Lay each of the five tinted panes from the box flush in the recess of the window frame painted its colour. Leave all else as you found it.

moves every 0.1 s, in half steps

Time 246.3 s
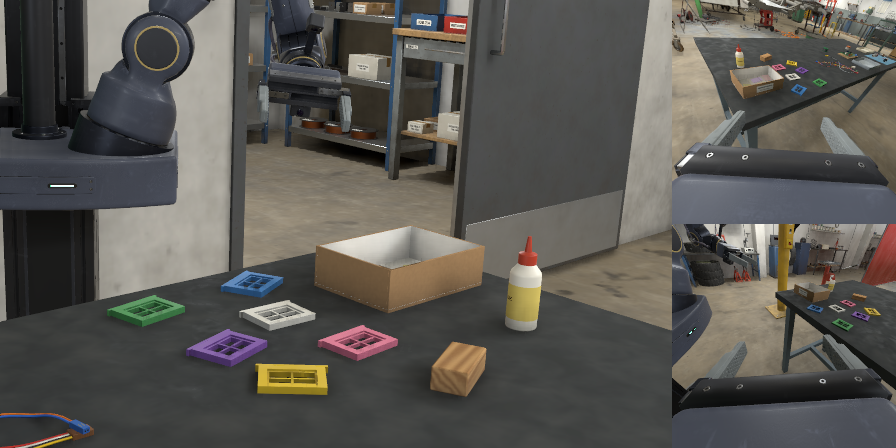C515 R382561540594529520525486404110e300485570 L492556603508536407401491488110e468459651

R498498502 L498498502
L502498496
L507500487
L517500472504502500500
L529498456508506499500
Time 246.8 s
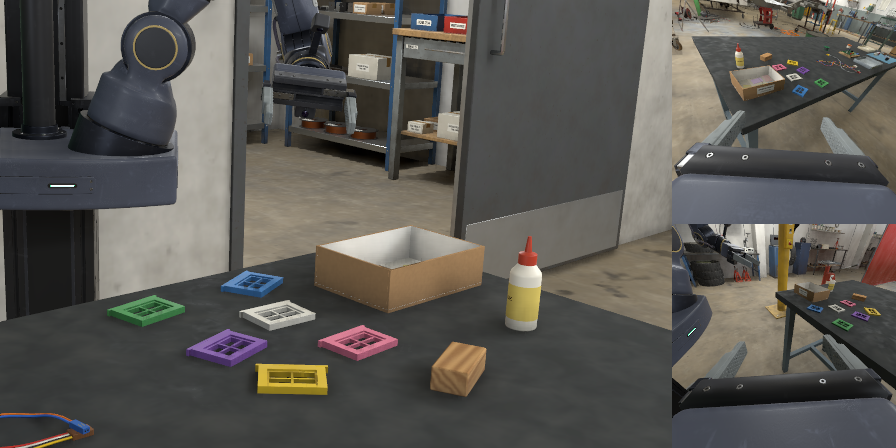C515 R382561540594529520525486404110e300485570 L494556599507538408401492489110e468459651

L539500439512510499500
R500500502 L546500426516512498500
L549500420518512496500
L549502418518514496500
L549504418520514496500
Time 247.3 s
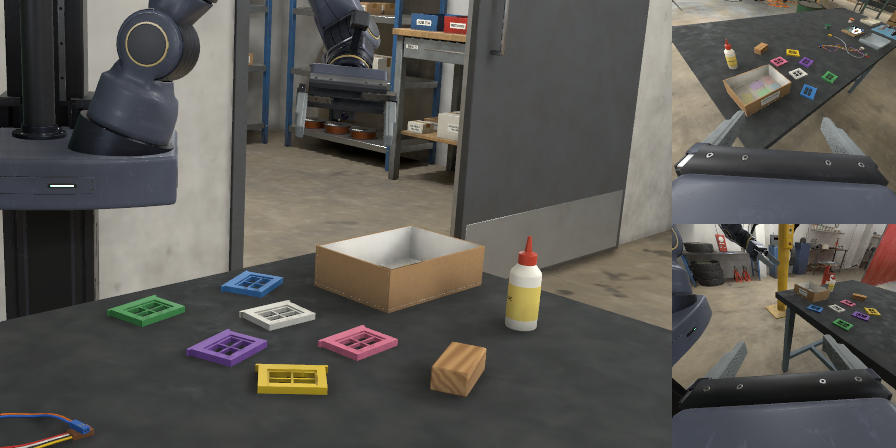C515 R382562540594529520525486404110e300485570 L507557576496552415400495501110e471461648

L549504420520514496500
L551506417517514494500
L551510417519514494500
L547516424517512494500
L544518430515510494500
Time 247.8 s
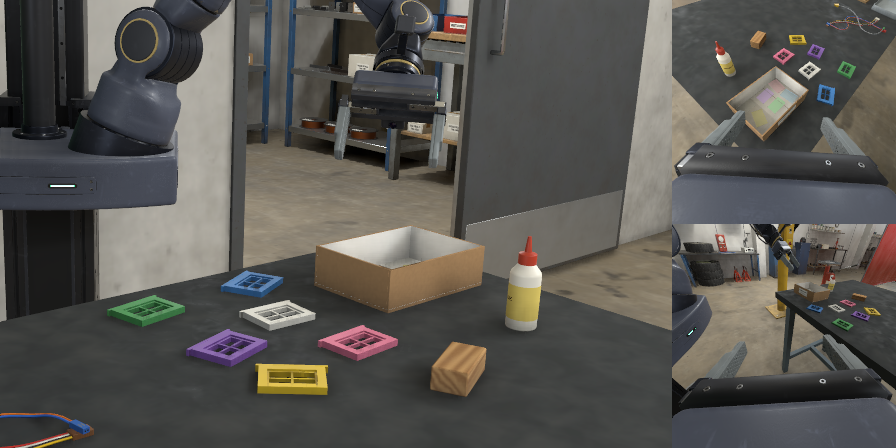C515 R382562540594529520525486404110e300485570 L519559556489565425401498513110e482468638

R498498502 L536524443511508495500
L525528457508506497500
L515524476504504498500
L507518489
L502510500
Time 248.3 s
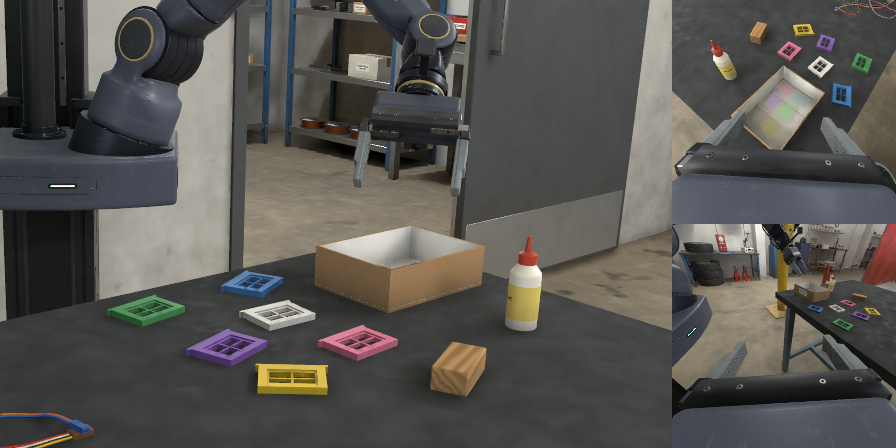C515 R382561540594529520525486404110e300485570 L526566545487570430402500518110e489476629

L500504502
hold
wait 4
L496496502
L497494504
hold
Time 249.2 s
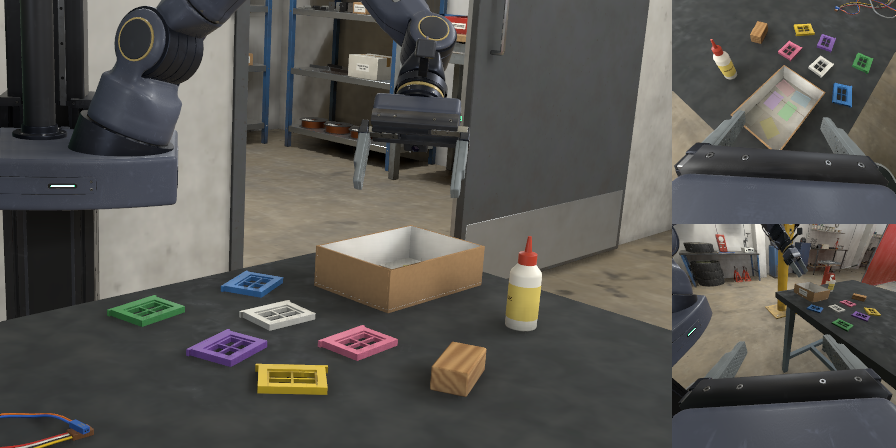C515 R382561540594529520525486404110e300485570 L526567545487570430402500518110e489476629

L498498502502500500500
hold
L498498500500500500460
L498498498500502500460
L495498491502506500460
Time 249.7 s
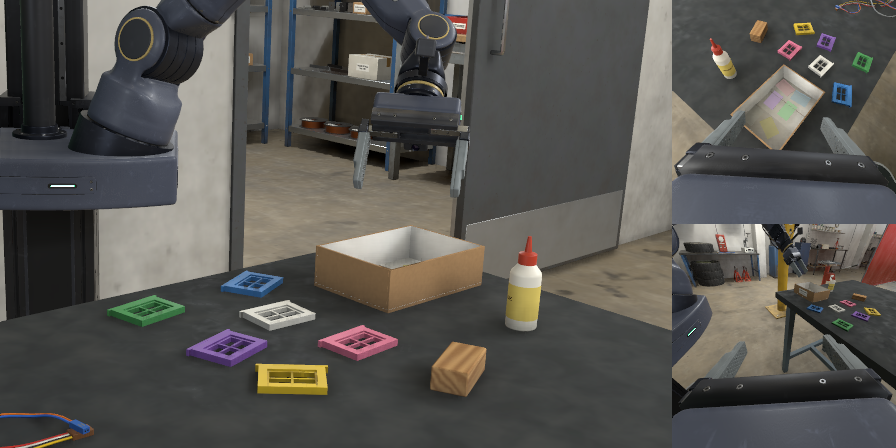C515 R382561540594529520525486404110e300485570 L526567545487571431402500518110e489476628

L492500483506516497500
L489502475510526497460
L488506471513534494460
L486510467517544494464
L488516471517546492500
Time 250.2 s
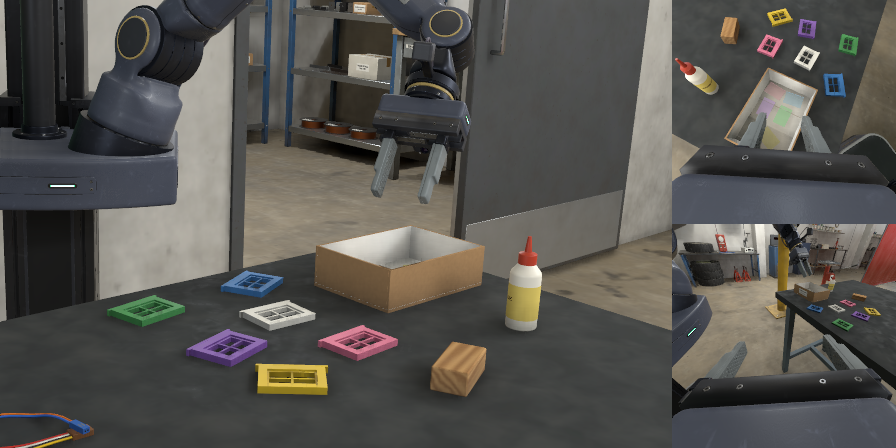C515 R382561540594529520525486404110e300485570 L523568539475577441408500540050e491483618

L491522477515542490500
L492524485511536491500
L493522493509528493500
L496518497505518495500
L498514498502512498500
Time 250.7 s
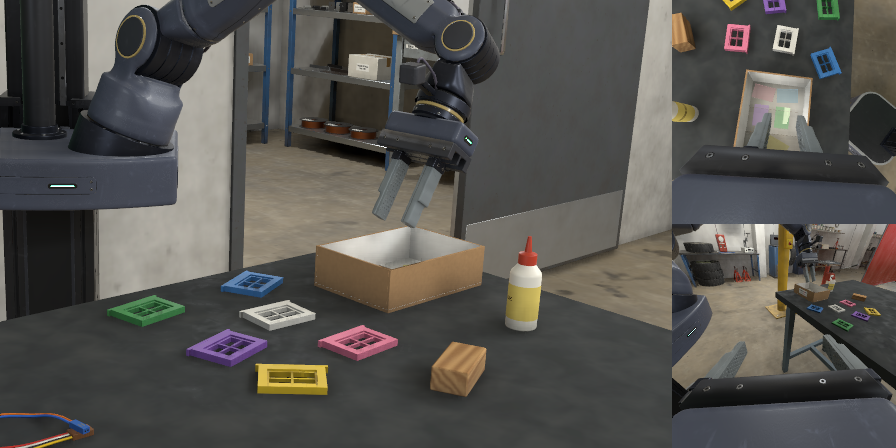C515 R382561540594529520525486404110e300484570 L522575534464585463428500569035e493492607

L498508500
hold
L498498502500500498500
hold
hold
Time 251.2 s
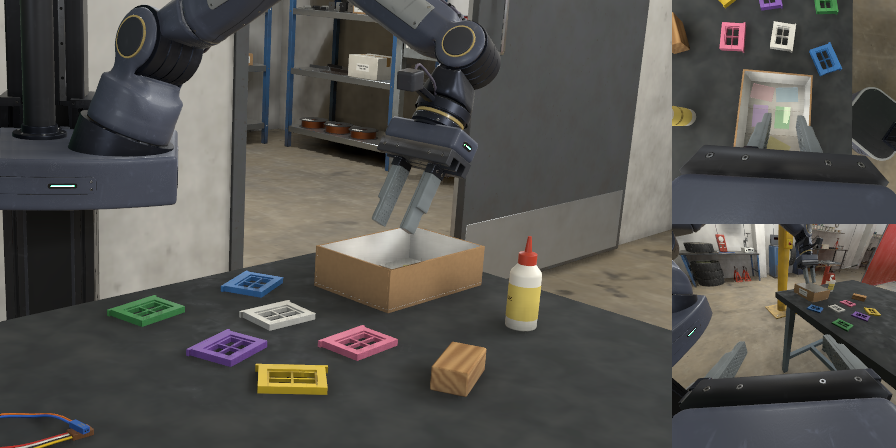C515 R382561540594529520525486404110e300484570 L522576533464586464430500571035e493493607

L498508500
L500522500
L500542500
L498554500
L498550502
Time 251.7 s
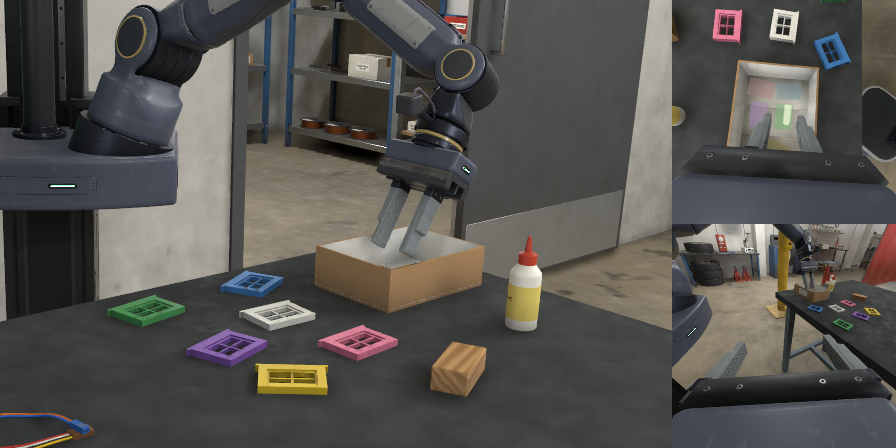C515 R382561540594529520525486404110e300485570 L522584533464586464430500571035e495498605

L498536502
L498522502500500500500e510518499
L498514502
L500508502
L498504500
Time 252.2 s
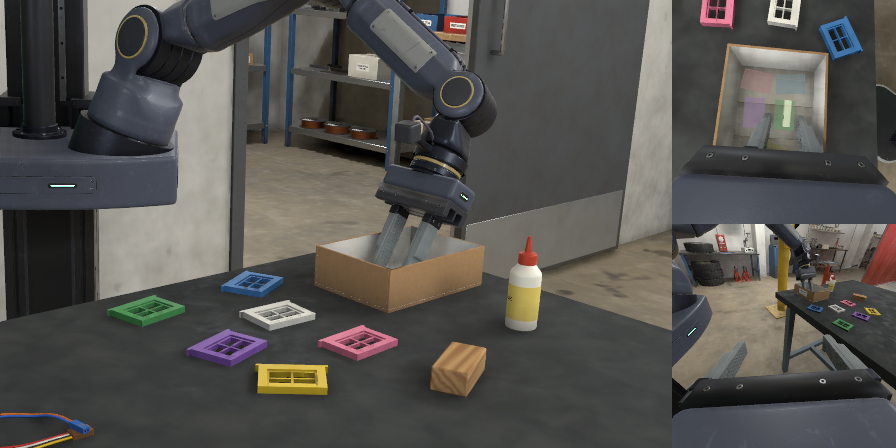C515 R382561540594529520525486404110e300484570 L522591533463586464430500571035e497502604

hold
L498502502500500500497
L498502502500500500496
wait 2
L498502500500500500497
hold
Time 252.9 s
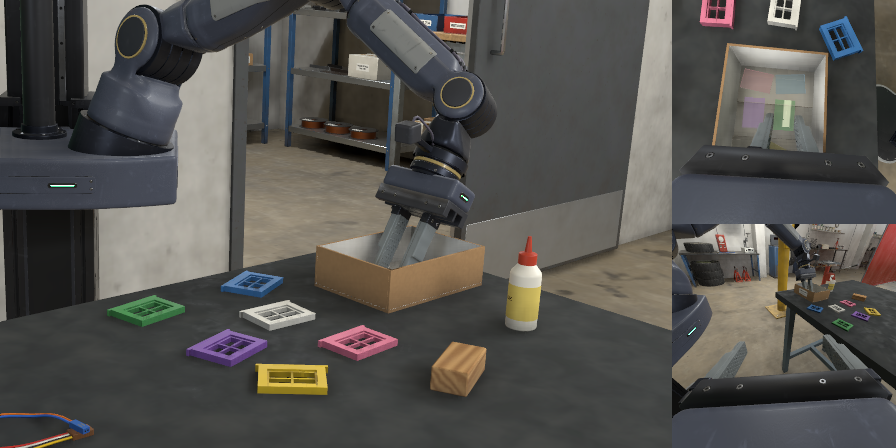C515 R382561540594529520525486404110e300484570 L522591533463586464430500571030e497502604

L498502502500500500497
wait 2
L498502502500500498496
L498502502502500498508
L498502502502500500500
hold
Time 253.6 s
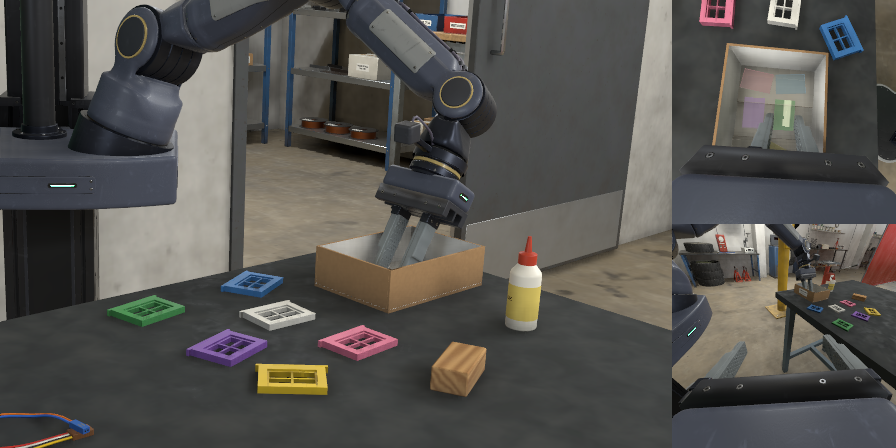C515 R382561540594529520525486404110e300484570 L522591533464586464430500571029e497502604

hold
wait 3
L498492502
L496478500
L490456497
L481442492502498498500
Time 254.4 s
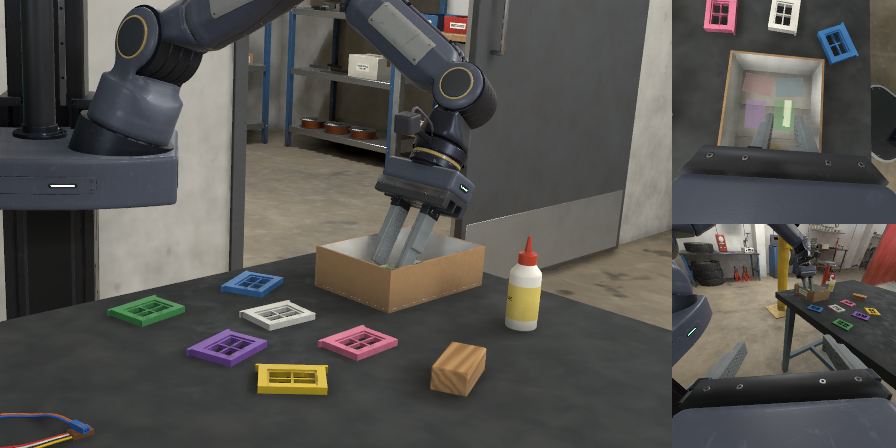C515 R382561540594529520525487404110e300484570 L521587533464586464430500571029e495499605

L462440482504496498500
L442444471504496498500
L429458462506496497500
L418470457506494497500
L412482454505494495500
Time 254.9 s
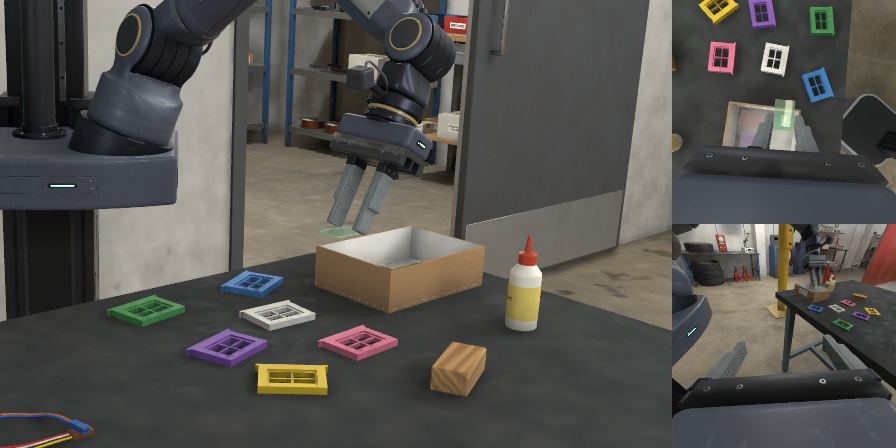C515 R382561540594529520525486404110e300484570 L505574524467588467427498568029e485487602

L412490454505494495500
L414494454506494497500
L414496454506494497500
L414500454505494495500
L414504454505494495500
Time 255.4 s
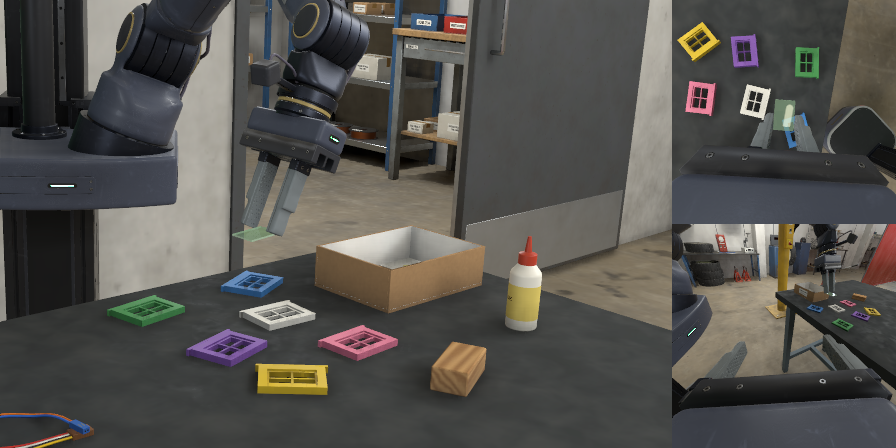C515 R382561540594529520525486404110e300484570 L484573513472591470423498564029e472483594

L414510456506494497500
L416516456506494497500
L425528461506494497500
L438536467504496498500
L459540479
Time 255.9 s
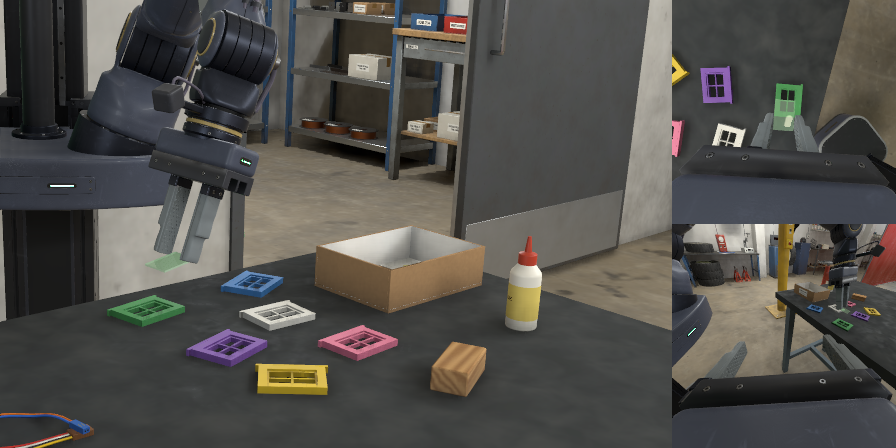C515 R382561540594529520525486404110e300484570 L460580500476594474420496559029e460487583

L476540489500498500500
L490530497
L496520500500500500500
L500508502
hold
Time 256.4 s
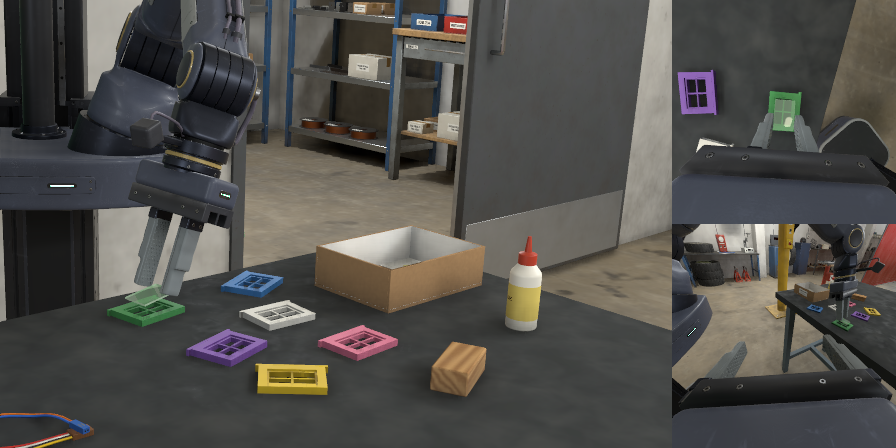C515 R382561540594529520525486404110e300484570 L457587498477594474419496559029e458491579

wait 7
L502500502
hold
hold
hold
L498502500
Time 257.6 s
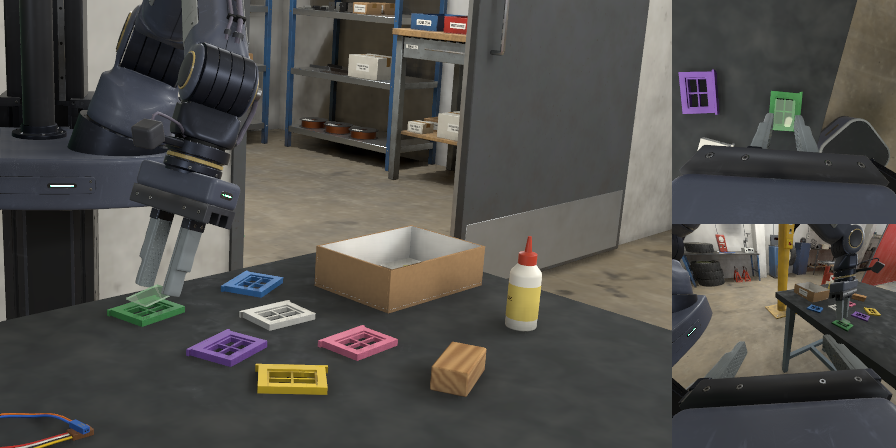C515 R382561540594529520525486404110e300484570 L457588498477594474419496559029e459491579

L498504498
L498508498
L498510500
L500508502
L500504502
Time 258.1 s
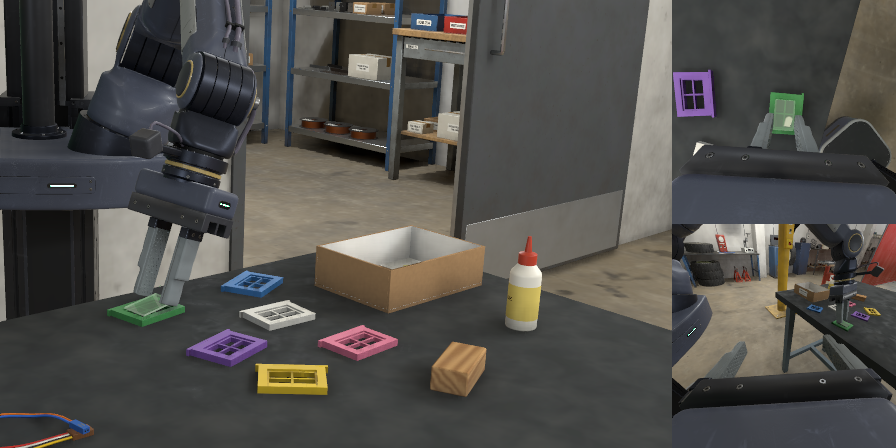C515 R382561540594529520525486404110e300484570 L457590497477594474419496559029e459493578

L500502500
hold
L500500500
L500500500500500500511
hold
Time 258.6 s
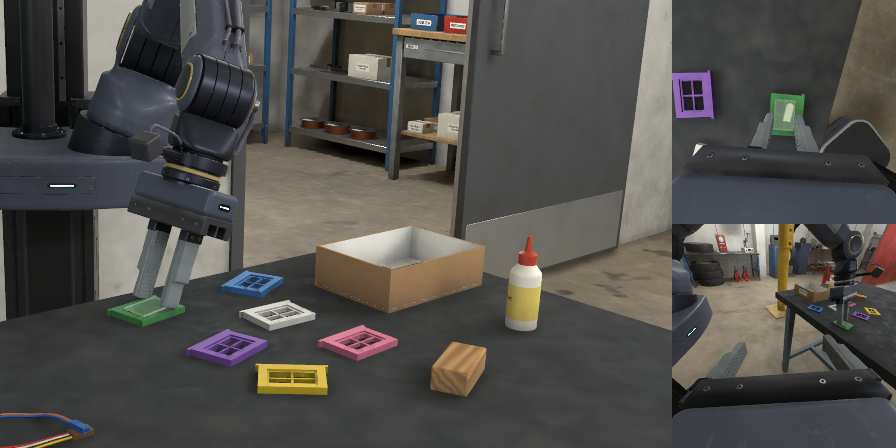C515 R382561540594529520525486404110e300484570 L457590497477594474419496559029e458493578

L498498500
Le506506499
hold
hold
hold
L500496502
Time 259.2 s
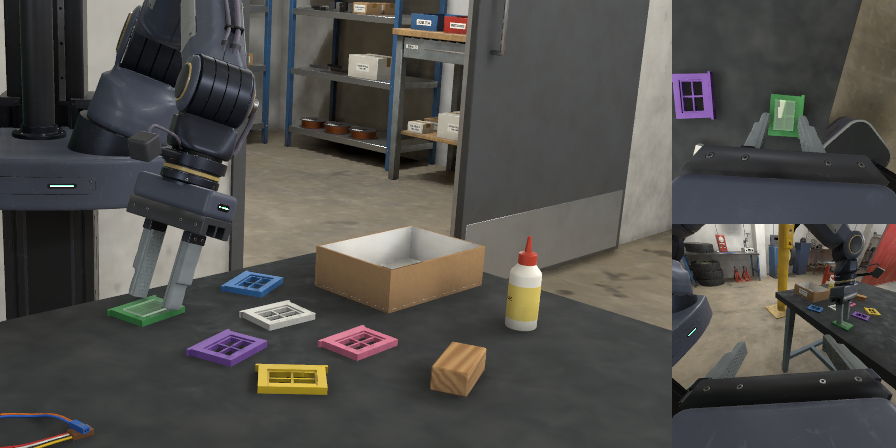C515 R382561540594529520525486404110e300484570 L457590497477594474419496559040e459494578

L500494502
hold
hold
hold
L491498491498500496500
L483498480495500493500
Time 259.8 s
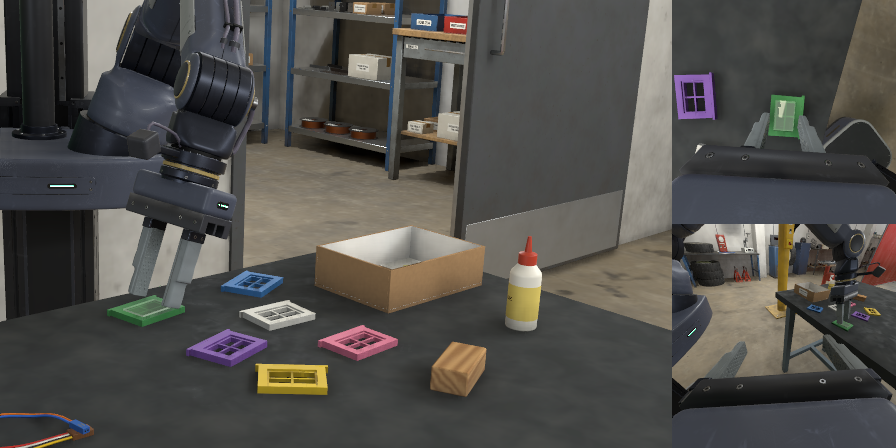C515 R382561540594529520525486404110e300484570 L456590496478594474419497559040e458494578

L486502486
L494506497
L497504504
L495500509
L493498507
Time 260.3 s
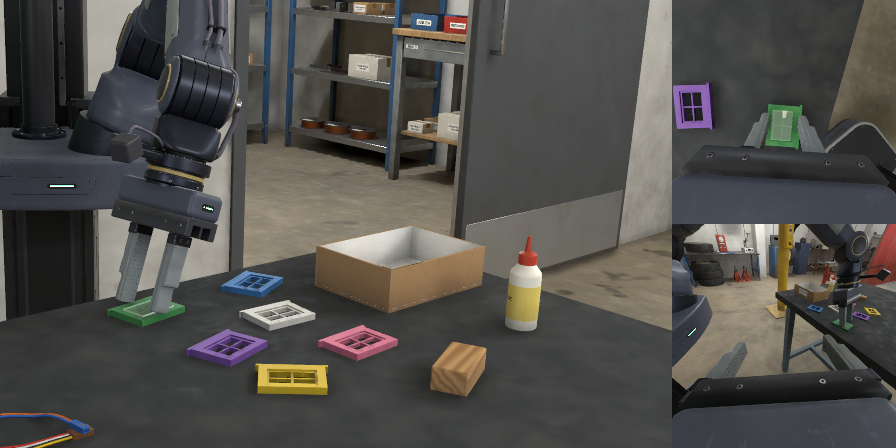C515 R382561540594529520525486404110e300484570 L454591494480594472419500559040e456494577

L495498505
L497498504
hold
L502498500
L506498497
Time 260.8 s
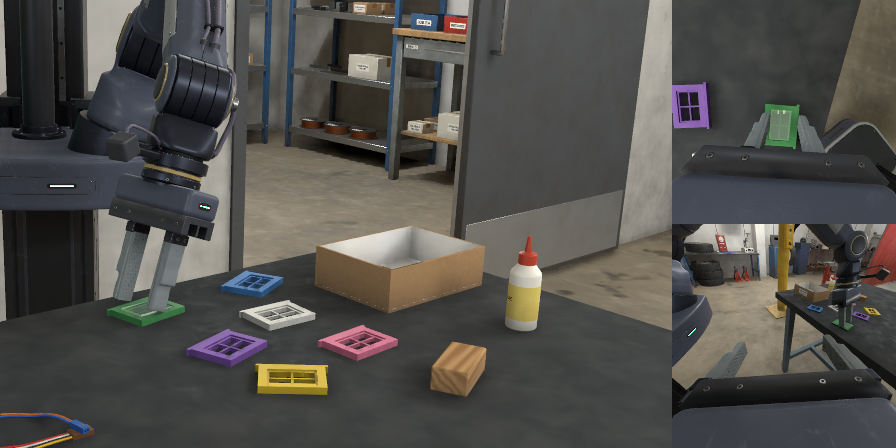C515 R382561540594529520525486404110e300484570 L453591495480594472419500559040e456493577

L510494503
L511490509
hold
hold
hold
hold
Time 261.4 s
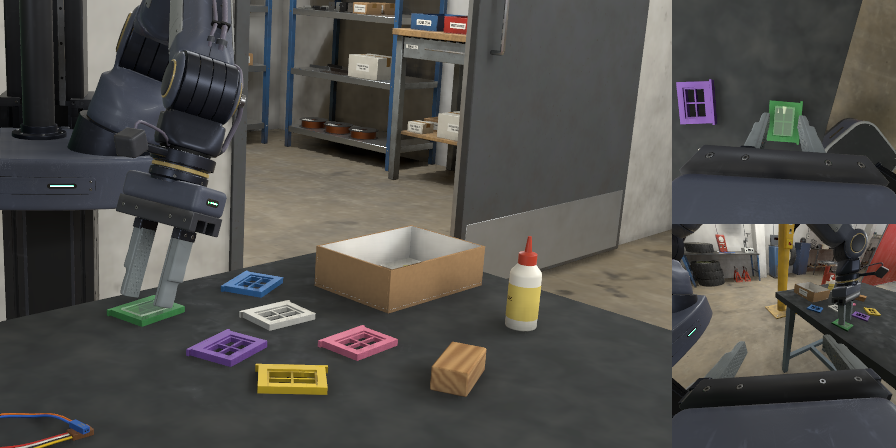C515 R382561540594529520525486404110e300484570 L455590495480594472419500559040e457493577

hold
L488496485500500500472
L476494469
L481498476
L493500493
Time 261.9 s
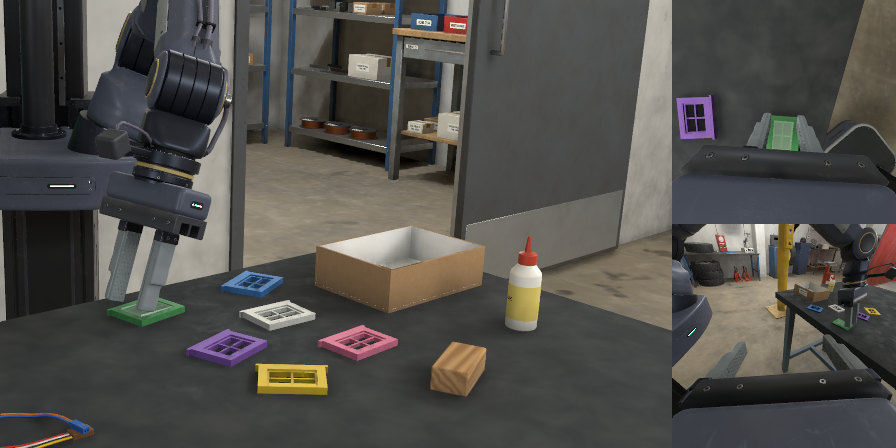C515 R382561539594529520525487404110e300484570 L451589490480594473419500559036e454496575

L500502502
L500504502
L500506502
L500504502
L502502504
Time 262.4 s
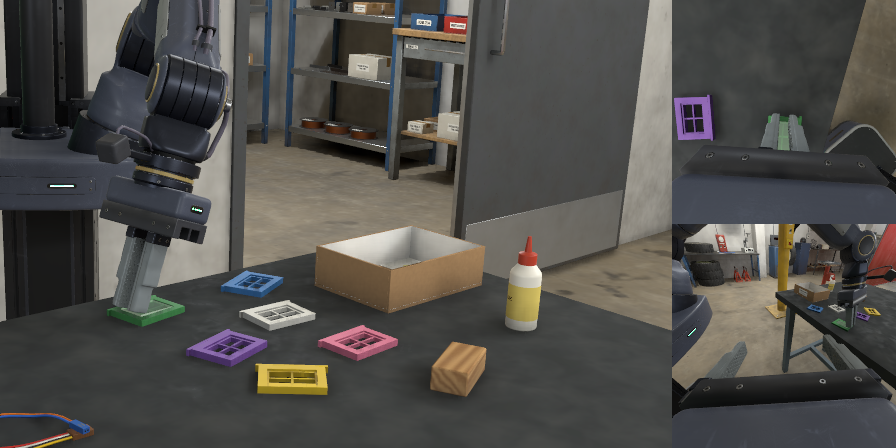C515 R382561540594529520525486404110e300484570 L451590490480594472419500559012e454496574

L503504506
L503504508
L503504508
hold
L502502504
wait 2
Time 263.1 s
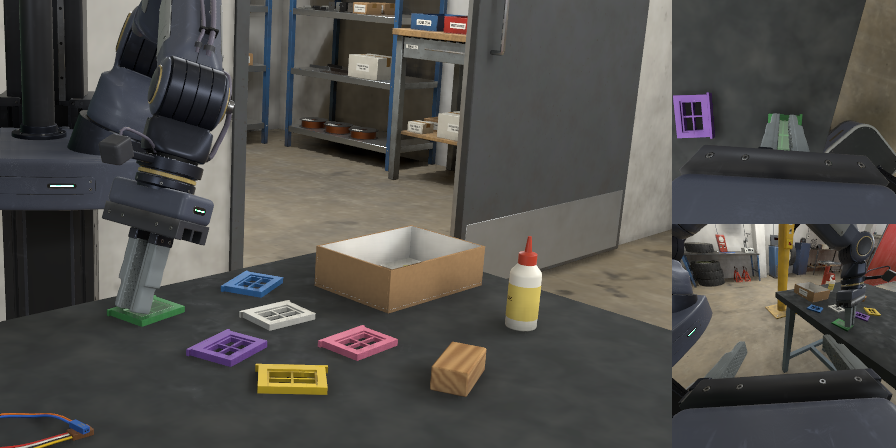C515 R382561540594529520525486404110e300484570 L452591491480594472419500559012e455496575

L500498504
L503492506500500500527
L508490513
L513490521
L513492521
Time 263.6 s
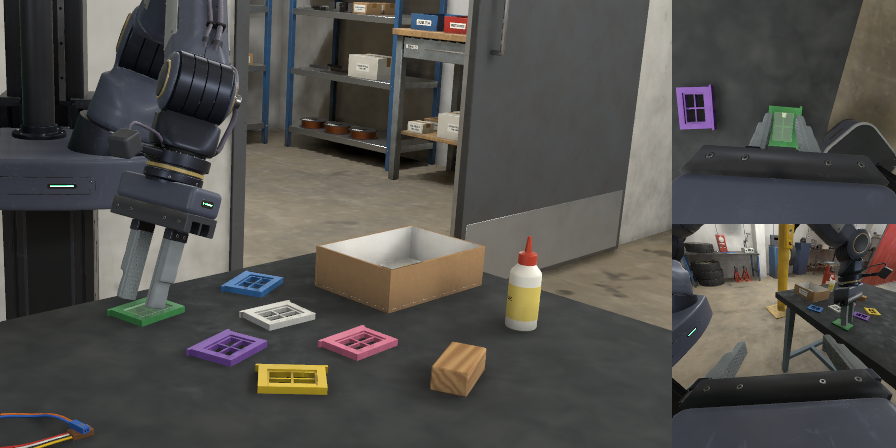C515 R382561540594529520525486404110e300484570 L454589494480594472419500559039e456494577

L510494513
L503498508
hold
hold
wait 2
L502488502500498500467
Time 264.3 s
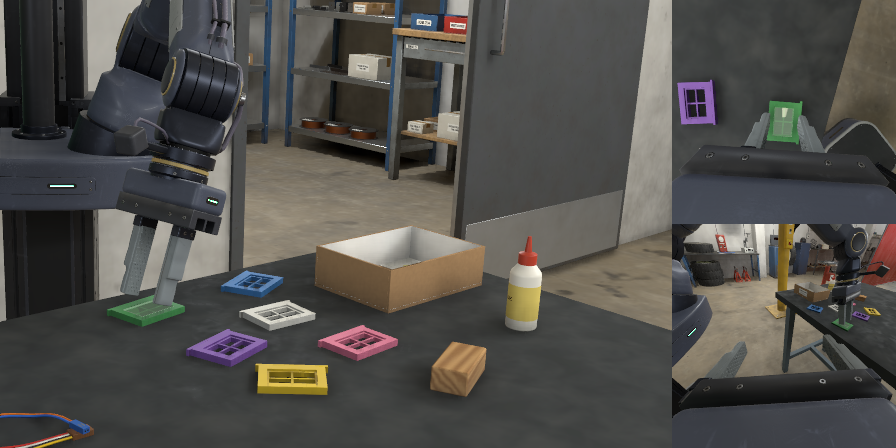C515 R382561540594529520525486404110e300484570 L455589495480594472419500559039e457492578

L504476503500496500500
L514462512498486500500
L527456523496472502500
L542460531494458503500
L553470540492448503500
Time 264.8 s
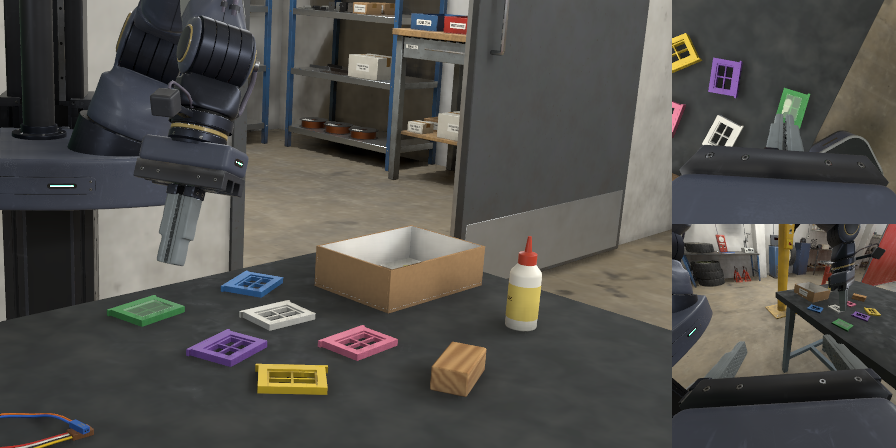C515 R382561540594529520525486404110e300484570 L462579500486593465407500536003e456483584

L560478545492444501500
L562484545492442501500
L562490545490440501500
L562494545490442499500
L562496545492444499500
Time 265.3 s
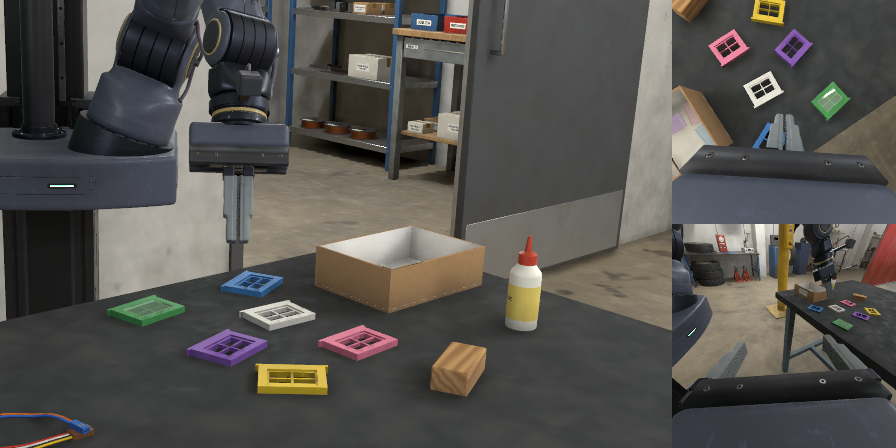C515 R382561540594529520525486404110e300484570 L477576511505589455401500488003e453473593

L562498547494442497500e440490489
L562498545493442495500e421502475
L560498543493442495500e420512469
L562498543493444495500e425522465
L557498541493452495500e433530464
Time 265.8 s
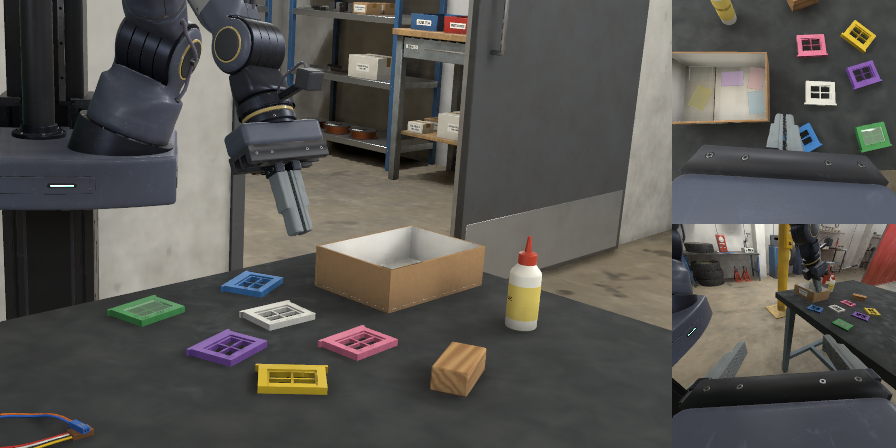C515 R382561540594529520525486404110e300484570 L495576522532586459422500438003e435473588

L551500536495464495500e450530468
L542500533498474496500e469526476
L529500523500486498500e486518486
L518500516e495512491
Le499506494
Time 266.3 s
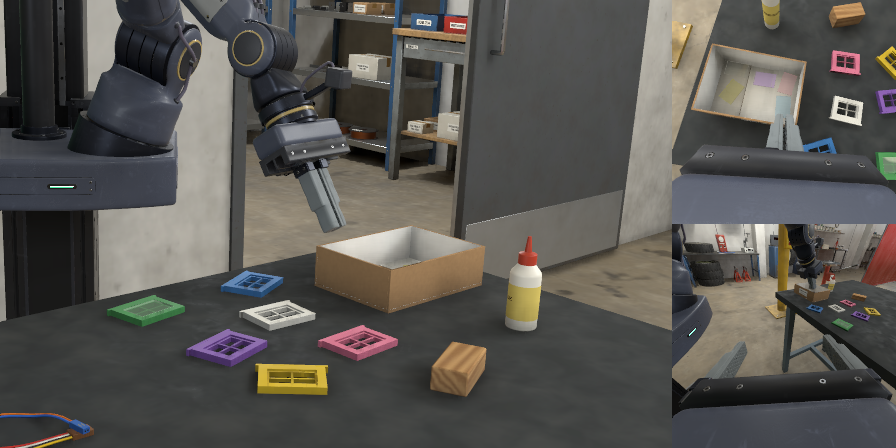C515 R382561540594529520525486404110e300485570 L505576530542584465436500423003e428478583

hold
L500500502
L500500502500498500500
hold
hold
hold
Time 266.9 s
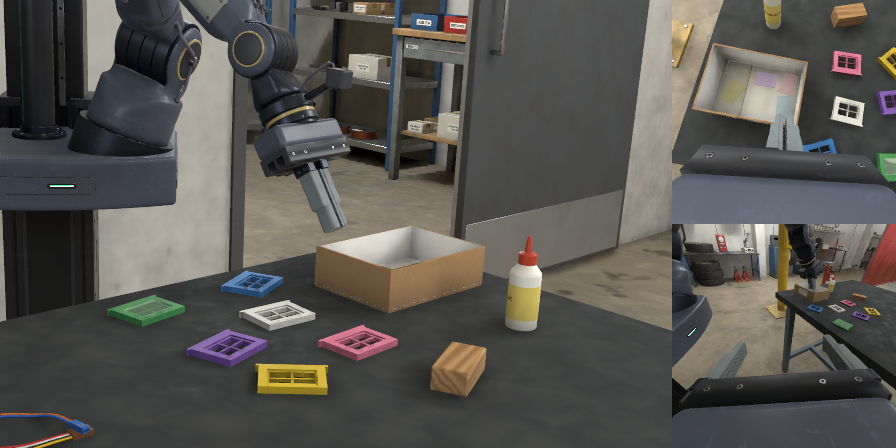C515 R382561540594529520525486404110e300484570 L505577530542584466437500422003e428479583

L509502495
L520506485e506524479
L528514479e511534471
L533522476
L528530481
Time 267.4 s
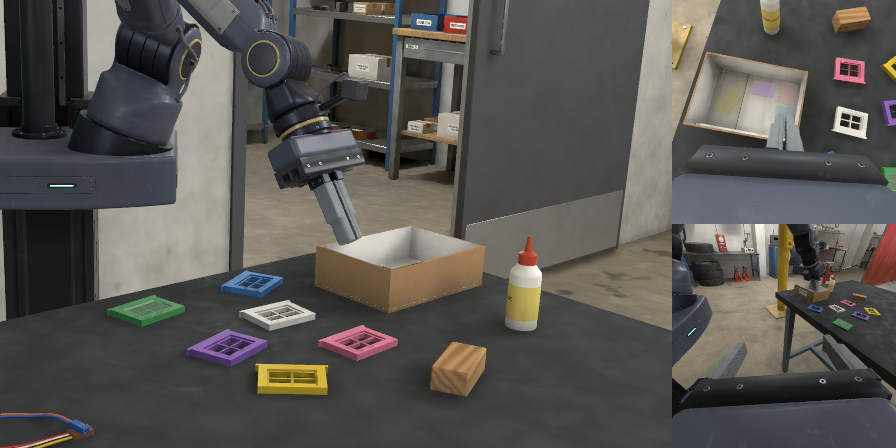C515 R382561540594529520525486404110e300484570 L510580525542584466437500422003e431485578

L519536488
L507532495
L500530500
L500520502
L500514502
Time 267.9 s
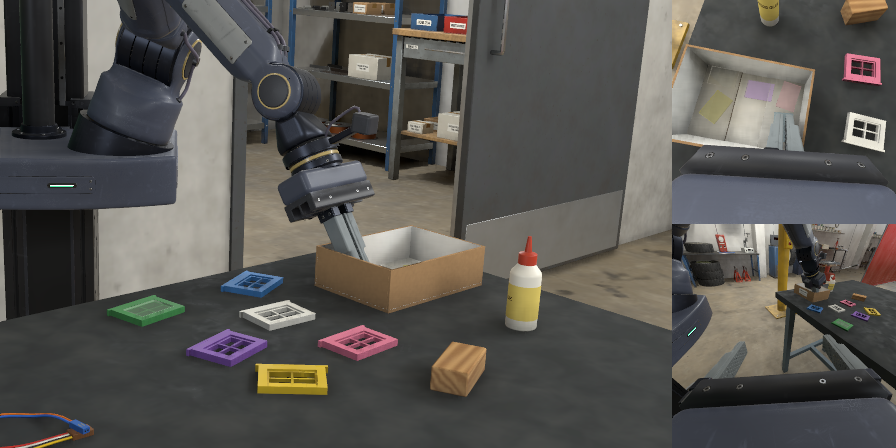C515 R382561540594529520525486404110e300484570 L513588523542584466437500422003e436490574

L500508502
L500506504
L507502511
L517500520
L521500524
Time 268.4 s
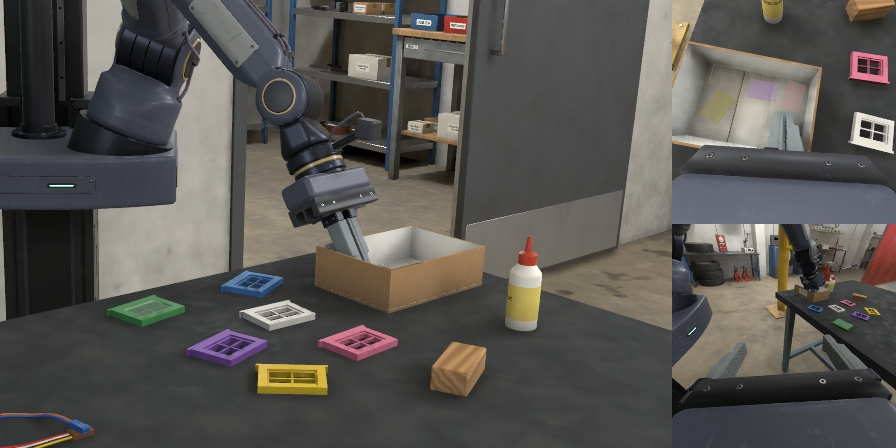C515 R382561540594529520525486404110e300484570 L514590524542584466437500422003e439489575

L518500520
L510496513
L503492506500500500532
L498486500
L496484498
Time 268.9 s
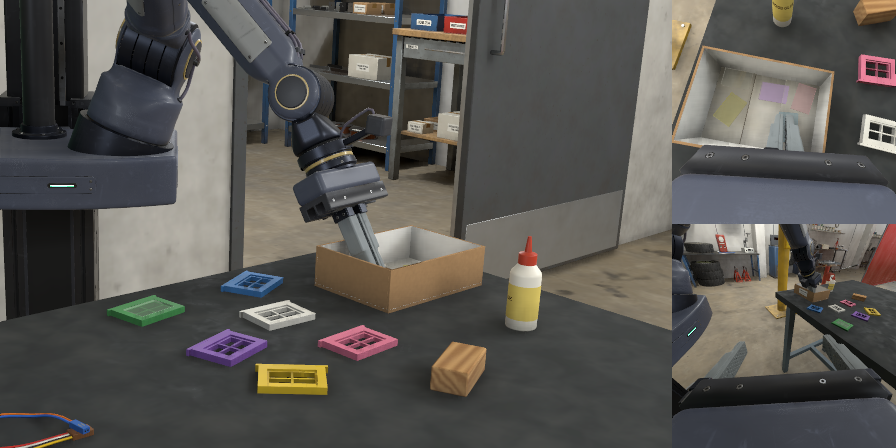C515 R382561540594529520525486404110e300484570 L517589527542584466437500422005e441487577

L498488498
L498494500
L500496502
hold
hold
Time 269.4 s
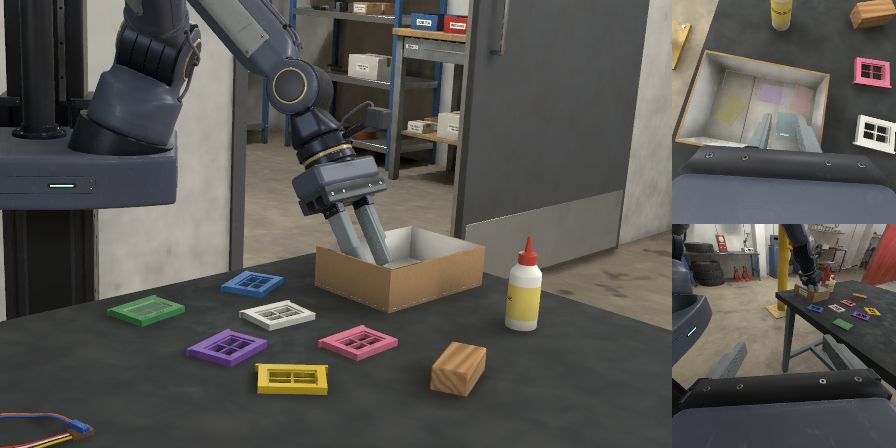C515 R382561540594529520525486404110e300484570 L517587527542584466437500422035e440487577

hold
hold
L496498502502500502500
L494498503502498504500
L493500505507498509500
L491500505510500513500
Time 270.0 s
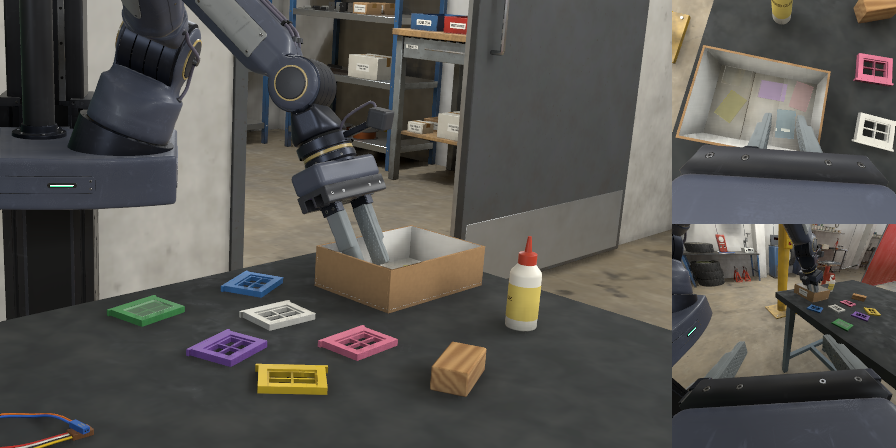C515 R382561540594529520525486404110e300484570 L515587527538587470438500422035e438489576

L490498503512500515500
L491498505512498517500
L491498505512498515500
L493500505509500511500
L496502502505500507500
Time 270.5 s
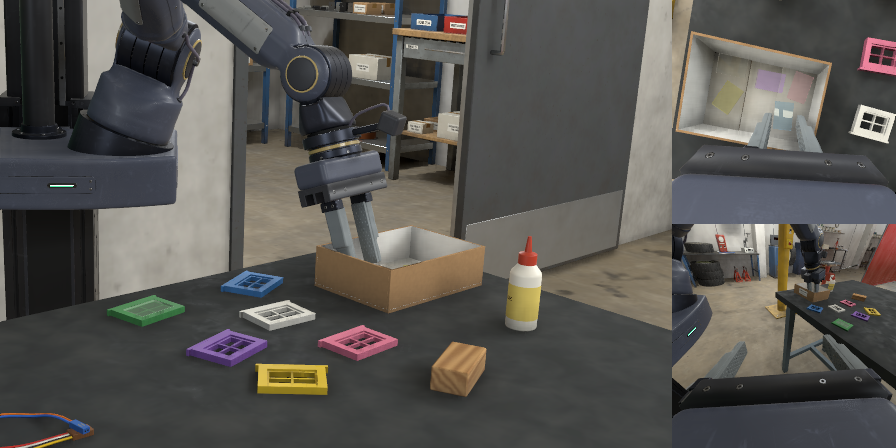C515 R382561540594529520525486404110e300484570 L513587528528594478438500422035e438492573

L500504502503500506500
L498508502
L498512504
L498512504
L500510502
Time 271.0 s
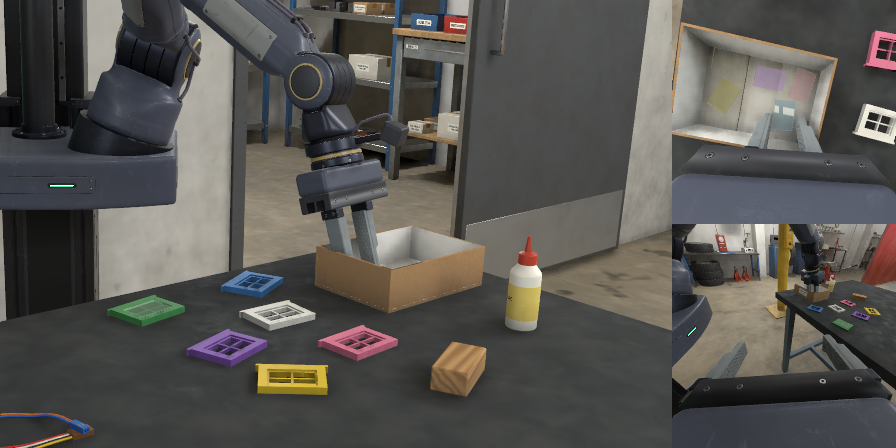C515 R382561540594529520525486404110e300484570 L513590528526595480438500422035e439494573

L500508502
hold
L498502502
L498500502500500500497
hold
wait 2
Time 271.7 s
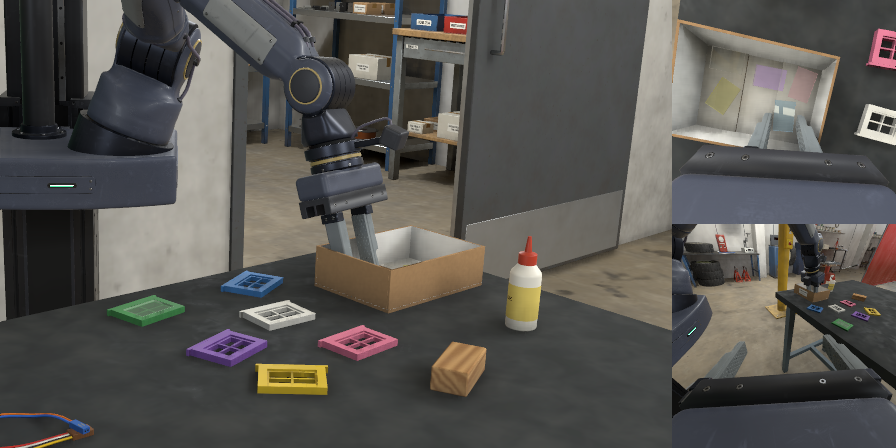C515 R382561540594529520525486404110e300484570 L513591528526594480438500422035e439494572

L500500502500498500497
hold
L500500502500500500497
hold
hold
L500500502500500500496
L500500502500500500508
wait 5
L500492502
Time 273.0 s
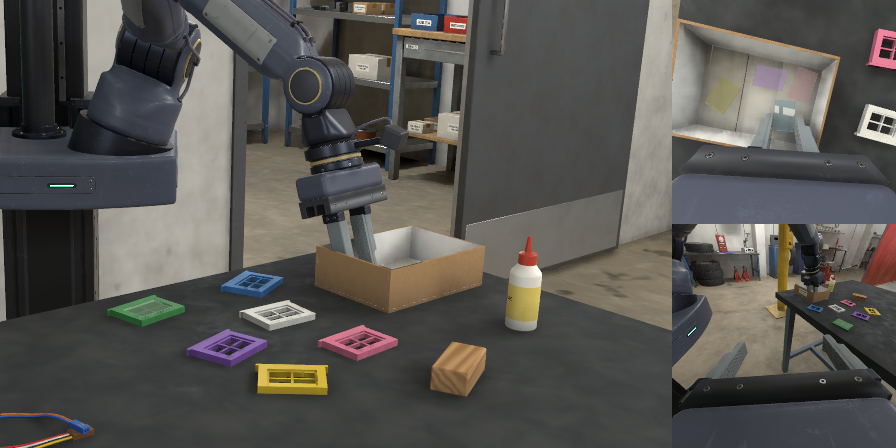C515 R382561540594529520525486404110e300484570 L513591528526595480438500421029e439494572

L498480502500502500500
L494460501500514500500
L488448499500528502500
L476448499500540504500
L463456496502550504500
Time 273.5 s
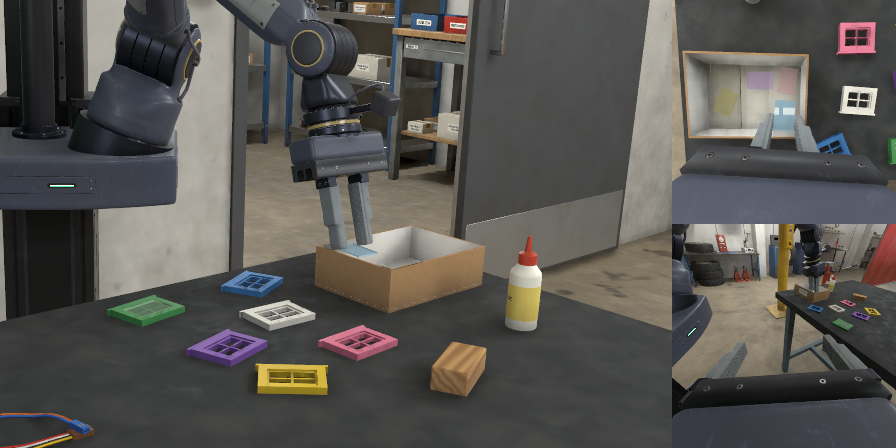C515 R382561540594529520525486404110e300484570 L509580528519595475421499438029e440486578

L453470496502554504500
L445480496502558504500
L443490497502556504500
L439496495502556504500
L439506495504556503500
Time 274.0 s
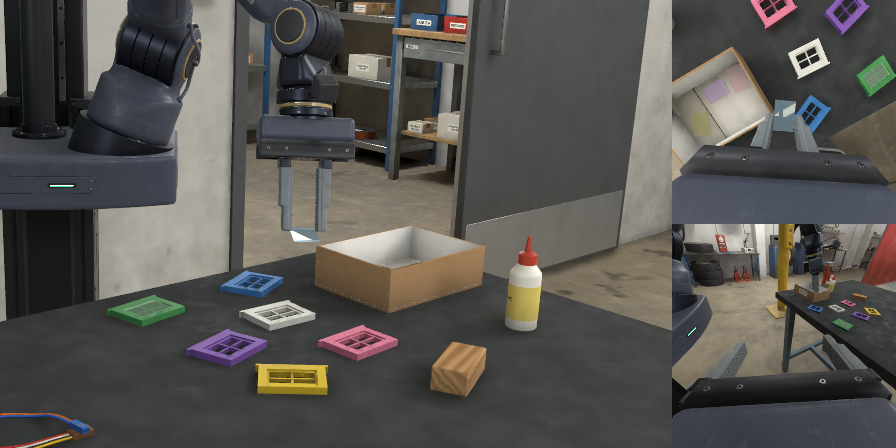C515 R382561540594529520525486404110e300484570 L493577526501596472401498487029e443477585

L443512495504556503500
L451520496504552502500
L462526499504546502500
L471534497502536502500
L484536500502526502500
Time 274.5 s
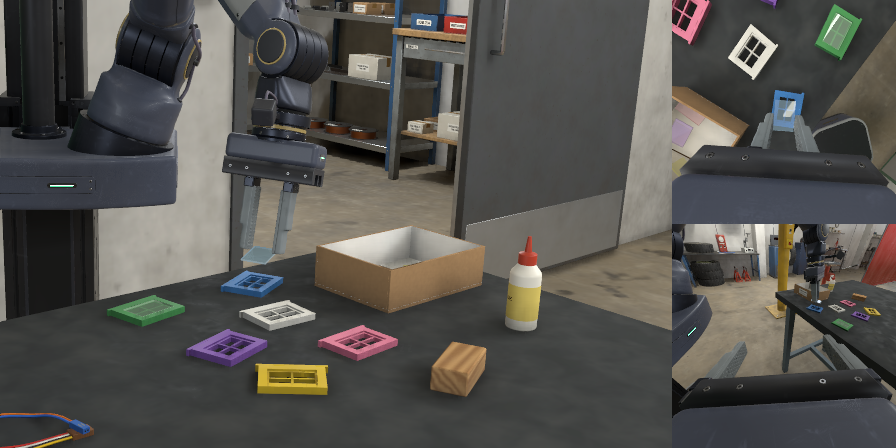C515 R382561540594529520525486404110e300484570 L483583525490597478404496527029e447479585

L492530501500516500500
L498518502
L498508502
hold
hold
L500498502
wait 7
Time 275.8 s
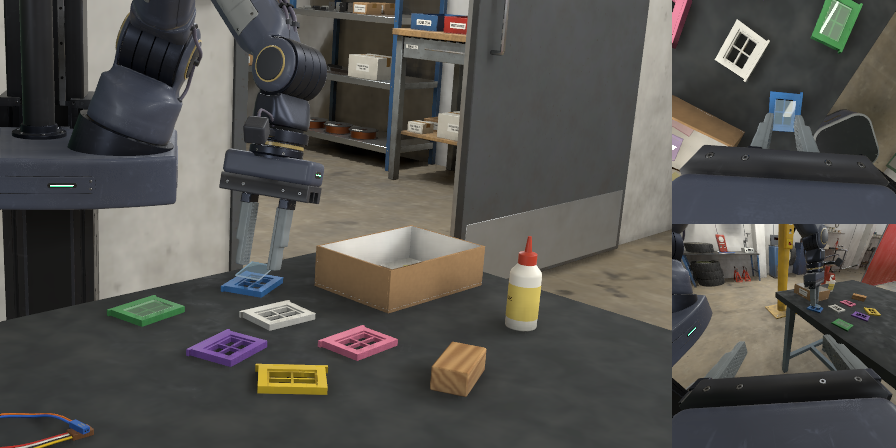C515 R382561540594529520525486404110e300484570 L482588525489597479406496534029e448481583

L498506500
L498512500
L498512500500502500500
L500506502
L502502500
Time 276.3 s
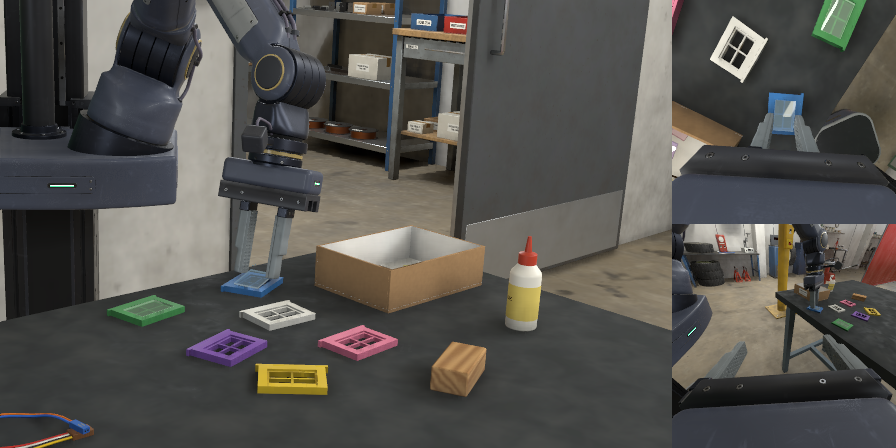C515 R382561540594529520525486404110e300484570 L482590524488597479406496535029e449483582

L502500498
L500500498
L498500500500500500511
hold
hold
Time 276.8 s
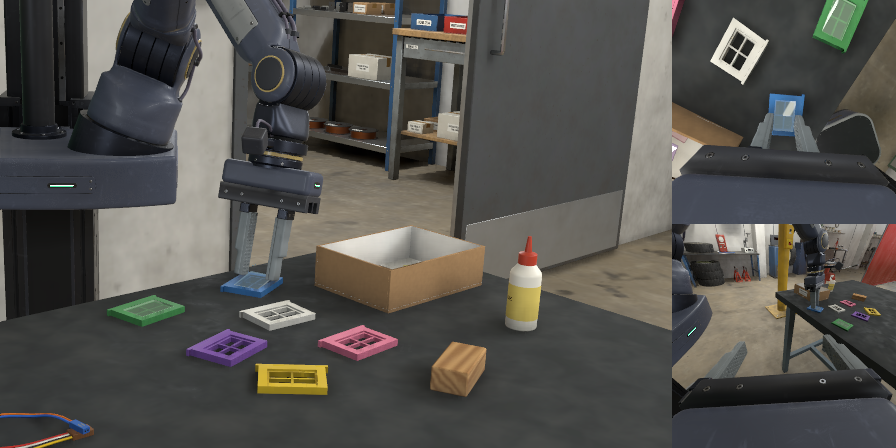C515 R382561540594529520525486404110e300484570 L482591524488597479406496535029e449483581

hold
hold
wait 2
L500496502
L500494502
hold
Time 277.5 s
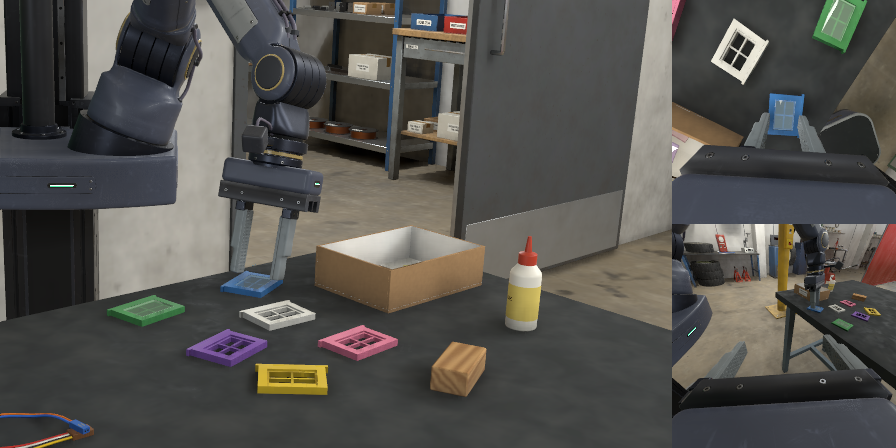C515 R382561540594529520525486404110e300484570 L482590524488597479406496535040e449483582

hold
hold
L500488502500500500466
L502476502498502500500
L516460500494508503500
L530452500492516503500
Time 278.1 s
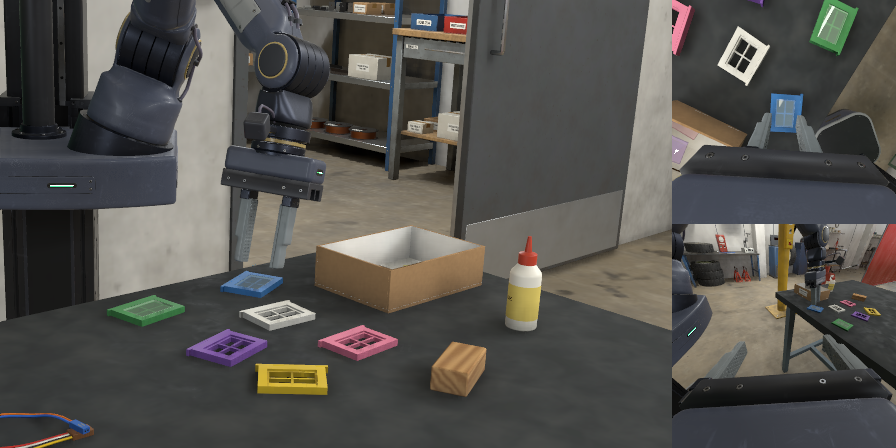C515 R382561540594529520525486404110e300484570 L483585524487597477407496537028e450481584

L550456498488522503500e542500517
L564468496485528506500e558514513
L574476495483530508500
L578482497483530508500
L578490497485530510500
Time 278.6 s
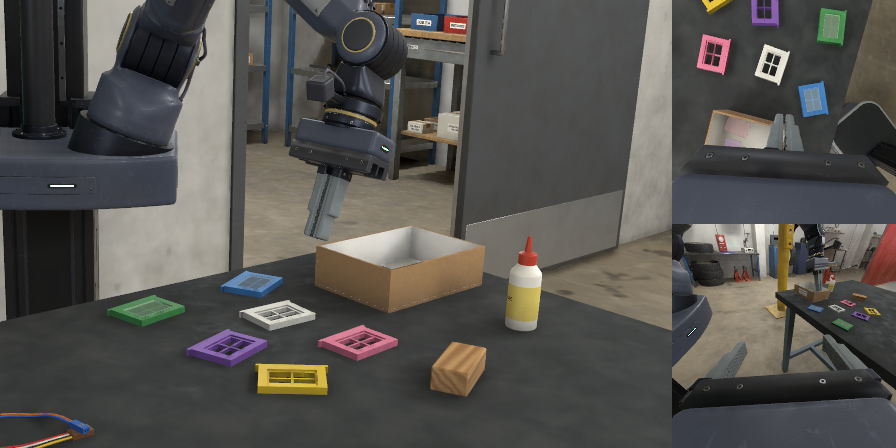C515 R382561540594529520525486404110e300484570 L501577522475592470420498560003e466485588

L578494495485530510500
L576498495485530510500
L568498496487526510500
L560498497489518507500
L550500498493512505500
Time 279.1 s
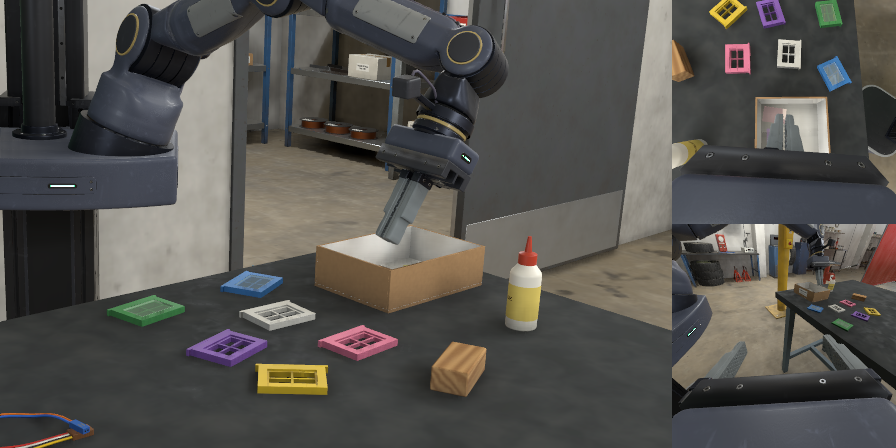C515 R382561540594529520525486404110e300484570 L521576520459585467437500578003e486507588

L534498500497508504500
L518498500498504502500
L508498499
hold
hold
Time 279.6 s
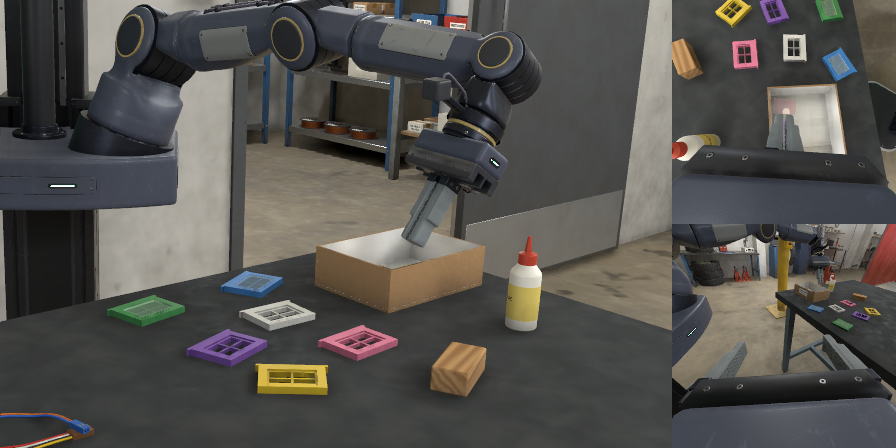C515 R382561540594529520525486404110e300484570 L527577520456584468441500581003e493523589

L496498502
hold
hold
hold
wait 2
L494498503
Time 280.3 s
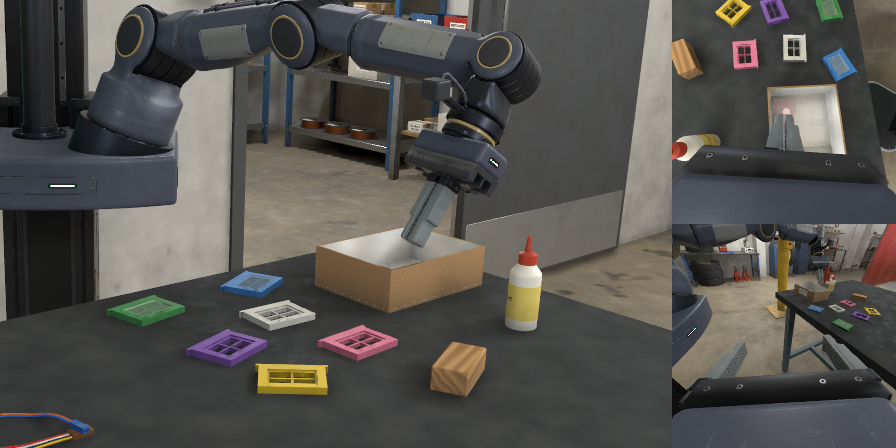C515 R382561540594529520525486404110e300484570 L527577520456584468441500580003e492522589

hold
hold
hold
L488500497
L476504489
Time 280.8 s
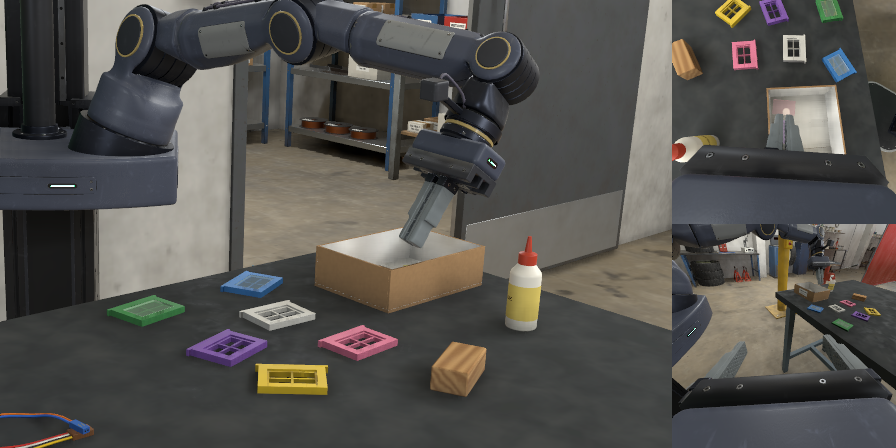C515 R382561540594529520525486404110e300484570 L526577520456584468441500580003e491520589

L467512480
L463522478
L468530482
L481532490
L489534495
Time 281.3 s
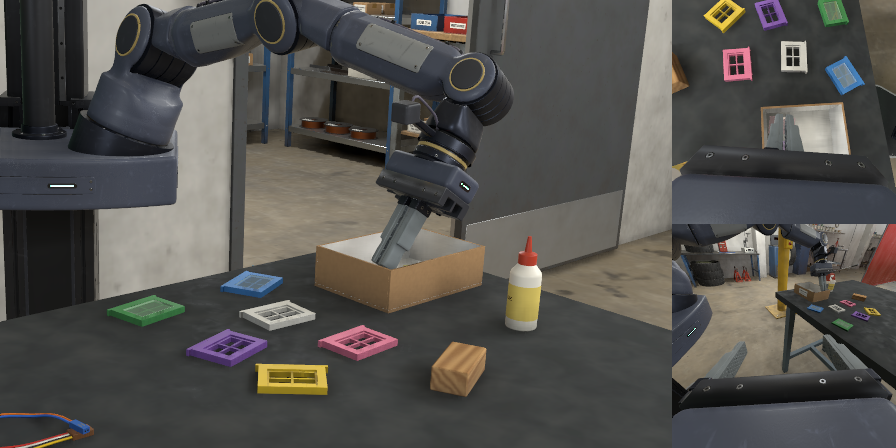C515 R382561540594529520525486404110e300484570 L518584514456584468441500580003e487517585

L496530500
L498522502
L498514502
L498508502
L497504504
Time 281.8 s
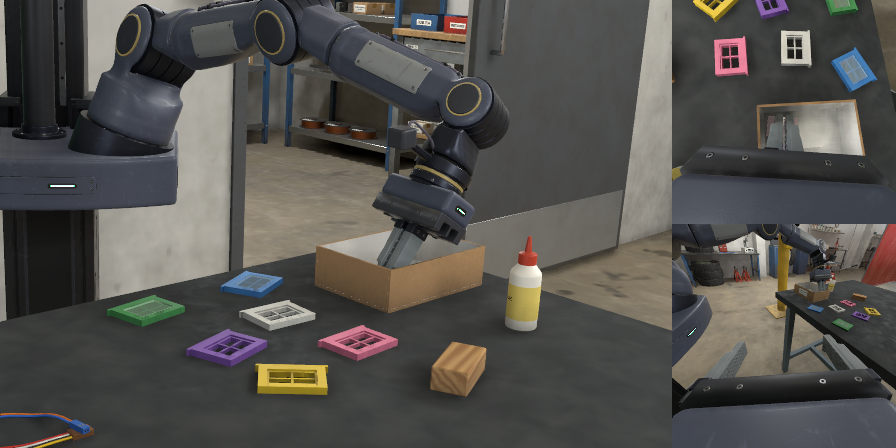C515 R382561540594529520525486404110e300484570 L518590514456584468441500580003e488521585

L492502515
L485502528
L484502534
L485500530
L490496519
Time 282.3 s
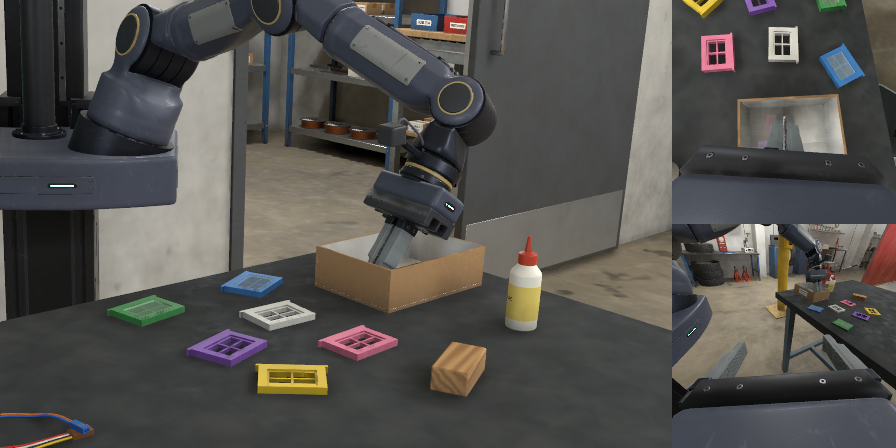C515 R382561540594529520525486404110e300484570 L515590520456584467440500580003e486510587

L497492508500500500540
L498486498500500500540
L493484493500500500540
L493486493500500500540
L498492496500500500540
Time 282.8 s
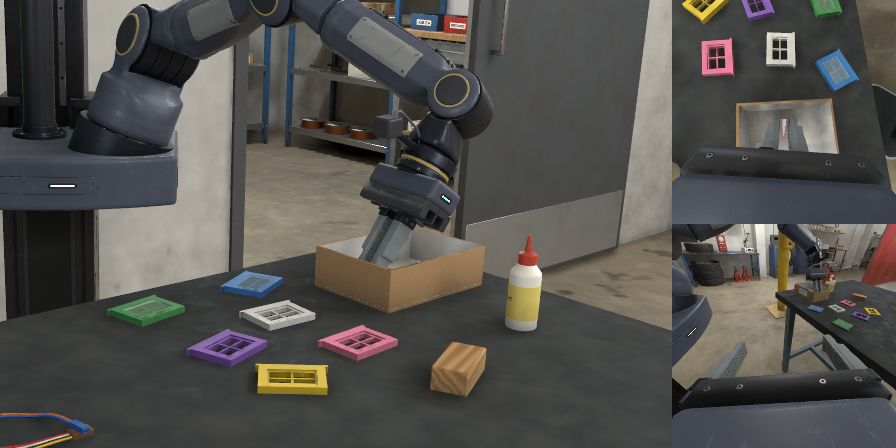C515 R382561540594529520525486404110e300484570 L514587520456584468440500580018e485508587

L500496500500500500532
L498498502
hold
hold
hold
L500504502
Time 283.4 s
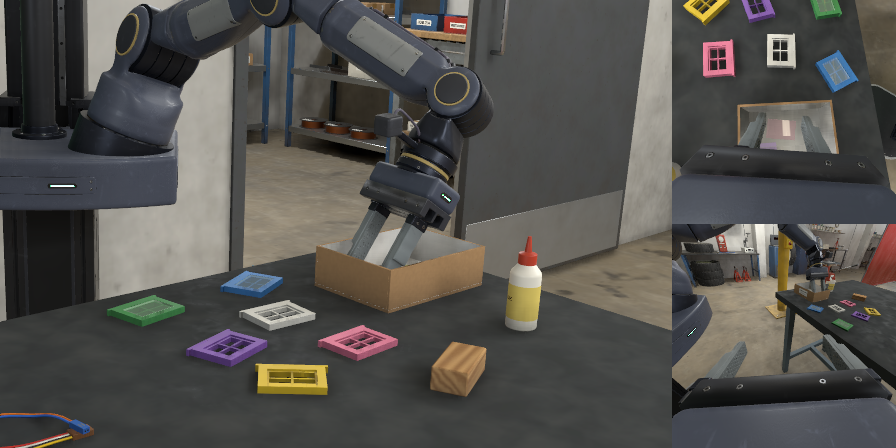C515 R382561540594529520525486404110e300484570 L514587519456584468440500580050e485508587

L500512504
L500512502
L500510502e497514492
L498506502
hold
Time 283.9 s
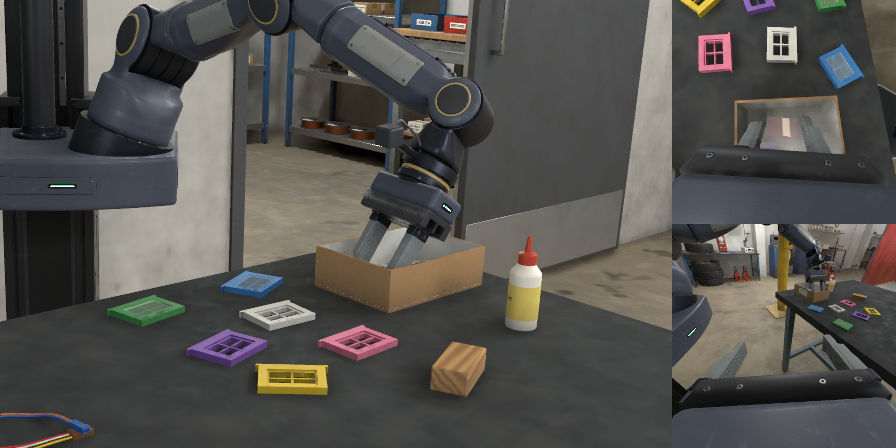C515 R382561540594529520525486404110e300484570 L514590520456584468440500580050e485511586

L498500502
hold
L498500502500500500497
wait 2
L498500502500500500497
hold
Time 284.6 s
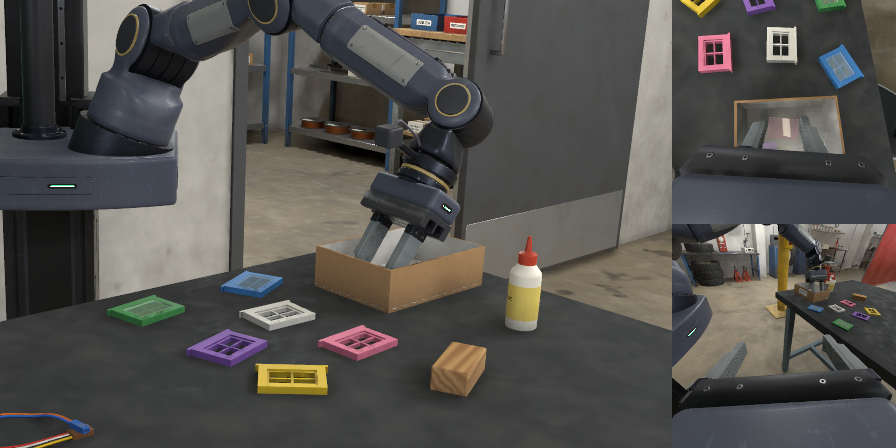C515 R382561540594529520525486404110e300484570 L514590520456584467440500580045e485511586

L498500502500500500497
hold
hold
L498500502500500498496
L498500502500500498508
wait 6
L498490500
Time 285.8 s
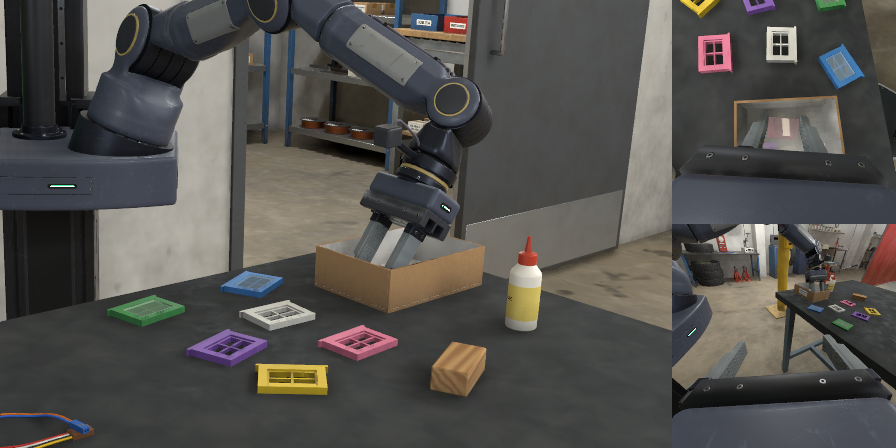C515 R382561540594529520525486404110e300484570 L514590520457584467440500580044e485510586

L498476500498498502500
L498456498493486509500
L499444494486470516500
L500444486480458520500
L499454476476452521500
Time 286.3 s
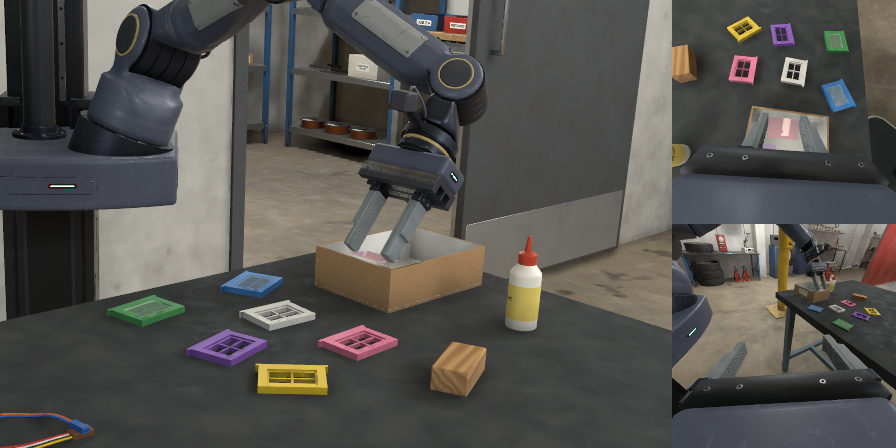C515 R382561540594529520525486404110e300484570 L514579517457574448423500563044e485501591

L498466464474448519500
L499476456476444515500
L500484450477442509500
L500492446481442506500
L499498444486440504500e479482494
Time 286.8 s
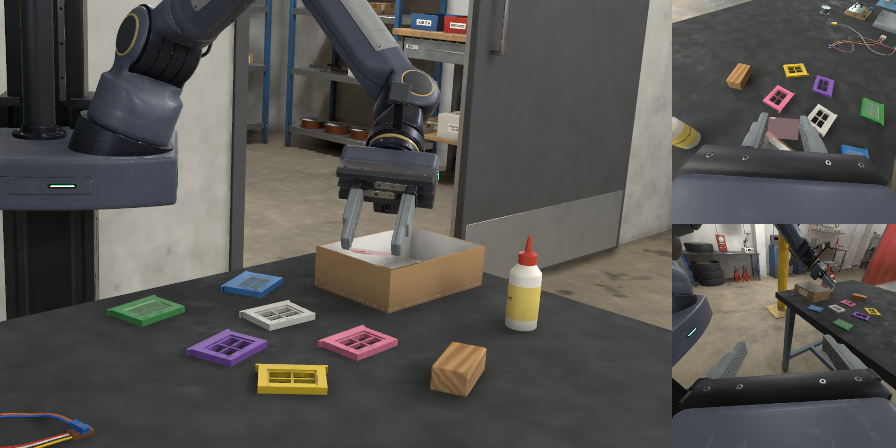C515 R382561540594529520525486404110e300485570 L514574503486556418401498516044e484491597

L499500444492438501500e476486487
L498502446500438500500e469492476
L498508452506442501500e439500447
L498510450512444503500e417510427
L499510444517442504500
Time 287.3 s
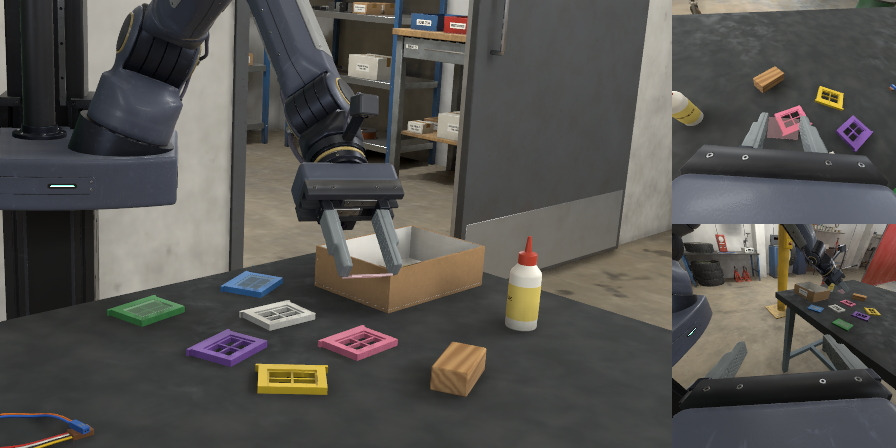C515 R382561540594529520525487404110e300484570 L514577489530560426408497461044e471490587

L500512448517444508500
L498518452516448512500
L499526462513458510500
L499534474511468509500
L498530486507480507500
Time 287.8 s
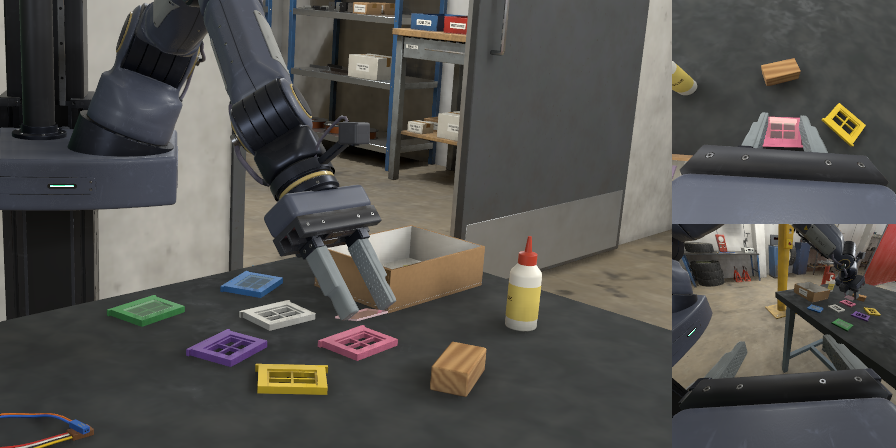C515 R382561540594529520525486404110e300484570 L514583479548572449429497430044e462504574

L500520496502490504500
L502510502
L500502502
hold
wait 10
L500498502
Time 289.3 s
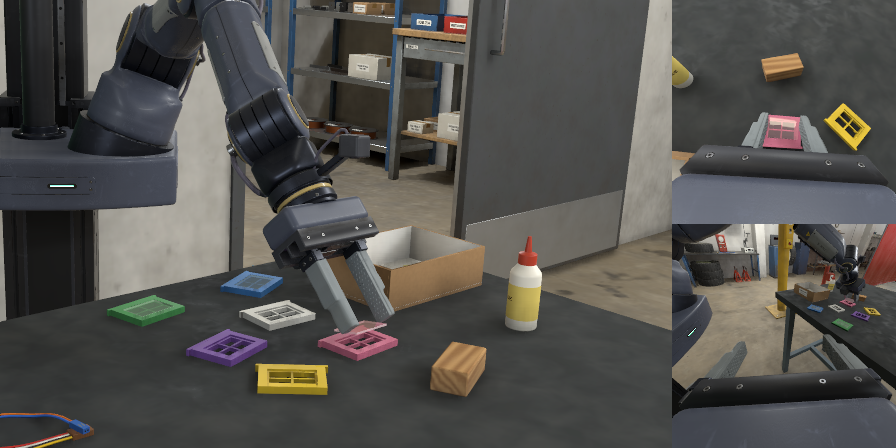C515 R382561540594529520525486404110e300484570 L514587478549573452432497426044e462508572

L502498502
hold
hold
hold
L500506502498498498500
L500514502498498496500
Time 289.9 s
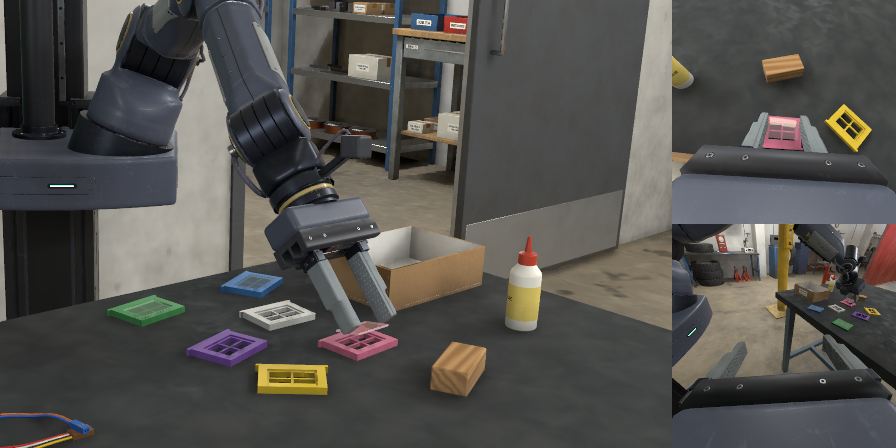C515 R382561540594529520525486404110e300484570 L514587478549573452433497426044e462508572

L498512502
L498506504
hold
L501500506
L499498506
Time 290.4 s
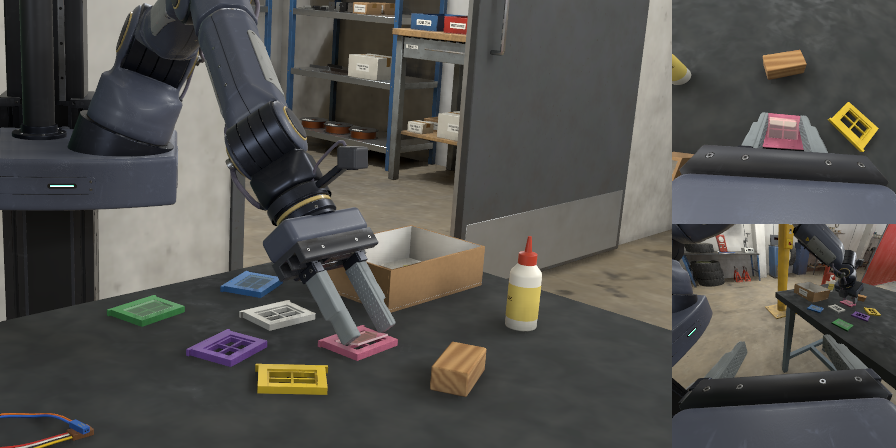C515 R382561540594529520525486404110e300484570 L514589478550572452433497426044e461509571

L497498504500500500516
hold
hold
hold
hold
L500496502
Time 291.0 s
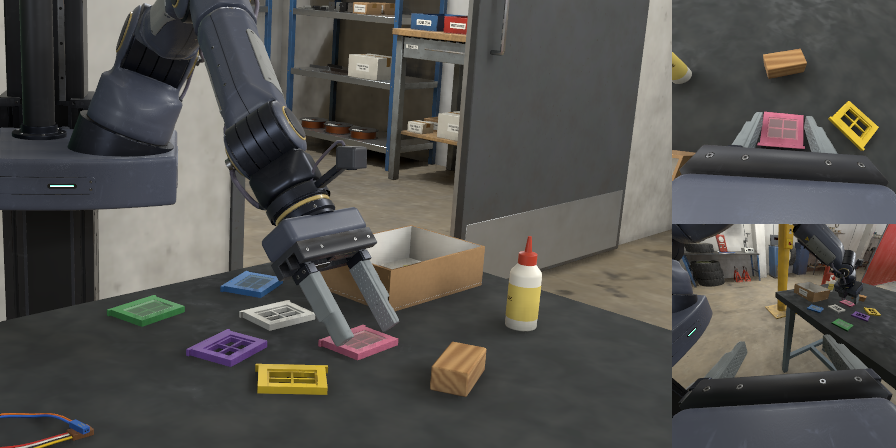C515 R382561540594529520525486404110e300484570 L514589479550572452433497426060e461509571

L500494502
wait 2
L498498502
hold
L498496502500500500460
L500486504500500500460
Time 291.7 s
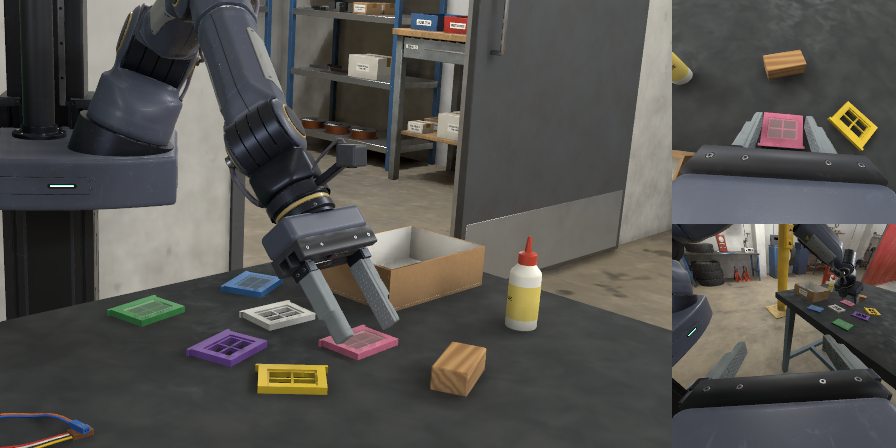C515 R382561540594529520525486404110e300484570 L514589479550572452433497426060e461508572

L501474508500500500460
L503462524502500502500
L505452546504502503500
L511456571507504507500
L515468593509504509460e525430555
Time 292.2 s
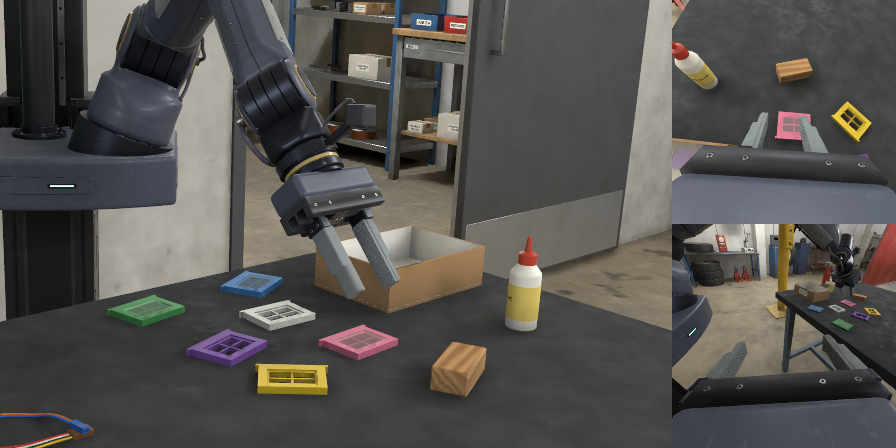C515 R382561540594529520525486404110e300484570 L516579488548575454432498427038e464496579

L519480607511504509469
L519490605511504509500
L518496601511502509500
L517498595509502507500
L514500581507502505500
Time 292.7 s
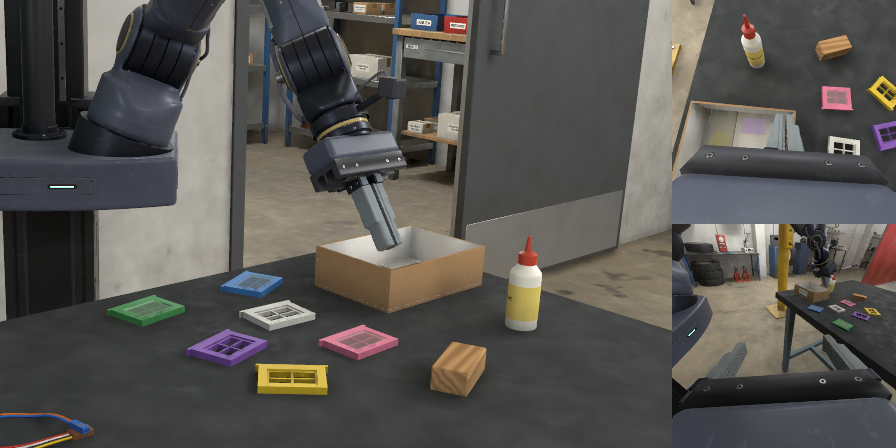C515 R382561540594529520525486404110e300485571 L521576515541582459430499429003e472480596

L510500565506502503500
L505500542
L505500526500500502500
L502500514500500502500
hold
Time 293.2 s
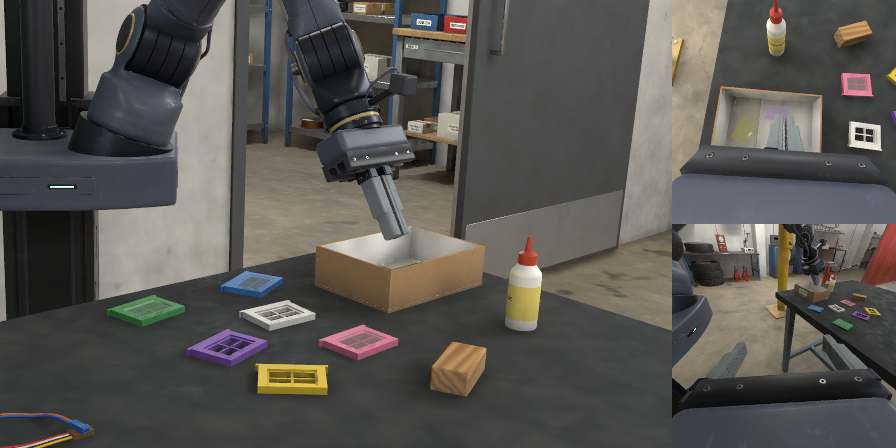C515 R382561540594529520525486404110e300485570 L523577525538584461429500430003e474477603

hold
hold
hold
L505500495
L513504488
L518514484
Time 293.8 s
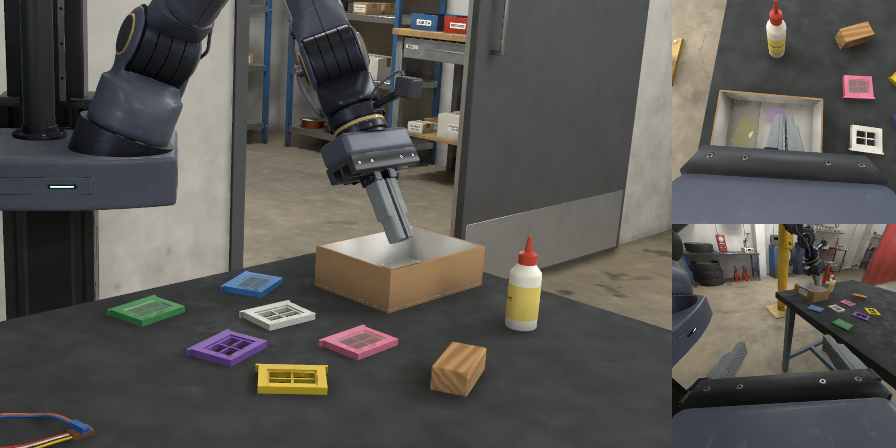C515 R382561540594529520525486404110e300485571 L525578523538584461429500430003e475478602

L520522482
L514530486
L509534491
L506532497
L502528500
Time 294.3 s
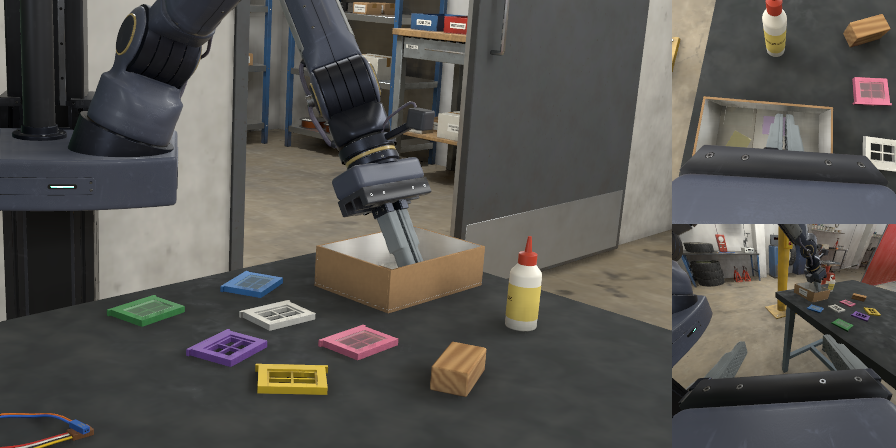C515 R382561540594529520525486404110e300485571 L528587520538584461429500430003e479486597

L498522502
L498514500
L498510502
L498506500
L491502495
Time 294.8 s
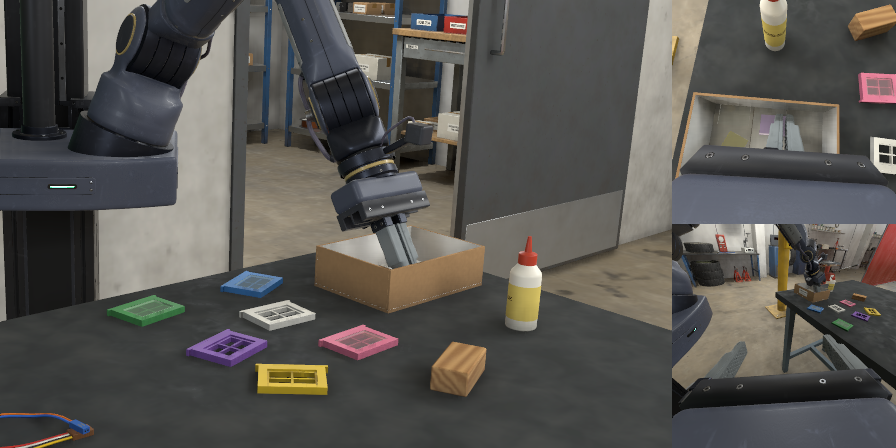C515 R382561540594529520525486404110e300485571 L528590520538584461429500430003e479488595

L482502486
L480502484
L482500486
L491498493
L498492498500500500540
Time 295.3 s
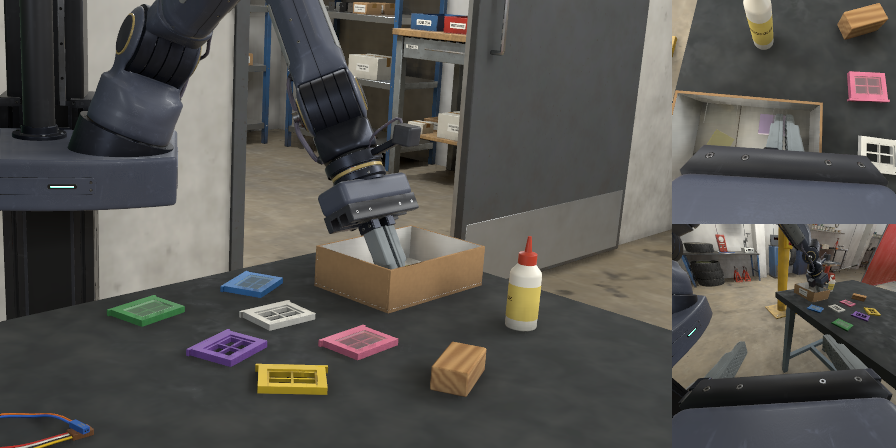C515 R382561540594529520525486404110e300485570 L524590517538584461429500430003e476488592

L507486507500500500540e500494504
L514484514500500500540
L514488512500500500540
L509492509500500500536
hold
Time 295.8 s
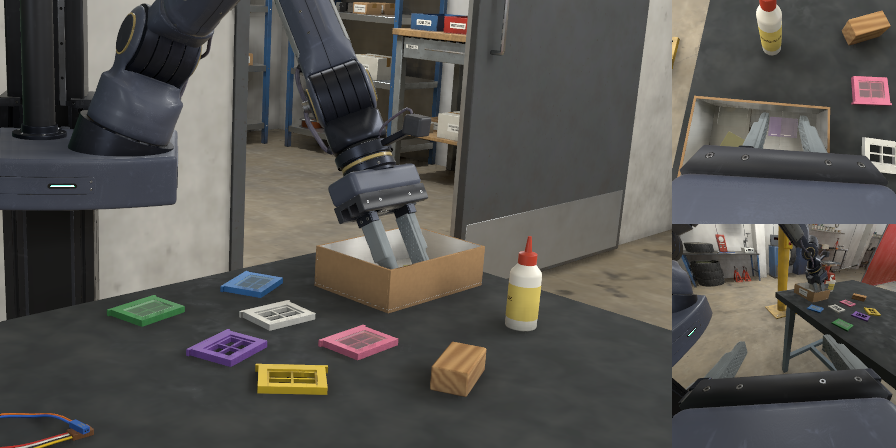C515 R382561540594529520525486404110e300484570 L527587519538584461429500430043e477487595

L500496502
hold
hold
hold
L498506500
L498512500
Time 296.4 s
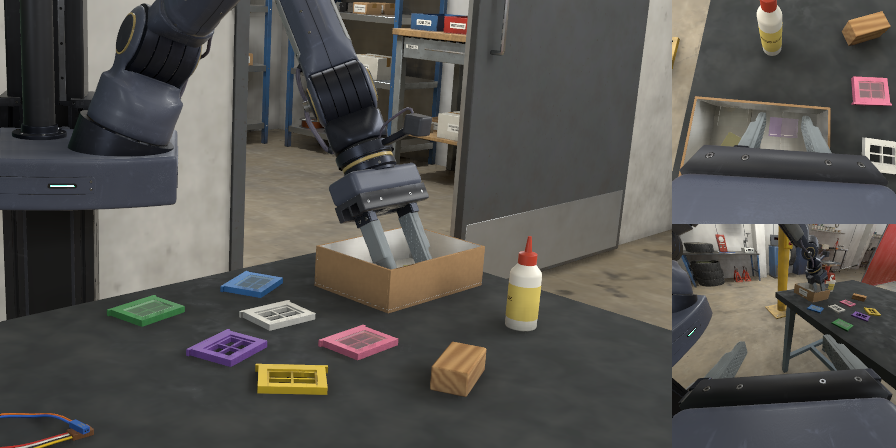C515 R382561540594529520525486404110e300484570 L527588519538584461429500430050e478487594

L498512500500502500500
L500510500
L500506502
L498504502
hold
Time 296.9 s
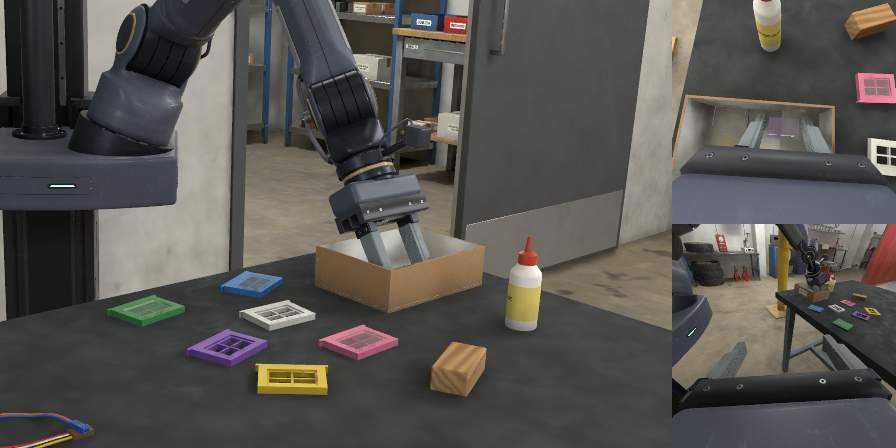C515 R382561540594529520525486404110e300484570 L527590518538584461428500430050e478488593

hold
L498500502500500500497
hold
hold
L498500502500500500497
hold
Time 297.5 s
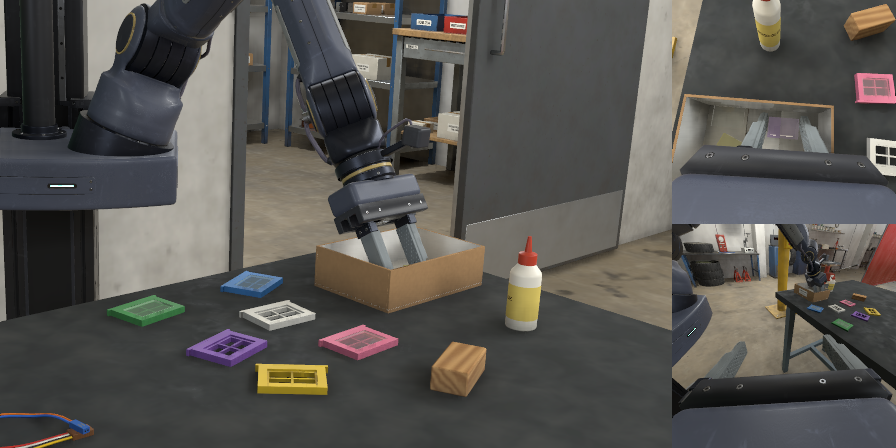C515 R382561540594529520525486404110e300484570 L527590518538584461428500430045e478488593

L500500502500500500497
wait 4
L500488502
L500474502
L500454502
L496440500
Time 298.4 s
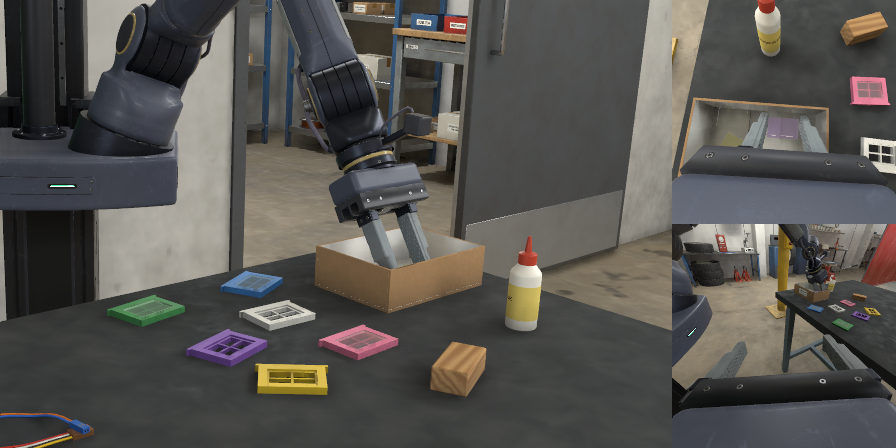C515 R382561540594529520525486404110e300484570 L527587518538584461428500430044e478486596

L484446486500498498500
L470460469498496498500
L452478449496492497500
L436488433493488495500
L426494424493486493500
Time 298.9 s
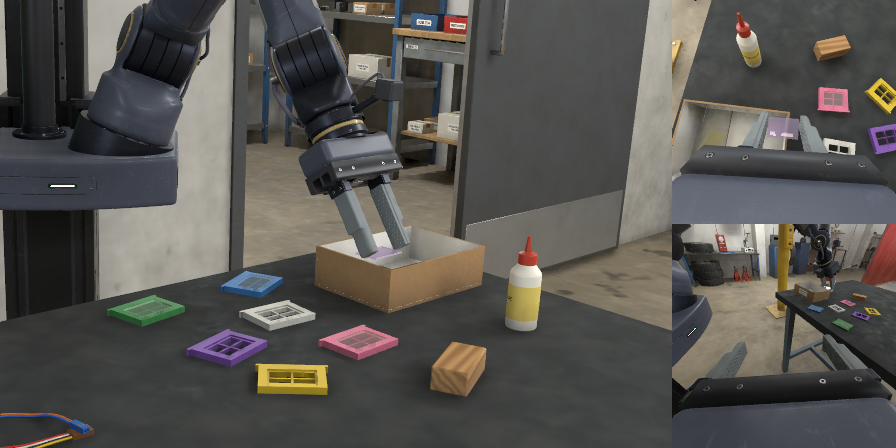C515 R382561540594529520525486404110e300484570 L519577510541582461432499427044e468483591

L429498426493486493500e422524435
L426498424493486493500e420532437
L429498426493486493500
L429502426493486493500
L431508428493488493500
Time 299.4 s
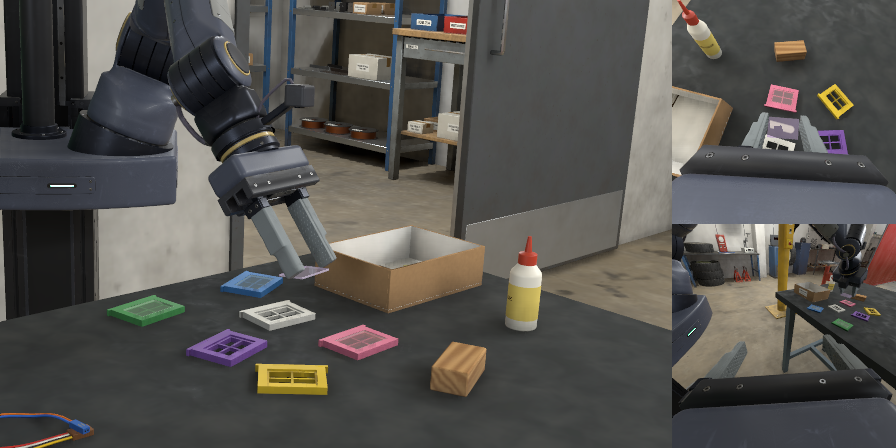C515 R382561540594529520525486404110e300484570 L497577487553576462443498418044e449492575

L431516430493488493500
L440522439495490493500
L452530453495492495500
L470534469
L488528487498498498500
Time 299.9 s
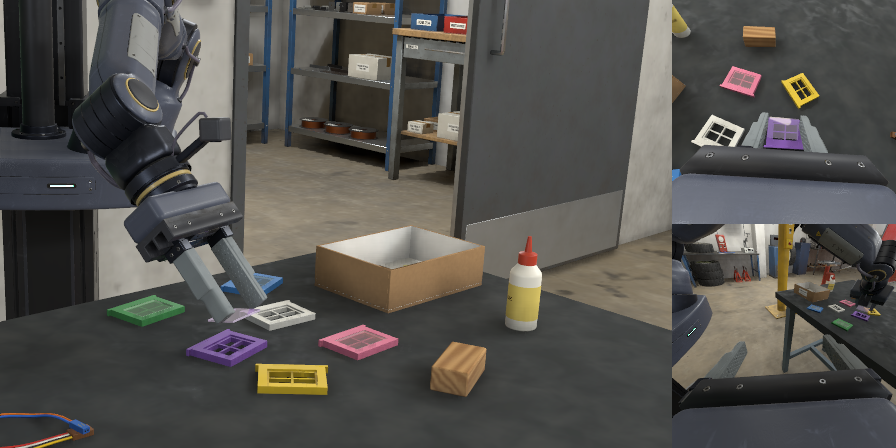C515 R382561539594529520525486404110e300484570 L483584472559572464450498413044e438511565

L496522497
hold
hold
hold
hold
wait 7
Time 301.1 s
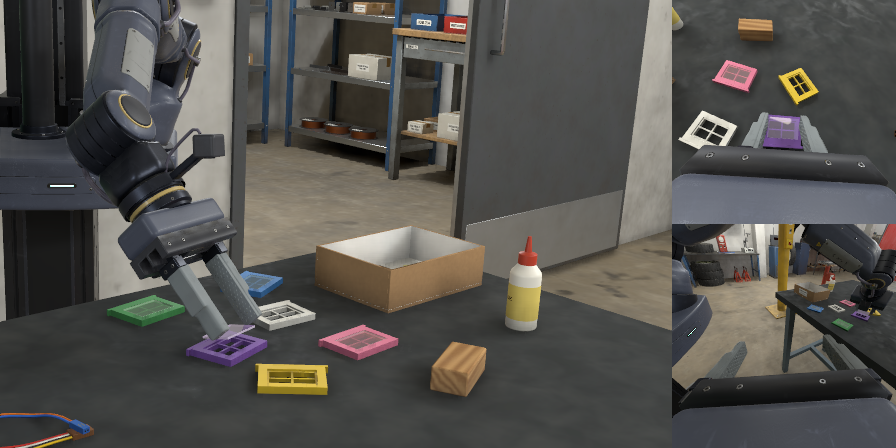C515 R382561540594529520525486404110e300484570 L482587471560571464451497413044e438514564

L500508502
L502514502500500502500
L502512502
L500506502
L499502506
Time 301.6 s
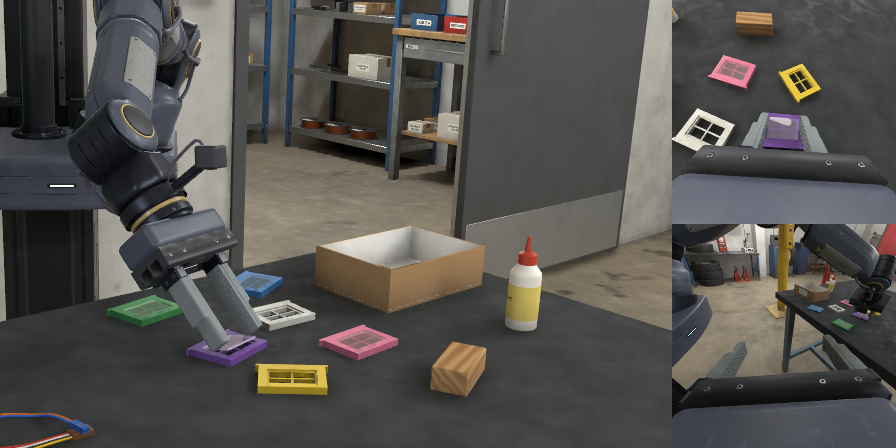C515 R382561540594529520525486404110e300484570 L482589471559572464451497413044e438516564

L501500508
L499500506
L496500502500500500516
hold
hold
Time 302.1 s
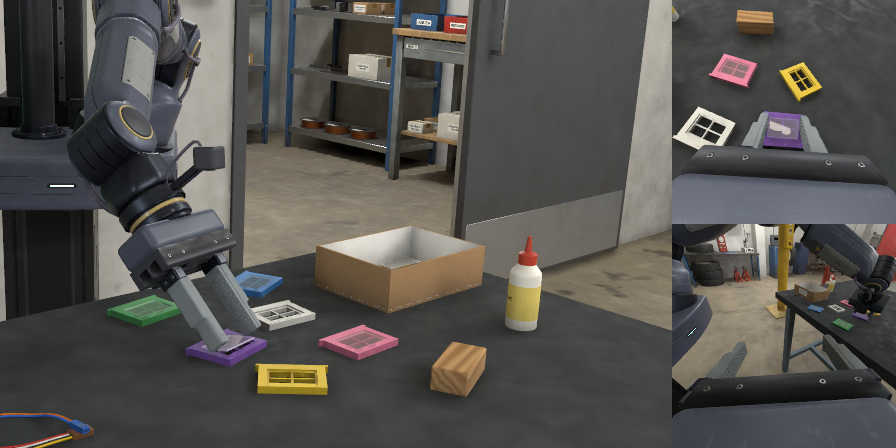C515 R382561540594529520525486404110e300484570 L482590471559572464451497413044e438515564

hold
hold
hold
hold
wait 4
L500496504
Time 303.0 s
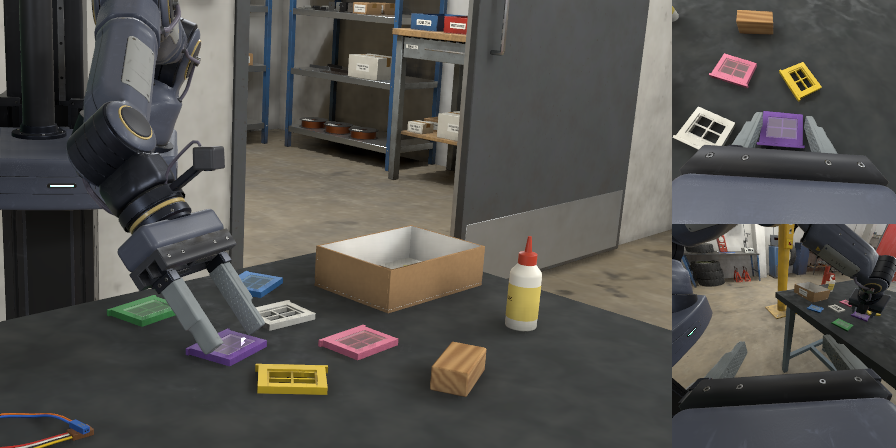C515 R382561540594529520525486404110e300484570 L482590471559572464451497413060e438515564

L500494504
L500494502
hold
hold
L502488504500502500460
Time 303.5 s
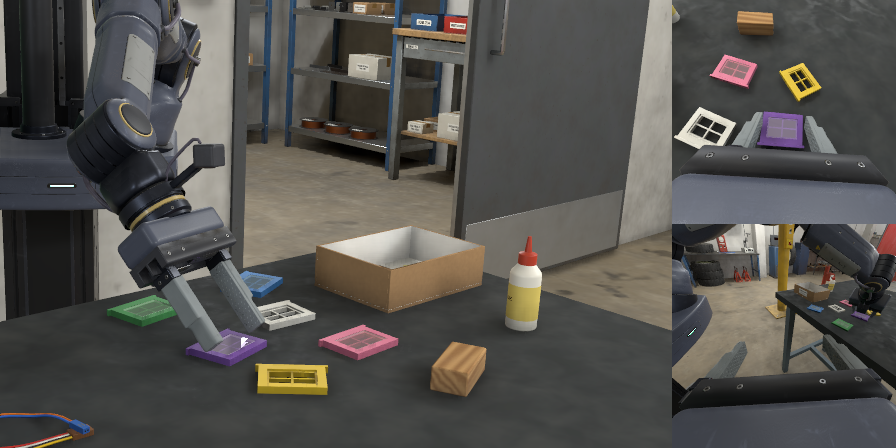C515 R382561540594529520525486404110e300484570 L482589472559572464451497413060e438515564

L505474505500504500460
L512460519502514502460e508446519
L524454533502528504460
L538458550504542503473
L546470563507554505500
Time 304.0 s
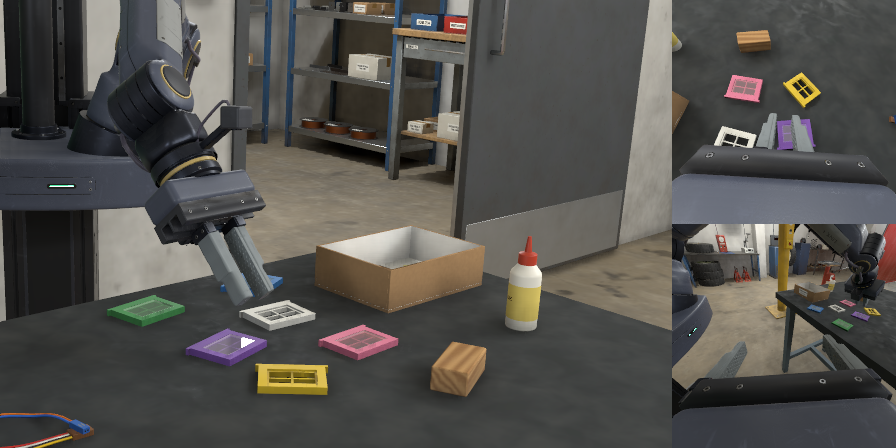C515 R382561540594528520525486404110e300484570 L487580478550574454434498425020e444497572

L548482567507560507500
L544490563507560507500
L546492561507560505500
L543492559506560503500
L546494561508560501500
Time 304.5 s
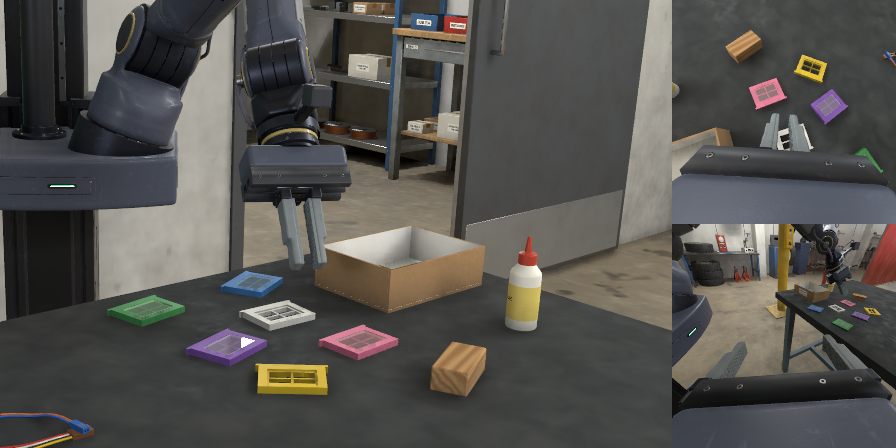C515 R382561540594529520525486404110e300484570 L499577494516579441404499472014e480489595

L550496563508562501500
L548496561508562501500
L548498563508560501500
L548498565508562501500
L548500565508562499500e542576531
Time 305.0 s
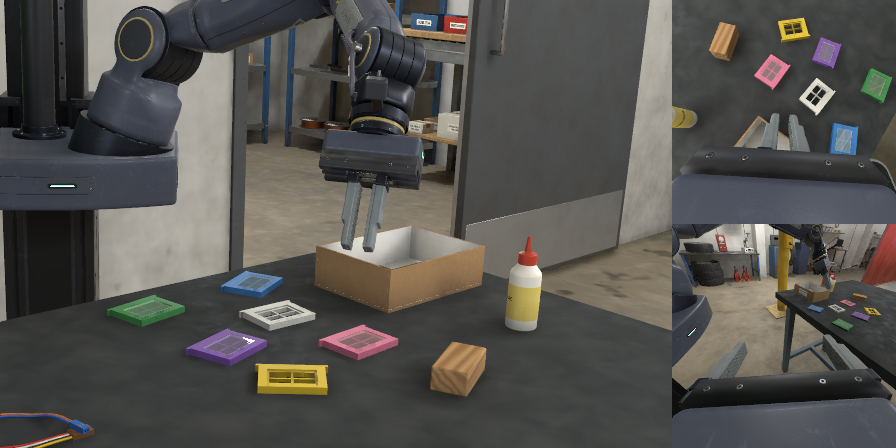C515 R382561540594529520525486404110e300484570 L511576509488583446403500522014e504505615

L546500565508562497500e532578514
L546502565508560497500e513556494
L546502565507562495500e501542476
L544500561505562493500
L546502565505558493500
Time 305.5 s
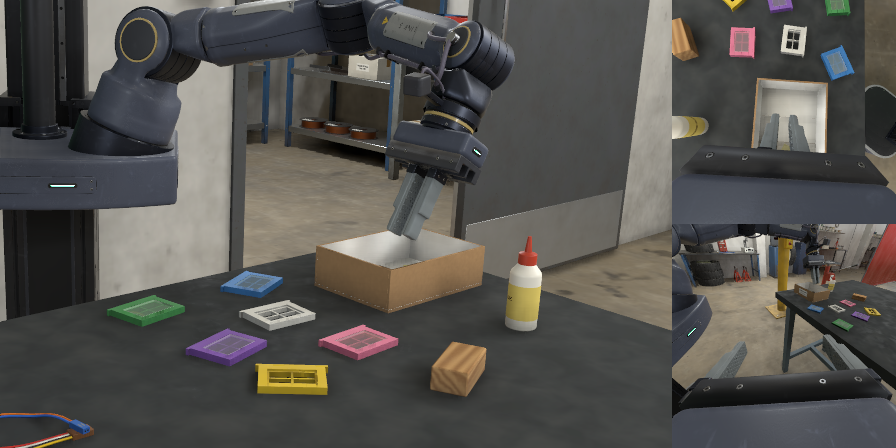C515 R382561540594529520525486404110e300484570 L525576528464588468435501576014e508519614

L546502567505554493500
L539500560505540495500
L530500549504526498500
L520500536502514498500
L513500523502506498500
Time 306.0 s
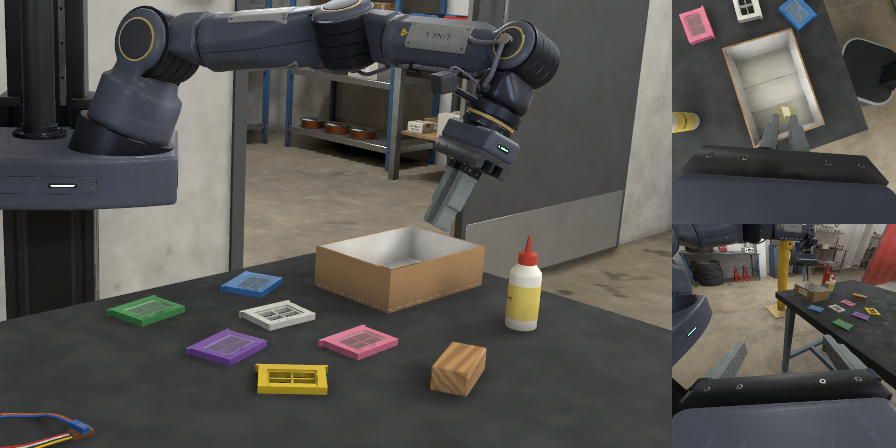C515 R382561540594529520525486404110e300484570 L536577541459590483464501593014e506524608

L506498513
hold
L498498502500500500500
hold
hold
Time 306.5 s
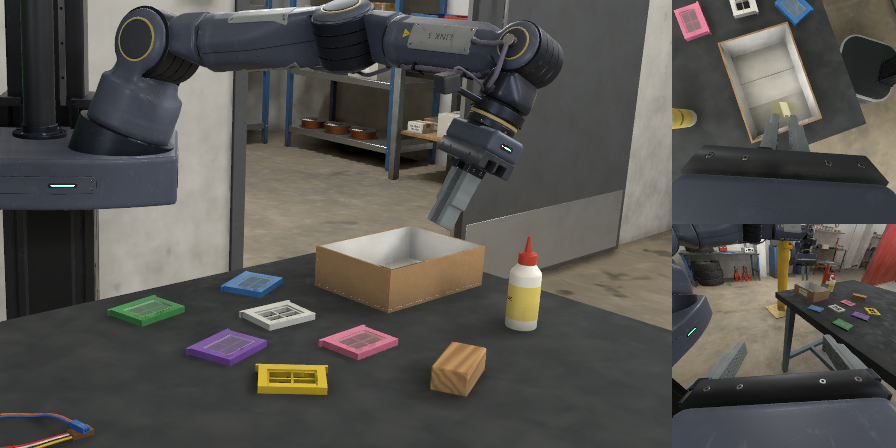C515 R382561540594529520525486404110e300484570 L537577543459590484465500593014e506524608

hold
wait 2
L496498502
hold
L496496502
hold
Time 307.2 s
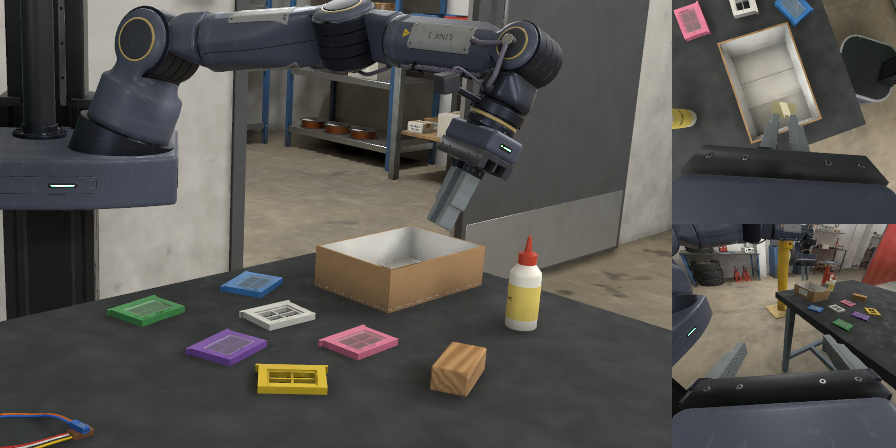C515 R382561540594529520525486404110e300484570 L537577543459590484464500593014e506524608

hold
L490502497
L481506494
L473512493
L469520494
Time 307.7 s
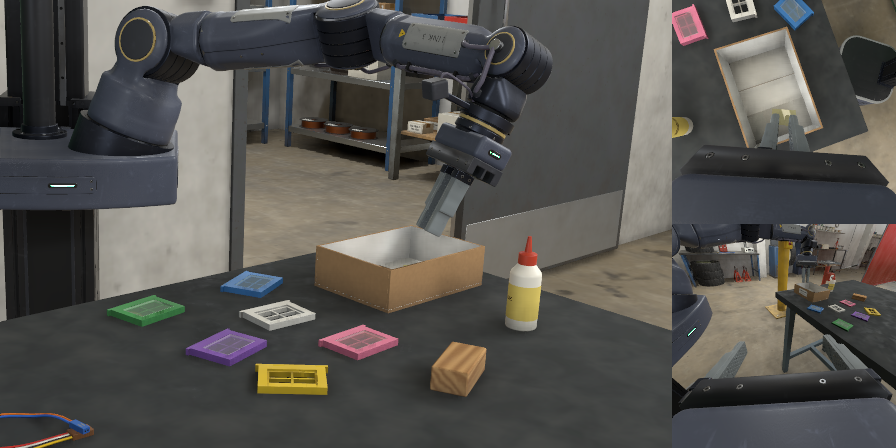C515 R382561540594529520525486404110e300484570 L532579541459590484464500593014e507523611

L475530495
L483534496
L492534499
L496530500
L498522502
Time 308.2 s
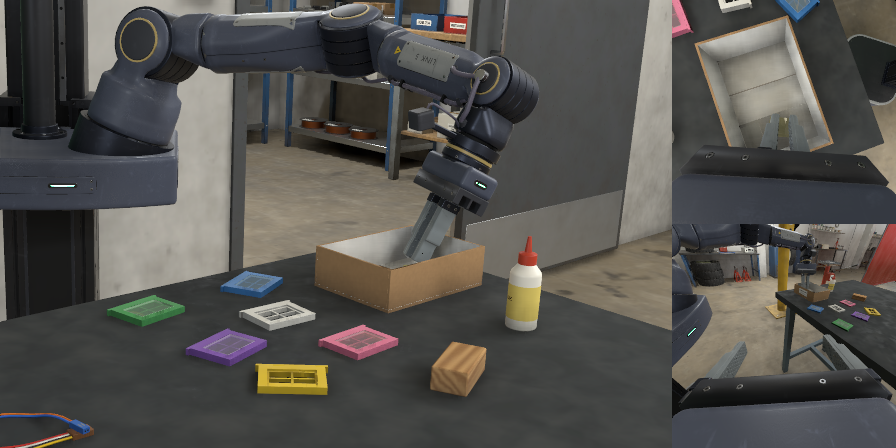C515 R382561540594529520525486404110e300484570 L530588540459590484464500593014e508527613

L498514502
L498508502
L498504502500498500500
L496502498500490500500
L494502497500482500500
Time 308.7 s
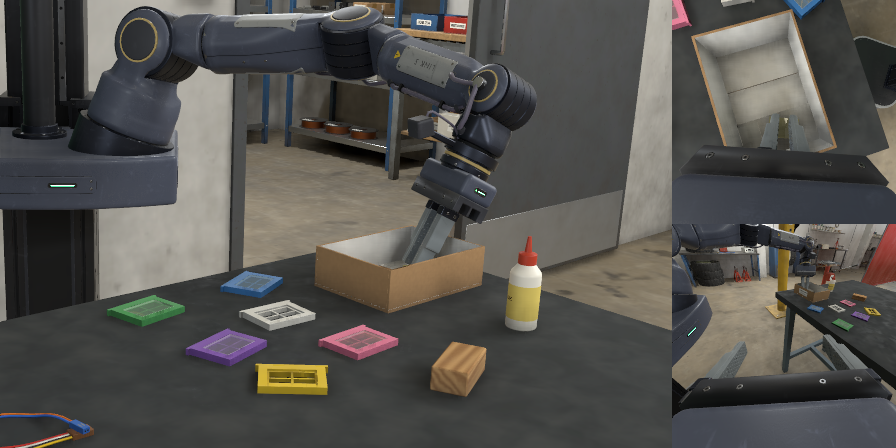C515 R382561540594529520525486404110e300484570 L529590540460590482460500592014e509527614

L489502493500472500500
L487502491500466500500
L489502491500466500500
L489502493500466500500
L489502493500472500500
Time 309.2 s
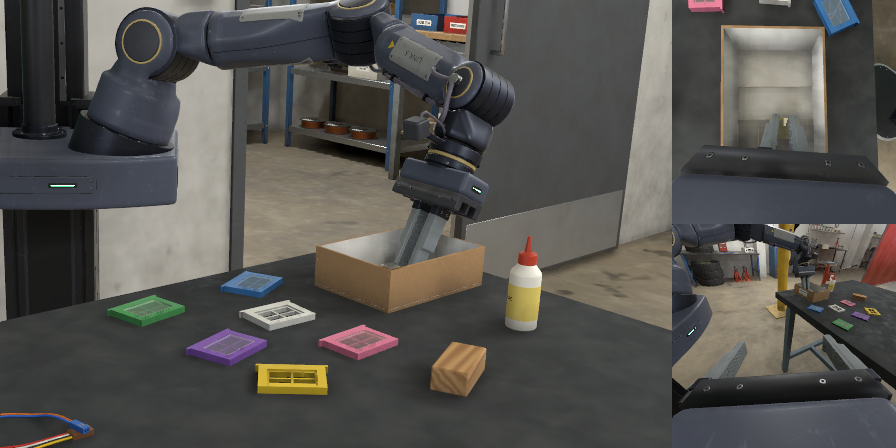C515 R382561540594529520525486404110e300485570 L527590538467590471435500576013e511523622

L492500497500480500500e501484510
L496496498
L498492500498496502537
L498484502487500512500
L500482504477502523500
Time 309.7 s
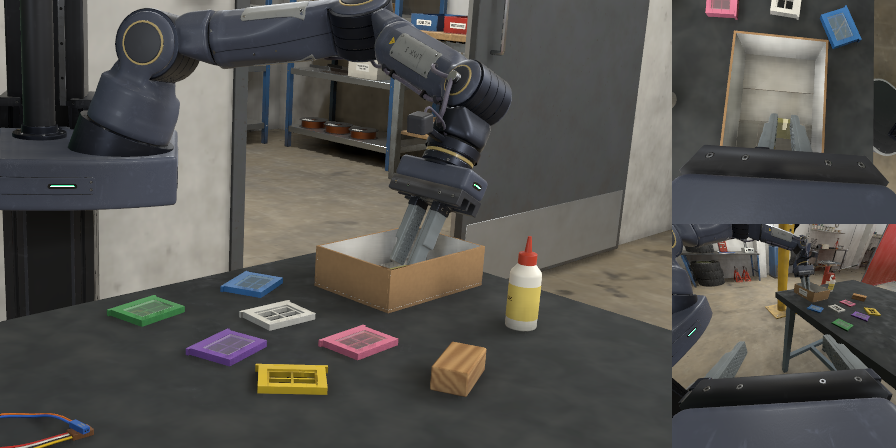C515 R382561540594529520525487404110e300485570 L527588537463586464430500572025e512522625

L500486504473504527500e511554525
L502490504475504525500e508560519
L500494504484502516500e505542509
hold
hold
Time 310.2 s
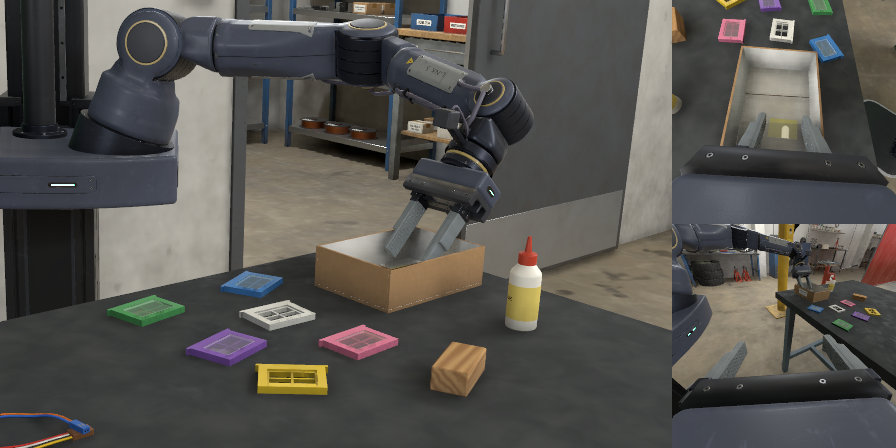C515 R382561540594529520525486404110e300484570 L527587538450573453432500573051e514532630

L498498500
hold
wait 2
L496504500496502502500
L496512500495504505500
Re500502500 L498512500497504504500e499530492
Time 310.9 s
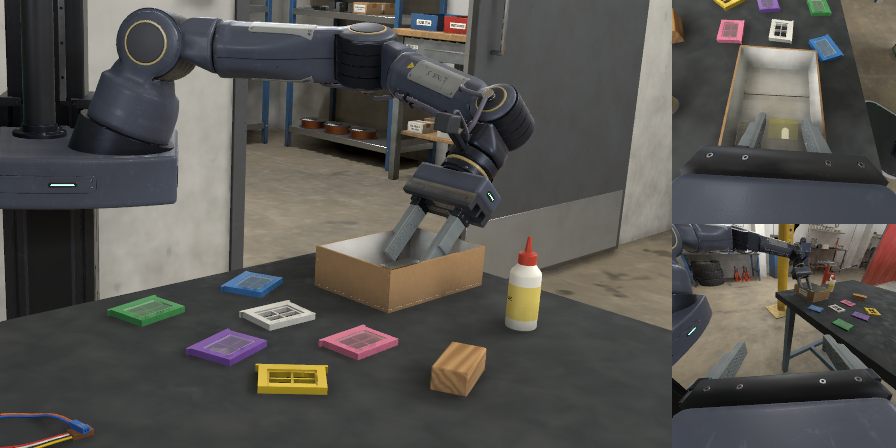C515 R382561540594529520525486404110e300484570 L527588537448571453433500574051e514534629

L498508500e497524494
L498506502e500514496
L498502502
L498502502
L498500502500500500497
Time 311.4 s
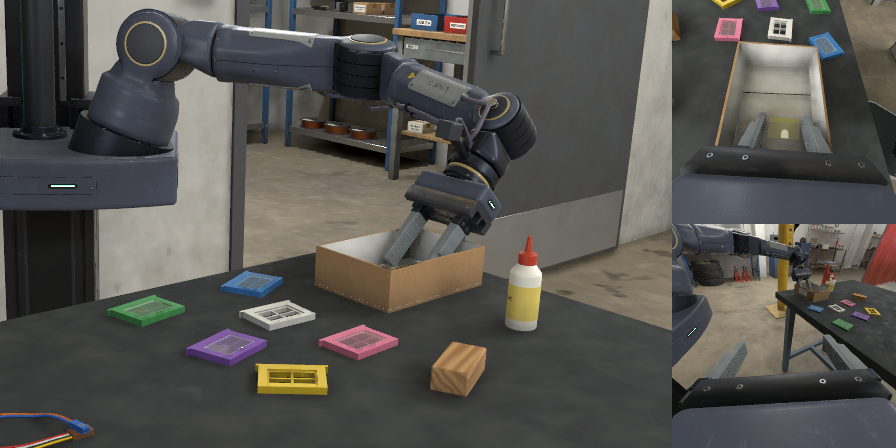C515 R382561540594529520525486404110e300485570 L527590537447570453433500575050e514538629

hold
hold
L496500502500500498497
hold
L496500502500500500497
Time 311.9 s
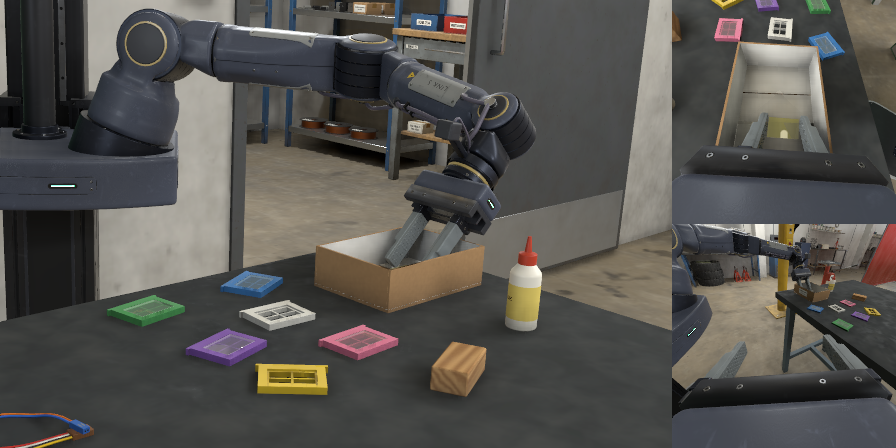C515 R382561540594529520525486404110e300485570 L527590537447571452433501575045e514538629

hold
hold
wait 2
L498490500
L498478500
L495460493500498500500
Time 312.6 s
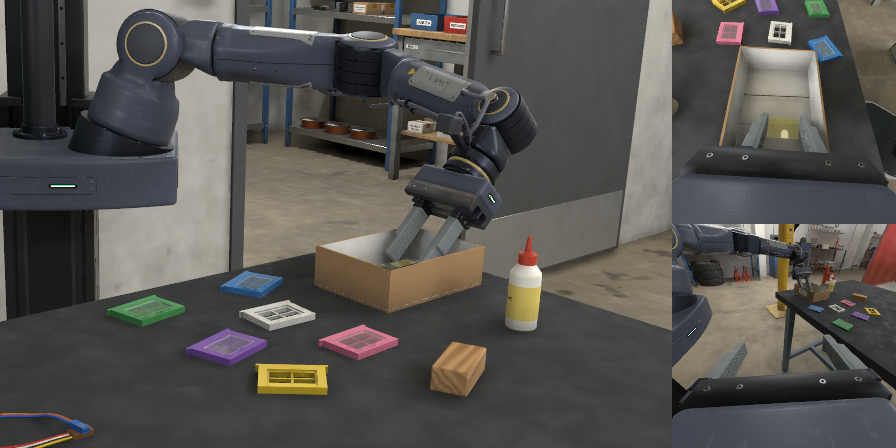C515 R382561540594529520525486404110e300485570 L527587537447570453433500574044e514537629

L490450481500494500500
L481452456498488502500
L474462435496482502500
L468472417496476502500
L465480410497470504500
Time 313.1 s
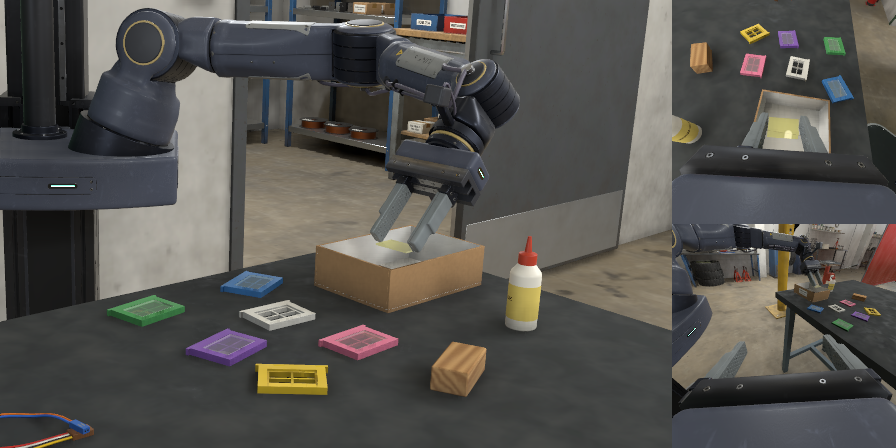C515 R382561540594529520525486404110e300485570 L522578523453569445424500565044e513532625

L465488408495468505500
L465494406495468505500
L465498408494470503500
L463498406494468503500
L465498408494468503500
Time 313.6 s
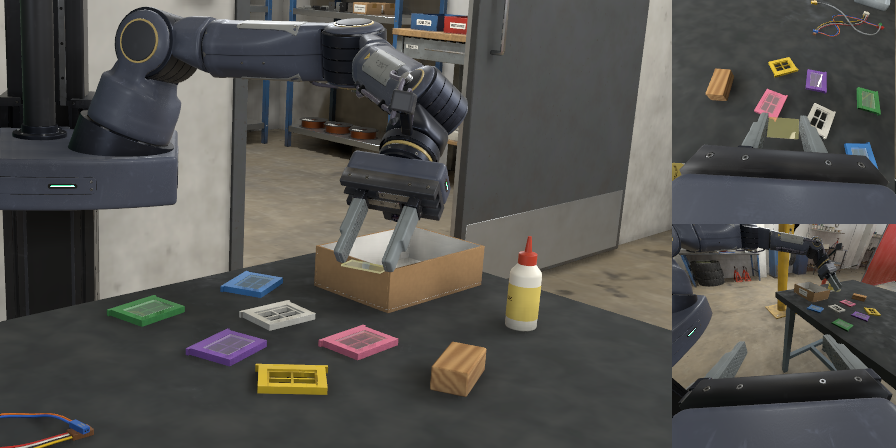C515 R382561540594529520525486404110e300485570 L511576495470564429407498538044e509531613

L465498406492468503500
L465498406492468501500
L465500408494468501500e455484427
L467504407494468501500e444486418
L467510409494468501500e433492415
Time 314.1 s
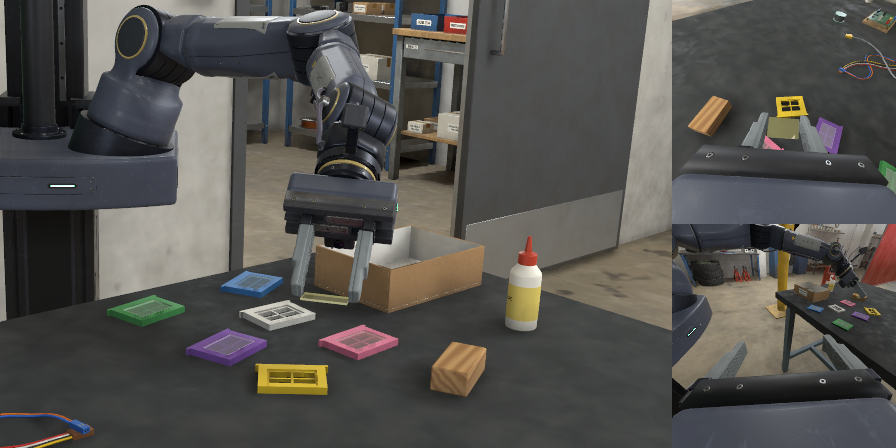C515 R382561540594529520525486404110e300484570 L502577469491559420400497509044e498528595

L470516417494472499500
L473520427494478499500
L479528446496486498500
L486532465498492498500
L494526485
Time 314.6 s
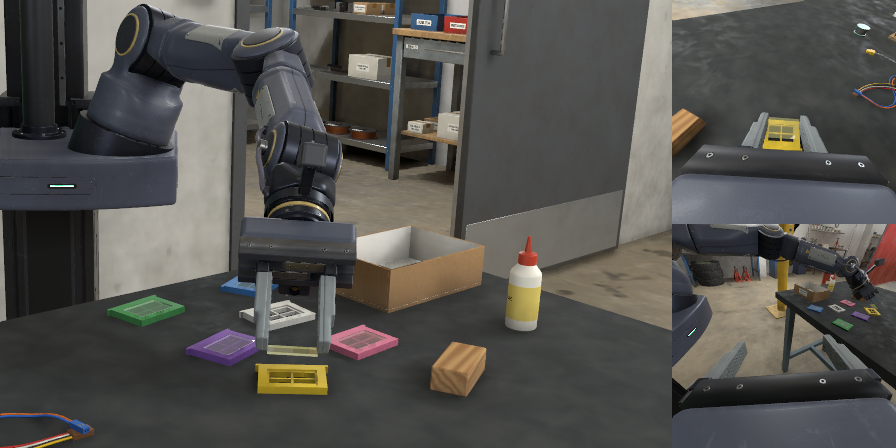C515 R382561540594529520525486404110e300484570 L496584453502556417400497495044e481535578

L498518496500498500500
L500508502500498500500
hold
hold
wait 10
L500498504
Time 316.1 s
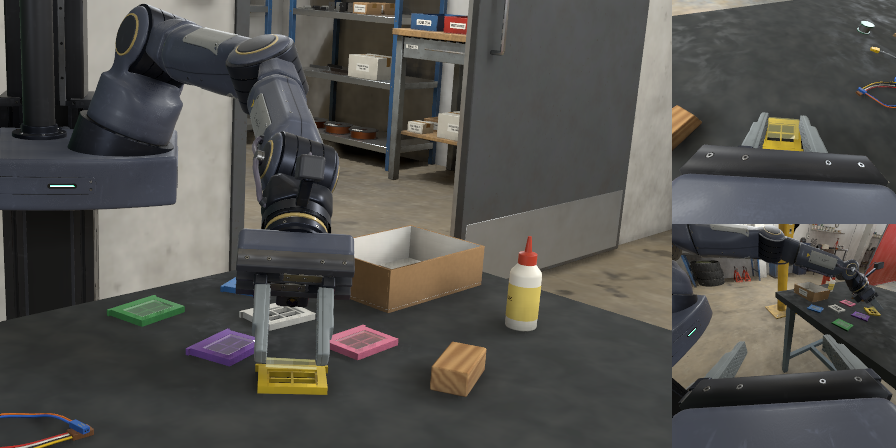C515 R382561540594529520525486404110e300484570 L496586453503556418400497494044e480537577

hold
L498498504
hold
hold
L498504504
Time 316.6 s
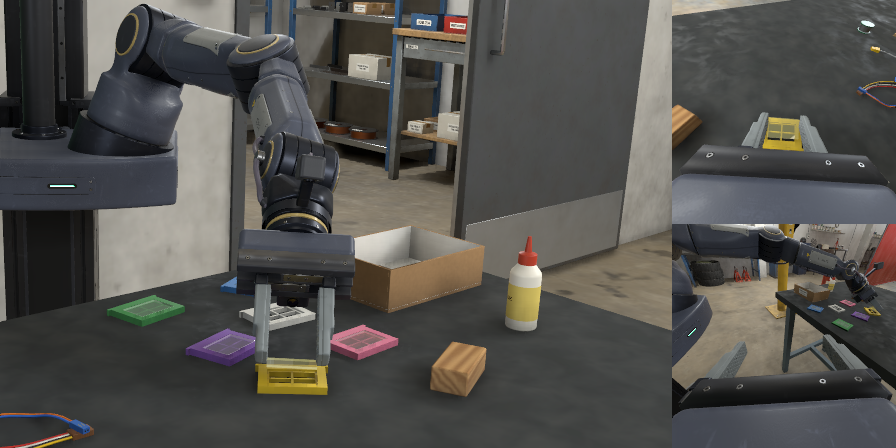C515 R382561540594529520525486404110e300484570 L496586453503556418400497494044e480537577

L497512504
L496512502
L498506502
L500500504
L503500506
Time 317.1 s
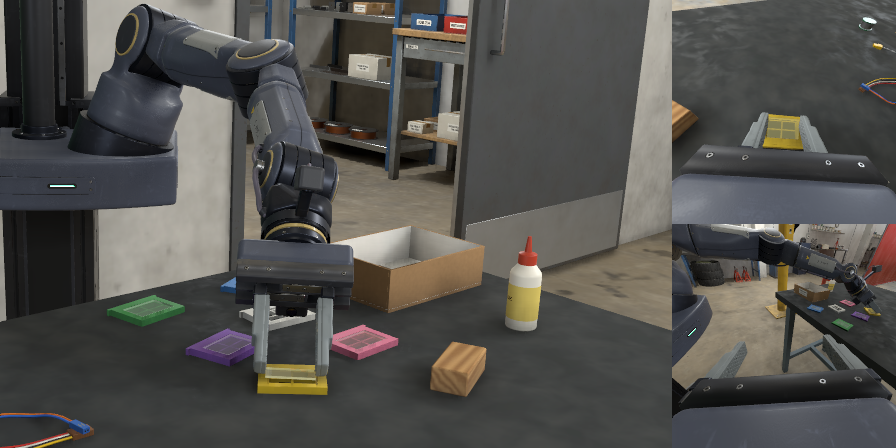C515 R382561540594529520525486404110e300484570 L496589453503556417400497494044e480538577

L501500506
L497500506498500500516
hold
hold
hold
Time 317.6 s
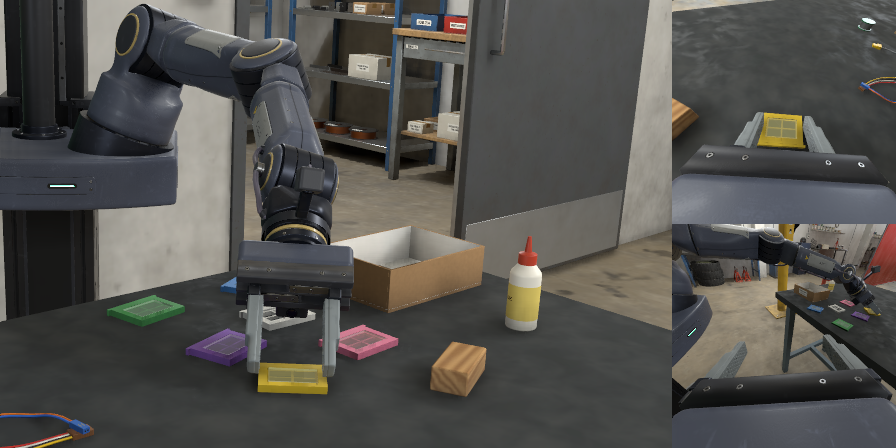C515 R382561540594529520525486404110e300484570 L496589454503556417400497494060e481538578

hold
L500494504
hold
L498494502
hold
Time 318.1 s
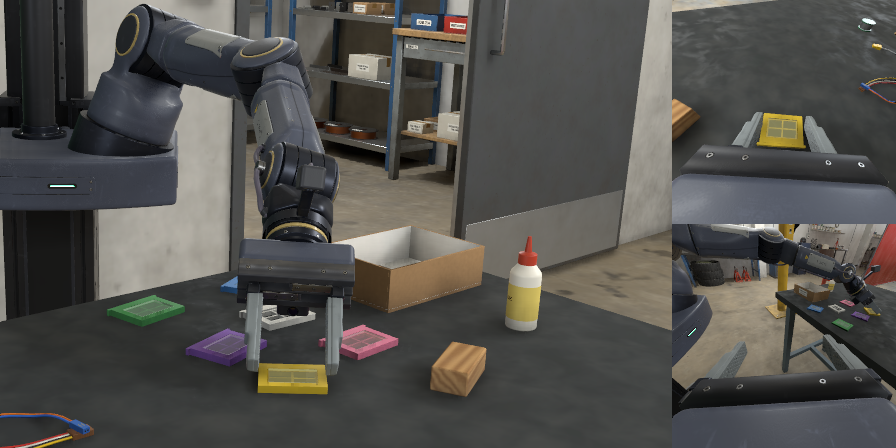C515 R382561540594529520525486404110e300484570 L496589454503556417400497494060e481538578

L498496502
hold
L500494504500500500540
L498488504
L498476504
L497458504502504500500
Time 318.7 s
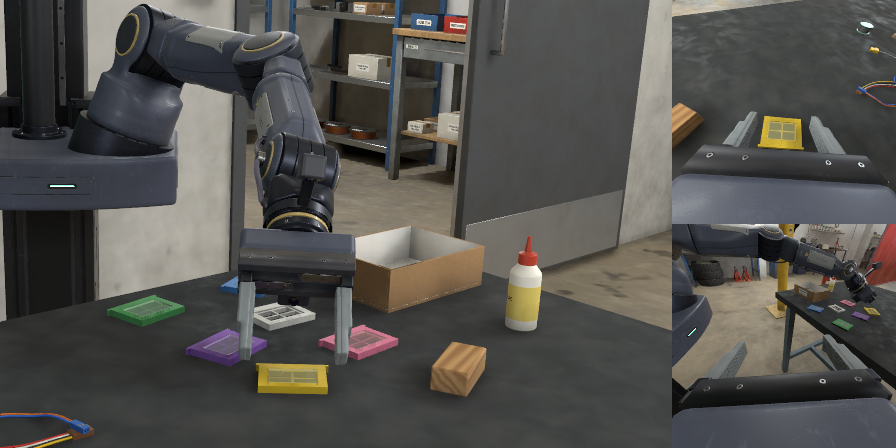C515 R382561540594529520525486404110e300484570 L496585454503556417400497495083e481536578

L495440509504506500500
L492422519506508497500
L490412531506510497500
L484416550506512499500
L477430563508514499500
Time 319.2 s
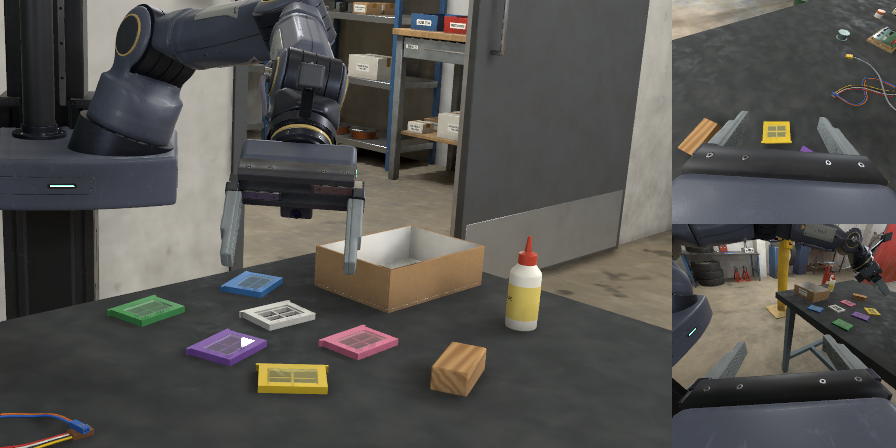C515 R382561540594529520525486404110e300484570 L493565462497560420400499503100e488520585

L474448572508512497500
L472466572506510499500e523432556
L477484563504508500500e517452544
L482492551504506500500
L486496536
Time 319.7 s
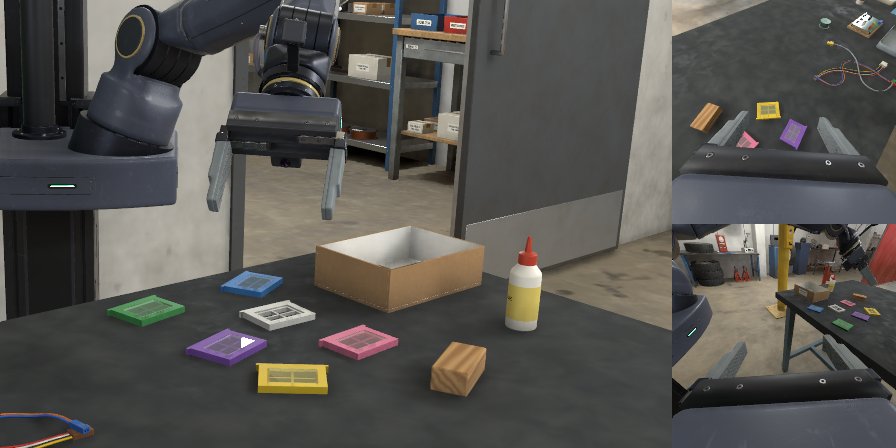C515 R382561540594529520525486404110e300485570 L488558477492564423401500510100e494504599

L492498521
hold
L498498504
hold
hold
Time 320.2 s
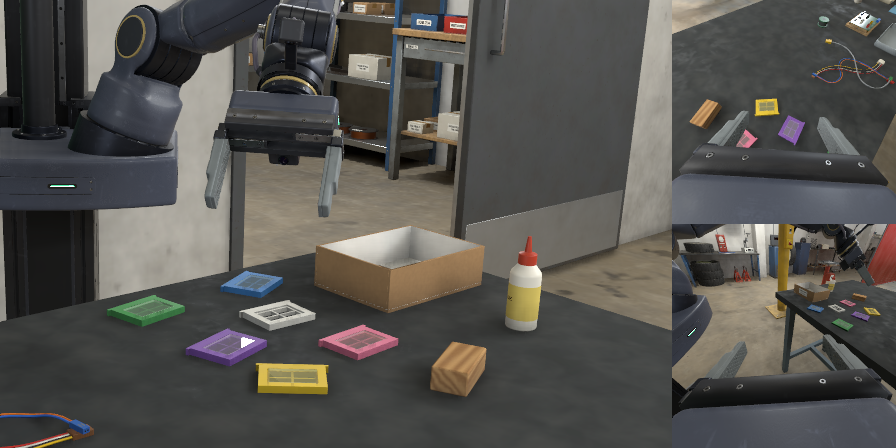C515 R382561540594529520525486404110e300485570 L487558480492564424401500511100e495502601

hold
hold
hold
hold
hold
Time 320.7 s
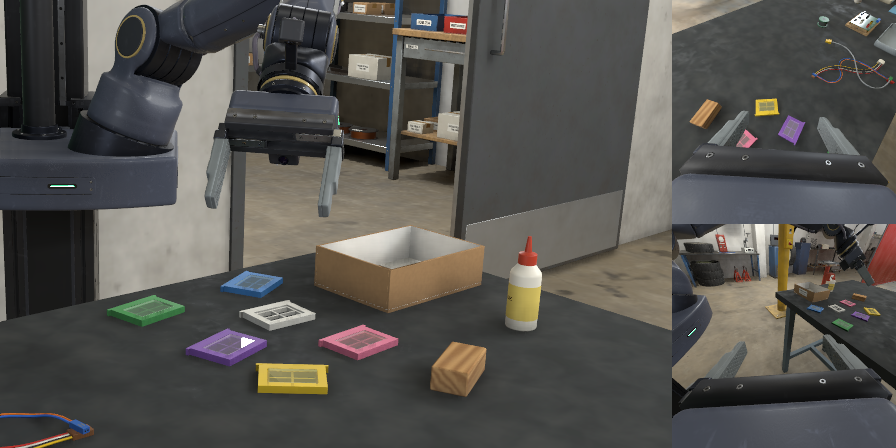C515 R382561540594529520525486404110e300484570 L487558480492564424401500511100e495502601

done
